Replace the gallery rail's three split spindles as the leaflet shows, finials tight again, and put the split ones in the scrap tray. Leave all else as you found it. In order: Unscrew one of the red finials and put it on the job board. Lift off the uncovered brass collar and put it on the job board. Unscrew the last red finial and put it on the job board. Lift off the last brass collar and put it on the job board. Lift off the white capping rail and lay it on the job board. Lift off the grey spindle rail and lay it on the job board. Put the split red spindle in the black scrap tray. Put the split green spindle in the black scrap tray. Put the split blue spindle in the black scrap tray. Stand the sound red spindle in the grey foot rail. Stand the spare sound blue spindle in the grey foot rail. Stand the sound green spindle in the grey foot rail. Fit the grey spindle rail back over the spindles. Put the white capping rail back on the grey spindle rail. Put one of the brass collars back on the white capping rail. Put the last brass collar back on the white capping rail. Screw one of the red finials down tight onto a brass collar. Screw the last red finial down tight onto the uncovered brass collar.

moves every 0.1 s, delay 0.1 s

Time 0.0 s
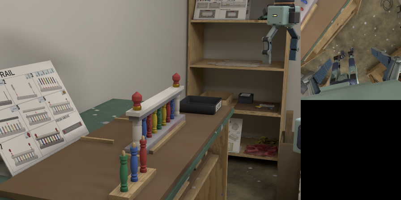C512 R607537587500600500577500563138e619432508

hold
B501498503
B505494510
B509489520
B514483530
B518478538
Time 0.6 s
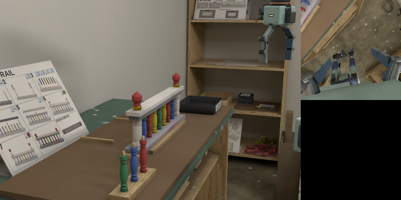C512 R602537591500600500574500568138e619432513

B522474545
B525471551
B527469556
B528467558
B528467559
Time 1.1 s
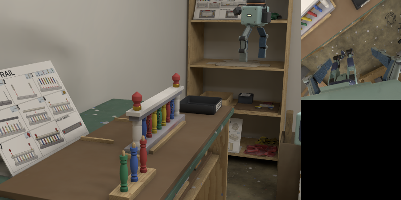C512 R586537604500600500561500579138e616432527

B529467560
B528468557
B526470553
B523473547
B519478540
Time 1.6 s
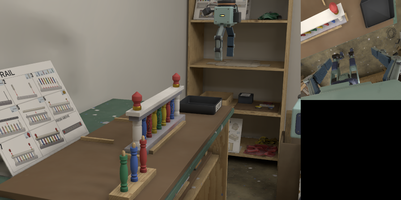C512 R564537615500600500542500591138e610432547

B515482533
B510487524
B505493512
hold
hold
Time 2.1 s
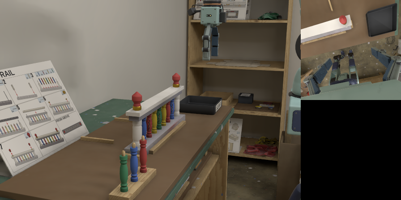C512 R553537618500600500534500594138e605432556

hold
hold
hold
R498495501500506500500
R496491502500514500500
R492490503500528500500
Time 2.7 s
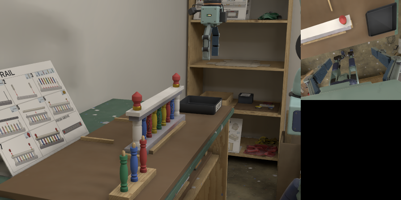C512 R553535618500600500540500592138e605432555

R488493504500542500460
R485496506500551500460
R483499507500557500460
R483501507500559500460
R484502506500558500460
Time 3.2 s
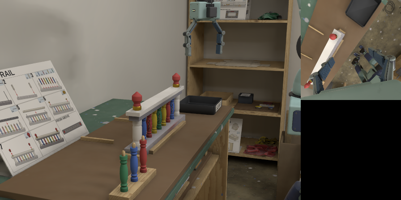C512 R546533621500600500596500526111e598434558

R484502506500558501460
R483503507500558501460
R484504507500557500472
R483505506500559500500
R484505506501559500500
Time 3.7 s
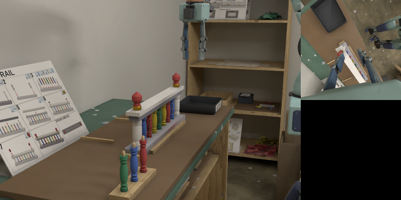C512 R537535624500600500567500426046e589438561

R484505507501559500500
R484506507500558500500
R484508507500557500500
R484511506501556500500
R485512505501551500500
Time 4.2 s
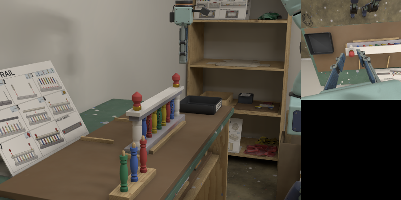C512 R528538628500600500464500407046e577443561

R489514504500539500500
R494514503500524500500e484509497
R498510501501512501500e489506495
R499504500
R500501500500500500500
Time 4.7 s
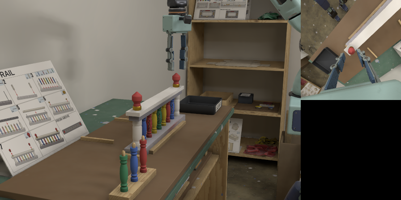C512 R523545630500600500421500438046e569448560

Re496502498
R500501500
hold
hold
hold
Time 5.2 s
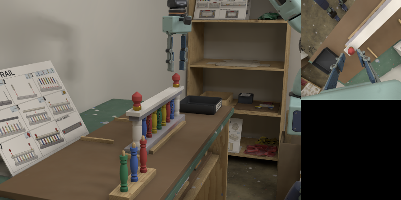C512 R523545630500600500422500438046e568448559

hold
R500505500
R499511499e493504496
R499518499e488507495
R499522499e489508498
R500519500e494506500
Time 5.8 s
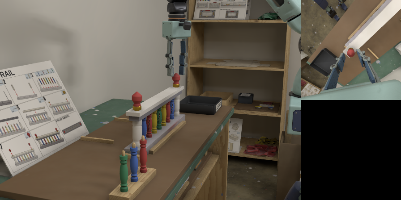C512 R523552629500600500422500438046e564451559

R501513500e497504501
R501506501
hold
R500500500
R500500500501500500466
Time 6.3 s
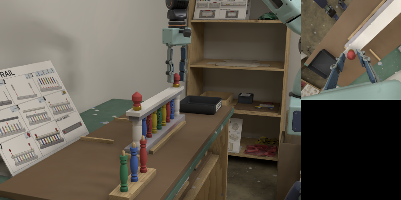C512 R523555629500600500422500438046e563452559

hold
hold
R500500500
hold
hold
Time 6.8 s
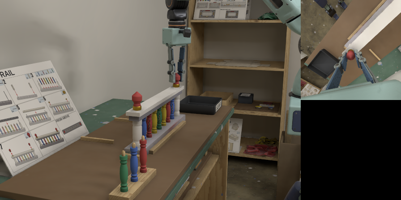C512 R523556629500600501422500438028e563452559

hold
hold
R500500500500475500500
R500500500500450500500
R500500500500441500500
R500500500500442500500
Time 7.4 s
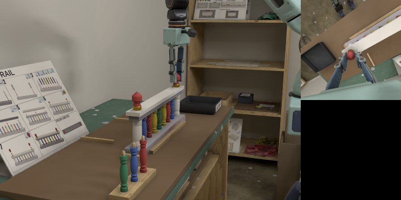C512 R523556629500600501449500414027e566451561

R500499500500441500500
R500499500500442500500
R500499500500441500500
R500499500500442500500
R500499500500442500500
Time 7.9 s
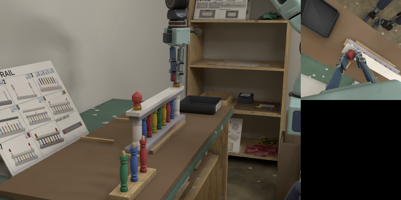C512 R523556629500600501564501423027e573448567

R500499500500441500500
R500499500499442500500
R500499500499443500500
R500499500500442500500
R500499500500441500500
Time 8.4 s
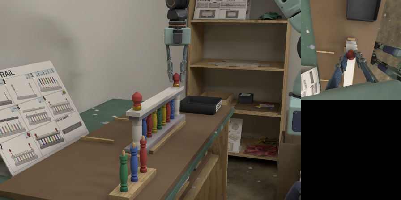C512 R523556629500600500599500511027e577447572

R500499500500442500500
R500499500500442500500
R500499500500443500500
R500499500500441500500
R500499500500442500500
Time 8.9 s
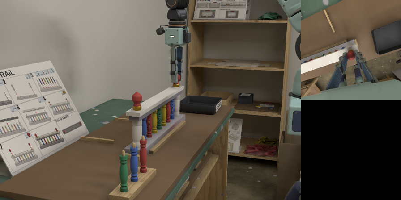C512 R523556629500600500524500597027e583447578

R500499500500441500500
R500499500500441500500
R500499500500442500500
R500498500500441501500
R500498500500441501500
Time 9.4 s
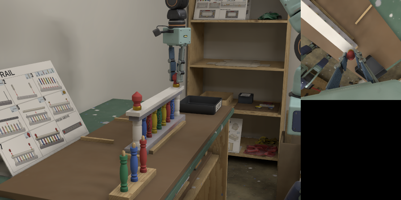C512 R523556629500600500424500565027e588447583

R500498500500441501500
R500498500500442501500
R500498500500442501500
R500498500500442501500
R500498500500447501500
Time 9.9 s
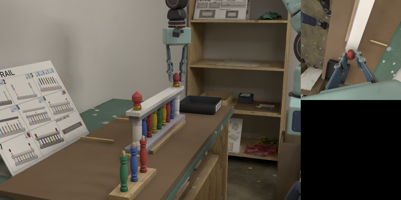C512 R523556629500600500408500460027e592449589

R500498500500450501500e513506515
R500498500500464501500e515508518
R500498500500483501500
hold
hold
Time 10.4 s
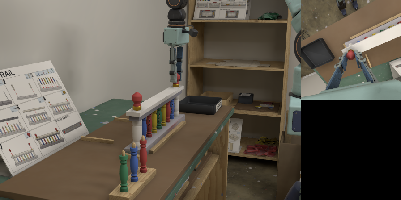C512 R523556630500600501450501413027e597452595

hold
R500498499499499500510
R500498499499502500500e504502505
R500499499500523501500
R501501500500546500500
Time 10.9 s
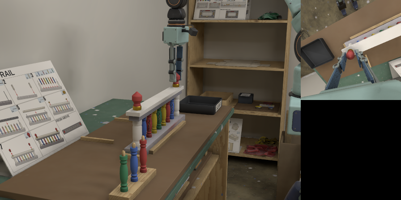C512 R523555629500600501445500416038e598452596

R500501499499556500500
R500500500499558500500
R501500500500558500500
R500500500500558500500
R500500500500558500500
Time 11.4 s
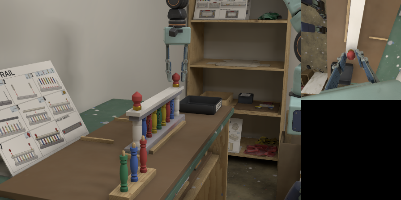C512 R523555629500600500402500518038e592448588

R500500501500558500500
R500500500500558500500
R500500499499558500500
R500500500499559500500
R500500500500558499500
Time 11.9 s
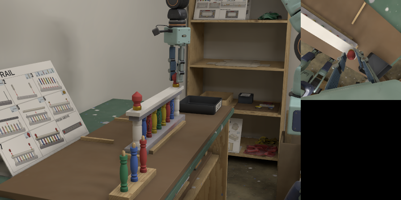C512 R523555629499600500473500596038e587447582

R500500500500557499500
R500500500500557500500
R500500500500557500500
R500500500500558500500e494500493
R500500500500559500500
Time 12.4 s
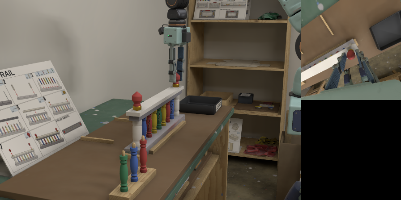C512 R523555629500600500574500567038e582446577

R501500500500558500500
R500500499500558500500
R500500500500558500500
R500500500500558500500
R500500500500558500500
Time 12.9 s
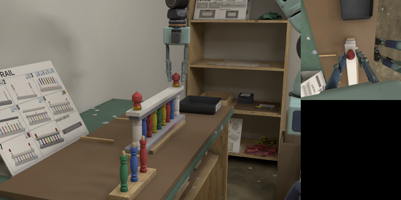C512 R523555629500600500597500474038e578446573

R500500500500558500500
R500500500500558500500
R500500500500559500500
R500501500500558500500
R500501500500558500500
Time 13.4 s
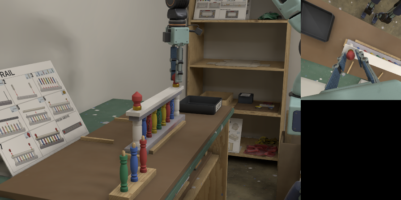C512 R523555629499600500509500400038e572448566

R501500500500558500500
R501500500500557500500
R500500500500555500483
R499500500500534499500
R500500501500510499500e491505494
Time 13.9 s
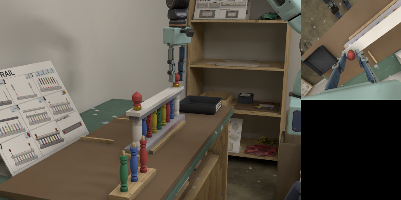C512 R523555629500600500424500435031e566450561

R501500501500479500500
R500500500500454500500
R500500500500443500500
R500500500500440500492
R500500500500441500500
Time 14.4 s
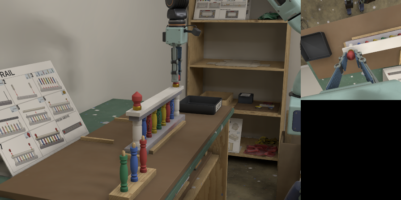C512 R523555629500600500491500400028e569449564

R500500500500441500500
R500500499500442500500
R500500499500442500500
R500500499499442500500
R500500499499443500500
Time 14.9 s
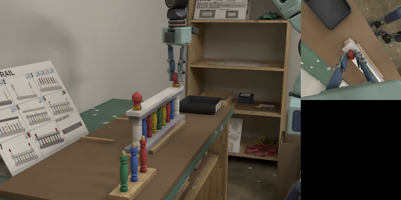C512 R523555630500600501585500448028e575447569

R500500499499441500500
R500500498499441500500
R500500498500442500500
R501500498500442500500
R501500499499442500500
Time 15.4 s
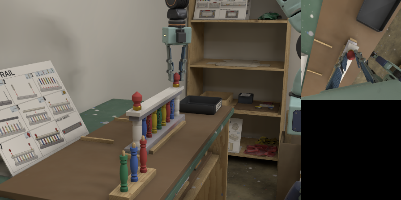C512 R523555630499600501585500553028e580446574

R500500499499442500500
R500500499500442500500
R500500499500441500500
R501499499500442500500
R501499500500441500500
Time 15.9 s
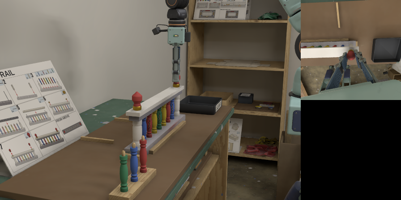C512 R523555629500600500491500600028e585446580

R500499500500441500500
R500499500500441500500
R500499500500441500500
R500499501500442500500e511503513
R500499501500442501500
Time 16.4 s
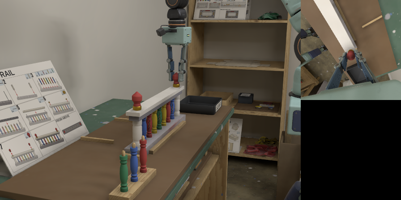C512 R523555629500600500407500536028e590448585

R500499501500441501500
R499499501500442501500
R499499501500443501500
R500499500500442501500
R500499500500445501500e514507515
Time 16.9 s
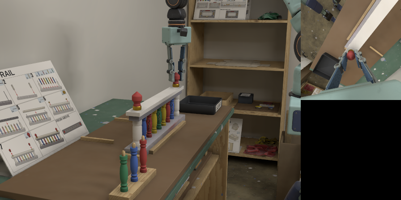C512 R523555629501600500420500441028e594450591

R499499500500466501500
hold
hold
hold
R500499500500499501510e503501503
R500499500500502500509e504501504
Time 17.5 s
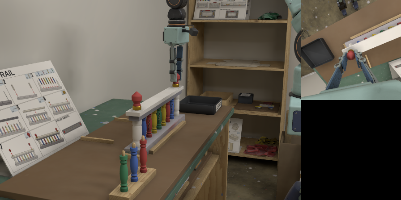C512 R523555630500600500450500413028e597452595

R500499499500523500500e499498498
R500501499499546500500
R500500499499556500500
R500500500500559500500
R500500500500559500500
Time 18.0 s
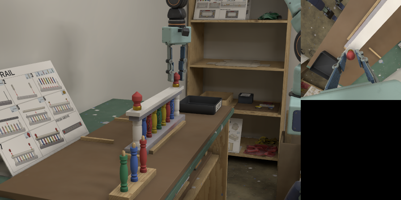C512 R523555629500600500407500463037e594449591

R501500500500558500500
R501500501500559500500
R500500500500559500500
R500500500500558500500
R500500500500559500500
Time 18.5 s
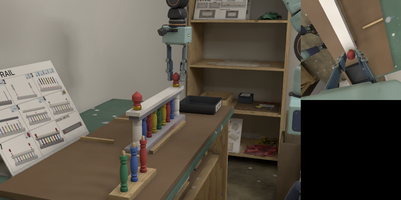C512 R523555629499600500426499567037e589447584

R500500500499559500500
R500500500499558500500
R500500500500559499500
R500500500500558499500
R500500500500558500500
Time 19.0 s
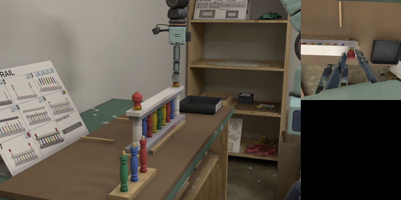C512 R523555629500600500517500599037e585446580

R500500500500558500500
R500500500500559500500
R500501500500558500500
R500501500500558500500
R500500500500558500500e494501493
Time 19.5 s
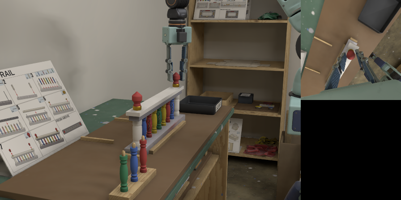C512 R523555629499600500598500519037e579446573

R500500500500558500500
R501500500500558500500
R500500500500559500500
R500500500500559500500
R500500500500559500500
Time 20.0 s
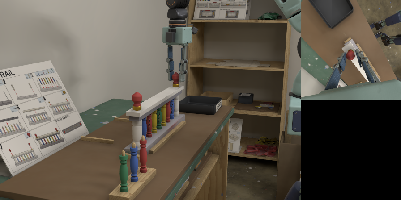C512 R523555629499600500569501428037e576447570

R500500500500558500500
R500500500500559500500
R500500500500558500500
R500500500500558500500
R500501500500555500484
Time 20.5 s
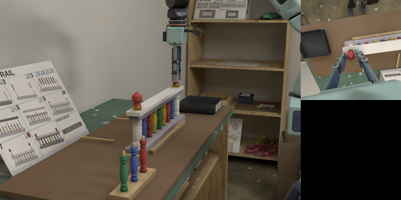C512 R523555629499600501456500410037e569449563

R500501500500535500500e489505491
R500500500500509500500e491504493
R501500500500478500500
R501500500500454500500
R500500500500444499492
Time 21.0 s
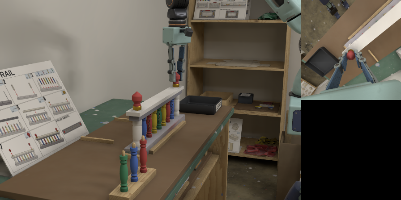C512 R523555629499600500433500426028e566450561

R500500500500441499500
R500499500500441500500
R500499499500442501500
R500499499500442501500
R500499499500441500500
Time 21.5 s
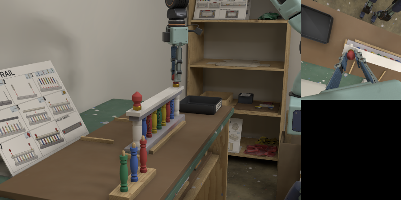C512 R523555630500600500534500406028e572448566

R500499499500441500500
R500499499500442500500
R500499499500441500500
R500499499499441500500
R500499499499441500500
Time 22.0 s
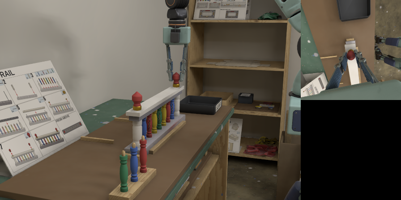C512 R523555630500600501600500500028e578446572

R500499499500442500500
R500499499500442500500
R500499499500441500500
R500499499500441500500
R500499500500441500500
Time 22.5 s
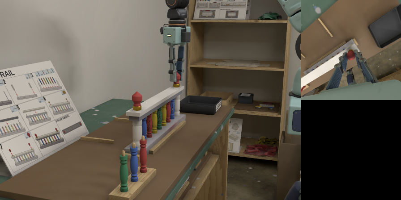C512 R523555629500600501544500590028e583446577

R500499500500441500500
R500499500500441500500
R500498500500442500500e511502513
R499498500500443500500
R499498500500442500500
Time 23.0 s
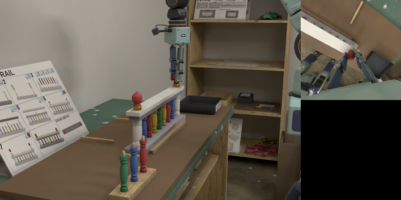C512 R523555629500600500439500579028e588447584

R500498500500442500500
R501498500500442500500
R501498500500442500500
R500498500500441500500
R500498500500441500500
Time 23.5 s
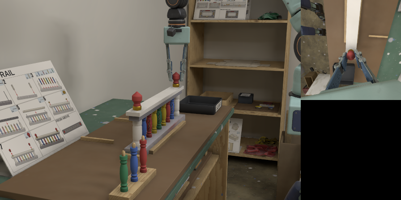C512 R523555629500600500402500481028e593449589

R500498500500441501500
R500498500500446501500e513507515
R500498500500466500500
R500499500500488500500
hold
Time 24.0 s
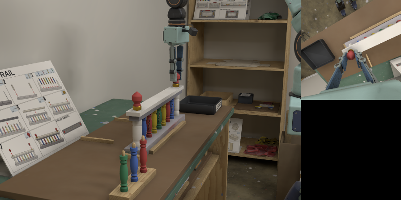C512 R523555629500600500450500413028e597451595

hold
R500498500500499501510e503501503
R500498500500502500509e504502504
R500499499500523500500
R500501499499546500500
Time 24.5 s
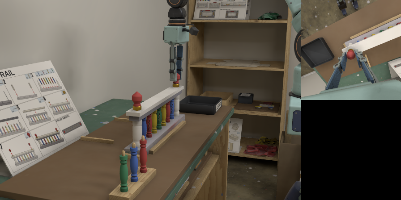C512 R523554630500600501446500416037e598451595

R500500499500557500500
R500500500500559500500
R500501500500559500500
R500500501500557500500
R500500500500559500500
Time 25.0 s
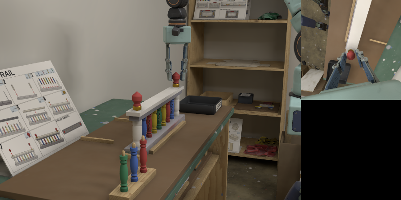C512 R523554629500600500400500507037e592448588

R500500500500558500500
R500500500499558500500
R500500500499559500500
R500500500500558500500
R500500499500558499500
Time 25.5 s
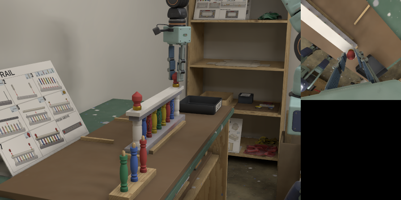C512 R523554630499600500462500593037e587447582

R500500500500558500500
R500500500500558500500
R501500500500557500500e494500494
R500500500500559500500
R500500500499559500500
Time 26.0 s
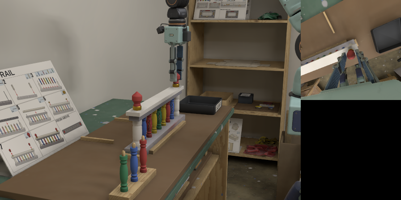C512 R523554629500600500565500576037e583446577

R500500500499559500500
R500501500500558500500
R500500500500559500500
R500500500500558500500
R500500500500558499500
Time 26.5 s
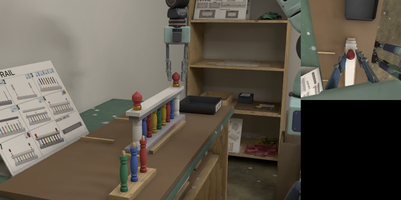C512 R523554629499600500599501485037e579446573

R500500500500559499500
R500500500500557500500
R501500500500558500500
R501500500500558500500
R500500500500558500500
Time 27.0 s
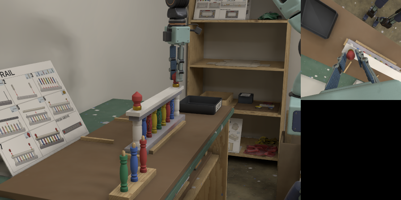C512 R523554629500600500520500402037e572448567

R500501500500558500500
R500501500500559499500
R500500500500553499484
R500500500500534500500
R500500500500509500500e493503493
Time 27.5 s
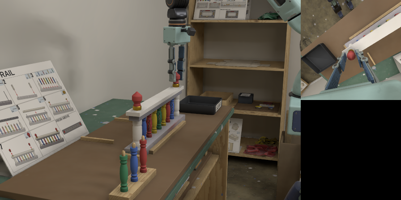C512 R523554629500600500430500429037e567450562

R500500500500478500500
R500500500501453500500
R500500500500443500500
R500500500500441500492
R500500500500440500500
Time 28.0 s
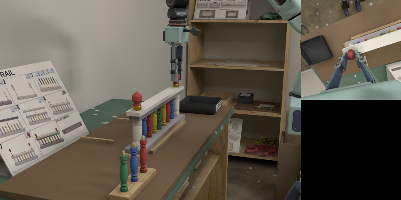C512 R523554629500600500480500402028e570448564

R500500500500441500500
R500500499500441500500
R500500499500441500500
R500500499500441500500
R500500499500441500500
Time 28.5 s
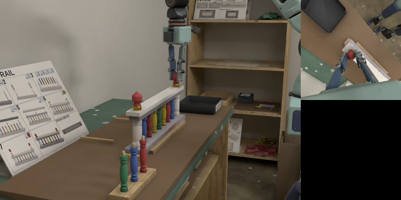C512 R523554630500600501579500439028e575447569

R500499498499442500500
R500499498499442500500
R500499499499443501500
R500499499500442500500
R500499499500441500500
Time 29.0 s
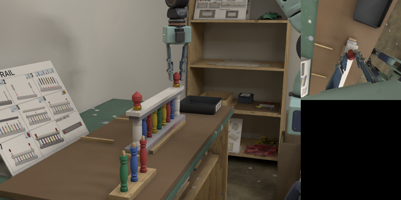C512 R523554630500600500590500543028e580446574

R500499499499441500500
R500499499500442500500
R500499500500443500500
R500499500500443500500
R500499500500442500500
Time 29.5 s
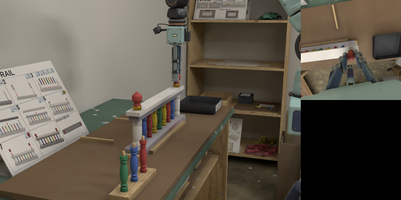C512 R523554629500600500512500599028e584446578

R500499500500442500500
R500499501500441500500e511502513
R500499501500442500500
R500499501500442500500
R500499500500442500500
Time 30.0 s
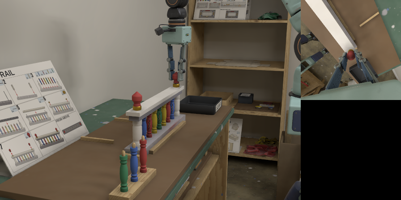C512 R523554629500600500411500546028e590447586

R500499500500441500500
R500499500500442501500
R500500500500441501500
R500500500500441500500
R500500500500446500500e511508516
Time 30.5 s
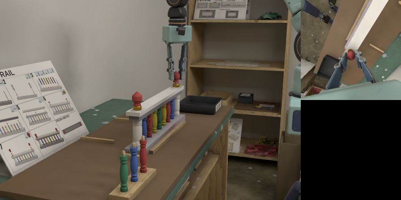C512 R523554629500600500420500440028e595449592

R499498500500467500500
R500497500500489500500
R500497499
R500498500500500500500
R500499500
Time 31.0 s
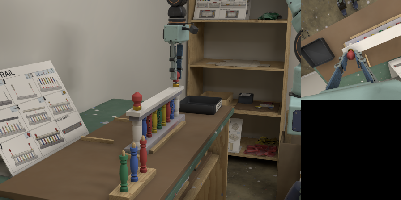C512 R523553629500600501450500413028e598451594

hold
hold
R499494501500502500500
R498490503500507500500
R495491509500519500500
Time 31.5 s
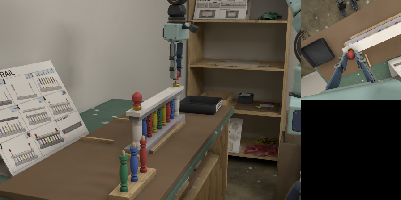C512 R523550630500600500446500416028e597450594

R491496515500531500500
R487503520500542500500
R485508523500549500500e480516509
R485511525500553500500
R485514526500554500500
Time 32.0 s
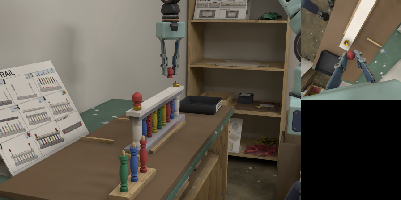C512 R516552641500600500402500481028e588457597

R485516524501552500500
R485518524501553500500
R486521522501553500500
R488525520501552500500
R489530518501553500500
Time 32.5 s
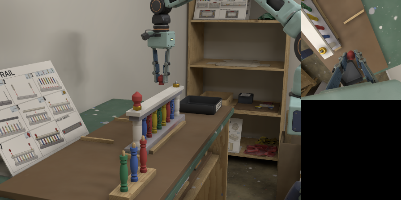C512 R509562653501600500424501565028e577467600

R490534516501552501500
R492542514501553501500
R494545510500550500500
R496543506500543500500
R498536504501532500500
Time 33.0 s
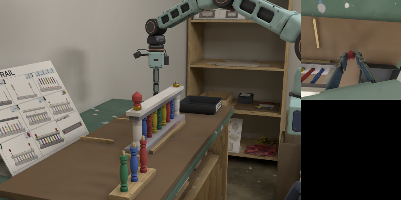C512 R504585660500600499518501598028e564486603

R500524501501519500500
R500515500500508500515
R501507500500502500500
hold
hold
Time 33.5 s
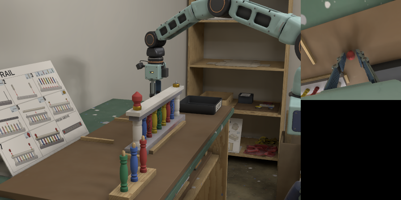C512 R504593660500600500535500594043e563490604

hold
hold
R499494500
R500485500
R502473497
R505463493
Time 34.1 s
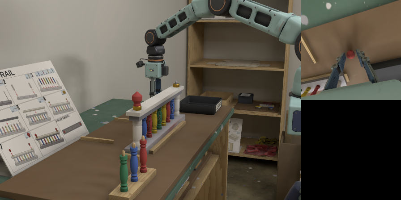C512 R504588660500600500535500594043e564486603

R509456484
R515453475
R519456469
R521459466
R522463464
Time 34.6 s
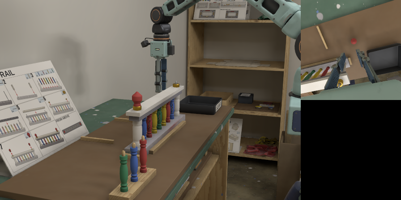C512 R512565648500600501535499594043e574460590

R522466464
R520475466
R517487471
R511502481
R506511491
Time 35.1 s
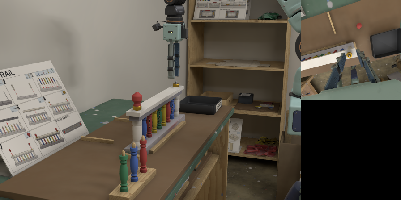C512 R522551631499600501535500594043e584446578

R502511497
R500505499
R500502500
hold
hold
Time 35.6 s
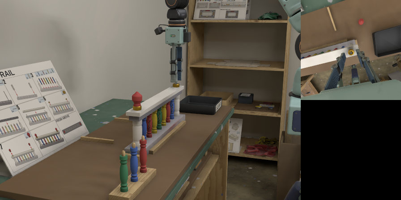C512 R523555629500600500535500594043e583447578

hold
hold
R500505501
R500510501
R500512501
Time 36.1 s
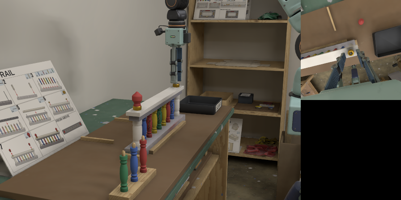C512 R523557630500600500535500594043e582447579

R500510500
R500506500
R500502500
hold
R500499500500500500474
R500500500
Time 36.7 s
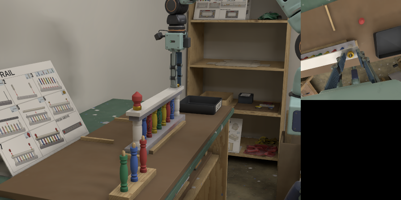C512 R523560630500600500535500594043e582448580

hold
hold
hold
hold
hold
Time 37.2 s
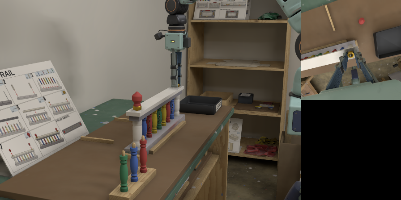C512 R523560630500600500535500594025e582448580

hold
R500493500
R500486500
R500480502
R499479506
R495486518
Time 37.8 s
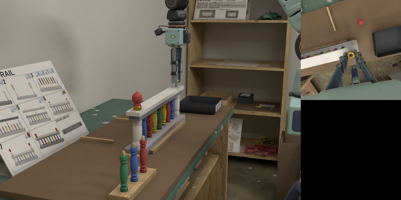C512 R523555630500600500535500594025e583447579

R492498530
R490514539
R489527542
R491540536
R492552527
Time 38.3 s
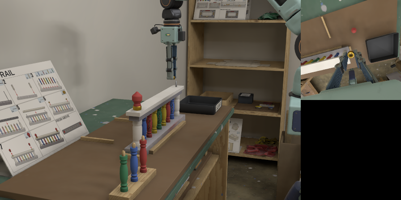C512 R519557646501600499535501594025e577457589

R495559518
R497558511e491529519
R499552505
R499541502
R499528500
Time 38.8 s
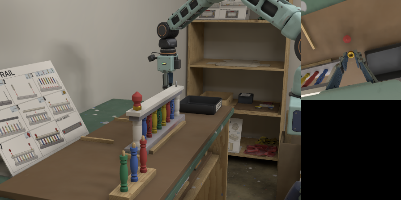C512 R517586656501600499535500594025e570474601

R500517499500500500514
R500508499
hold
hold
hold
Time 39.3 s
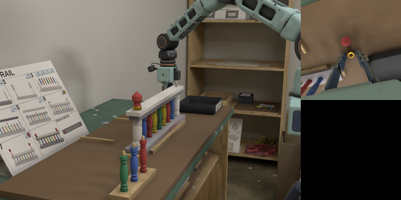C512 R516595656501600500535500594039e569479603

hold
hold
R500493500500501500500
R500483500500503500500
R500468498500508500500
R499456495500515500500
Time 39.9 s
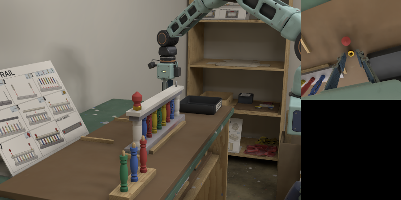C512 R517590656501600500538500592039e569477602

R497448489500521500500
R496445483500526500507
R494447475500530499500
R492451466499533499500
R489461457499535499500
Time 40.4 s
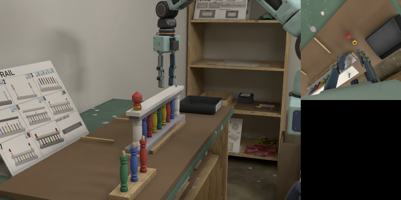C512 R514559644500600500580500560046e572458586

R488469450500537499500
R487479445500538499500
R486486443500537500500
R486490441499537499500
R486492441499536499500
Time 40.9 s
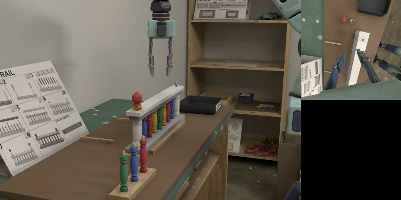C512 R507548618500600501600500501046e573448569

R486493441500536500500
R486492441500536500500
R486492440499536500500
R486493441499536499500
R486493443500535499500
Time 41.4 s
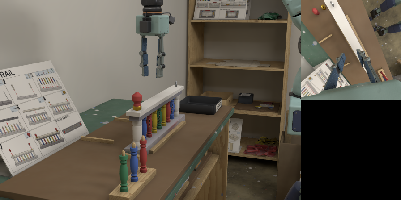C512 R500544585500600500578500438046e574443551

R485493441500536500500
R486494440500536500500
R487495443500535500500
R487499445499534500500
R488503449499531500500
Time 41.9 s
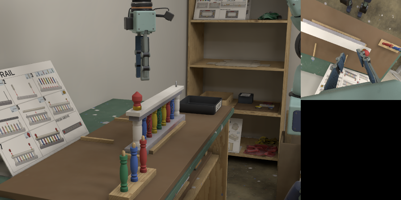C512 R491540550500600500515500401046e573443534

R491509464500522500500e492508476
R495512479500514500500e492509473
R498509492e495507482
R500504499
R500501501
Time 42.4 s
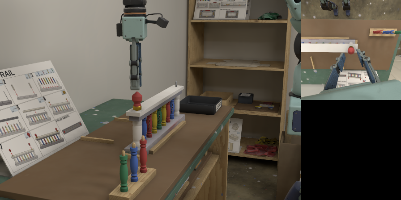C512 R488544539500600500492500400046e570446524

R500501500
hold
hold
hold
R500504499
R501510498e498502493
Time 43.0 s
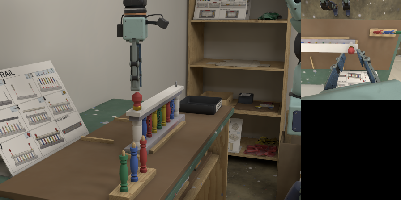C512 R488545539500600500492500400046e570447524

R501518498e496505489
R500522499e494507491
R500520500
R500513500
R500506500500500501500
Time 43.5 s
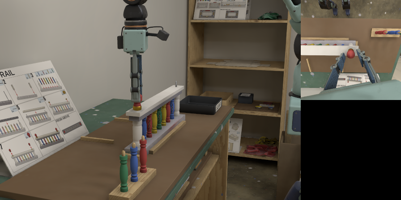C512 R489554538500600500492500400046e567449520

hold
R500500500
R500500500500500500466
hold
hold
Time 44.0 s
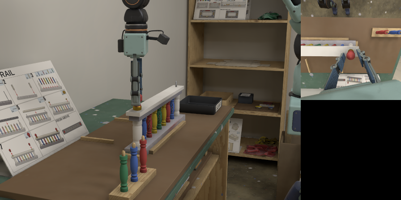C512 R489556538500600500492500400045e567450520

hold
hold
hold
hold
hold
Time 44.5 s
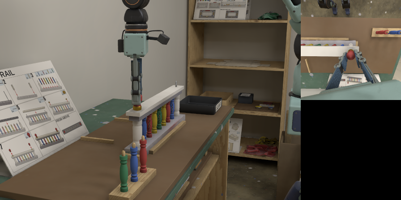C512 R489556538500600500492500400027e567450520

R500500500500476500500
R500500500500451500500
R500500500500443500500
R500500500500441500500
R499500500500442500500
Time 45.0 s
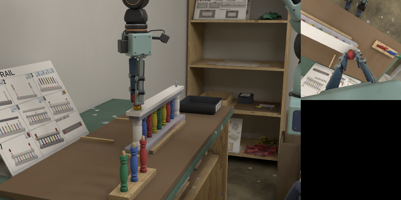C512 R489556538500600500558500418027e567448526

R499499500500442500500
R499499500500442501500
R500499500499442501500
R500499500499441500500
R500499500500441500500
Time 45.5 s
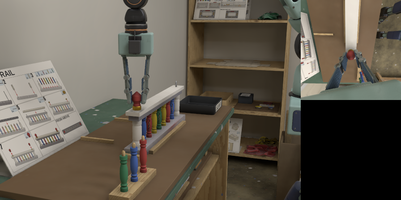C512 R489556538500600500599500515027e567447534

R500499500500442500500
R500499500500441500500
R500499499500442500500
R500499499500442500500
R500499499500442500500
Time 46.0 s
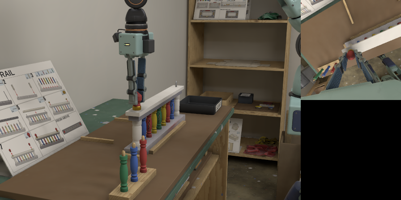C512 R489556538500600500530500595027e567446541

R499499499500441500500
R500499499500442500500
R500499499500442500500
R500499499500442500500
R500499499500441500500
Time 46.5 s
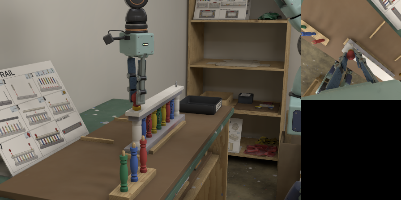C512 R489556538500600500428500570027e567447548

R500499500500441500500
R500499500500441500500
R500498500500442500500
R500498500500441500500
R500498500500442500500
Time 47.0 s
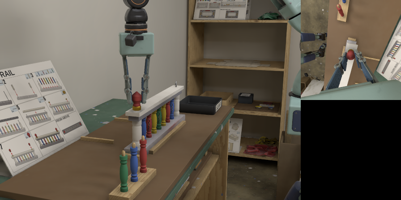C512 R488556538500600501406500466027e567449556

R500498500500441500500
R500498500500443500500
R500498500500442500500
R501498500500442500500
R501498500500446500500
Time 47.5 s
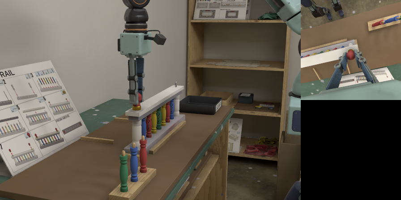C512 R488556538499600500488500401027e566452565

R500498500500466500500
R500498500500489500500
hold
hold
R500498500500500500500
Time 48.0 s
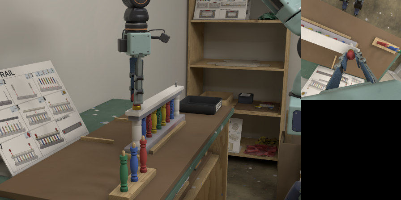C512 R489555538500600500529500404027e565453568

R500498500500499500510e500502504
R500499500500498500500e499504507
R501500500500512500500e500501501
R501501500500536499500
R500500499500553500500
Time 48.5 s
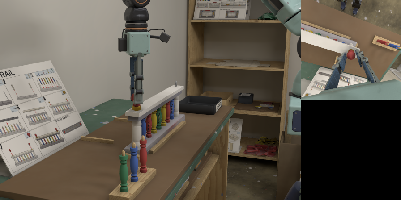C512 R489555538500600500516500401037e565454569

R500500500500558500500
R501500500500558500500
R500500500500557500500
R500500500500557499500
R500500500500559500500
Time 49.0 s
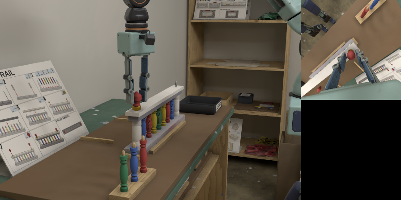C512 R489555538500600500420500440037e567450560

R500500500500558500500
R500500500500559500500
R500500500500559500500
R500500500500559500500
R500500500500558500500
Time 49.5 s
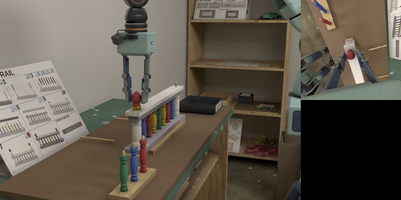C512 R489555538500600500417500556037e567447550

R500500500500558500500
R500500500500559500500
R500500500500558500500
R500500500500559500500
R500500500499559500500
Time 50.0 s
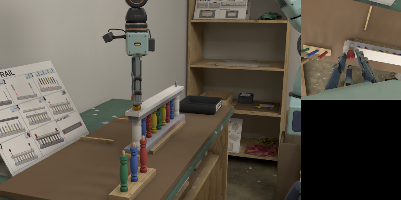C512 R489555538500600500512500599037e568446543

R500500500499558500500
R500501500500558499500
R500501500500559499500
R500500500500558500500
R500500500501558500500
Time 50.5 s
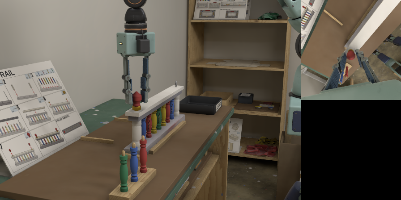C512 R488555538500600500595500533037e567447536

R500500500501558500500
R500500500500559500500
R501500500500558500500
R500500500500558500500
R500500500500558500500
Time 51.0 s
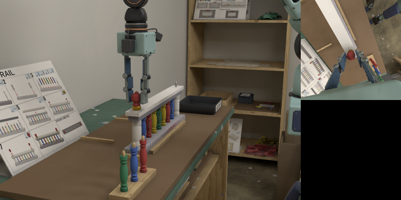C512 R489555538500600500571500430037e567447529

R500500500500558500500
R501501500500558500500
R500501500500546500483
R500500500500523500500e499504487
R500499500501494500500e499503490
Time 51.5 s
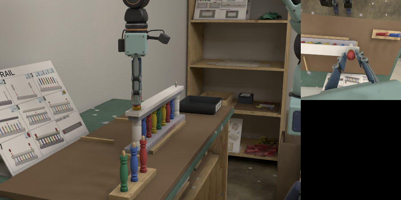C512 R489555538499600499493499400029e567449521

R500500501501464500500
R500500501500447500500
R500500500500442500500
R500499500500442500500
R500499500500442500500
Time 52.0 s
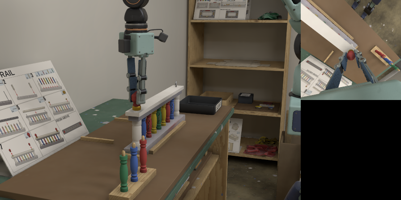C512 R489555538500600500574500433028e567448527

R500499500500442500500
R500499500500442500500
R500499499500441500500
R500499499499441500500
R501499499499442500500
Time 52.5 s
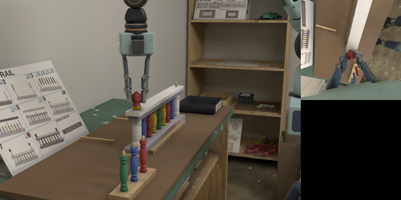C512 R488555538500600500593500537028e567447534

R500499500500442500500
R500499500500442500500
R500499500500442500500
R500499500500442500500
R500499500500442500500
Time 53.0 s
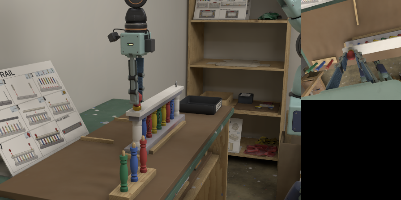C512 R488555538500600500520500598028e567446540

R500499501500441500500
R500499501500442500500
R500499501500441500500
R500499501500442500500
R500499501500442500500
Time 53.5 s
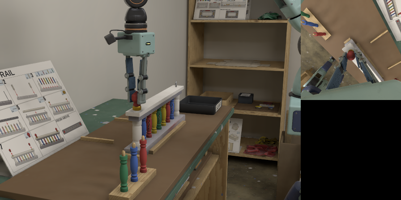C512 R488555538500600500414500552028e567447549

R501499501500441500500
R501498500500442500500
R500498500500441500500
R500498500500441500500e500502511
R500498500500441500500
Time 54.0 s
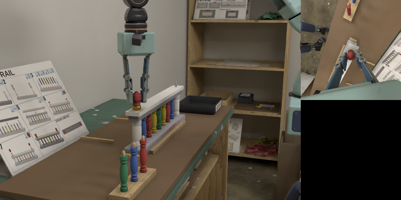C512 R489555538500600500415500447028e567449556

R500498500500441501500
R500498500500442501500e499506520
R500498500500443500500
R500498500500441500500
R500498499500454500500e498508518
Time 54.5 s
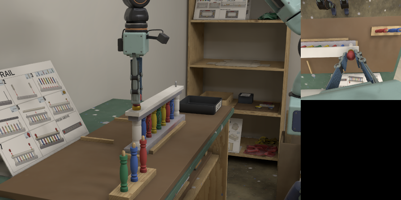C512 R489555538500600500511500401028e566452566

R500498499500479500500
R499498500500495500500
hold
R500498499
hold
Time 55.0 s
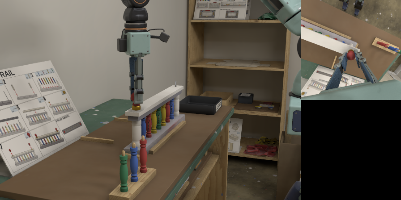C512 R489555538500600500529500404028e565454568

R500498499500500501510
R500498500500498501509e501501504
R501499500500511500500e500501502
R501502501500536499500
R500501500500553499500
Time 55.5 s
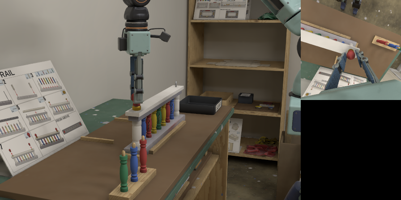C512 R489555538500600500506500400037e566453568

R500500500500558500500
R500500501500559500500
R501500500500559500500
R500500499500558500500
R500500500500559500500
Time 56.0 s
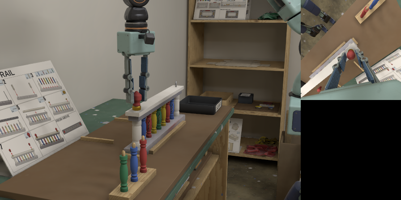C512 R489555538500600500420500440037e566450560

R500500501500559500500
R500500500500558500500
R500500499500557499500
R500500500500559499500
R500500500500558500500
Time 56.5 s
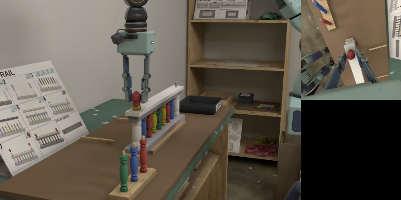C512 R489555538500600500411500546037e567447552

R500500500500558500500
R501500500500558500500
R500500500500558500500
R500500500500558500500
R500500500500558500500
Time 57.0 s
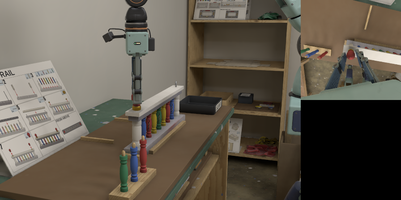C512 R489555538500600500501500600037e568446545

R500500500500559500500
R500500500500558500500
R500500500500558500500
R500501500500557500500
R500501500500559500500
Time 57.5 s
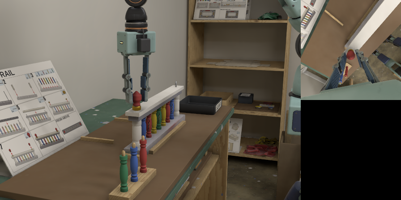C512 R489555538499600500594501534037e568446536

R500500500500559500500
R500500500500557500500
R500500500500559500500
R500500500500558500500
R500500500500559500500
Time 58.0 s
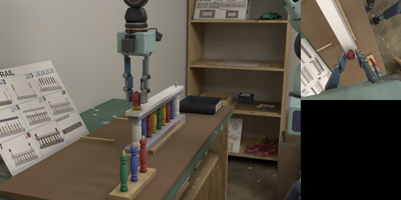C512 R488555538499600500571500429037e568447529

R500500500500557500500
R500500500500557500500
R500500500500546500484
R500500500500523500500e499504488
R500500501500493500500e499503491
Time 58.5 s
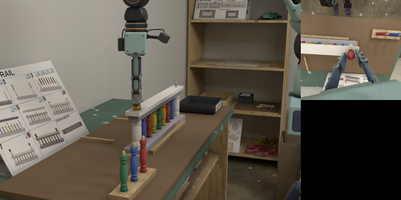C512 R489555538499600500494500400031e567448523

R500500501501464500500
R500500501501447500500
R500500501500442500492
R500500500500442500500
R500500500500442500500
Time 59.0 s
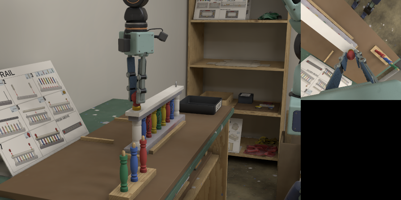C512 R488555538500600500575500433028e567448527

R500500500500442500500
R500500500500441500500
R500500500500441500500
R501500500500442500500
R501500500500443500500
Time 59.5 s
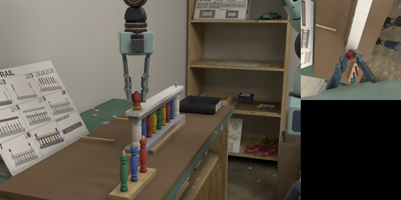C512 R488555538500600500596500526028e567447533

R501500500500442500500
R500500500500442500500
R500500500500442500500
R500500500500441500500
R501500500500442500500
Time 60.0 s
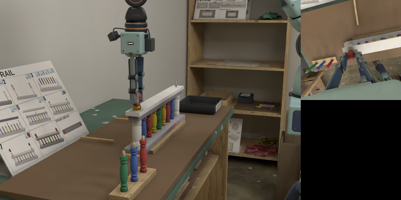C512 R488555538499600500509500600028e568446541

R501500500500441500500
R500500500500442500500
R500500500500441499500
R500499500500441500500
R501499500500442500500
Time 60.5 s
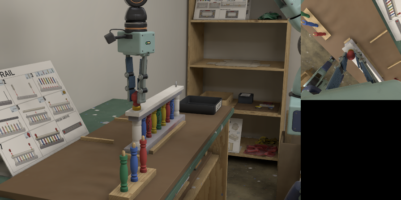C512 R488555538500600500421500561028e567447547

R500499500500441500500
R500499501500441500500
R500499501500441500500
R500499500500441500500
R500499500500443500500
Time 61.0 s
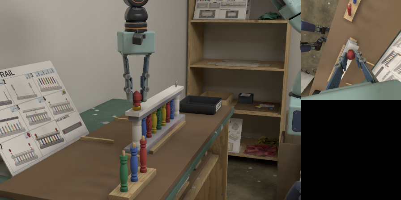C512 R489555538500600500416500446028e567448556

R500499500500442500500
R500499500500441500500
R500499500500441500500
R500499500500442501500e498508520
R500498500500456501500
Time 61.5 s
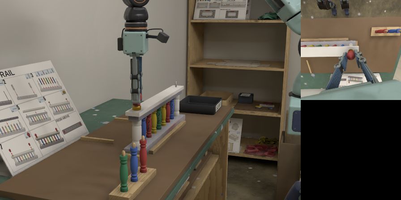C512 R489555538500600500511500401028e566452566

R500498500500479500500
R500499500500495500500
hold
hold
R500498500500499500510e499503506
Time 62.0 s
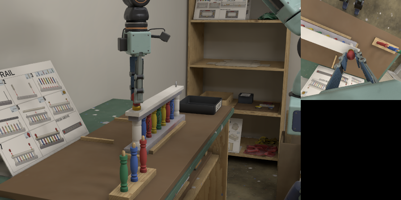C512 R489555538500600500529500404028e566453568

R500498500500502500509e499504507
R500499500500523500500
R500501500500546500500
R501501499500556500500
R501500500500558500500
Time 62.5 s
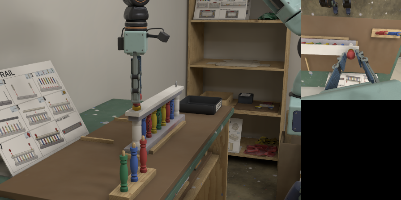C512 R489554538499600500474500403037e566451565

R500500500499559500500
R499500500500558500500
R500500500500558499500
R500500499500559500500
R500500500500558500500
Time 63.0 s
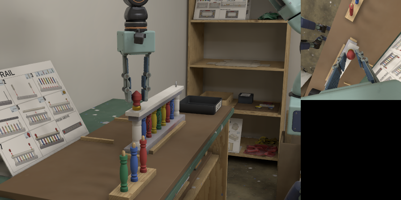C512 R488554538500600500404500471037e567449558

R500500500500557500500
R500500500500558500500
R501500500500558499500
R500500501500559499500
R500500501500559500500
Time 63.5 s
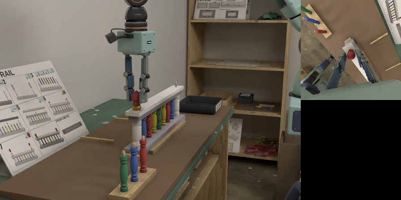C512 R489554538500600500439500579037e567447548

R500500500500558500500
R500500500500558500500
R500500500500559500500
R500500500500557500500
R500500500500558500500
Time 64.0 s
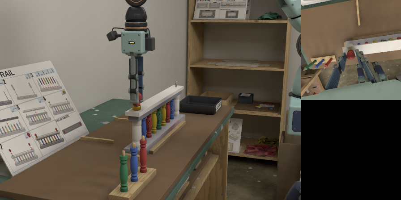C512 R489554538500600500544500590037e568446541

R500501500500558500500
R500501500500558500500
R500500500500558500500
R500500500500559500500
R500500500500558500500
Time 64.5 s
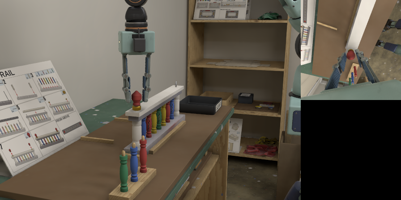C512 R488554538499600500600501500037e568446534

R500500500500559499500
R500500500500558500500
R500500500500559500500
R501500500500558500500
R500500500500558500500
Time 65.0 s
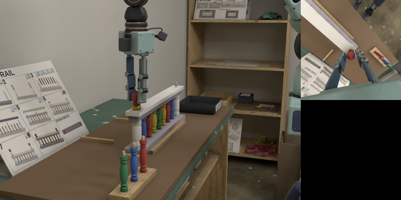C512 R489554538499600500545500410037e568447527

R500501500500554500484
R500500500500535500500e498504486
R500500500500509500500
R500500500501478500500e499501498
R500500500501453500500
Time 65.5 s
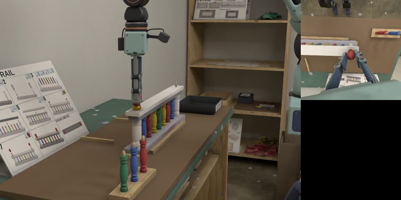C512 R489554538499600500508500400028e567449522

R500500500500443500492
R500500500500441500500
R500500500500442500500
R500500500500442500500
R500500500500442500500
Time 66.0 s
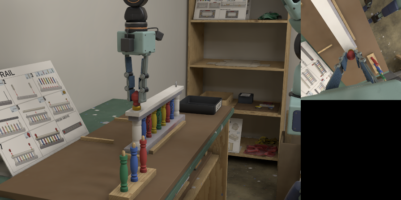C512 R489554538500600500592500461028e568447529

R500500500500441500500
R500500500500442500500
R500500499500442500500
R501500499500441500500
R501500500499441500500
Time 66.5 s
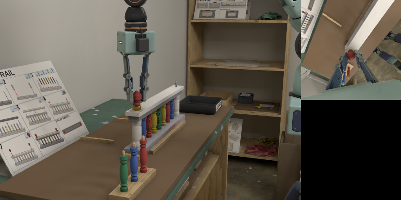C512 R488554538499600500576500565028e568446536

R500500500499441500500
R500500500500442500500
R500499500500441500500
R500499500500442500500
R500499500500442500500
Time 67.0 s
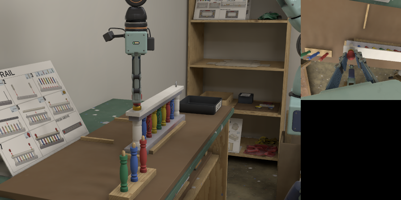C512 R489554538500600500476500597028e568446544

R500499500500441500500
R500499501500442500500
R500499501500442500500
R500499501500441500500
R500499501500442500500
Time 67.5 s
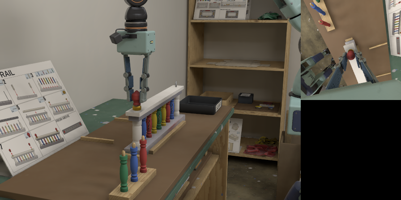C512 R489554538500600500405500532028e567447549

R500499500500441500500
R500499500500441500500
R500499500500442500500
R500499500500442500500
R500500500500441500500
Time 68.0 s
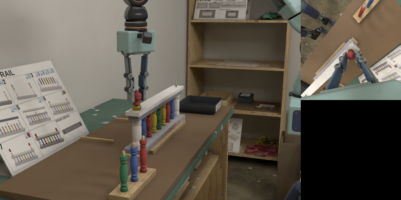C512 R489554538500600501438500422028e567449559

R500500500500442500500
R500500500499442500500
R500500500499445500500e498510522
R500498500500466500500
R500497500
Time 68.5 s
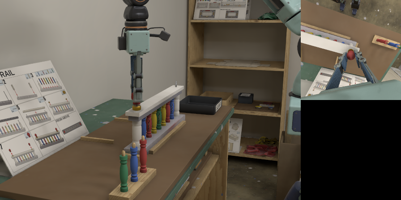C512 R489554538500600500528500404028e566453568

R500497499500499500500
R500498500
R500499500
hold
hold
R500502500e499503506
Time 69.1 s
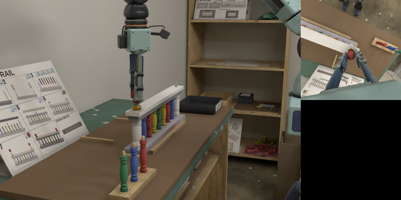C512 R489553538500600500529500404028e566453568

R500504500500500500510e498505509
R500504500500499500509e498505508
R500501500500502500500e499504508
R500500500499523500500e500500502
R500501501500546500500
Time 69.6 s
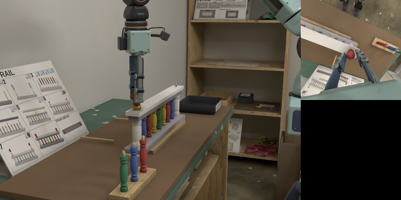C512 R489554538500600500524500403038e565454571

R500501500500556500500
R500499499500558500500
R500499500500558500500
R500500500500559500500
R500500500500558500500
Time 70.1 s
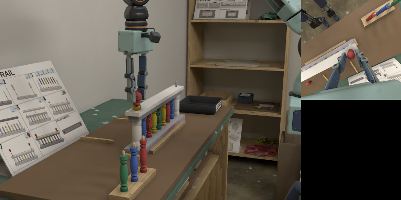C512 R489554538500600500434500425037e566451563

R500500500500558500500
R500500500500558500500
R500500500500558500500
R500500500500558500500
R500500500500557499500
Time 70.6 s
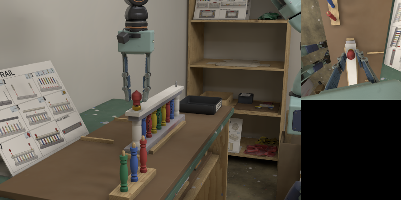C512 R489554538499600500403499526037e567448555

R500500500500558499500
R500500500500559500500
R500500500500559500500
R500500500500559500500
R500500500500558500500
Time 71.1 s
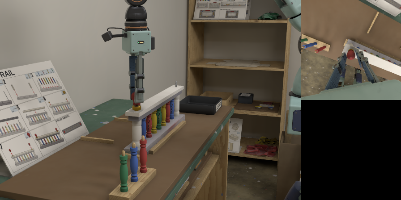C512 R489554538500600500491500600037e567446546

R501500500500557500500
R500500500500558500500
R500501500500558500500
R500501500500558500500
R500500500500558500500
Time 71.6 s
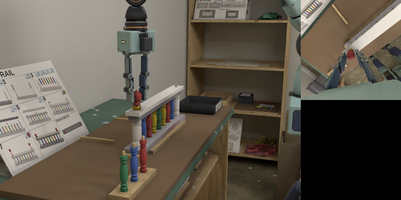C512 R489554538500600500579500562037e568446540

R500500500500558500500
R500500500500557500500
R500500500500557500500
R500500500500559500500
R500500500500558500500
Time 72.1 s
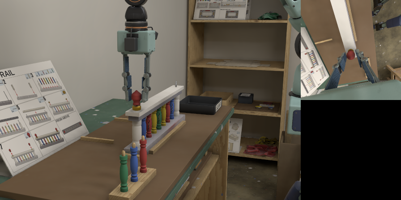C512 R489554538499600500590501457037e568446533

R500500500500559500500
R500500500500558499500
R500501500500554499484
R500501500500535500500e500504486
R500500500500509500500e501503488
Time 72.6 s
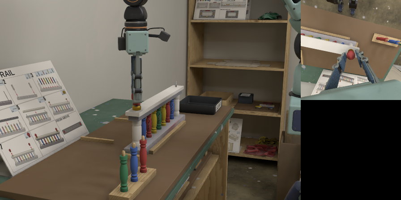C512 R489554538500600500504500400036e567448525

R500499500500478500500
R500499500500454500500
R500499500500443500491
R500499501500441501500
R500499501500440501500
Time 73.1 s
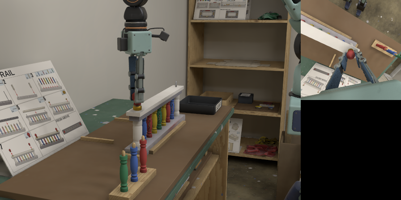C512 R489554538500600500557500418028e568447528

R501499502500440500500
R500499501500440500500
R499499500500439500500
R499499500500439500500
R499499500500441500500
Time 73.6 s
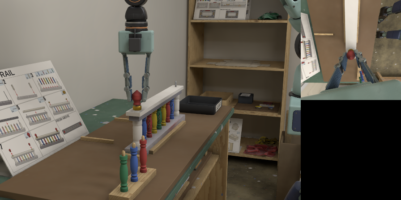C512 R489554538500600500600500504029e568446534

R500499500500441500500
R500500499500439500500
R500500500500439500500
R499499500499440500500
R500499500499439500500
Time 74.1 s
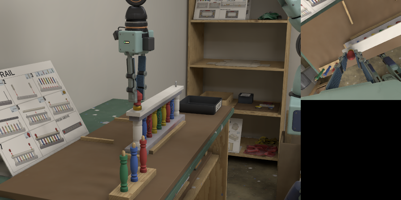C512 R489554538500600500532500595029e568446542

R500500500500439500500
R501500500500440500500
R501500501500441500500
R500500501500440500500
R500500501501439500500
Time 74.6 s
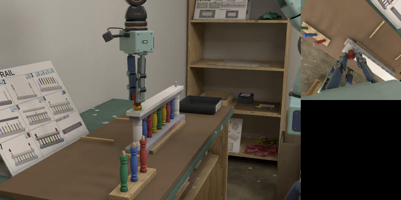C512 R489554538500600500429500571029e567447549

R500499501500439500500
R500499500500439500500
R499500500500440501500
R499500500500440501500
R500500500500440500500
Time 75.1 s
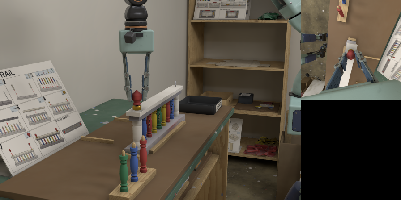C512 R489554538500600500405500468028e567448557

R500500500500440500500
R500499500500439500500
R499499499500441500500
R500499499500440500500
R500499499499444500500e498510522
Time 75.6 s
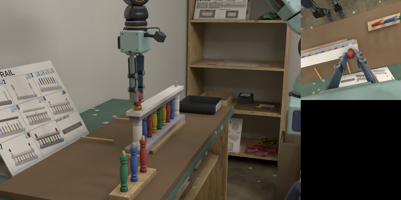C512 R489554538500600501486501401029e566451565

R500498500499464500500e498510520
R500496500499487500500
Re501503508
R500496500
hold
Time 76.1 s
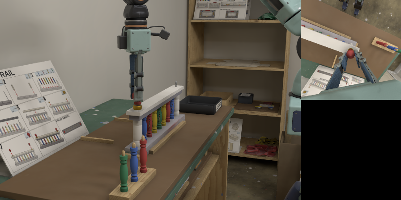C512 R489553538500600500529500404028e566455571

R500500500
hold
hold
R499495500500504500500
R497490499500510500500
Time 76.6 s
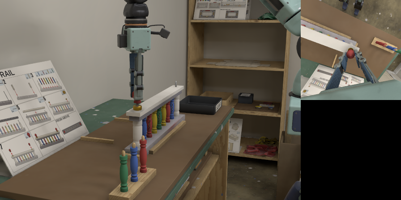C512 R489552538500600500529500404028e566455571

R491492497500524500500
R485498495500539500500
R480504494500549500500
R479508494500555500500
R478512493500557500500
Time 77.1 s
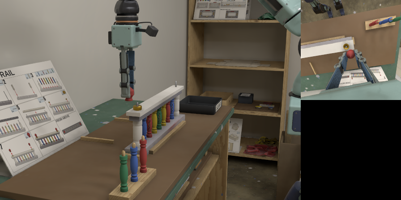C512 R481551536500600500465500406028e562455565

R478513493501557500500e481513483
R478514493501557500500
R478515494500557501500
R478516494500558501500
R479518494501558501500
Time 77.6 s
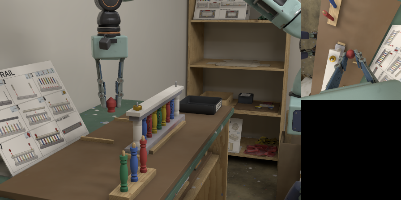C512 R468559532500600500400500500028e549464553

R481520494501557500500
R481523494500558501500
R482526495500557501500
R484529495500558501500
R486533495500558500500
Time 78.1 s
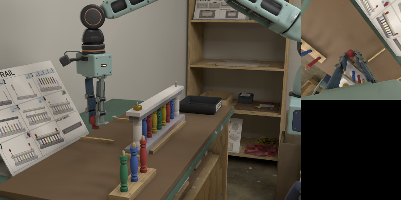C512 R459571529500600500443500582028e542474545

R489537497500557501500
R492537498500549501500
R496533499500539501500
R498525500500524500500
R500517500500511500515
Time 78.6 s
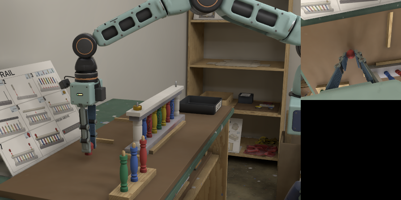C512 R454590528500600500529500596028e536487538

R500507500500504500500
hold
hold
hold
hold
R500494500
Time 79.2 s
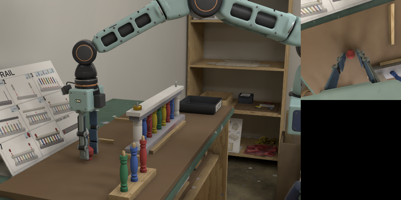C512 R454592528500600500535500594043e535489537

R501486500
R504473501
R508463503
R517456506
R528455508
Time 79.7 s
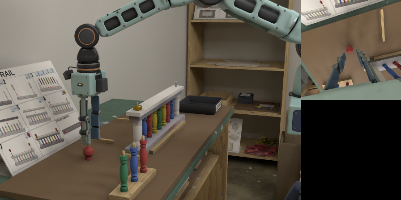C512 R457579529500600500535500594043e538481537

R535455510
R538459511
R540463512
R541466512
R538476511
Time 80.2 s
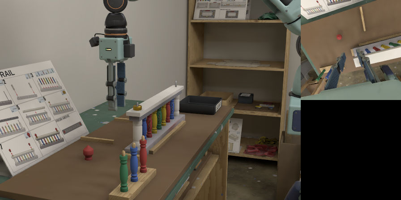C512 R479555535499600500535500594043e560452542

R533487510
R520502506
R510511503
R504511501
R501506500
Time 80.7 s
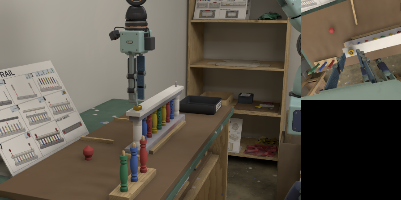C512 R489554538500600500535500594043e568446543

hold
R499501500
hold
hold
hold
R500505500
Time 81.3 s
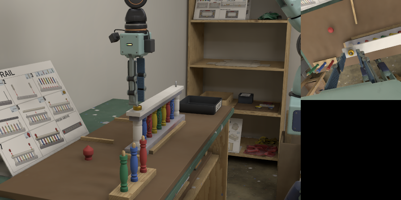C512 R489555538500600500535500594043e567446543

R500509500
R500511500
R500510500
R500506500
hold
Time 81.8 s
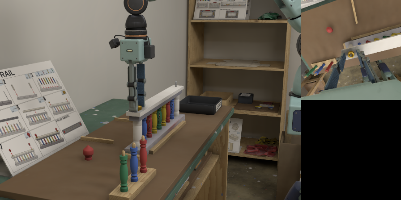C512 R489560538500600500535500594043e565448543

hold
R500500500500499501474
hold
R500500500500500500500
R500500500
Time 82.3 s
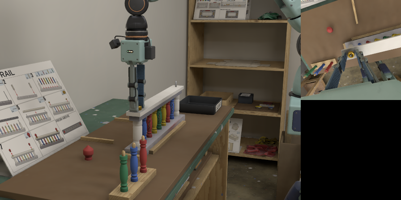C512 R489560538500600500534500594026e566448543

hold
hold
hold
hold
R500493500
R500486500
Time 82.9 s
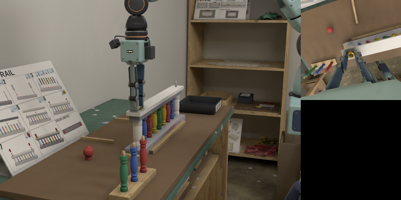C512 R489559538500600500535500594025e566447543

R499479499
R495478497
R485487490
R474499483
R466514477
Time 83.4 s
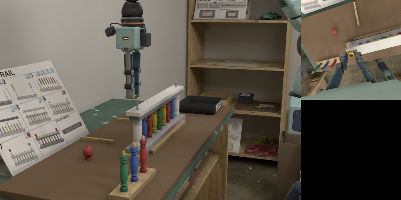C512 R482552534500600500535500594025e563449541

R464526475
R469540479
R477551485500500501500
R485558490
R491559494
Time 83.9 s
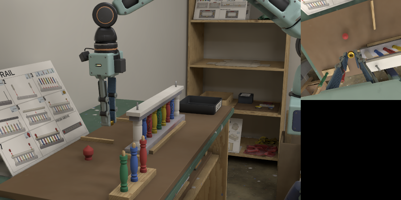C512 R468571524501600500535499594025e549464537

R495551497
R498543499
R499528500
R501517500500500501514
R501507500
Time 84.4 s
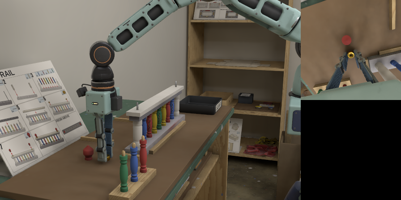C512 R466594523500600500534500594026e540478535

hold
hold
hold
hold
R500493501500501500500
R500484501500503500500
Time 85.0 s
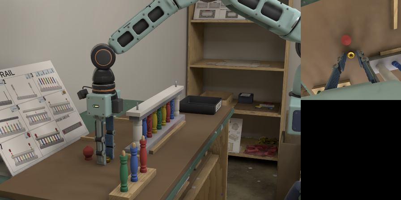C512 R466595523500600500535500594039e540478535

R501470501500507500500
R501457502500511500500
R504447506500515500500e517474504
R507444510500518499500
R511444517500522499500
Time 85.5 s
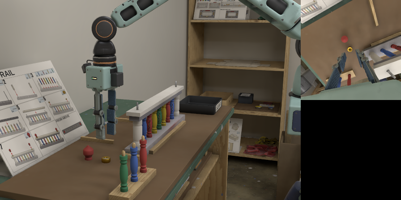C512 R468570526499600500555500583039e548465536

R514447523500525499521
R520455531500528500500
R525464539500530500500
R530476545500530499500
R531487548500529499500
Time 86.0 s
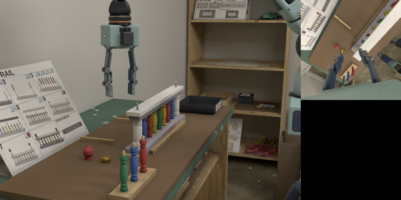C512 R478549541499600500587501548060e561452539

R532496550500528499500
R532501550500527499500
R533505550501528499500
R531509548501527499500
R529514544500525499500
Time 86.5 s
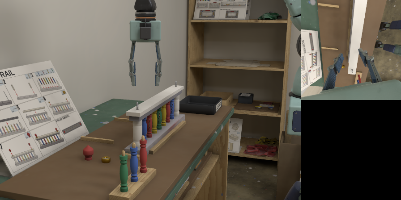C512 R498549571500600500600501491060e574442546

R525518539500522500500
R518520527501516500500
R509518514501509499500
R502512504
R500506501500501500500
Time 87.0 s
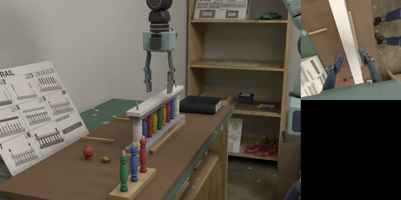C512 R506557584500600500594500466060e574443549

hold
hold
R500500499
hold
R500500500
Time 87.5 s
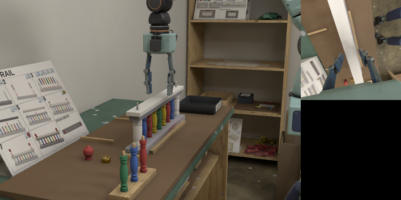C512 R506558584500600500594500466060e573443550

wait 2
R500506500
R500512500
R500515500
R500513500
R500508500
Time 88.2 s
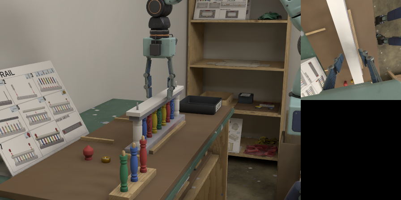C512 R506563584500600500594500466060e571444550

hold
hold
R500499500500500500475
R500500500
hold
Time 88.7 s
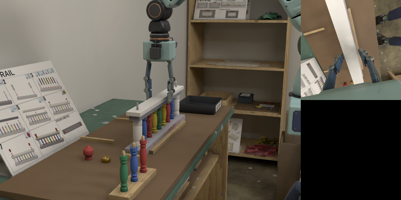C512 R506565584500600500594500466057e570445550

hold
hold
hold
hold
R500500500500500500490
hold
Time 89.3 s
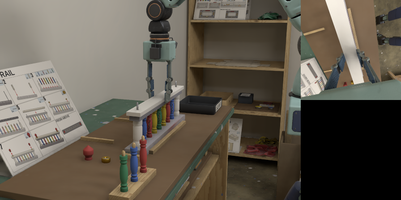C512 R506565584500600500594500466043e570445550

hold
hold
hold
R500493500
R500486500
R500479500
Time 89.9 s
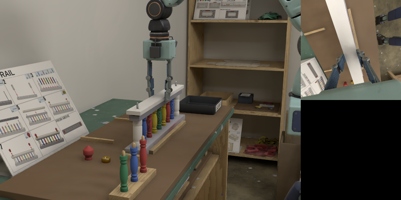C512 R506563584500600500594500466043e571445550

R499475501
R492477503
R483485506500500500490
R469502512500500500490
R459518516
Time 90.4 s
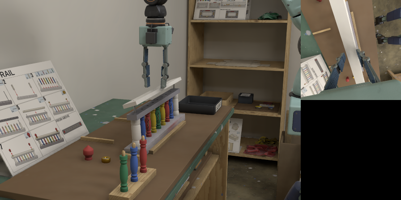C512 R499553586500600500594500466041e570446551

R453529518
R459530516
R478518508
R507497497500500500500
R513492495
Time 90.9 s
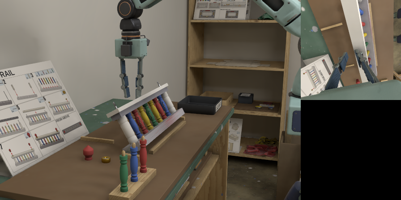C512 R485562592502600500594498466034e556458556

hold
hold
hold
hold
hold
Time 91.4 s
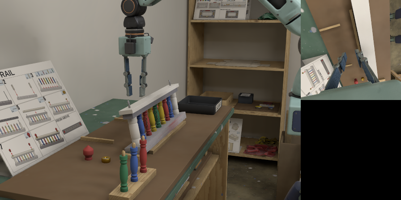C512 R486561591501600500594499466035e557456555

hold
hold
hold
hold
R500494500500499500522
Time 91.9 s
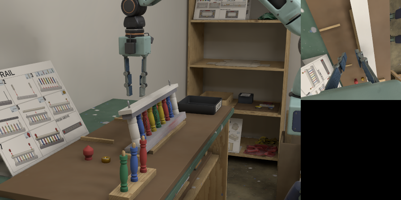C512 R486561591501600500594499466035e557456555

R502487499
R508481497501499501500
R518479493501500503460
R532482487502500505460
R544488483503500507460
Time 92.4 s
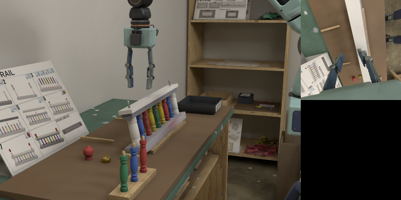C512 R494552588496600502594504467045e568446551

R546497482503500508460
R544507483502501507468
R537524486502501507500
R529539489502500507500
R520548492502500506500
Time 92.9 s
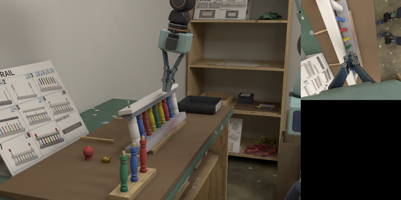C512 R515561580480598507592521467000e589435546

R513552495502500505500
R508551497502500504500
R505546499501501504500
R503536499501501503500
R500522500500500502500
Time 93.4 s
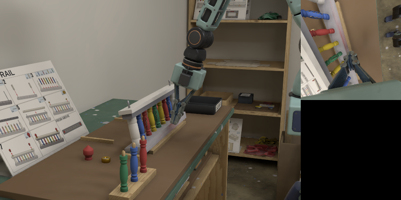C512 R520587578473596510590529467000e576442554

R500512499
R500505500
R500502500
hold
hold
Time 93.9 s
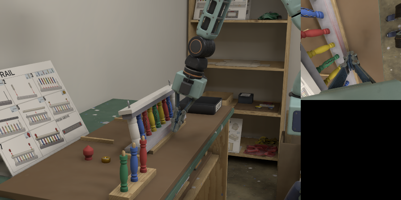C512 R520590578472595510590530467000e574444557

hold
hold
R497500502501500500500
R494500503
R494500503
R495501503
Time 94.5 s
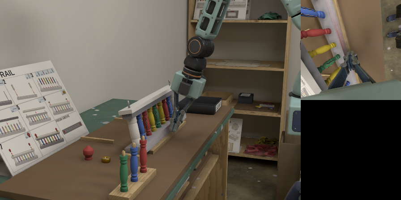C512 R518590579472595511590530467000e573444557

R497501501
R497500501
R497500501
R498501501
R498503501
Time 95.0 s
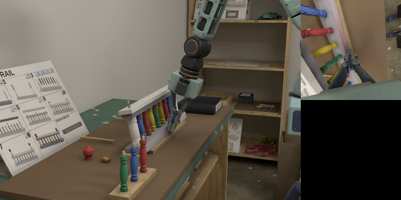C512 R517590580472596511590530467000e572445557

R498504501
R499504500
R500503500
R501503499
R503501499
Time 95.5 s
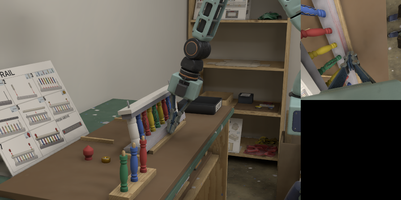C512 R516592580472595511590530467000e571446558

R504499499
R505497498
R507495498
R507494498
R505496498
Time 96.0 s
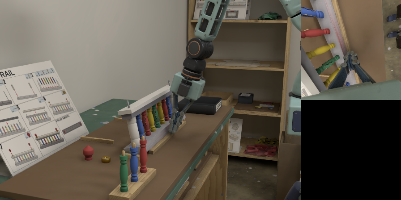C512 R519590579472595511590530467000e574444557

hold
R500500500
hold
hold
R495501498
R491502496
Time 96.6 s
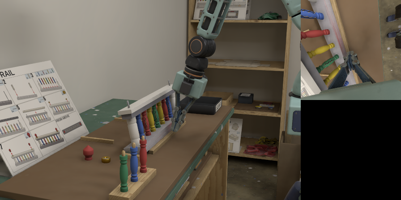C512 R520590579472595511590530467000e574444556

R489502496
R491501498
R495501499
R496500501
R496500501
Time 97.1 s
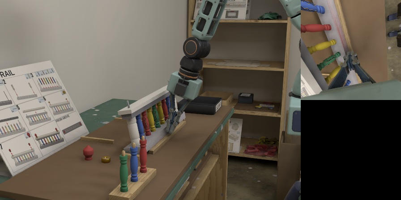C512 R515591577472595511590530467000e571445554

hold
R497501501
R498501501500500500500
R498502500
R498502500
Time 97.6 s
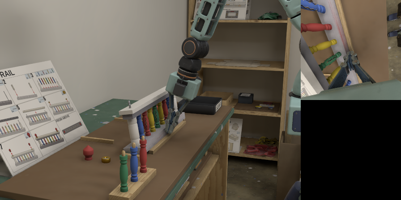C512 R515591577473596510590529467000e570446554

R498502500500500501500
R498502501
R499501500
R500501500
R502500499
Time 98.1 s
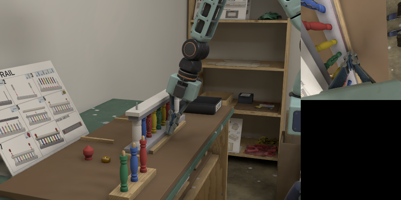C512 R515592577472596510590529467000e570446555

R504499499
R507497498
R509495498
R507494499
R504496499
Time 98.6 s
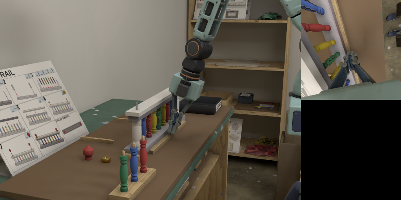C512 R518590576472595510590530467000e573444555

R501498500
hold
R500500500
hold
R500499500
R500493500500500499500
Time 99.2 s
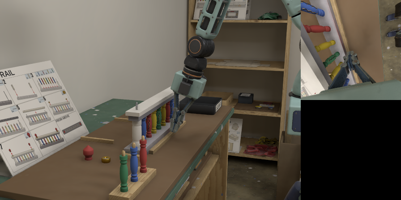C512 R519590576472596510590530467000e574444555

R500484500499500498500
R499470500499500496500
R498457501498500495500
R496447502497500493500e528485484
R493444505497500491540e523490492
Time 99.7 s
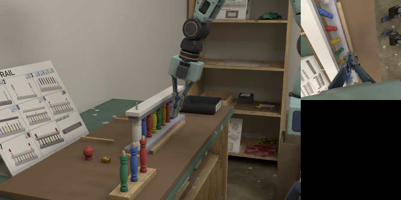C512 R518574576478597508591523466000e581439546

R487450509497500490540
R481460510497500490540
R476479513497500490540
R474494514497501491539
R481508511498500494500
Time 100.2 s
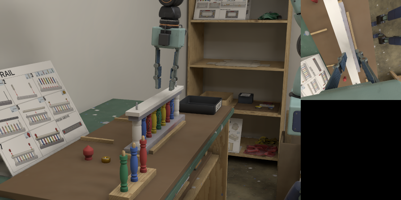C512 R508553582497600501594503465049e578440546

R490514506499500497500
R496511502
R499506500
R500502500
hold
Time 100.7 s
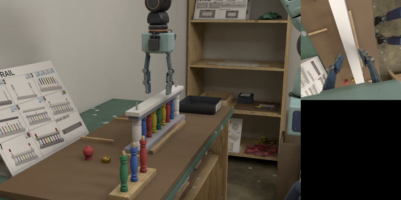C512 R505558584500600500594500465060e572444548

hold
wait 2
R501507500
R502513499
R501515499
R500514500
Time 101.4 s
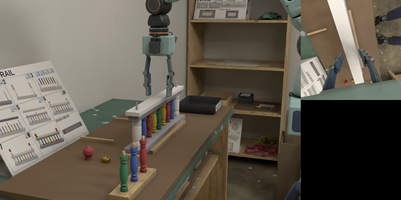C512 R506562584500600500594500465060e570445548

R500509500
hold
hold
R500499500500500500475
R500500500
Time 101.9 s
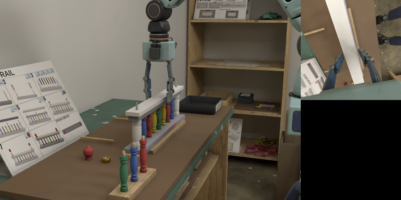C512 R506565584500600500594500465060e569446548

hold
hold
hold
hold
hold
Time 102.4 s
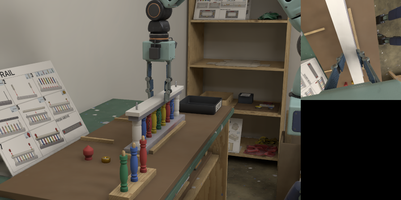C512 R506565584500600500594500465043e569446548

hold
R500498500
R500496500
R500494500
R500494500
R500495501
R500496501
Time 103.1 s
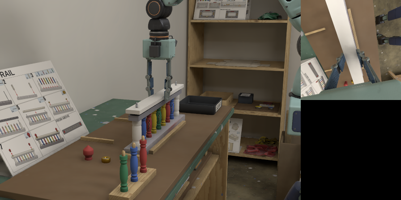C512 R506563583500600500594500465043e570445548

R500497500
hold
hold
hold
R500496500
R500491500
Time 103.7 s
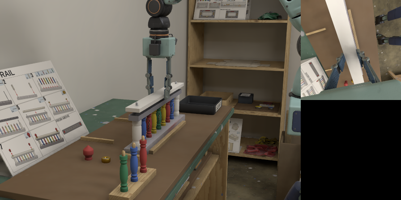C512 R506562584500600500594500465043e571445548

R500488500
R500488500
R500488500
R500489500
R500493500
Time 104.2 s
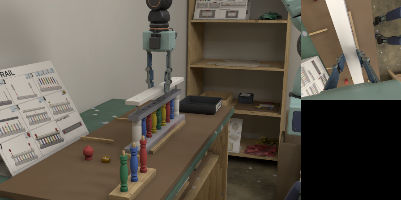C512 R506555584500600501594501465043e574443547

R500496500
hold
R499498500
hold
hold
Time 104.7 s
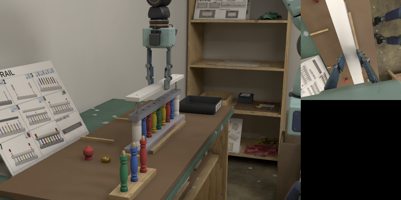C512 R505553584500600500594500465043e574442547

hold
R495496501
R488495504
R474504510
R461515515
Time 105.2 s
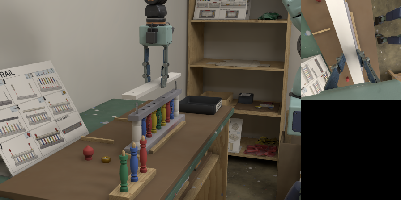C512 R500553586500600500594500465043e569446548

R453525518
R450531520500500501500
R451535519
R453538519
R455542517
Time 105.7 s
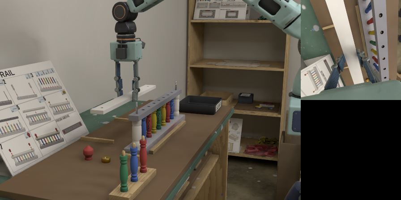C512 R473570596501600500594499465043e546471558

R461544515
R472544511
R483540507
R492527504
R497517501500500502514
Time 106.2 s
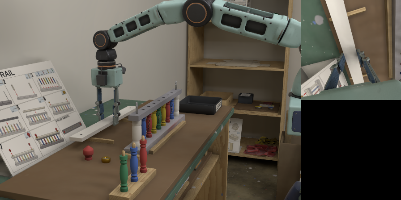C512 R460592601500600500594500465043e536496565

R499507500500500501500
R500502500
hold
hold
hold
R500493500
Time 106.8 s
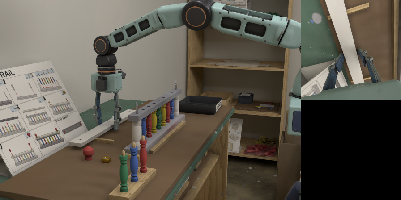C512 R460594601499600500594500465057e536497566

R501485500
R506473498
R513463495500500500491
R524457490
R535459487
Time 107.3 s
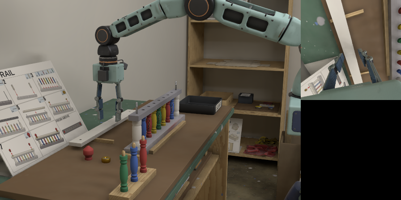C512 R463583600499600500594501465055e539487563

R542465484
R547470482
R550474480
R550477481
R547481482
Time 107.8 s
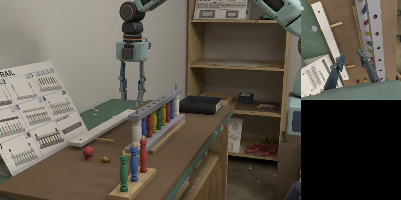C512 R488563590498600500594502465048e561452552

R544487484
R532498488
R517507493
R507508497
R503505499
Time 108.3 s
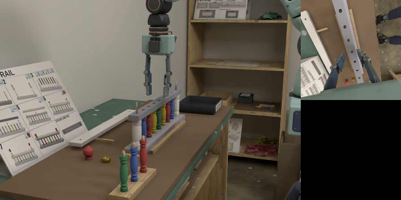C512 R505560584498600500594502465048e572444548

hold
hold
hold
hold
hold
R499507501
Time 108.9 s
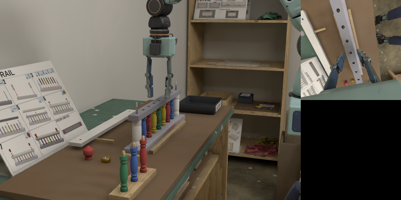C512 R506561584499600500594501465048e571444548

R499514501500500499500
R499517501
R499515500
R501509499
hold
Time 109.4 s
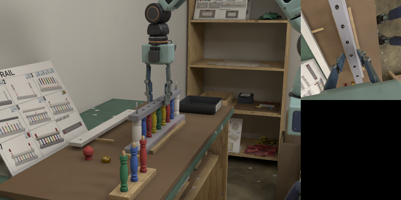C512 R505568584500600500594499465048e567447549

R500500500
R500500500500500500475
hold
hold
hold
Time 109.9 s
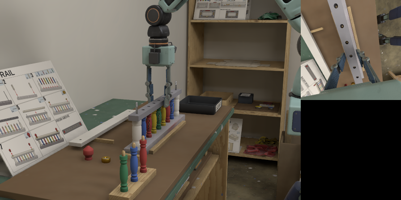C512 R505568584500600500594500465032e567447549

hold
hold
hold
hold
R500496500
R500492500
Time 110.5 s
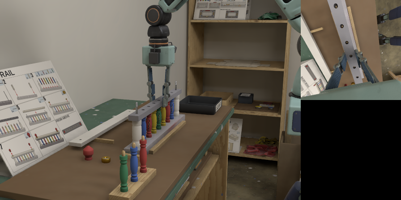C512 R506568584500600500594500465031e567447549

R500490500
R500489500
R500488500
R500489500
R499489501
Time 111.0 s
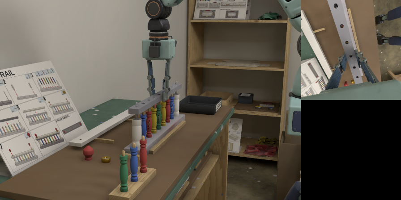C512 R506563584500600500594500465031e570445548

R500489501
R500489500
R500489500
R500489500
R500490500
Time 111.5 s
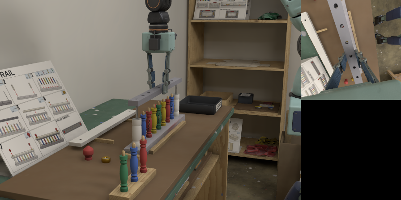C512 R505557584500600500594500465031e572444548

R500493500
R500495500
hold
hold
hold
R497495501
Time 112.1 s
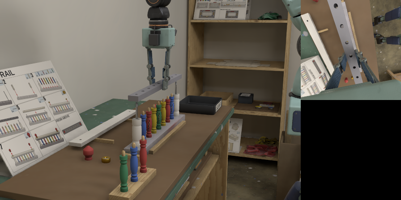C512 R505554584500600500594500465031e574443548

R493492503
R482499507
R470509511
R461521515
R458530516
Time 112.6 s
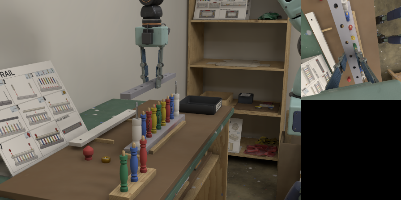C512 R498554587501600500594499465031e567447549

R462538515
R467543513
R474549510
R481551507
R490545504
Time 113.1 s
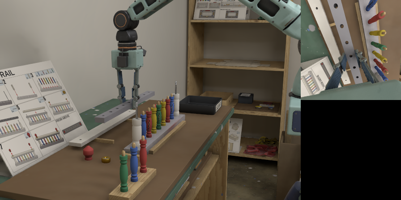C512 R479575594502600499594498465031e548468557

R495537502
R498524500
R500515500500500501514
R501506500
hold
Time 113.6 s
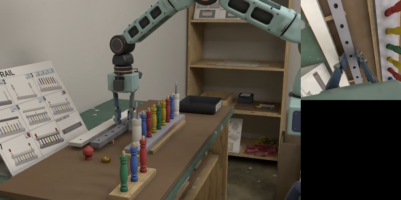C512 R476593595500600500594500465037e542479560

R500500500
hold
hold
R500494500
R501487499500499500500
R503475496500492498500
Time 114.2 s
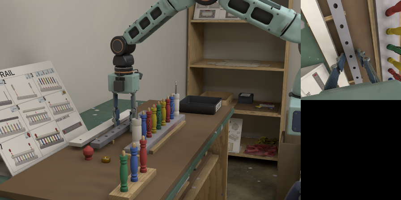C512 R476593595500600500594500465045e542478560

R506466491498483495487
R511461480495471492500
R517462472492461490500
R520464466489456489500
R522467464486453489500
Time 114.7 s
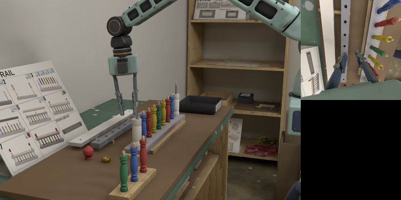C512 R482573585514599495598487515032e547469558

R522472463484453490500
R522475464482455491500
R521481466481459492500
R517489472482466493500
R512498480486476495500
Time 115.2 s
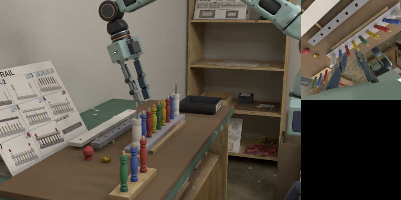C512 R493559566537592486552492585032e548468558

R507506488492487497500
R504507495496494498500
R501505498
hold
R500501500
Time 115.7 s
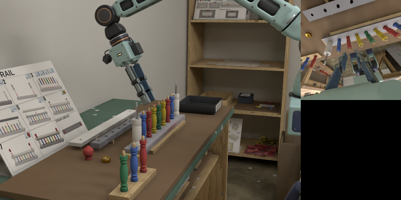C512 R496561562543589484534500594032e547470559

hold
hold
hold
R501505499
R501512499
R501519499
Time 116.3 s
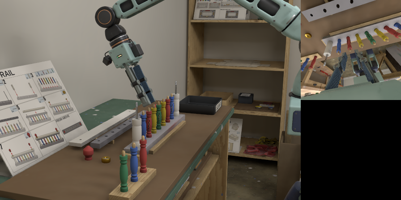C512 R496564562543589484535500594032e546471559

R500523500
R500520500
R500514500
R500507500
hold
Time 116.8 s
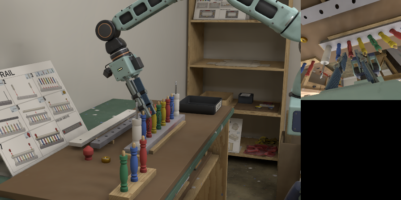C512 R496573562544588484535500594032e544474559

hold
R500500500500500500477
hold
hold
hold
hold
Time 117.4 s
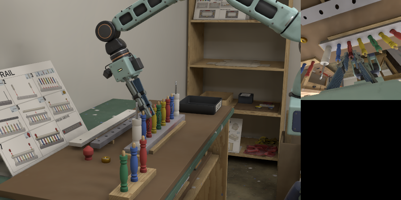C512 R496573562544589484535500594017e544474559

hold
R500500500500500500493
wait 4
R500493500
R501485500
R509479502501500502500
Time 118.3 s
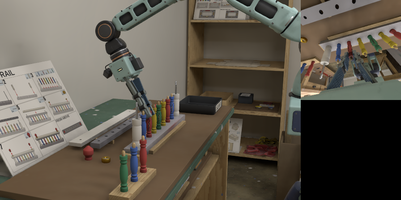C512 R496571562544589484535500594016e545473559

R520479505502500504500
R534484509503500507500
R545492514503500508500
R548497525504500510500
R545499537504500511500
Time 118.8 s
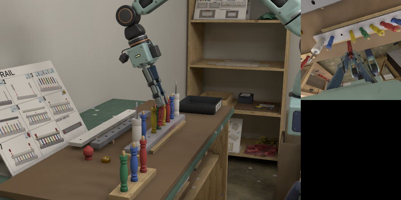C512 R512563567532594488535500594016e566450558

R537501544504500511500
R530501550504500511500
R527501554505500510500
R524500555505500510500
R521501556505500511500
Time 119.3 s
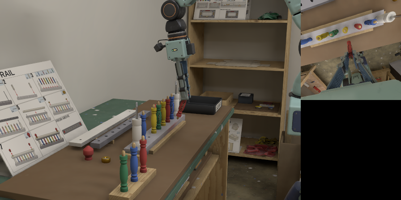C512 R530564590513599495535500594016e582441561

R520501557504500511500
R520500558504500511500
R520501557505500510500
R520501558505500511500
R520501558505500511500
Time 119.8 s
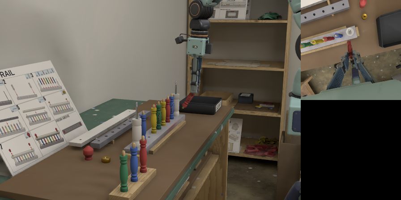C512 R542564625491599504535500594016e594440572

R520500557505500511500
R519500557505500511500
R519501556504500511500
R520501558504500511500
R520502557505500511500
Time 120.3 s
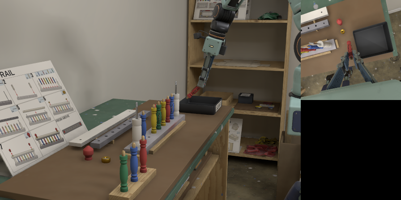C512 R552565653472596510535500594016e602443584

R519503556505500511500
R518506554505501511500
R516510548504501510500
R511513533503500507500
R506513519502500504500
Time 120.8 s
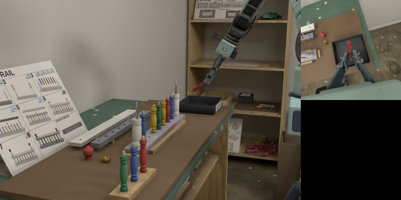C512 R563567683455588517535500594016e615455603

R501510507
R500505502501500501500
R499502499
hold
hold
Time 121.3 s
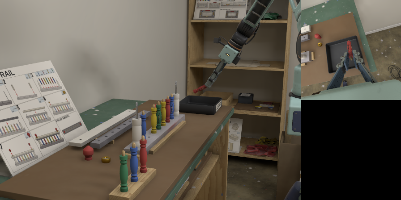C512 R564572688451585519535499594016e619460608

hold
hold
R501507500501500502500
R501515499501500504500
R503527498502501508500
R503534497503501510500
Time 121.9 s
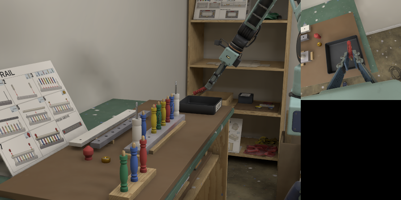C512 R565575688449584519535500594016e622462609

R503530498504500509500
R502521499503500506513
R501512499
R500504500500500501500
hold
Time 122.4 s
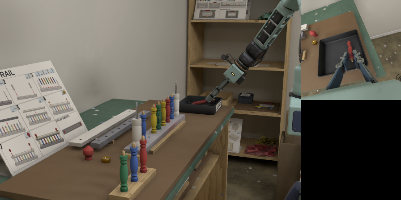C512 R566589687439575523535500594029e637473616

hold
hold
R500493499
R500483499500500499500
R497469495499500496500
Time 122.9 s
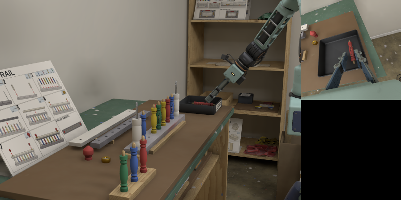C512 R566586687439575523535500594029e636470614

R492458488497500493500
R485456476495500489500
R479458465494500486503
R473466456494500484500
R471476451494500484500
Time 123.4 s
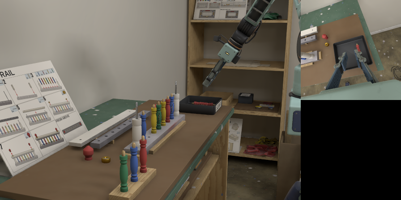C512 R560567677451585519535500594029e618452600

R469484448494499484500
R468489446494499484500
R468491447494500484500
R468492447494500484500
R468492447494500484500
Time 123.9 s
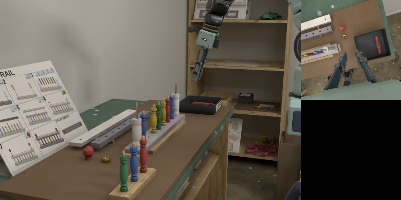C512 R541557646480598508535500594032e594442577

R468493447493500484500
R468493446493500484500
R469493447494500485500
R468493447494500485500
R468493446494500485500
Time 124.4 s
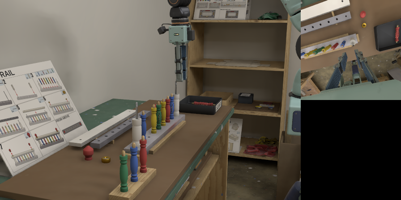C512 R524553617509600497536500593032e578446570

R468497446493499484500
R469502448493499484500
R471511452494500485500
R476519459494500487500
R485523473495500491500
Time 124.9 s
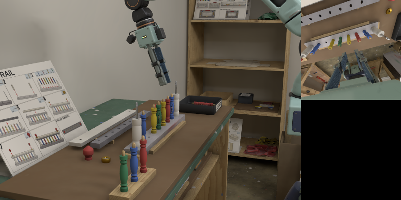C512 R508554590537592487535499594032e556462567

R493522488497500495500
R498514497
R500506500
R500503500
hold
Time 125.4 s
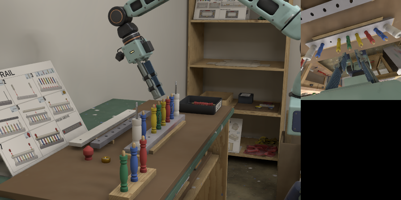C512 R505561584544588484535500594032e551468568

hold
hold
hold
R499505500
R499511499
R499518499
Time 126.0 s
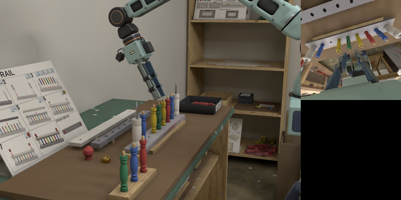C512 R505562584543589484535500594032e551468568

R500522500
R500520500
R500514500
R500507500
hold
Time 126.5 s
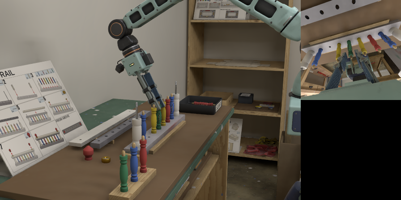C512 R504572584544588484535500594032e548473569

hold
R500500500500500501477
hold
hold
hold
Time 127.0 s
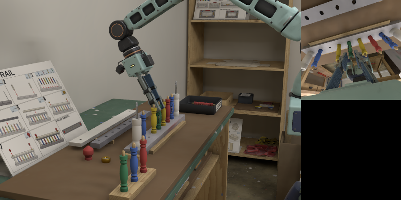C512 R504573584543589484535500594022e549472569

hold
hold
R500499500500500500493
hold
R500500500
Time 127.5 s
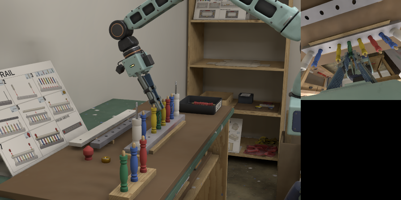C512 R504573584543589484535500594016e549472569

hold
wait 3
R500492500
R502484500
R510479502501500502500
R521480506502500505500
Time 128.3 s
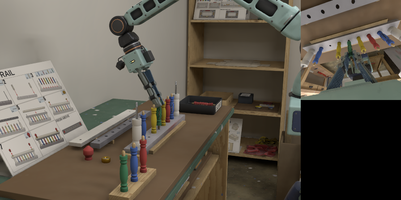C512 R505568584542589484535500594016e550470568

R536485510504500509500
R548492516505500512500
R549497527505500514500
R544500539505500515500
R536502548505500515500
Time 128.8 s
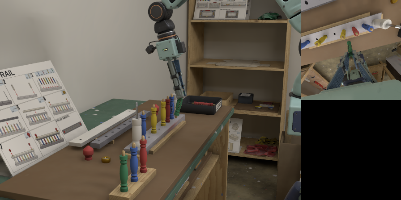C512 R529563597519598493535500594016e577444566

R530501553506500515500
R526501556506500514500
R523501557506500514500
R522501560506500515500
R521500559506500514500
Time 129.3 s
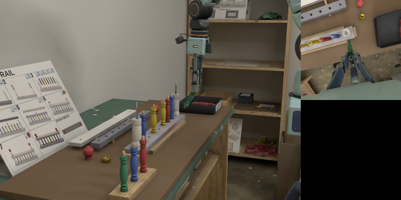C512 R543564628491600503535501594016e593440572

R521501560506501515500
R520501559506501515500
R521502560506500515500
R520503559506500515500
R518507556506500514500
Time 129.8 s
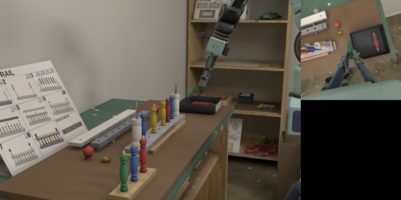C512 R554565658467594512535500594016e604443585

R517510550506500513500
R511512535504500510500
R506513521502500506500
R501510509
R499505502501500501500
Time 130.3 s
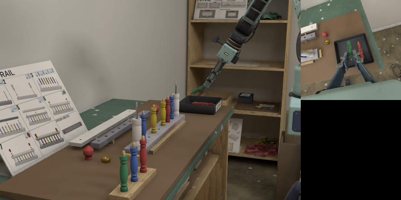C512 R561571678451585518535500594016e619454602

R499502499
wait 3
R500500500
hold
hold
R501506500501500502500
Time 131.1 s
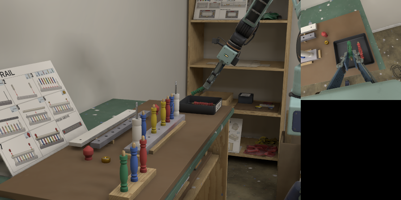C512 R561572678451585518535500594016e619455603

R501515500502500504500
R502527500503501508500
R504533500503501510500
R504530501503500509500
R502522501503500507513
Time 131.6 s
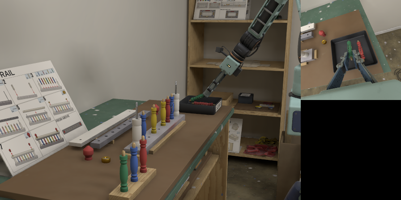C512 R562582678443579522535500594016e631463609

R500510500
R501503499
hold
hold
hold
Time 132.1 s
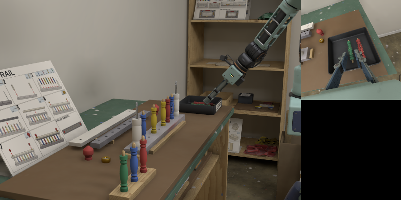C512 R562588678438575524535500594029e641471613

hold
R500493500
R498484498499500499500
R490475487497500494500
R481468476496500488503
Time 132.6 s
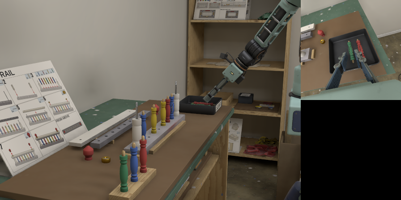C512 R562584677440576523536500593029e634463609

R473465466494500483500e431453459
R469465460492499480500e435462456
R468467459492500479500e443473457
R468470459492500479500e449483462
R468471458492500478500e454491468
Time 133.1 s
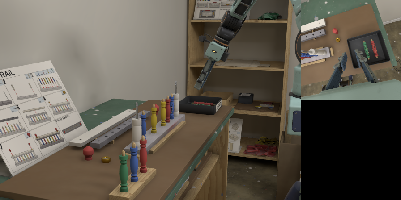C512 R547565657467594512535500594032e603445587

R467470457492500477500
R466471455492500476500
R467475455491500476500
R466483455491500475500
R466492455490500474500
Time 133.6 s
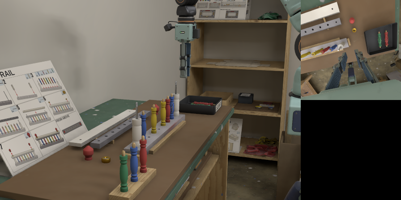C512 R529550633509600497535500594032e579450580

R473510464491500477500
R481525475493500481500
R490530486495500488500
R496526493496500493500
R500516498
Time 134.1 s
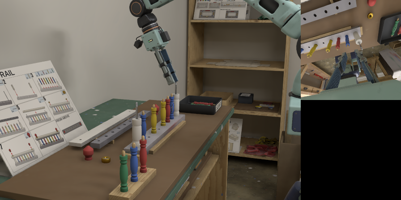C512 R518558619542590485535500594032e558470584

R500508500
hold
R500501500
hold
hold
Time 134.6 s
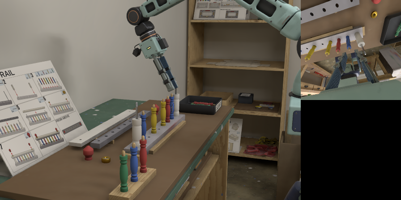C512 R518561618543589484535500594032e558471584

hold
R498505499
R497511498
R498518499
R500523499
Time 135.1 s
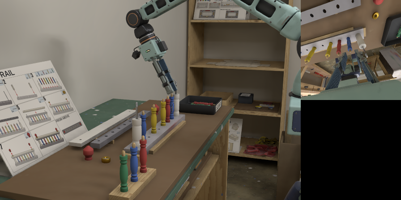C512 R517566618543589484535500594032e556473585

R500521500
R500514500
R500507500
R500502500
hold
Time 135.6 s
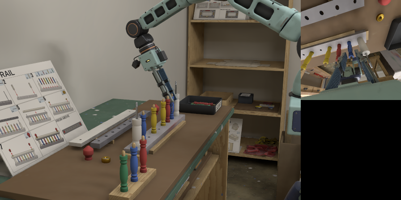C512 R517573618543589484535500594032e555476586

R500500500500500500477
hold
hold
hold
hold
hold
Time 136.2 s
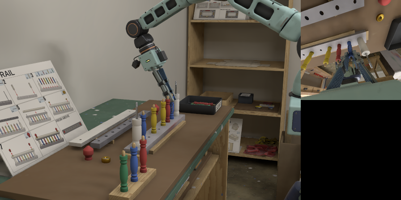C512 R517573618543589484535500594016e555476586

R500500500500500500493
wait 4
R500493500
R501485499
R507479497501500503500
R516479494502500506500
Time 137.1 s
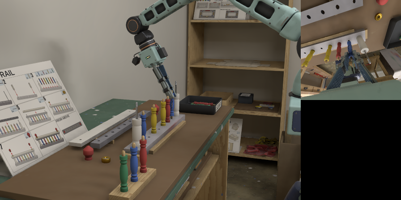C512 R517569618542589484535500594016e556475585

R528484491504500510500
R536492490505500513500
R539498502506500517500
R537500518507500519500
R534501535507500521500
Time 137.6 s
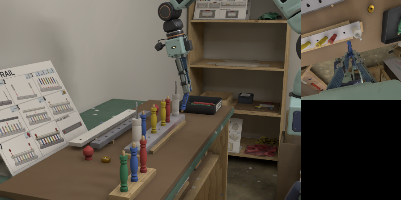C512 R534563616519598493535500594016e576450576

R530501547508500522500
R525501554508500522500
R522502557508500521500
R519502556508500520500
R519504557508500520500
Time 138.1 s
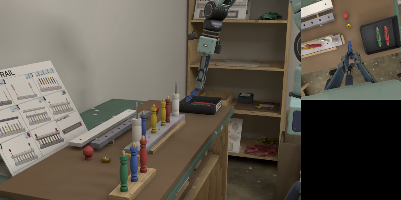C512 R550564646475596509535500594016e603442582

R517507554507500519500
R515510548507500517500
R510513534505501512500
R506513519503501507500
R500510507
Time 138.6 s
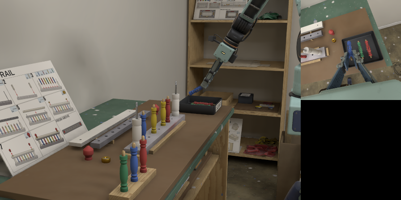C512 R557570668452586518535500594016e621450598

R499505501
R499502499
R499501499500500501500
hold
hold
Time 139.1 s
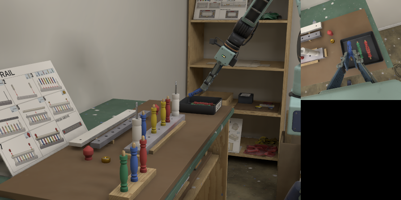C512 R557572668451585519535500594016e622451599

R500500500
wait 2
R501506500501499502500
R502515501502499504500
R503527501502500508500
R504534501503500510500
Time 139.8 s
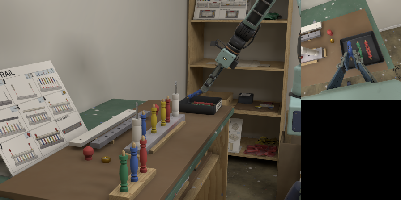C512 R557575669449584519535499594016e626454602

R504529502504500509500
R503520501503500507513
R501510500
R500504500
hold
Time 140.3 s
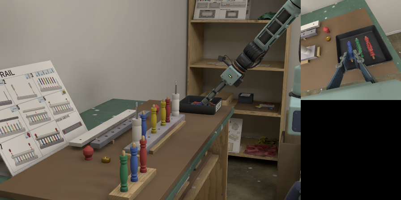C512 R559588669438575523534500594029e646471612

R500500500
hold
hold
R500493500
R499485497
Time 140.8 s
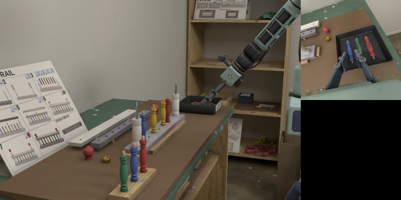C512 R559588669438575523535500594029e646470611

R494480485499500499500
R489479471499500497503
R484482457499500495500
R480486447498500494500
R478489442497500493500
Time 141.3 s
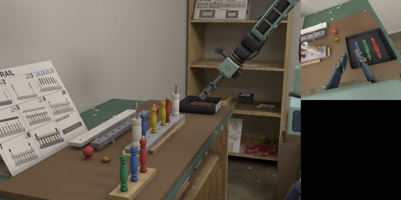C512 R555578657441578522535499594032e641459603

R478491441497499493500
R479493442497499493500
R480494444497500494500
R480494445497500494500
R481494449497499494500
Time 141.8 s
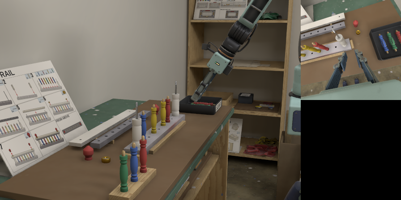C512 R542573623452586518535499594032e618440583

R483495455497499495500
R485496461498500495500
R487496464498500496500e477492465
R486495463498500496500e484494468
R487496464498500496500e486496470
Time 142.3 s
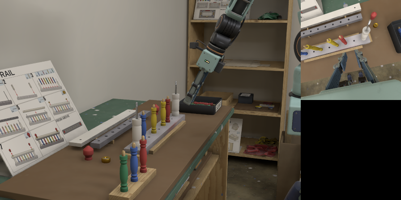C512 R533570600460590515535500594032e602434562

R487496466498500496500e489497474
R486496463498499495500e492498478
R482495455498500495500e493498479
R480494447498500494500e492499479
R479493443498500494500
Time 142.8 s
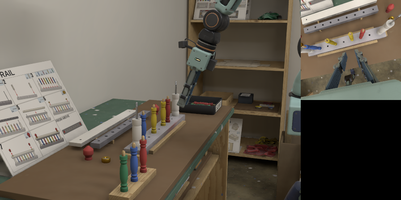C512 R526568581467594512535500594032e598433551

R478493441497500494500
R478494441497500494500
R479494443497500493500
R479493442497500493500
R478493441497500494500
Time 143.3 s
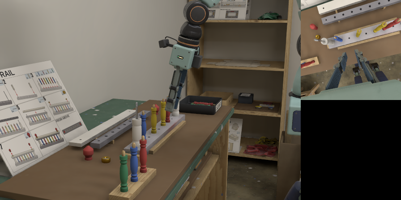C512 R513564547481598508535499594032e589435540

R479494442497500494500
R478494442496500494500
R478494441496500494500
R479496443497500494500
R480500446497500495500
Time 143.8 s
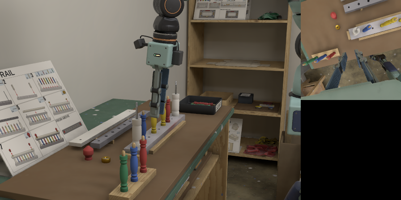C512 R501560515493600503535499594032e575442532

R481504449497500495500
R487509465498500496500
R492512480
R497509492
R499504498
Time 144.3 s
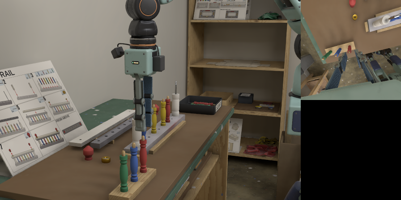C512 R494564495500600501535499594032e564451525

hold
R500501501
hold
R500500500
hold
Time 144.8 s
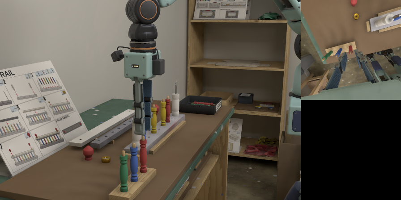C512 R494564495499600500535500594032e564451525

hold
R500505499
R500512499
R500520500
R500523500
R501520500
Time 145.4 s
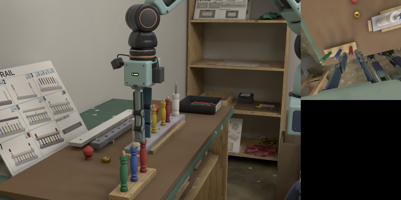C512 R494572495500600500535500594032e561453524

R500514500
R500507500
hold
hold
R500500500500500499477
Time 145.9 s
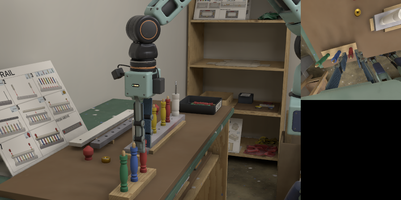C512 R494576495499600500535500594032e559455523

hold
hold
hold
hold
hold
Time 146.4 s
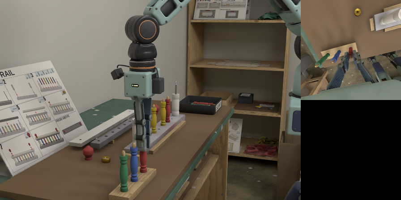C512 R494576495500600500535500594016e559455524

R500500500500500501493
hold
hold
hold
hold
R500492500
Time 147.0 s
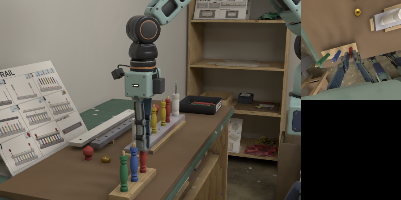C512 R494576495500600500535500594016e559455523

R500485502
R504480511
R509480522
R514483538
R519487550500500499500
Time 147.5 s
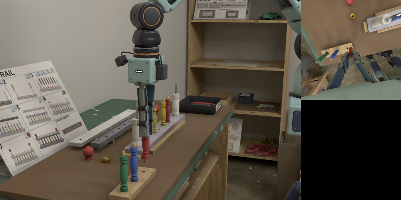C512 R497566504499600500535500594016e567448529

R521492555
R519495557
R516497558
R511497559
R500497559
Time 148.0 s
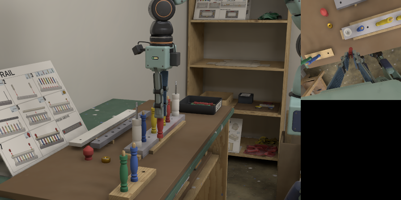C512 R506564533500600500535500594016e576441539

R490497557
R481502550
R477507541
R483513525
R491516512
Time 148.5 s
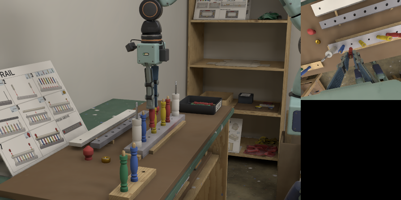C512 R498566560501600500535500594016e569446551

R497511504
R499505501
R500502500
hold
hold
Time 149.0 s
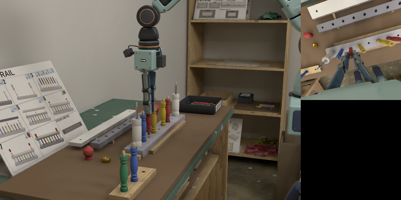C512 R497569561500600500535500594016e567447552

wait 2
R500502500
R500504500
R500506500
R500508500
R500509500
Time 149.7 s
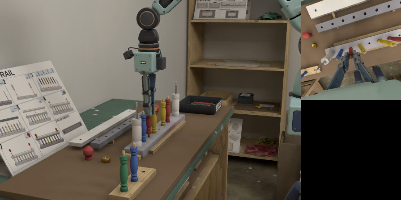C512 R497571561500600500535500594016e567448552

R500508500
R500504500
hold
hold
R500501500500500500513
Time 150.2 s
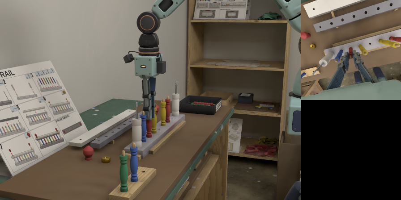C512 R498574561500600500535500594016e565449552

hold
hold
hold
hold
hold
R500492500
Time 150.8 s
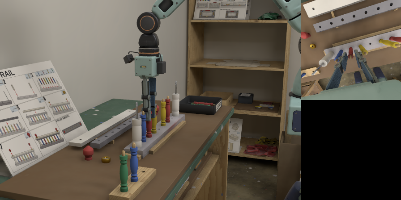C512 R498574561500600500535500594029e565449552

R500482499
R499467496
R499458491
R497457477
R495464461500500499503
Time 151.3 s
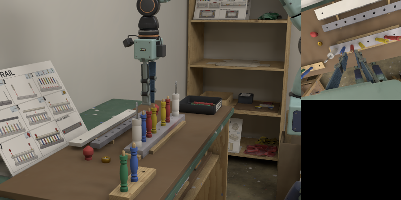C512 R497558558500600500535500594029e571444550

R494477448
R493490442
R493499437
R493505437
R493509438
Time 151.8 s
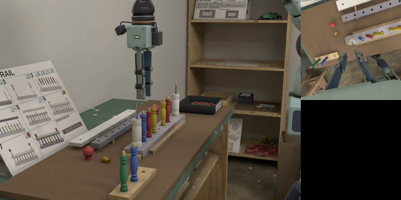C512 R493551525501600501535499594032e571444538

R493510438
R493511439
R493512440
R493515442
R494517449
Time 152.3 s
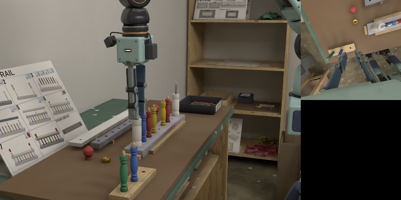C512 R490556494501600501535499594032e564450527

R496518465
R498517480
R499511492
R500505498
hold
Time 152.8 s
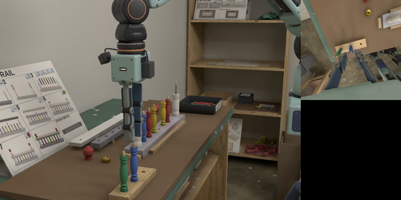C512 R488564480501600501535499594032e558458518

hold
R500500500
hold
hold
R501505500
R502512500499499500500
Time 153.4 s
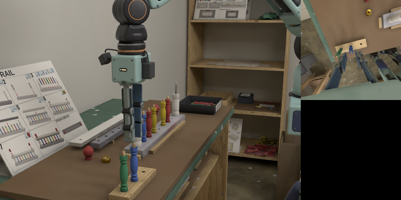C512 R488565481500600500535500594032e558458518

R501519500
R500522501500500501500
R500520501
R501514500500500500500
R500507500
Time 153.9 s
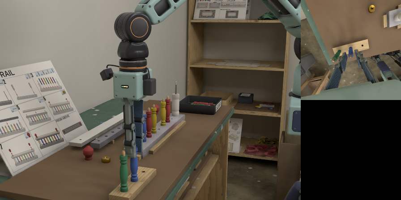C512 R489575481500600500534500594032e556460517

hold
hold
R500500500500500500477
hold
hold
hold
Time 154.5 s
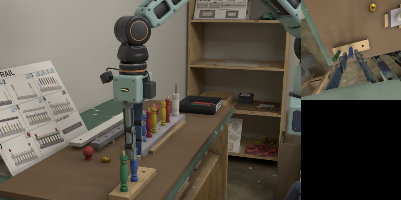C512 R489576481500600500534500594019e555461517

hold
hold
hold
hold
R500492500
R501485502
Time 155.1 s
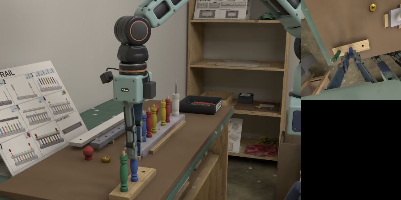C512 R489576481500600500534500594016e556461517

R506480514
R511480529
R517484545
R520490554
R522494559
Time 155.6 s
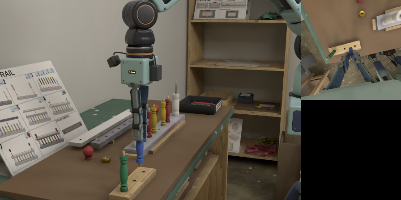C512 R493567492499600499534501594016e562452524

R523496560
R523497559
R522498559
R522498559
R523498560
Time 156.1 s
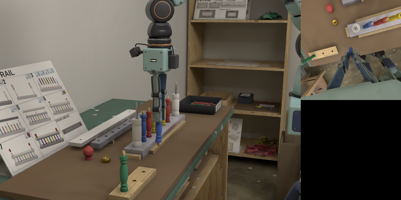C512 R507565528500600499534501594016e577440540

R523498560
R522498558
R522499558
R522498560
R521498560
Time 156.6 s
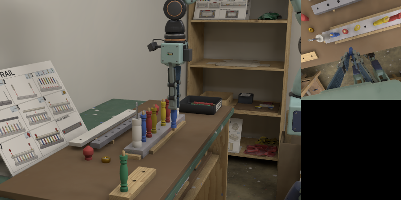C512 R519564561500600499534501594016e586437550

R520498562
R516499562
R511499560
R502498560
R493499559
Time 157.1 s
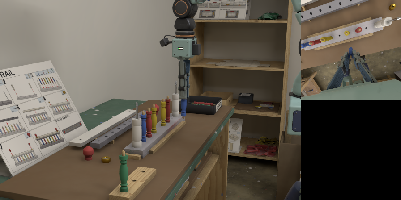C512 R528563591500600499534501594016e587438558

R484503551
R478508542
R482514528
R490517514
R496511505
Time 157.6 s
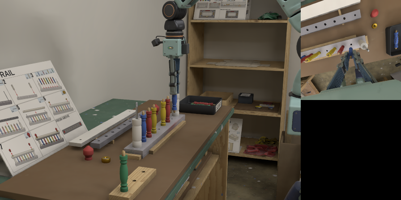C512 R520567617501600499534501594015e576448573

R498505501
hold
R500501499
hold
hold
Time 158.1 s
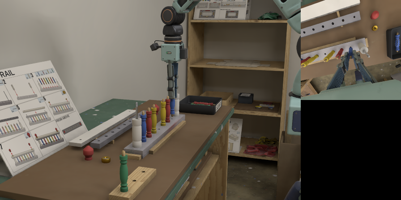C512 R519569617500600500534500594015e575449573

hold
R499502500
R497505500
R498507500
R499508500
R500508500
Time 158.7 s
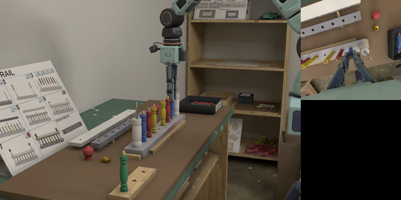C512 R518571618500600500534500594015e574449574

R500507500
R500504500
hold
hold
R500500500499500500513
hold
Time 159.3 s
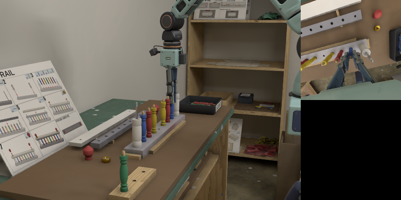C512 R518574617500600500534500594015e573451575

hold
hold
hold
hold
R500493500
R500484499
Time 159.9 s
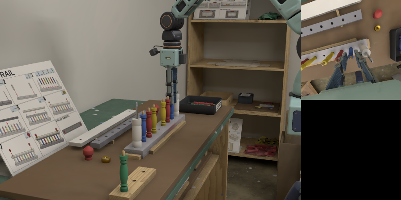C512 R518574617500600499534501594029e573450575

R499472495
R497465487
R493468471
R489475454500500499503
R487484443
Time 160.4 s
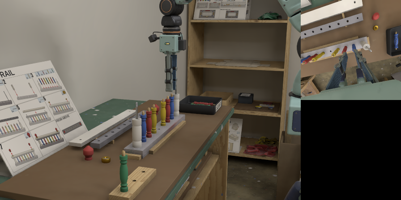C512 R516558608500600499535501594029e579443565

R486491439
R486497440
R485500438500500500500
R485501438
R485501438
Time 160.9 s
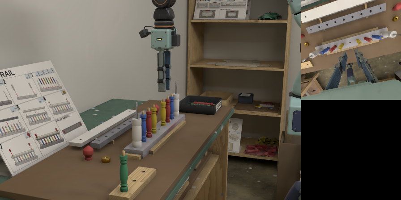C512 R509555579501600500535500594032e580440555

R486502440
R486502438
R485502437
R485501438
R486501440
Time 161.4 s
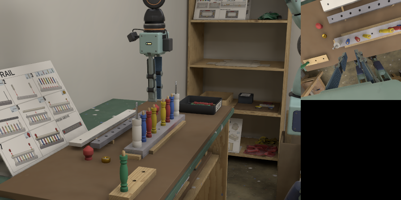C512 R501556545501600500535500594032e576441544

R485501438
R485501438
R485502439
R485502438
R486502440
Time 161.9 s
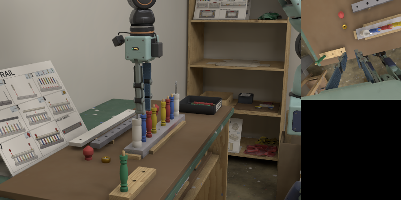C512 R492556508501600500535499594032e566448529

R486503439
R486504440
R486508443
R487511447
R491514463
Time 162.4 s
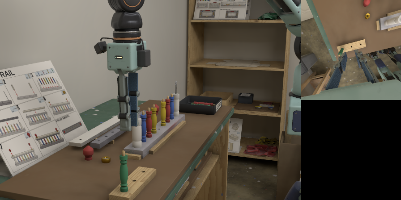C512 R485559475501600500535499594032e556462513

R495515479
R497510492
R499505498
R500501500
hold
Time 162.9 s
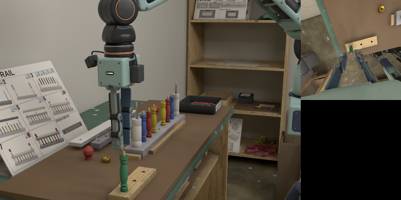C512 R482565467501600500535500594032e553467510

hold
hold
hold
R502505500500500501500
R503512499
R503519499
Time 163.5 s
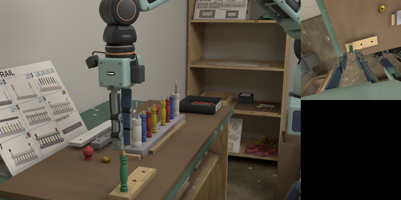C512 R483566467500600500535501594032e554466510

R501523500
R500520500
R500514500
R500507500
hold
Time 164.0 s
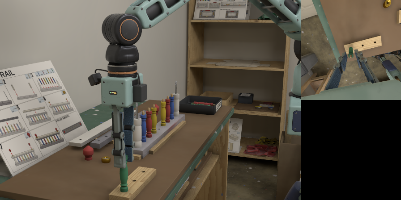C512 R483575466500600500535500594032e552469509

hold
R500500500500500500478
hold
hold
hold
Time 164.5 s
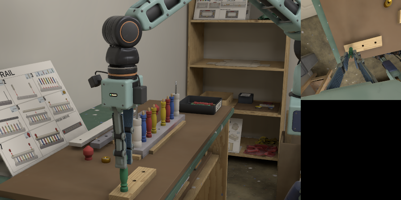C512 R483576466500600500535500594017e552470509

hold
hold
R500500500500500500493
hold
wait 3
R500493500
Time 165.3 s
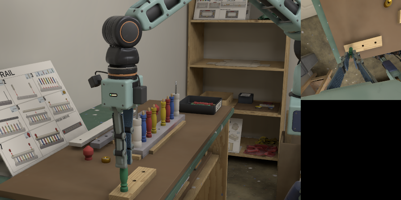C512 R483576466500600500535500594016e552470509

R501485502
R505480512
R510481525
R515484541
R519489551
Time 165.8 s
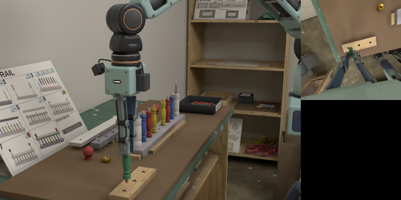C512 R486567474499600499535501594016e558459516

R521493556
R522495557
R522497556
R521498556
R521498558
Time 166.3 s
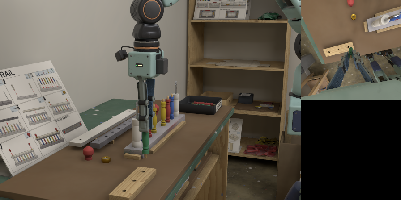C512 R498564505499600499535501594016e569446531

R522498558
R522498557
R521498556
R520498557
R518498559
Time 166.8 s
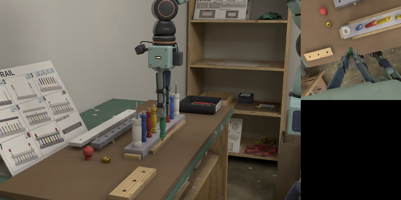C512 R509564533499600499535501594016e578440540

R514498560
R509498560501500500500
R500499556
R491500554
R482503548
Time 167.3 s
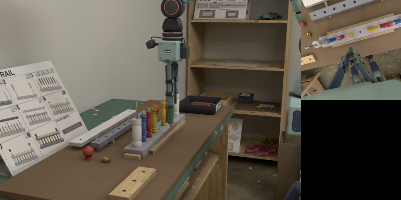C512 R514562568499600499535501594016e581439553

R478508540
R483513525
R491516513
R497511504
R499505501
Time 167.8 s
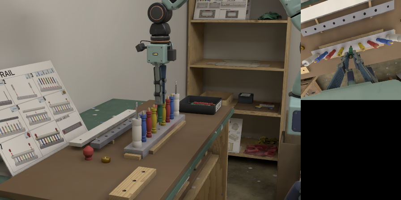C512 R507568584500600500535500594016e572446559

R500502499
hold
hold
hold
hold
R499502500
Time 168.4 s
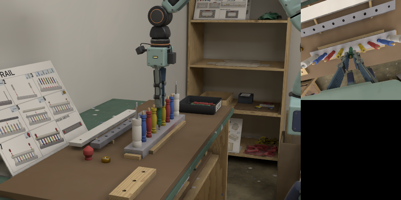C512 R506569583499600500535500594016e572446559

R498505500
R499507500
R500507500
R500508500
R500508500
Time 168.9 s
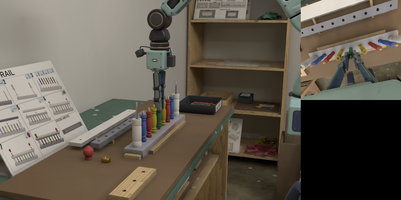C512 R506573583499600500535500594016e570447560

R500505500
hold
R500501500499500500500
hold
hold
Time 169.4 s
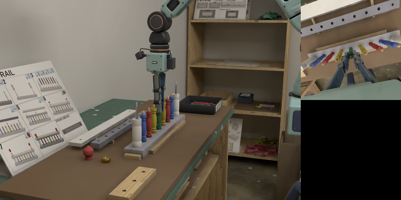C512 R506574584499600499535501594016e570448560

R500501499500500500513
hold
hold
hold
hold
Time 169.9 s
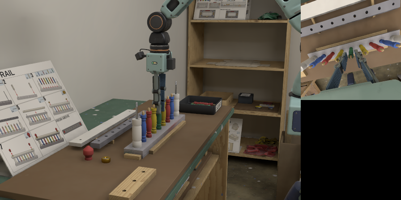C512 R506574583499600499535501594029e569448560

hold
R500494500
R500487501
R497480502500504500500
R493478503500510500519
R484486506500522500500
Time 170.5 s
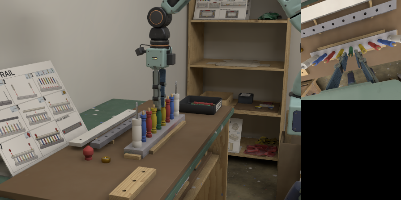C512 R506569584499600499537501593029e572446559

R476498509500534499500
R468508511500544499500
R464514513500550500500
R464518515500552500500
R465522514500551500500e468534502
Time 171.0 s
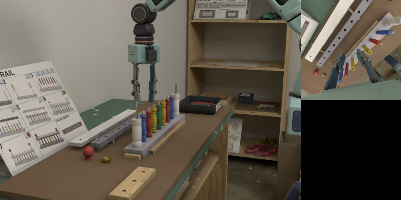C512 R491568589500600499587500549048e560454558

R468528512501549500500
R474531510501543500500
R484527506501529501500
R492522504500516502500
R498512502500506502500
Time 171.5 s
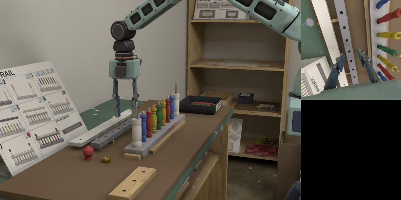C512 R476583595501600500595499468048e544474559

R500506501
hold
hold
R500500500
hold
hold
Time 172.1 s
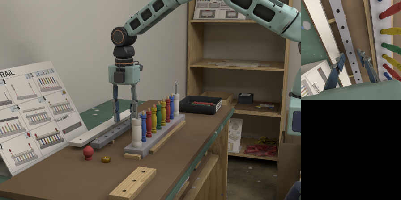C512 R476586595499600500594500465048e544474559

R499507500501500500500
R499513500
R499517500
R500515500
R500509500
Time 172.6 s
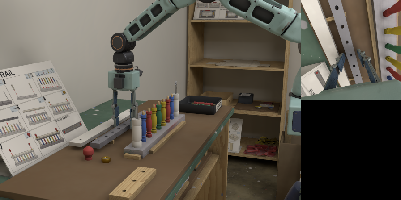C512 R475592595500600500594501465048e542478559

hold
hold
R500499500500499500475
hold
R500500500
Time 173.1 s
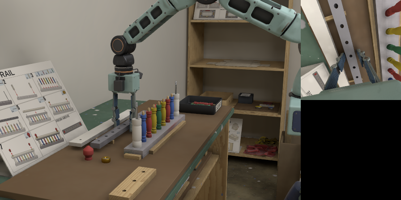C512 R476593595500600500594501466035e542478559

hold
hold
hold
hold
hold
R500493500
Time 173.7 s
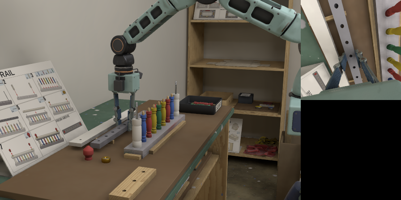C512 R476593595500600500594501466031e542478559

R501482500
R503466499
R507452497
R516445493
R525444490
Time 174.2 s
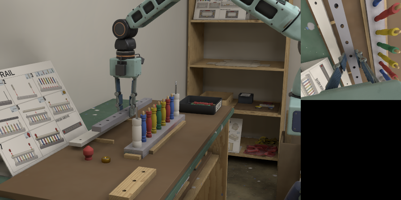C512 R478576594499600501594501466031e547470557

R535451487
R541458484
R545467482
R543476483
R530492488
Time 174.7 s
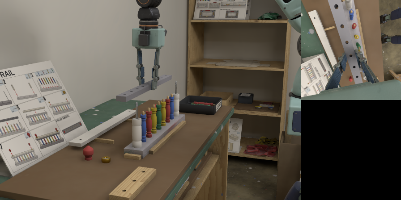C512 R501552585498600501594502466031e571444548

R518505493
R507508497
R502505499
hold
hold
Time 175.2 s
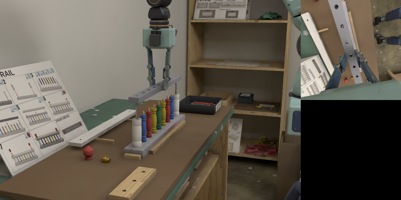C512 R506554583500600500594501466031e574442547

hold
R500500500
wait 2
R500501501500501500500
R500502501
R500503501
R500505500
R500507500
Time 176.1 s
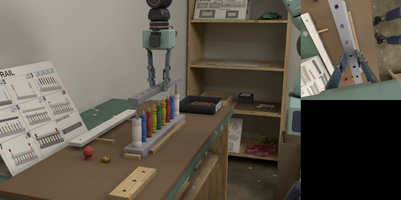C512 R506556584500600500594501465031e573443547

R500508500
R501506500
R502503499
R500501500
R498501501
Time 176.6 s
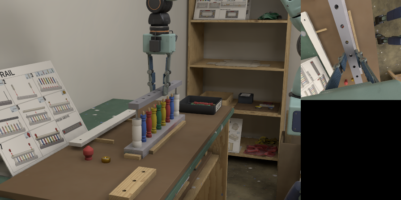C512 R506559584499600500594501465031e572444547

R499501500
R502501499
R501501500
R499501501
hold
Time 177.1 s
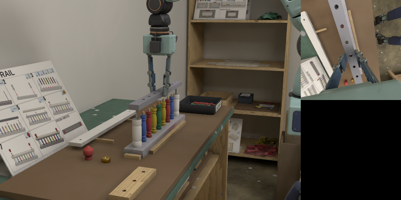C512 R506560584499600500594501465031e572444548

R500501500
hold
hold
hold
R500505500
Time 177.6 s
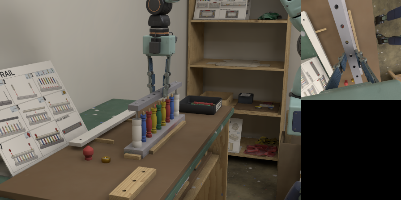C512 R506560584500600500594501465031e571444548

R500511500
R500514500
R500513500
R500510500
R501509500
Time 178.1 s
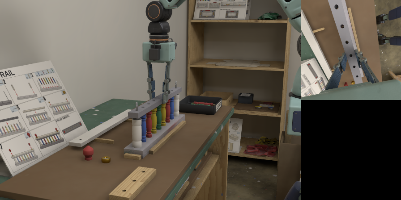C512 R506567584500600500594500465031e568446548

hold
hold
hold
R500502500500500500513
hold
hold
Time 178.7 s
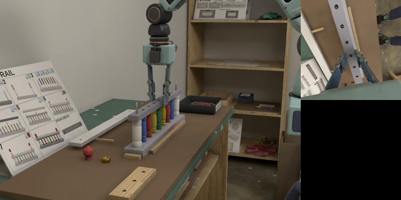C512 R506567584499600500594501465032e568447548

hold
hold
hold
R500492500
R499485500
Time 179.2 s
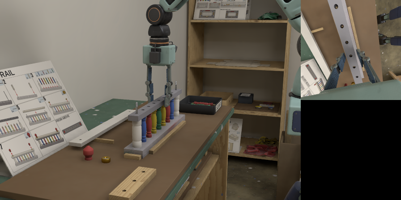C512 R506567584499600500594501465045e568446548

R493480503
R483480507500500499515
R468490513
R456503517
R448514520
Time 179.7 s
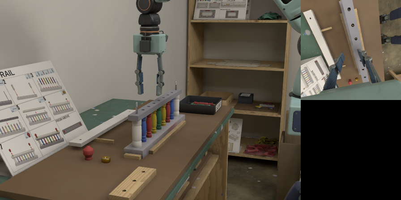C512 R495559588500600500594500465059e566448549

R446520521500500501500
R447527521
R451531519
R458537517
R467540513
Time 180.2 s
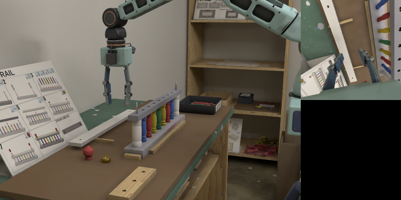C512 R466575599501600500594499465060e541481562

R480535508
R491526503500500502500
R497515501
R499506500
R500502500
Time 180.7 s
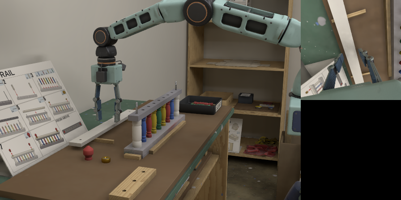C512 R460587601500600500594500465060e537494565

hold
hold
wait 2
R499506499
R499512499
R499515499
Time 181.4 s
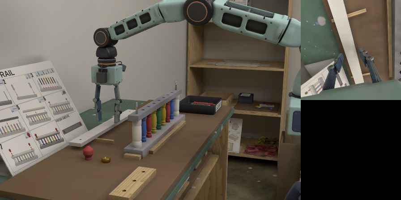C512 R460588601500600500594501465060e537495565

R500513500
R500508500
hold
hold
R500500500501500500475
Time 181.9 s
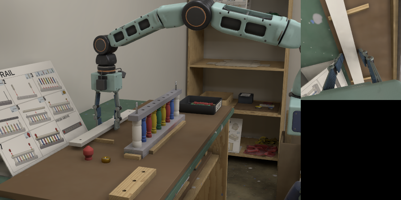C512 R460593601500600500594500465060e536497565

hold
hold
hold
hold
hold
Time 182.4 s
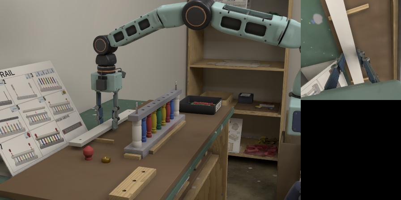C512 R460593601500600501594501465043e536496565

hold
hold
R500493500
R501483500
R506469498
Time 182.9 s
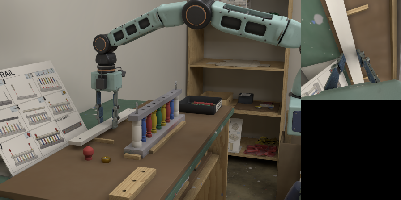C512 R460591601500600501594501465043e536496565

R512458495
R522453491
R532453487
R540459483
R545463482
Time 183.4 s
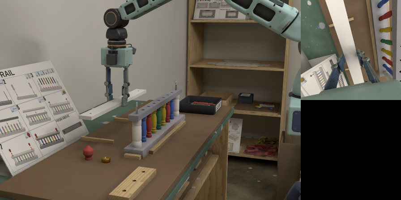C512 R474566596498600501594502465043e549467557

R548468481
R551471480499499498500
R549477480
R545484482
R533495487
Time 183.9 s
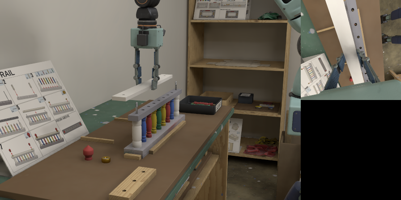C512 R500553585499600501594502466043e571444548

R519504493
R508507497
R502505499
hold
hold
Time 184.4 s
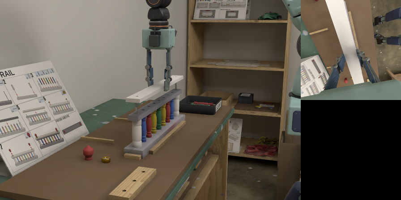C512 R505555583500600500594500466043e573443547

R500500500
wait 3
R501501500500501500500
R501502501
R500505501
R500507500
R500508500501500500500
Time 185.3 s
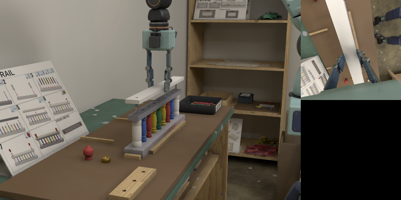C512 R506557583500600500594500465043e572443547

R500507500
R501506499
R501503499
R500502500
R498501501
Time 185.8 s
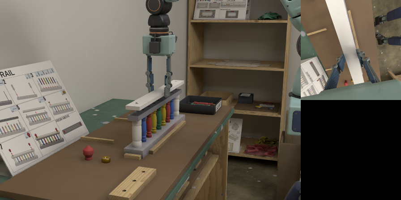C512 R506560583500600501594501465043e572444547

R499501500
R502501500499500500500
R501501500
R499501501
R499501500
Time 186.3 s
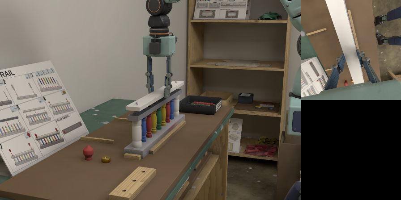C512 R506561583500600501594500465043e571444547

R500501500
hold
hold
hold
R500503500
R500507500
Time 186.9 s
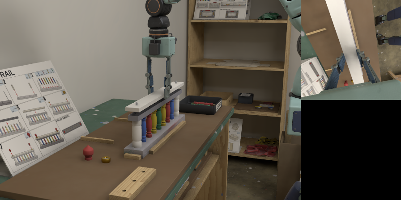C512 R505561583500600501594500465043e571445547

R501509500
R500508500
R500504500
hold
hold
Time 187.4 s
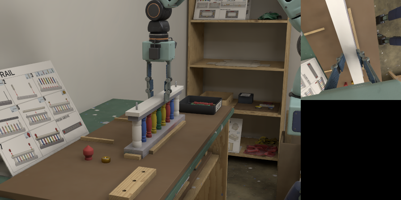C512 R506565583500600501594500465043e569446548

R500501500500500500514
hold
hold
hold
hold
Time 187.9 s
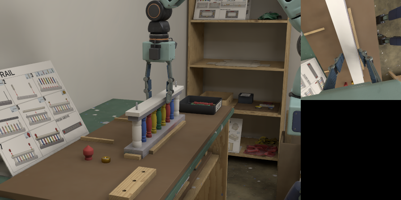C512 R506565583500600501594500465057e569446548

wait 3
R500494500
R499486498500499500500
R493479488500493500500
R484477476500487500485
R476479464500480499500
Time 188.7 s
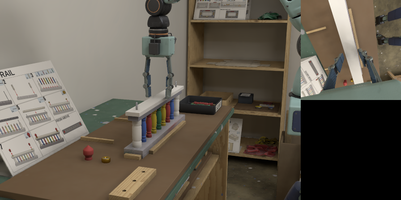C512 R503558580499600501596501472057e572444546

R470481455500475499500
R468485452500473500500
R468487451500473500500
R468489451499472500500
R467493450499471500500
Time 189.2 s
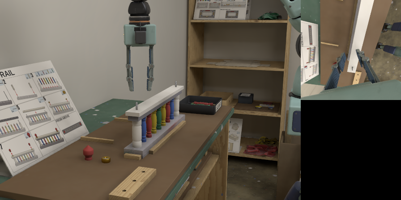C512 R489550558500600501599500514042e568446541

R468503451500470500500
R470513453500469500500
R473528458499468501500
R477540466499470501500
R483549476499473501500
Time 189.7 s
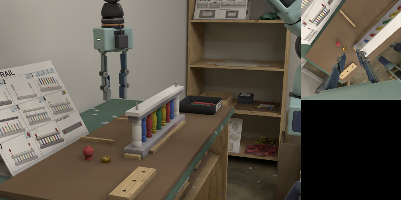C512 R471556530501600501571499571042e552461534

R489554483499476501500
R494555491499481501500
R497552495499485501500
R498539498500489501500
R500527500500493501500
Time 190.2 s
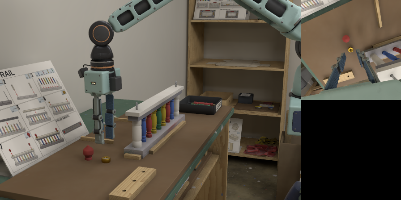C512 R466584523501600500539499592042e542474533

R500514500
hold
R500501500500500500500
R500501500
hold
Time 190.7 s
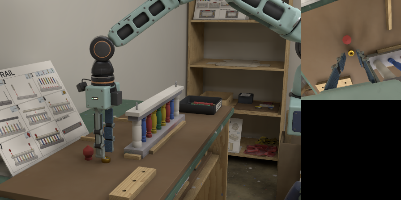C512 R466590523500600501535499594042e541476533

hold
hold
R502504500
R502509500
R502511500
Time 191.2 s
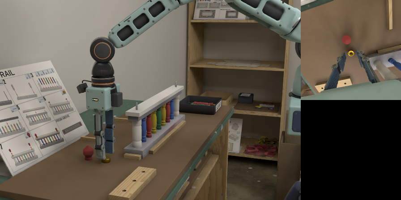C512 R467592523500600501535499594042e541476533

R500510500
R500506500
hold
hold
R500500500500499499475
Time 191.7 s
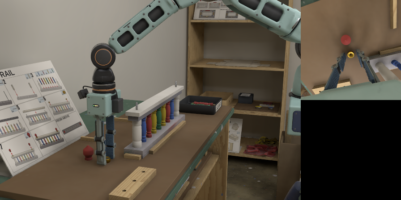C512 R467594523500600501535499594042e540478533

hold
R500501500500500500500
hold
R500500500
hold
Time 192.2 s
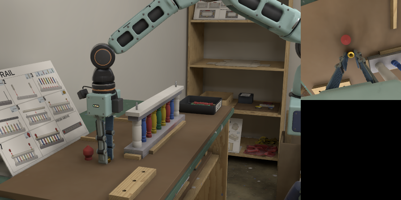C512 R467595523501600501534499594025e540478533

hold
hold
R500494500
R500485500
R501472500
R502460501
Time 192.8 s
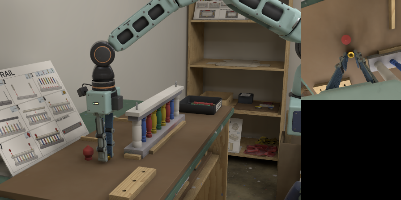C512 R467592523500600501534499594025e541476533

R504451503
R507446505
R512447508
R517448512
R525456517
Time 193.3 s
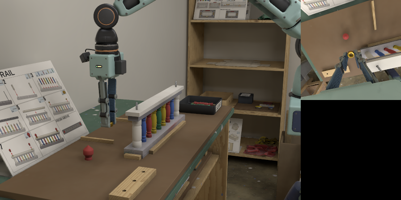C512 R471563526500600500535500594025e554458536

R532467522
R533480523
R530490520
R519502513
R510509507
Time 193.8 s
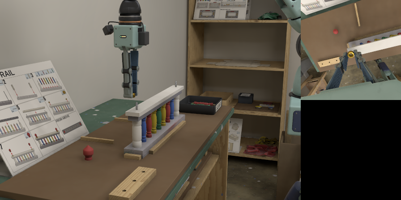C512 R487550537500600500535500594025e568446541

R504509503
R501506501
hold
hold
R500500500
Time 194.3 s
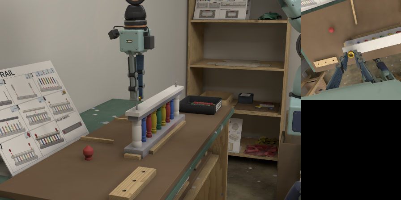C512 R489553538501600500535499594025e568446541

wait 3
R500501500
R501503501
R501506501
R501507500
R500509500
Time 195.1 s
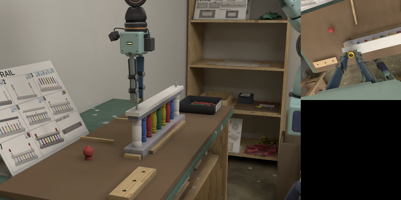C512 R489555538500600500535499594025e567446541

R500511500
R500510500
R501508500
R501508500
hold
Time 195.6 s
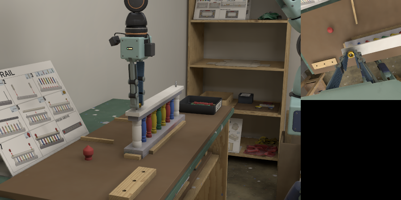C512 R489558538500600500535500594025e566447541

hold
hold
hold
R500500500500500500514
hold
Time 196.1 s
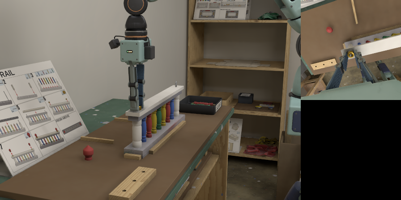C512 R489560538500600500535499594025e565448541

hold
hold
hold
hold
R500493500
R501485502
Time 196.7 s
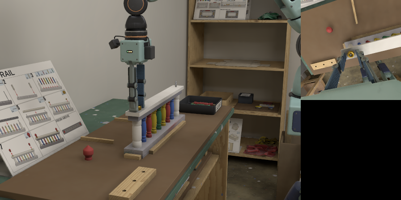C512 R489560538500600500535499594039e566448541

R503477510
R505474522500500500503
R508479538
R512488551
R513497556
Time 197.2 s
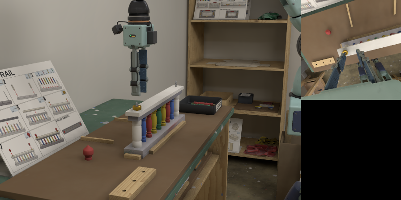C512 R491549548500600501535500594042e571444544

R513502557
R514506558
R514508558500500500500
R514509558
R514508558
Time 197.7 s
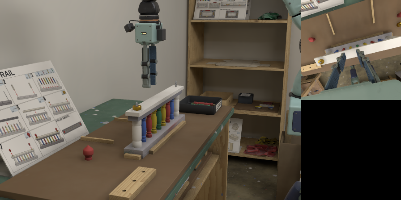C512 R499551582500600500535500594042e574444557

R514508558
R514508557
R514509557
R514509558
R513510558
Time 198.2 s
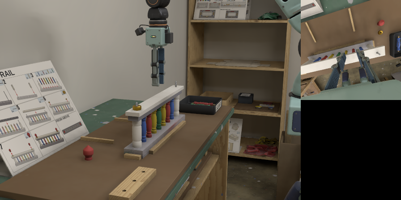C512 R507555614500600500534500594042e573449571

R513512556
R513517556
R512523552
R511532546
R510540540
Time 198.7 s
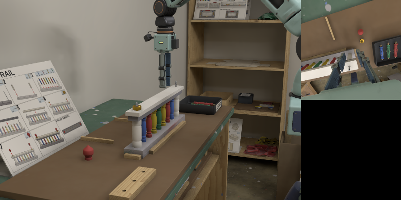C512 R514563641501600499534500594042e570459585

R507545528
R504546518
R501536508
R500526503
R500513500
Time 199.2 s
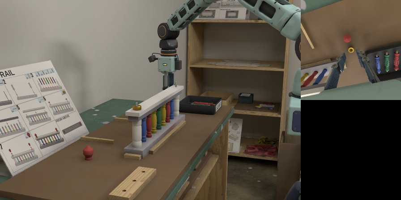C512 R517586655501600500534500594042e567474597

R500505499
R499502500
hold
hold
hold
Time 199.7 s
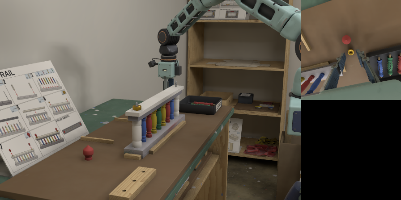C512 R517590655500600500534499594042e566475598

hold
R499504501
R498509501
R498512501
R499510501
R500506500
hold
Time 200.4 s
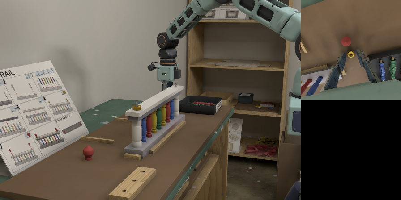C512 R516594656501600500534500594042e565479599

hold
R500500500500500500475
hold
hold
hold
hold
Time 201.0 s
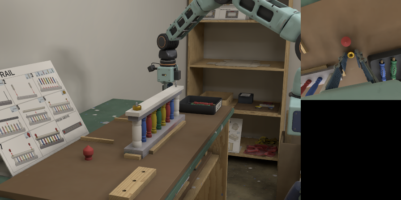C512 R516595656500600500534500594025e565479599

hold
hold
hold
R500494500
R500485500
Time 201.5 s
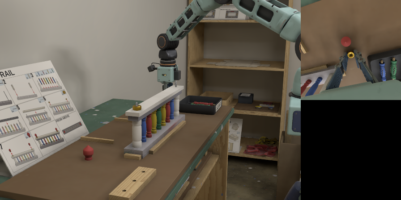C512 R516594656501600500534500594025e565479599

R500472499500500500490
R501461498
R501451495
R502446491
R503445486
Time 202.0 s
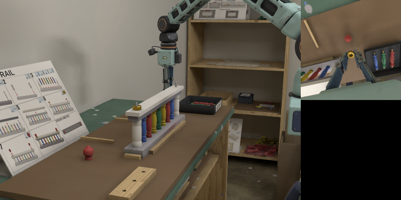C512 R517575654500600501534499594025e568469595

R505448479
R508457469
R510466461
R509479460
R508490464
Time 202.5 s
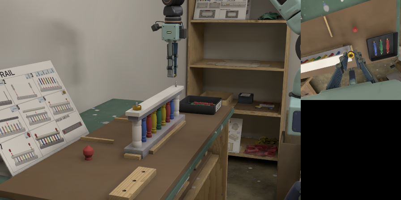C512 R521551639500600501535499594025e577452581

R506503476
R503510488
R501510495
R500505498
hold
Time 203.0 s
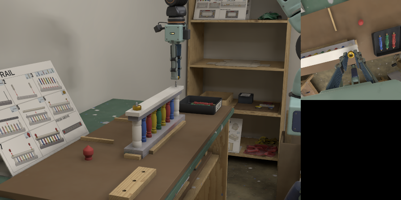C512 R523553629500600500535500594025e580446574

hold
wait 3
R500502501
R500504501
R500506500
R500507500
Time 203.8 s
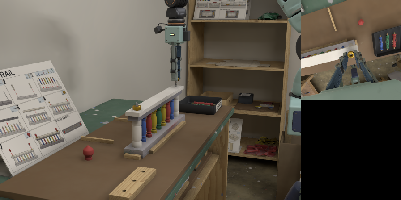C512 R523554630500600500535500594025e580447575

R500509500
R500511500
R500510500
R500509499
hold
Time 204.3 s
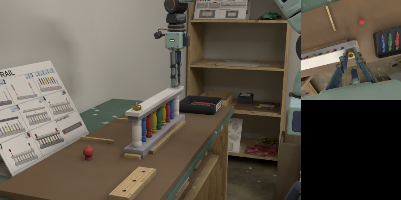C512 R523560629500600500535500594025e578448576

R500501500
hold
hold
R500500500500500500514
hold
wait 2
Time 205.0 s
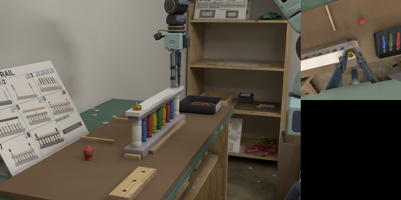C512 R523560629500600500535500594039e578448576

hold
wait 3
R500495500
R500488501
R497481505
R494480510500500500507
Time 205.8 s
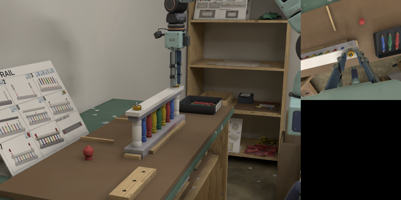C512 R523558630500600500535500594039e579448576

R488491519
R484506527
R480522534
R479531537
R479535536
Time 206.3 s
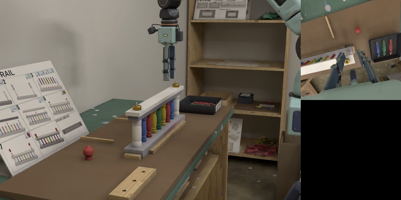C512 R515558643501600500534500594046e570460587

R480537533
R482537529
R485536525
R490529516
R495520508
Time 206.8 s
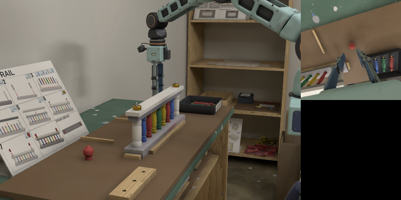C512 R505578659501600499534500594046e562483599

R498511503501501501500
R499505501
R499502500500500501500
hold
hold
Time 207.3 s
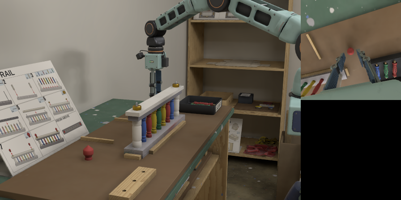C512 R504582660500600500535500594046e561485600

hold
hold
R500505500
R500511499
R500518499500499499500
R500522499
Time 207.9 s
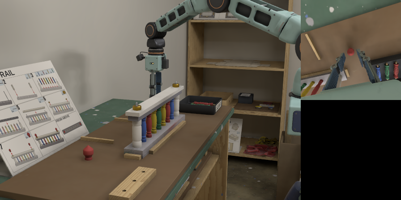C512 R504585660500600500535500594046e561487600

R500519500
R501513500
R500506501
R500502500
hold
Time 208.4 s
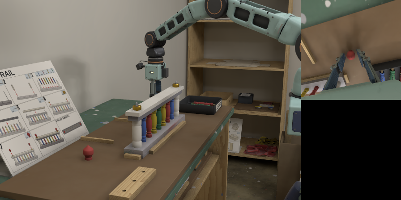C512 R504593660501600500534500594046e560490601

R500500500500500501475
R500500500
hold
hold
hold
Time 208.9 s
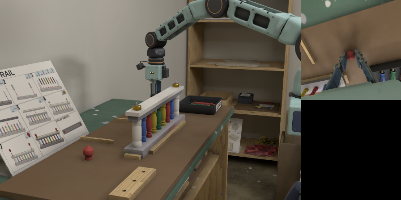C512 R504593660500600500534500594028e560490601

hold
R500499500500500500492
hold
R500500500
hold
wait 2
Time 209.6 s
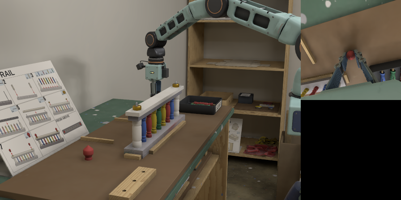C512 R504593660500600500534500594028e560490601

hold
R500494500500498500500
R500485500500494500500
R501472498500482500500
R503462495500469499500
R506456491500458500500
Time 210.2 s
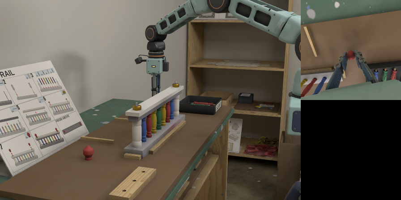C512 R505582659500600500508500600028e563483600

R508456487500451500500
R510460483500449500500
R511466480500448499500
R513471478499448499500
R514475478499448499500
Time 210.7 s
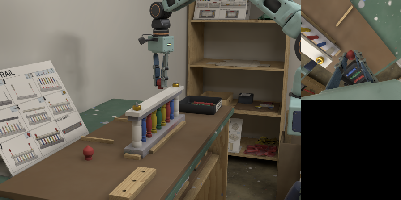C512 R510561649500600501423500563028e574464595

R514478477499448500500
R514480475499449500500
R515482475500448500500
R515484476500448500500
R513488477499452499500
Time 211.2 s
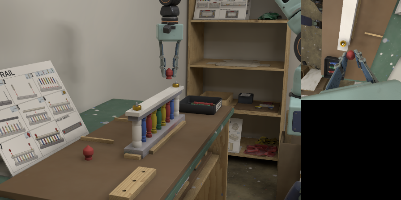C512 R519551636499600501405500469028e588451589

R511493480499458499500
R509501485499468499500
R506506491499482500500
R502507496500491500500
R500504500
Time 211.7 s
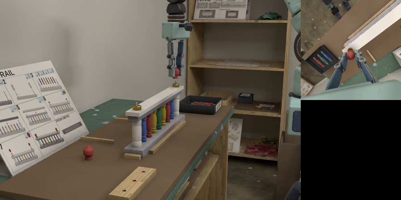C512 R523551629500600500431500428028e593448588

R500502500
hold
R500500500
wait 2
R500501500500497500500
R500503501500493500500
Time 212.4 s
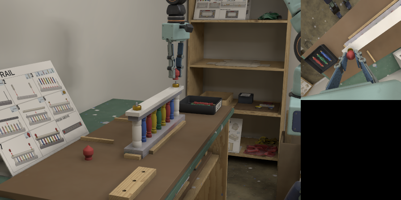C512 R522552629500600501432500427028e593448588

R501503501500492500500
R501503500499493500500
R500504500499496500500e503503506
R500505500e503503507
R500506500
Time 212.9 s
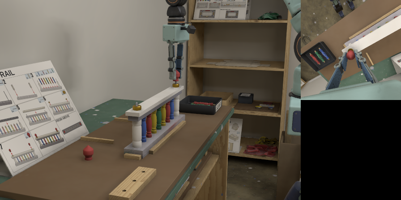C512 R523553629500600500440500420028e594449590

R500505500
hold
hold
R499501500500524500500
R499502500501549500500
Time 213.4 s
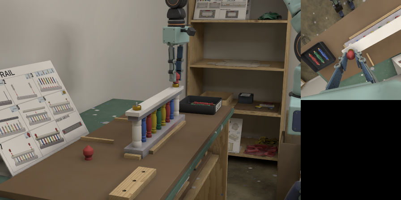C512 R523555629500600500436500423028e593450591

R499502500501557500500
R499502500500558500500
R499502500500558500500
R499502500500559500500
R499502500500559499500
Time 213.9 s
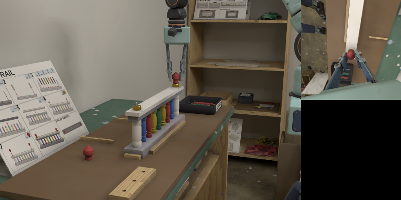C512 R523555630500600500400500509028e589448585

R499502500500560499500
R499502500500559500500
R499502500500559500500
R499502500500559500500
R499502500500560500500
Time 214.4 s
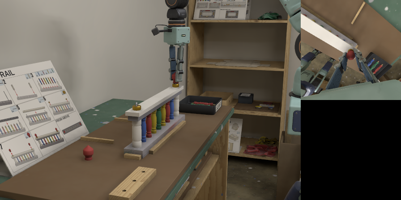C512 R523555629500600500463500593028e584447580

R499502500500558500500
R499502500500560500500
R499502501500558500500
R499502501499559500500
R499502501499560500500
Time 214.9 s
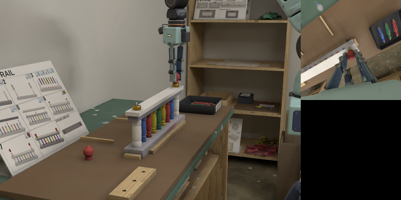C512 R523555629500600500567500575028e579447574

R499502501500560500500
R499502501501558500500
R499502501501558500500
R500502501500560500500
R500502501500559500500
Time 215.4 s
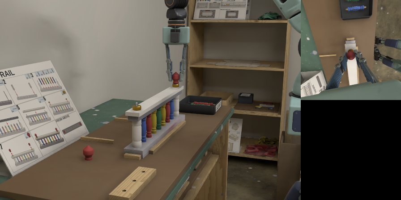C512 R523555629500600500593500462028e573448568

R500502501500559499500
R500502501500558499500
R500502501501559499500
R500502501500559499500
R500502501500560499500
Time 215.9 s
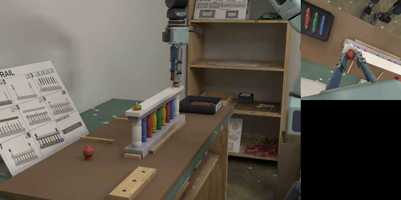C512 R523555629500600500508500400028e567450563

R500502501500560499500
R500502501500559499500
R501502501500555499500e484511486
R500502500501535500500
R500502500501513500500
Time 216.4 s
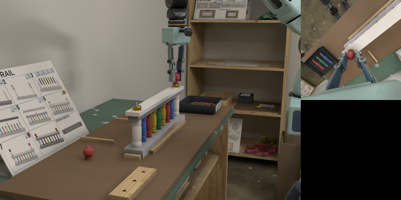C512 R523555629500600500418500443028e560454557

hold
hold
R500502500500501499510e495504498
R500502500500498499509e492506495
R500501500500477500500e497502499
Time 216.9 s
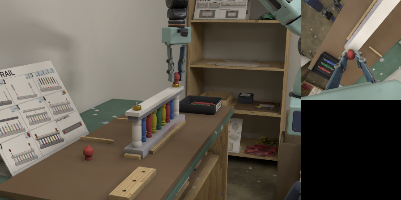C512 R523555629500600500415500448030e559455556

R500500500500454500500
R501499501500444500500
R500499500500442500500e517489514
R500500500500441500500
R500500500499441500500
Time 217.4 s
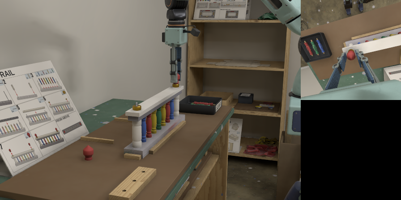C512 R523555629500600500477500403037e563452559

R499500500499442500500
R499499500500443501500
R500499500500443501500
R501500500499442500500
R500501500499441500500
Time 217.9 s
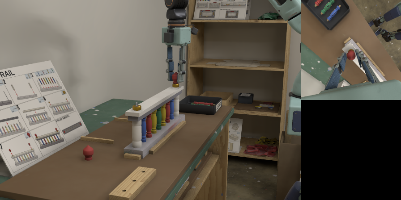C512 R523555629500600500577500436037e570449565

R499500500500441500500
R500499500500442500500
R500500499499442500500
R500500500499443500500
R500500500500442501500
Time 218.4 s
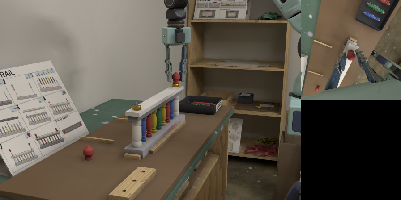C512 R523555629501600500586500552037e576447572

R500500500500442501500
R500500500500441500500
R500500500500442500500
R500500500500442500500
R500500500500442500500
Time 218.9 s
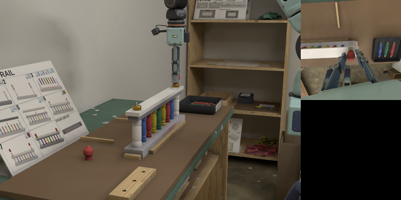C512 R523555629500600500492500600037e582447577

R500500500499442500500
R500500500499443500500
R500500500500442500500
R500500500500441500500
R500500500500442501500
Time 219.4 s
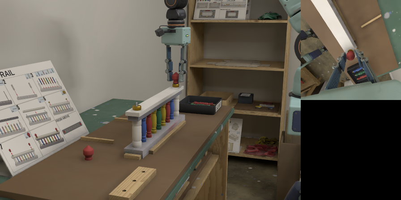C512 R523555629501600500407500537037e586447583

R500500500500442501500
R500500500500443500500
R500500500500441500500
R500500500500446500484
R500500500500466500500e508504511
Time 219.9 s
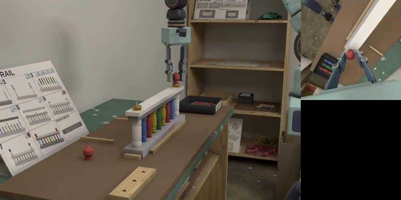C512 R523555630500600500419500442037e591448587

R500500500500491500500
R500500500500521500500e502501502
R500500500500547500500
R500500500500557500492
R499501500500559500500
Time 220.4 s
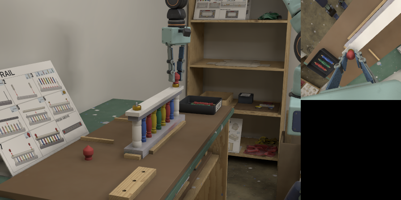C512 R523555630500600500410500456028e591449588

R499501500500558500500
R499501500500558500500
R499501500500559500500
R499501500500558500500
R499501500500559500500
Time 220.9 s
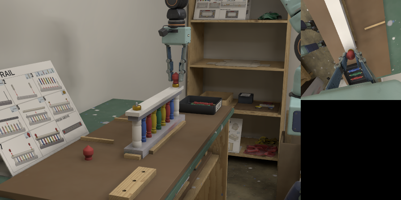C512 R523555630500600500420500561028e586447582

R499501500500558500500
R499501500500559500500
R499501500500559500500
R499501500500559500500
R499501500500559499500
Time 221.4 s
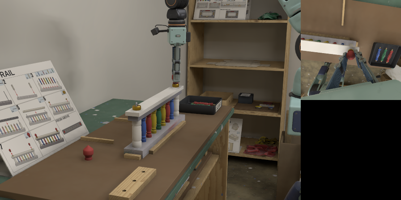C512 R523555629500600500507500600028e582447578

R499501501500558499500
R499501501500558500500
R500502501501559500500
R500502501500559500500
R500502501500559500500
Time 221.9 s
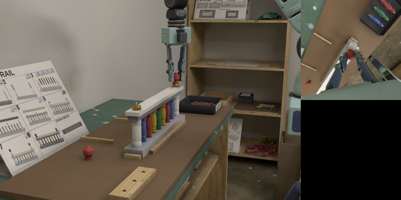C512 R523555629500600500596500527028e576447571

R500502501500559500500
R500502501501558499500
R500502502500557499500
R500502501500558499500
R501502501500559499500
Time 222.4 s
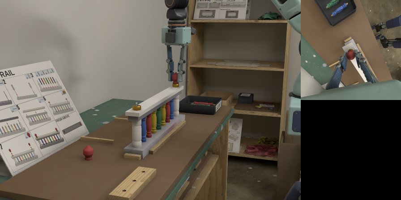C512 R523555629499600499568500426028e571449566

R501502501500559499500
R501502501500558499500
R501502501500560499500
R501502501500558499500
R501502501500559499500
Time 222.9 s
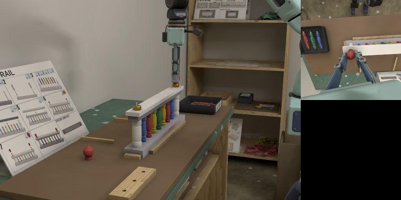C512 R523555629499600500474500403028e566451561

R501502501500554499500e482512487
R500502500500534499500
R500502500500512500500
hold
hold
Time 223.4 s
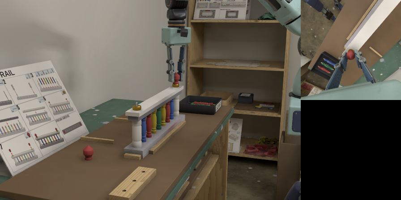C512 R523555629500600501415500447028e560454556

R500502500500501499510e495504498
R500502500500498499509e492506496
R500502500500476500500e498502499
R501501500499453500500
R502500500499443500500
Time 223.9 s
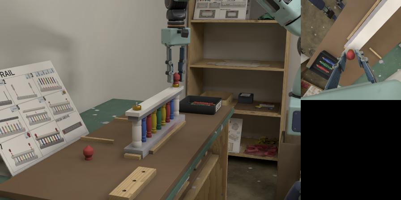C512 R522556629500600500430500428037e560455557

R500499500500443500500e516488514
R499499500500442501500
R500499500500442501500
R500500500500443500500
R500500499500443500500
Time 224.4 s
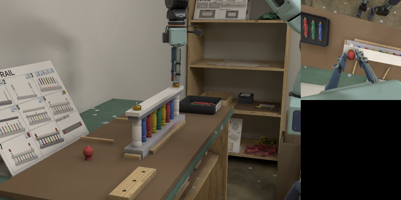C512 R523555630500600500533500406037e568450563

R500500500499442500500
R500500501499442500500
R500500500500442500500
R500500500500442501500
R500500500499442500500
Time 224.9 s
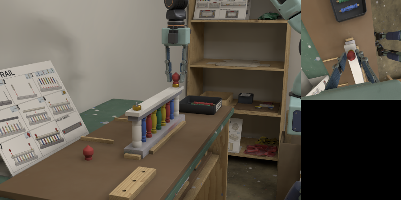C512 R523556629500600500599500487037e574448569

R500500500499441500500
R499500500500441500500
R500500500500442501500
R500500500500443500500
R500500500500442500500
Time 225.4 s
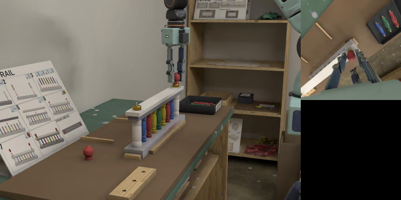C512 R523556630500600500556500583037e579447574

R500499500499441500500
R500500500499442500500
R500500500500442501500
R500500500500442501500
R500499500500441500500
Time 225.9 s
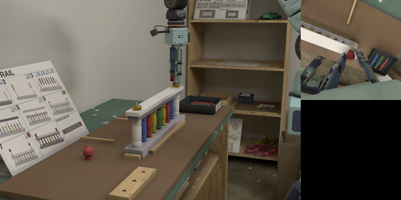C512 R523556630500600500451500587037e584447580

R500500500500441500500
R500500500500441500500
R500500500500443500500
R500501500500442500500
R500501500500442500500
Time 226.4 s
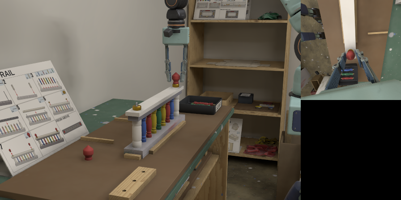C512 R523555630500600501400500493037e589448585

R500500500500443500500
R500499500499446500484
R500500500499465500500e509504511
R500500500500491501500e508503508
R500500500500522501500
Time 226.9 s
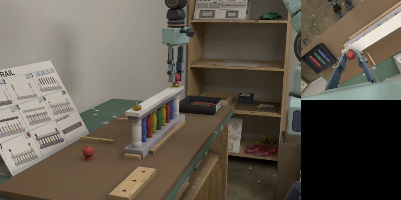C512 R523556630501600500439500421030e592450590

R500500500500547500500
R500500499500557500500
R500500499500558500492
R499500499500559500500
R499500499500559500500
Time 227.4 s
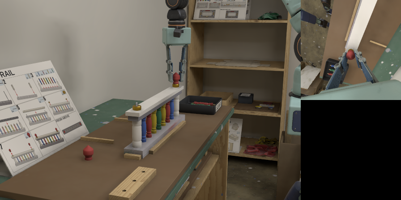C512 R523556630500600500401500487028e590448586

R499500499500558500500
R499501499500558500500
R498501499500559500500
R498501499500558500500
R498501500500559500500
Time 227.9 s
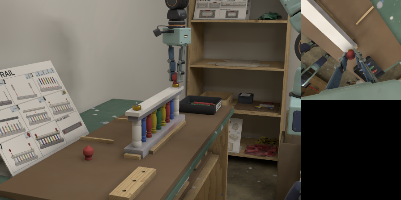C512 R523556630500600500454500589028e584447579

R498501500500559500500
R498501500500559500500
R499501500500558500500
R499501500500559500500
R499501501500559500500
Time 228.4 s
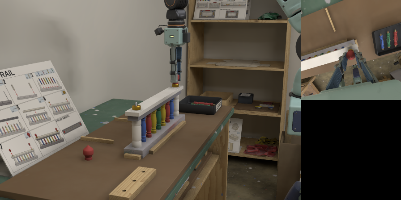C512 R523555629501600500559499581028e579447574

R499501501500558500500
R500501501500560500500
R500501502500559501500e494501494
R500501502500558500500
R500501502501558500500
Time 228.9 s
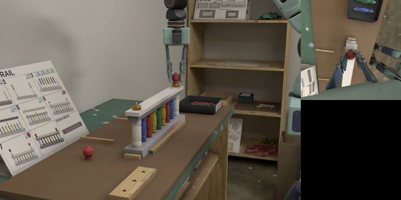C512 R523555629500600499600500493028e575448570

R500501502501558500500
R501501502501558499500
R501501502500558499500
R501501502500559499500
R501502501500558499500
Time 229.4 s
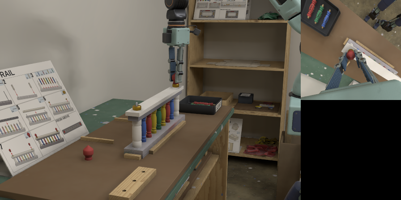C512 R522556629499600500528500404028e568450564

R501502501500558499500
R501502501500558499500
R501502500500558499500
R501502500500554499500e482512485
R501502500500533499500
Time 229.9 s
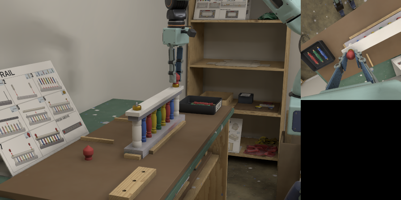C512 R523556630500600500428500431028e561454558

R501502500500512499500
hold
hold
R501502500500501500510e496503497
R501502500500498500509e493505495
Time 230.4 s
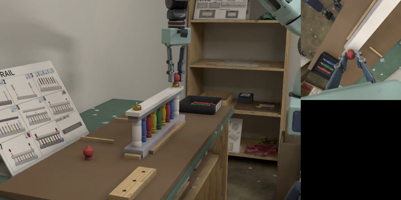C512 R523556630500600500415500447028e560455557

R500501499500476499500e498501499
R500500499500453499500
R501500501500443500500
R500500501500442500500
R499500500500441500500
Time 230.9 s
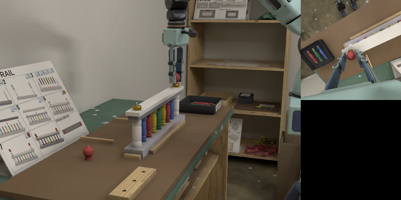C512 R523556630500600500457500410037e561453558

R500499499499441501500
R501499500499442501500
R500500500500441500500
R499500499500443500500
R499500500500443500500
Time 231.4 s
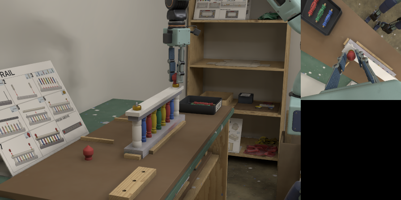C512 R523556629500600500562500422037e568450564

R501500501500443500500
R500500500499442500500
R500500500499442500500
R500500500500443500500
R500500500500443501500
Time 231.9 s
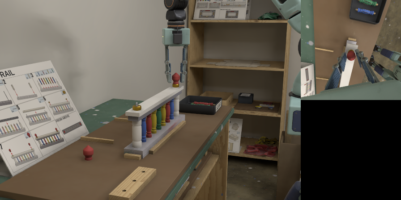C512 R523556630501600500598499521037e574448570

R500500500499441500500
R500500500499441500500
R499500500500442500500
R500499500500441500500
R500499500500441500500
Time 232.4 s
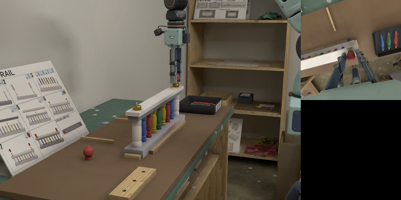C512 R523556630501600500526500596037e579447575

R500500500500441501500
R500500500499442500500
R500500500500441500500
R500500500500442500500
R500500500500441500500
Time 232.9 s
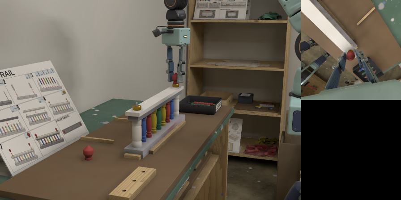C512 R523556629500600500418500557037e585447581

R500500500500442500500
R500500500499442500500
R500500499499441500500
R500500500500442501500
R500500500500447501484e512504513
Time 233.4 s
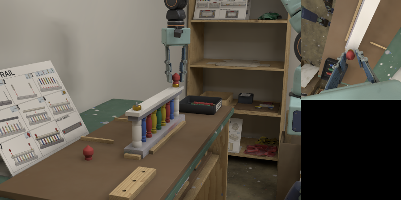C512 R523556629501600500412501452037e590449587

R500500500500464500500
R500501500500490500476e506503508
R500500500500522500500
R500500500499547500500
R500500499500556500500
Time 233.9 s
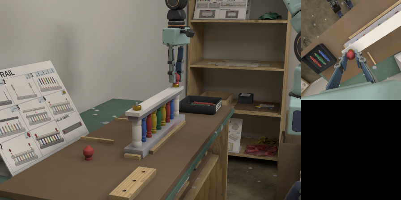C512 R523556630500600500422501437028e592449589

R499501499500558500500
R499501499500558500500
R499501499500558500500
R499501499500559500500
R499501499500558500500
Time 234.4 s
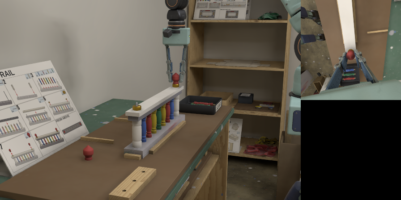C512 R523556630500600500405500531027e588448584

R498501499500559500500
R498501499500558499500
R498501499500557499500
R499501500500558500500
R499501500500559500500
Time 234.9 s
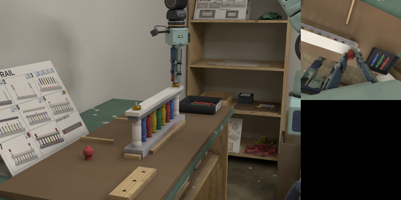C512 R523556630501600500485500599027e582447579

R499501500500559500500
R499501500500558500500
R499502500500558500500
R499502501500559500500
R500502501500558500500
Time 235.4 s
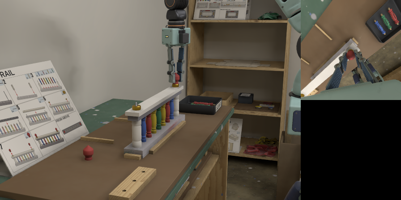C512 R523556629500600500582500557027e577447573

R500502501500558500500
R500502501500559500500
R500502502500559500500
R500502502500559499500
R500502502500559499500
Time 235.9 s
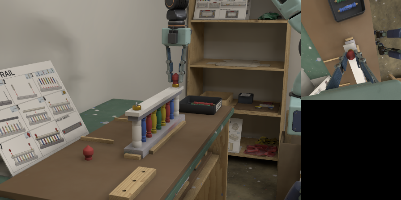C512 R523556629500600500581500442027e571449567

R501502501500558499500
R501502501500559499500
R501502501500558499500
R501502501500559499500
R501502501500559499500
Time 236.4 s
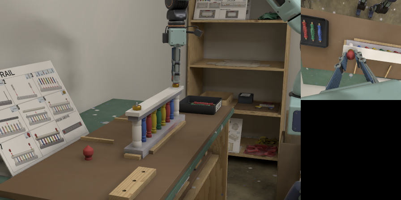C512 R522556629500600500486500401027e565451561

R501502501500561500500
R501502500500556500500
R501502500500535499500
R500502500500514499500e493506495
hold
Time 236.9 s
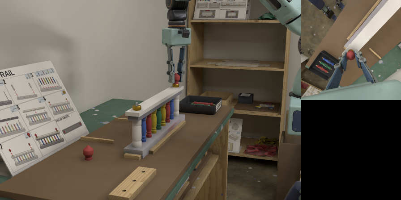C512 R523556629500600500416500446028e560455557

hold
R500502500500501500515
hold
hold
R501500500
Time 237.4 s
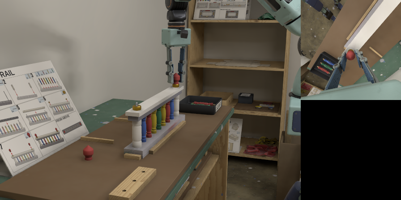C512 R522556629500600500415500447039e559455556

hold
hold
hold
R500493500e497501496
R500485500500499500500e497501492
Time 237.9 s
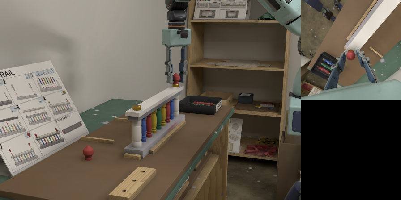C512 R523555630500600500415500447043e559455556

R497476496500493500500e503496492
R494471491500485500500
R486476480500473500500
R478486468500461499503
R471497458500453499500
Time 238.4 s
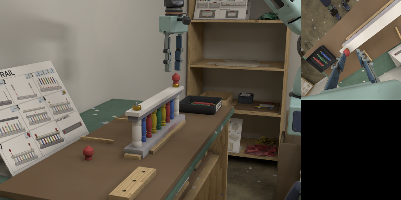C512 R517543621500600500443500418043e563450550

R468505454500450500500
R468511453499450500500
R468514451499450500500
R468515452500452500500
R467516452499451501500
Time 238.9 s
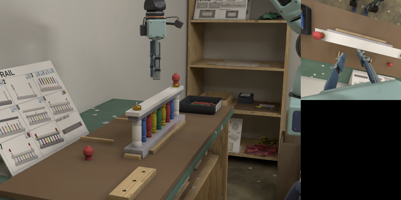C512 R499549595501600501533500406046e564449544

R468516453499452501500
R469516454499452500500
R468516453500453500500
R467517452499452501500
R468516453499452501500
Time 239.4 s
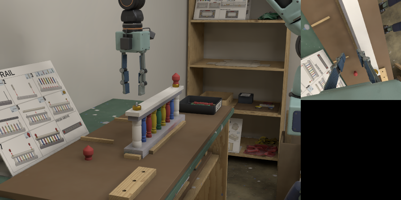C512 R481558569501600500595500469046e557455540

R468516453499451501500
R469517453499452501500
R469518454500453501500
R469520455500453501500
R470522456499454500500
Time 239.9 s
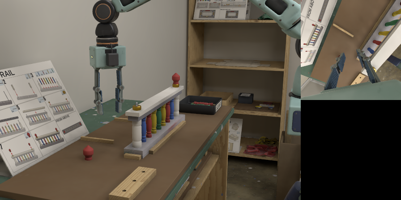C512 R464568543501600501581499558046e546468537

R473526461499458500500
R477529467499462501500
R485526479500474501500
R493520490500486501500
R498512496499495501500
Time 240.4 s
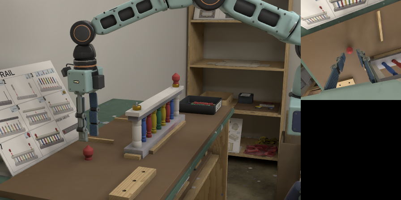C512 R454580529501600501537499593046e537484534

R499505499
hold
R500501501
hold
hold
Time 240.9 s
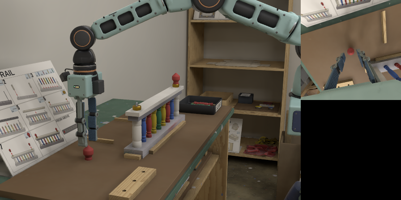C512 R454583528500600500535500594046e536486534

hold
R500505500
R500510500
R500517500
R500521500500499501500
R500519500
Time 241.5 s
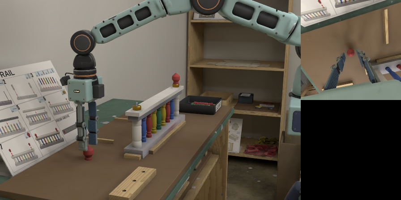C512 R454588528500600500535500594046e535488534

R500513500500500500500
R500506500
hold
R500500500500500500475
hold
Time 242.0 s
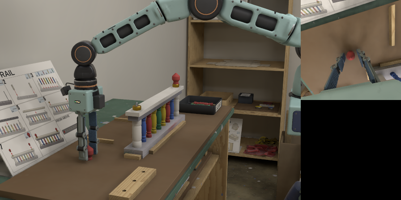C512 R454593528500600500535500594046e535490534

hold
hold
hold
hold
R500500500500500500492
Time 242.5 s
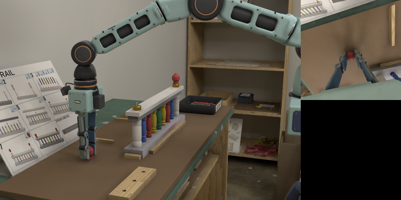C512 R453593528500600500535500594028e535490534

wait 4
R500492500500496500500
R501483500500489500500
R503470501500475500500
R505461501500459500500
R509458503500449500500
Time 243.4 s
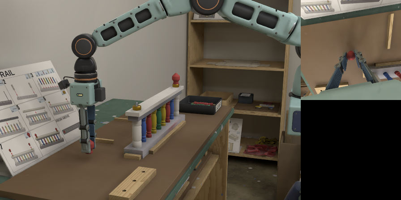C512 R454584528500600500506500600028e538482536

R513463504500446500500
R516466505500442500500
R518470505500442499500
R519474505500443499500
R520477505500442499500
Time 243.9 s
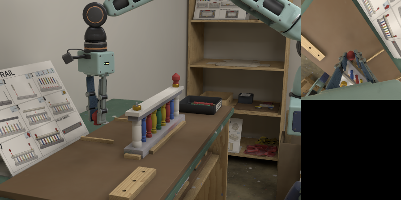C512 R461566530499600500423499563028e545470543

R522479506500441500500
R523482506500442500500
R524483506500443500500
R523484507501443499500
R524485507501442499500
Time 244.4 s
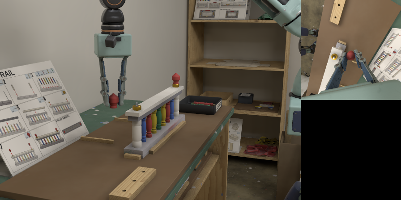C512 R475554534499600500413499451028e558456555

R523488506500442499500
R522491506500445500500
R520494506500449500500
R515501504500463499500
R510507503500476499500
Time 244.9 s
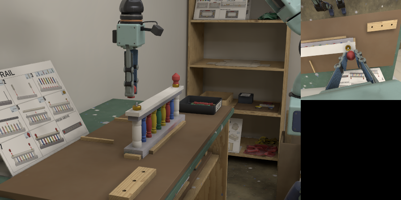C512 R486549537498600500489500401028e566451562

R504508501500488499500
R501504500
hold
R500501500
hold
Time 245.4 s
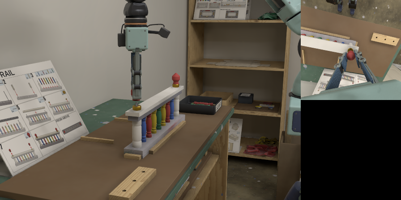C512 R488552538500600500512500401028e567451564

R500500500
hold
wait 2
R500501500500497500500
R500502501500494500500
R501502501500493501500
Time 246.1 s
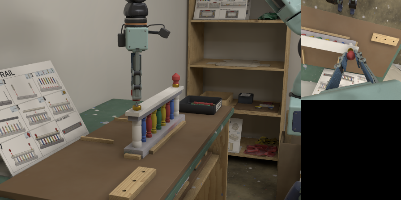C512 R488552538500600500513500401028e567451564

R501502501500493501500
R500503500500495500500e498503506
R500505500e496505507
R500506500e498504504
R500505500
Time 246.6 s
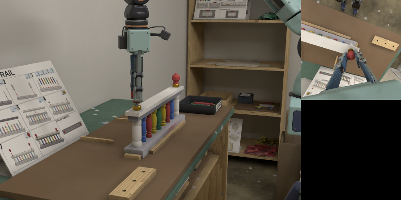C512 R489554538500600500523500403028e566453567

hold
R500501500
hold
hold
R500501500500525500500
R500501500500549500500
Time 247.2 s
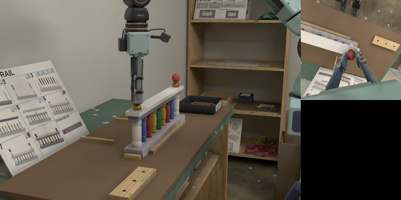C512 R489555538499600500509500400028e566452566

R500501500500558500500
R500501500500559500500
R500501501500558500500
R500501501500558500500
R500501501500558500500
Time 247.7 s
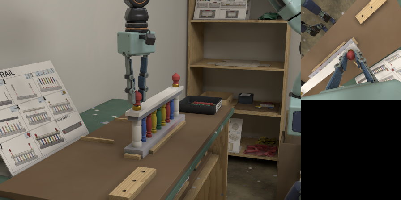C512 R489555538499600501421500438028e567449558

R500501501500559500500
R500501501500558500500
R500501501500559500500
R501501501500559500500
R501501501500559500500
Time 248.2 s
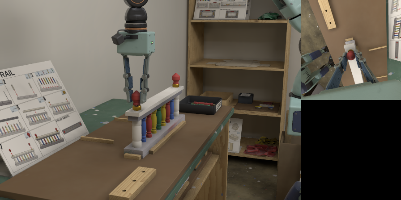C512 R488555538500600500415499552028e567447549

R501501501500559500500
R501501501500559500500
R501501501500558500500
R501501501500559500500
R501501501500557500500
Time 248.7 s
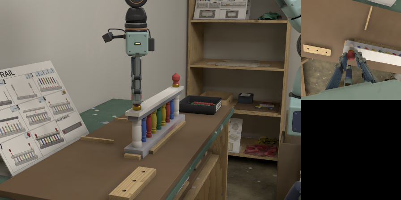C512 R488555538499600500511500599028e568446542

R501501501500557500500
R501501500500559500500
R501501500500559500500
R501501500499558500500
R501501500499559500500
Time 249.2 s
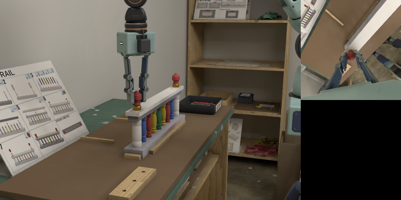C512 R488555538500600500593500536028e568447535

R501501500500559500500
R501501500500559500500
R500501500500558500500
R500501500500559500500
R500501500501558500500
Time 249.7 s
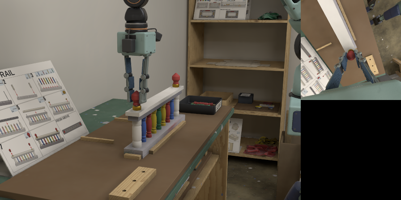C512 R489555538499600499573500431028e568448528

R500501501501558500500
R500501501500559500500
R500501501500554500500e498506478
R500501501500534500500
R500501501500512500500
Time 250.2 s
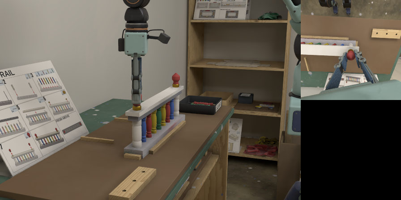C512 R489555538499600500490500401028e567449520

hold
hold
R500501501500501500510e499503496
R500501501500497500509e499504493
R500501501501476500500e499501499
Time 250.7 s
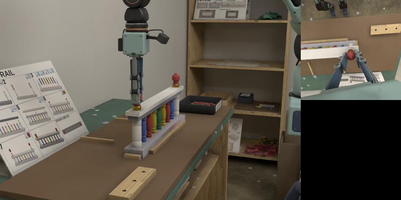C512 R489555538499600500484500401030e567450518

R500500500500454500500
R500500500500444500500
R500500500500441500500
R499499499500442500500
R499499500500441500500
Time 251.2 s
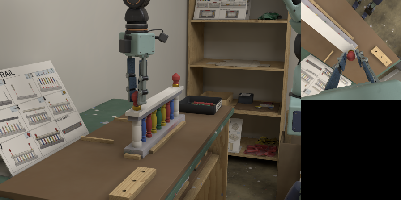C512 R489555538499600500576501435037e567448524

R500500500500441500500
R500500500500442500500
R500500500500442500500
R500500500500442500500
R500500500500441500500
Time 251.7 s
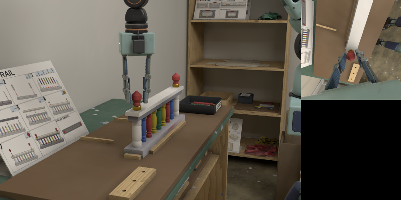C512 R489555538499600500592501540037e568447532

R500499500500442500500
R500499500500441500500
R500500500500442500500
R500501500500442500500
R500500500501442500500
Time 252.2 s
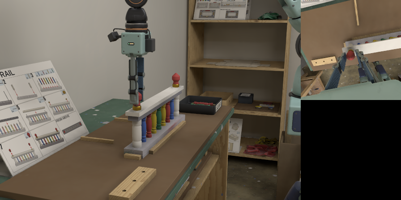C512 R489555538499600500517500599037e568446538

R500500500501441500500
R500500500500442499500
R500500500500442499500
R500500500500442500500
R500500499500442500500
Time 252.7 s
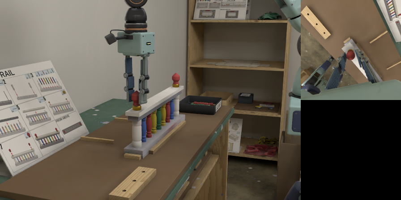C512 R489555538500600500413499549037e567447547

R500500500500443500500
R500500500500443500500
R501500500500442500500
R500500500500442500500
R500500500500441500500
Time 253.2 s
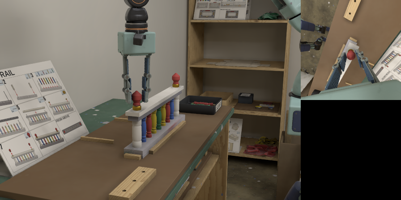C512 R489555538500600501412500453037e567448553

R500500500500442500500
R500500500500442500500
R500500500500441500500
R500500500500445500484
R500500500500465500500e498506515
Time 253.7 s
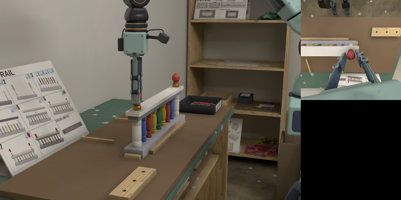C512 R489555538500600500512501401035e566451563

R500500500500492500500e499505512
R500500500500522500500
R500500500499546500500
R500501500499556500492
R500501500500559500500
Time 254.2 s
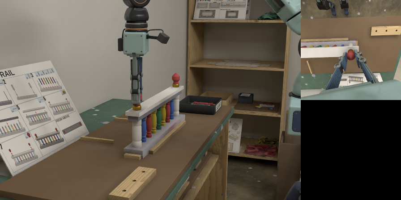C512 R489555538500600500466500406028e566450562

R500501500500560500500
R500501501500559500500
R500501501500558500500
R500501501500559500500
R500501501500558500500
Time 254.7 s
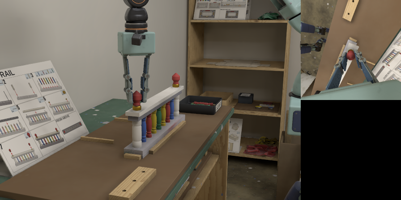C512 R489555538500600500401500489028e567448553

R500501501500559500500
R501501501500559500500
R501501501500559500500
R501501501500559500500
R501501501500559500500
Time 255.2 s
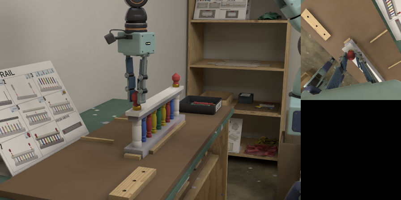C512 R488555538500600500437500577028e567447547

R501501501500559500500
R501501501500558500500
R501501501500559500500
R501502501500558500500
R501502500500559500500
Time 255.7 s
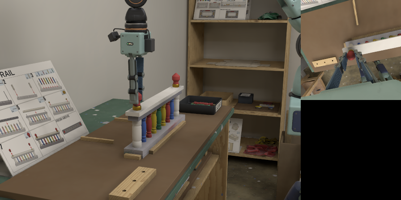C512 R488555538499600500552500585028e568446539

R501502500500558500500
R501502500499558500500
R501502500499559500500
R501502500500559500500
R501502500500559500500
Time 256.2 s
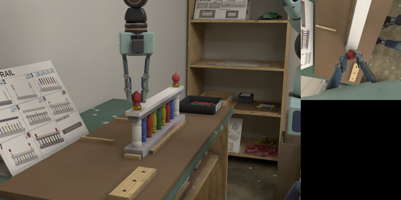C512 R488555538500600500600500503028e567447533

R501502500500558500500
R500502500500559500500
R500502500500558500500
R500502500500557500500
R500502501500558500500
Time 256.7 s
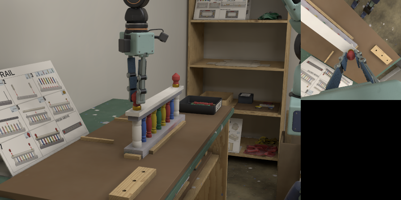C512 R489555538499600500537500407028e567448524

R500502501500555500500e498507479
R500502501500535500500
R500502501500512500500
hold
hold
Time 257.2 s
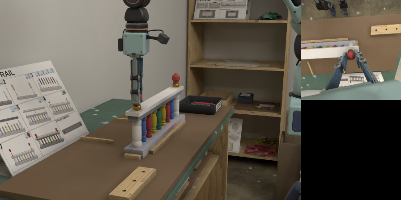C512 R489555538499600500485500401028e567450518

R500502501500500500510
R500502501500497500509e498504494
R500502501500476499500e498502497
R500501499500454500500
R500500500500444500500
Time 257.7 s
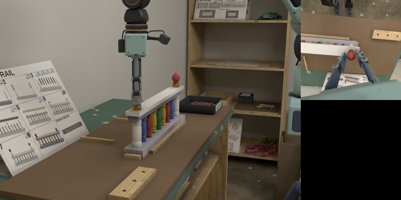C512 R489556538499600500520500402037e567450519

R500499500500442500500
R499499499500441500500
R500500500500441500500
R500500500500442500500
R500500500500441500500
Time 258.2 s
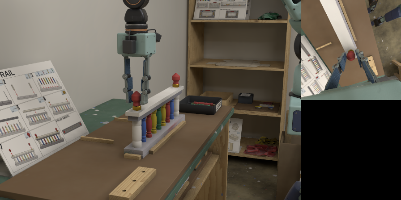C512 R489556538499600500597501474037e567448527

R500500500500441500500
R500500500500441500500
R500500500500441500500
R500500500500443500500
R500500500500441500500
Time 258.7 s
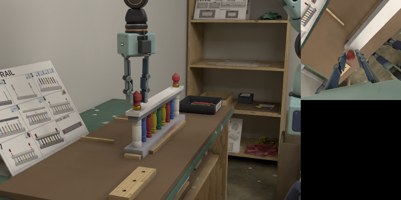C512 R489556538499600500574500567037e567447534

R500500500500441500500
R500500500500442500500
R500500500500442500500
R500500500501442500500
R500500500501441500500
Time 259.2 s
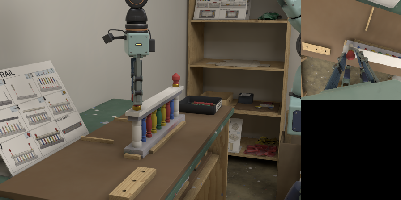C512 R489555538499600500463499593037e568446542

R500500499500441499500
R500500500500442499500
R500500500500443500500
R500500500500441500500
R500500500500442500500
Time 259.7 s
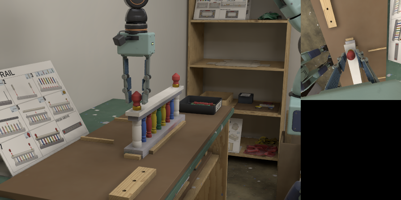C512 R489555538500600501400500507037e567447550

R500500500500443500500
R500500500500442500500
R500500500500442500500
R500500500500441500500
R500500500500442500500
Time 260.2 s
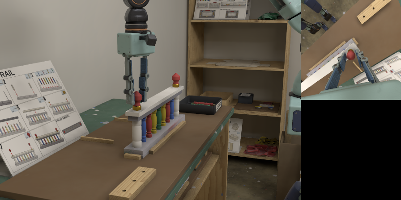C512 R489555538500600501440500420037e567449556

R500500500500442500500
R500500500500445500484
R500500500500465500500e499506515
R500500500500490500500e499506513
R500500500500522500500
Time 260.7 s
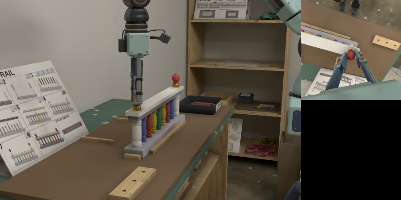C512 R489556538499600501521501402028e566452565

R500500500499546500500
R500500500499556500492
R500500500500558500500
R500500500500559500500
R500500500500559500500
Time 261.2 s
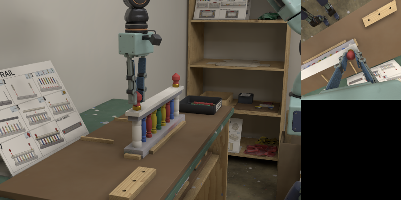C512 R489555538500600500428500430028e567449558

R500501500500559500500
R500501501500559500500
R500501501500559500500
R500501501500558500500
R501501501500558500500
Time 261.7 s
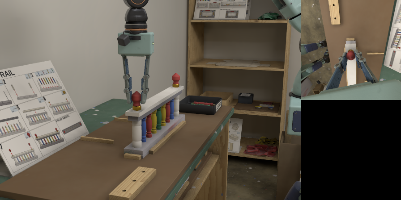C512 R488555538500600500406500534028e567447550

R501501501500558500500
R501501501500559500500
R501501501500558500500
R501501501500558500500
R501501501500559500500
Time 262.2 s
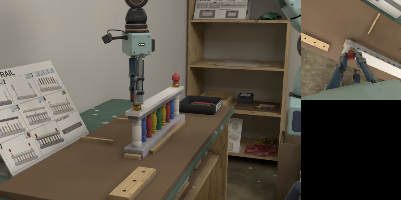C512 R488555538499600500488500599028e567446543

R501501501500558500500
R501501500500558500500
R501501500500558500500
R501501500499559500500
R501501500499558500500
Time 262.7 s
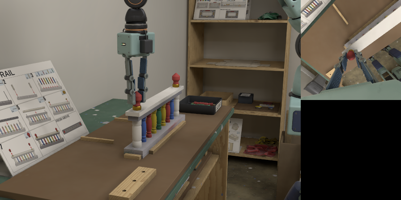C512 R488555538500600500584500555028e567447536

R501502501500558500500
R500502500500559500500
R501502500500558500500
R501502500500558500500
R500502500500559500500
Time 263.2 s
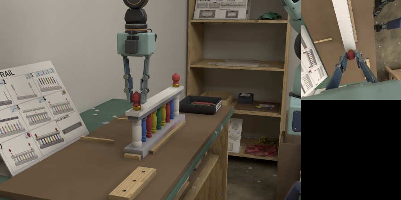C512 R489555538499600500586500449028e567447529

R500502501500558500500
R500502501500558500500
R500502501500559500500
R500502501500554500500e499507479
R500502501500533500500
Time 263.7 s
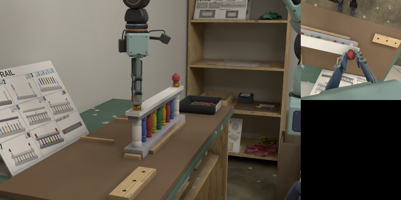C512 R489555538499600500496500400028e567450520

R500502501500513500500
hold
hold
R500502501500500500510
R500502501500497500509e498503493
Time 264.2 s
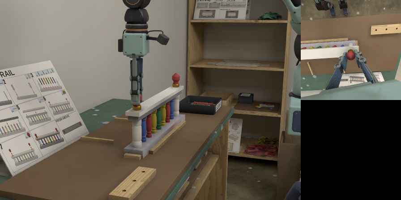C512 R489556538499600500484500401031e567450518

R500501500500476500500e499502497
R500500499501453500500
R500499501500444500500
R500500501500443500500
R499500500500442500500
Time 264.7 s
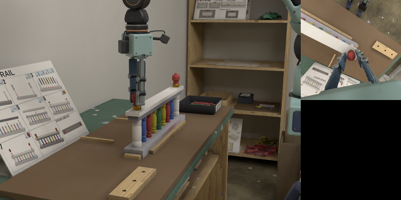C512 R489556539499600500560501420037e567449522

R500500499500442500500
R500499499500442500500
R500499500500442500500
R500500500500441500500
R500501500500441500500
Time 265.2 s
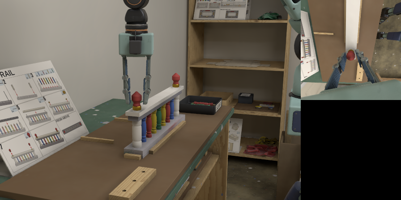C512 R489556538499600500598501519037e567447530

R500500500500442500500
R500499500500443500500
R500499500500442500500
R500500500500443500500
R500501500501441500500
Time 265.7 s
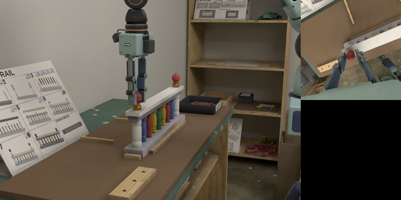C512 R489556538499600500528500596037e567447538

R500500500501441500500
R500500500500442499500
R500500500500442499500
R500501500500442500500
R500500500500442500500
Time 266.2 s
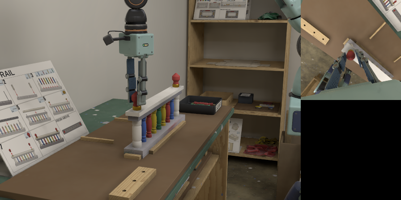C512 R489556538500600501426499567037e567447545

R500500500500442500500
R500500500500442500500
R500500500500443500500
R500500500500442500500
R500500500500442500500
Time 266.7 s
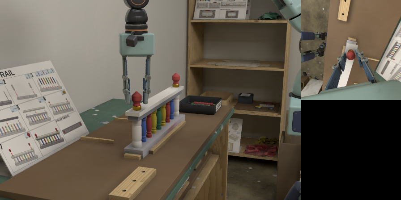C512 R488556538499600501407500464037e567448553

R500500500500441500500
R500500500500442500500
R500500500500442500500
R500500500500442500500
R500500500500445500484
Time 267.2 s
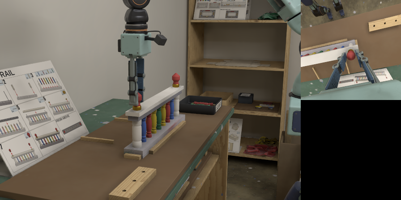C512 R489556538499600500491500400037e566451561

R500500500500466500500e498506516
R500500500500491500475
R500500500500522500500
R500500500500546500500
R500500500500557500500
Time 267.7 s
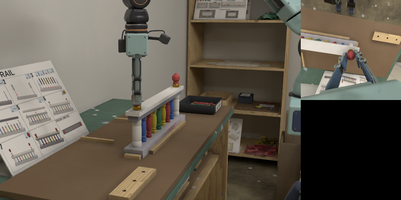C512 R489556538499600501487501401027e566451562

R500501500499559500500
R500501500499559500500
R500501500500557500500
R500501500500558501500
R500501500500559501500
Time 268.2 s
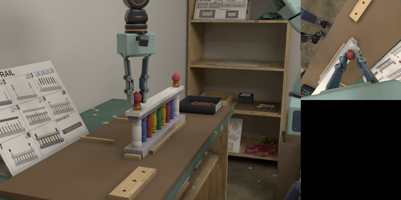C512 R489556538500600501405500468027e567448554

R500501500500558500500
R500501500500559500500
R501501500500558501500
R501501500500559500500
R500501500500557500500
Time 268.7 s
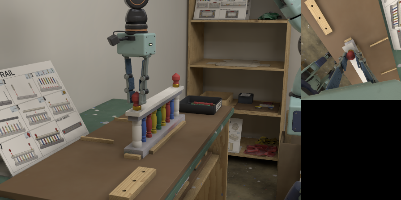C512 R489556538499600501422499563027e567447548

R500501500500557500500
R501501500500559500500
R501501500500558500500
R501501500500558500500
R500501500500558500500
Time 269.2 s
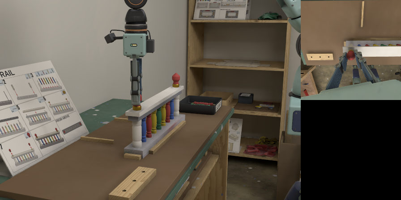C512 R489556538500600500533500595027e567447539

R500501500500557500500
R501502500500558500500
R501502500500558500500
R500502500500558500500
R500502501500559500500
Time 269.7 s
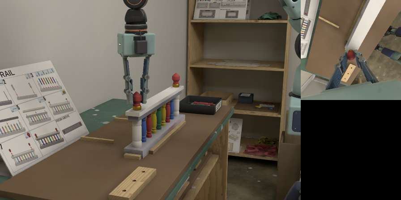C512 R488556538500600500599500514027e567447532

R500502501500559501500
R500502501500559500500
R500502501500559500500
R501502501501559500500
R500502501501559500500
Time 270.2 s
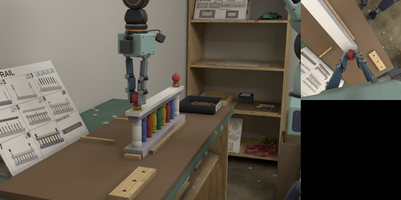C512 R489556538499600500557500418028e567448525

R500502501500559500500
R500502501500555500500
R500502501500536500500
R499502501501513500500e499503492
hold
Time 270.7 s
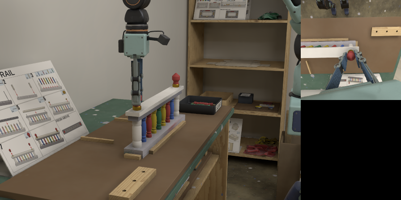C512 R489556538499600500488500401028e567450519

hold
R499502501500501500515
hold
hold
hold
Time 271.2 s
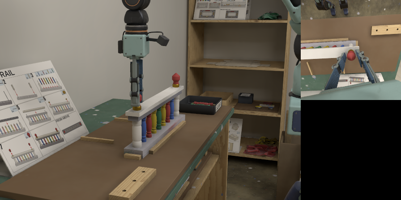C512 R489556538499600500486500401043e566450518

R500499500
hold
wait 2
R500494500e502501495
R500486500e504500492
R502474499500498500500e509494496
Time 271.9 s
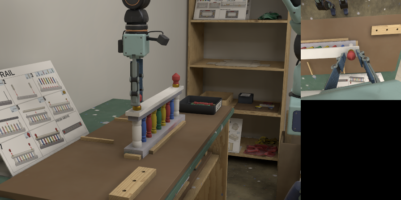C512 R489555538499600500486500401043e567451517

R505464500500494500517
R512464500500484500500
R520470499501473499500
R530482498501461499500
R535491498500453499500
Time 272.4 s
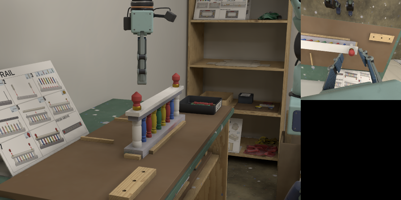C512 R496538538499600501517501402060e580441521

R538495498500450499500
R538496498500450499500
R535497498500453499500
R530497499500460499500
R521498499500471499500
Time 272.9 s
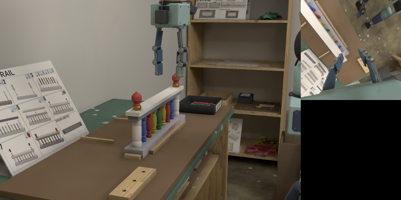C512 R514536537499600500585501447060e596433531

R513499499500482499500
R506500499500492499500
hold
hold
hold
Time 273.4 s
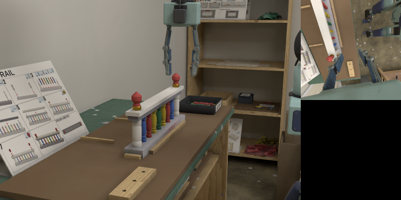C512 R521535536499600500597501475060e602432535

hold
hold
hold
hold
hold
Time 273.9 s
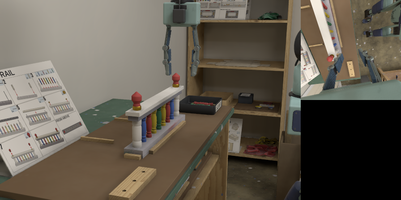C512 R520535536500600500597500475060e602432534

hold
hold
hold
hold
hold
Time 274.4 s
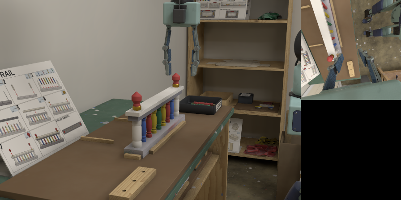C512 R520535536500600500597500475060e602432534

done
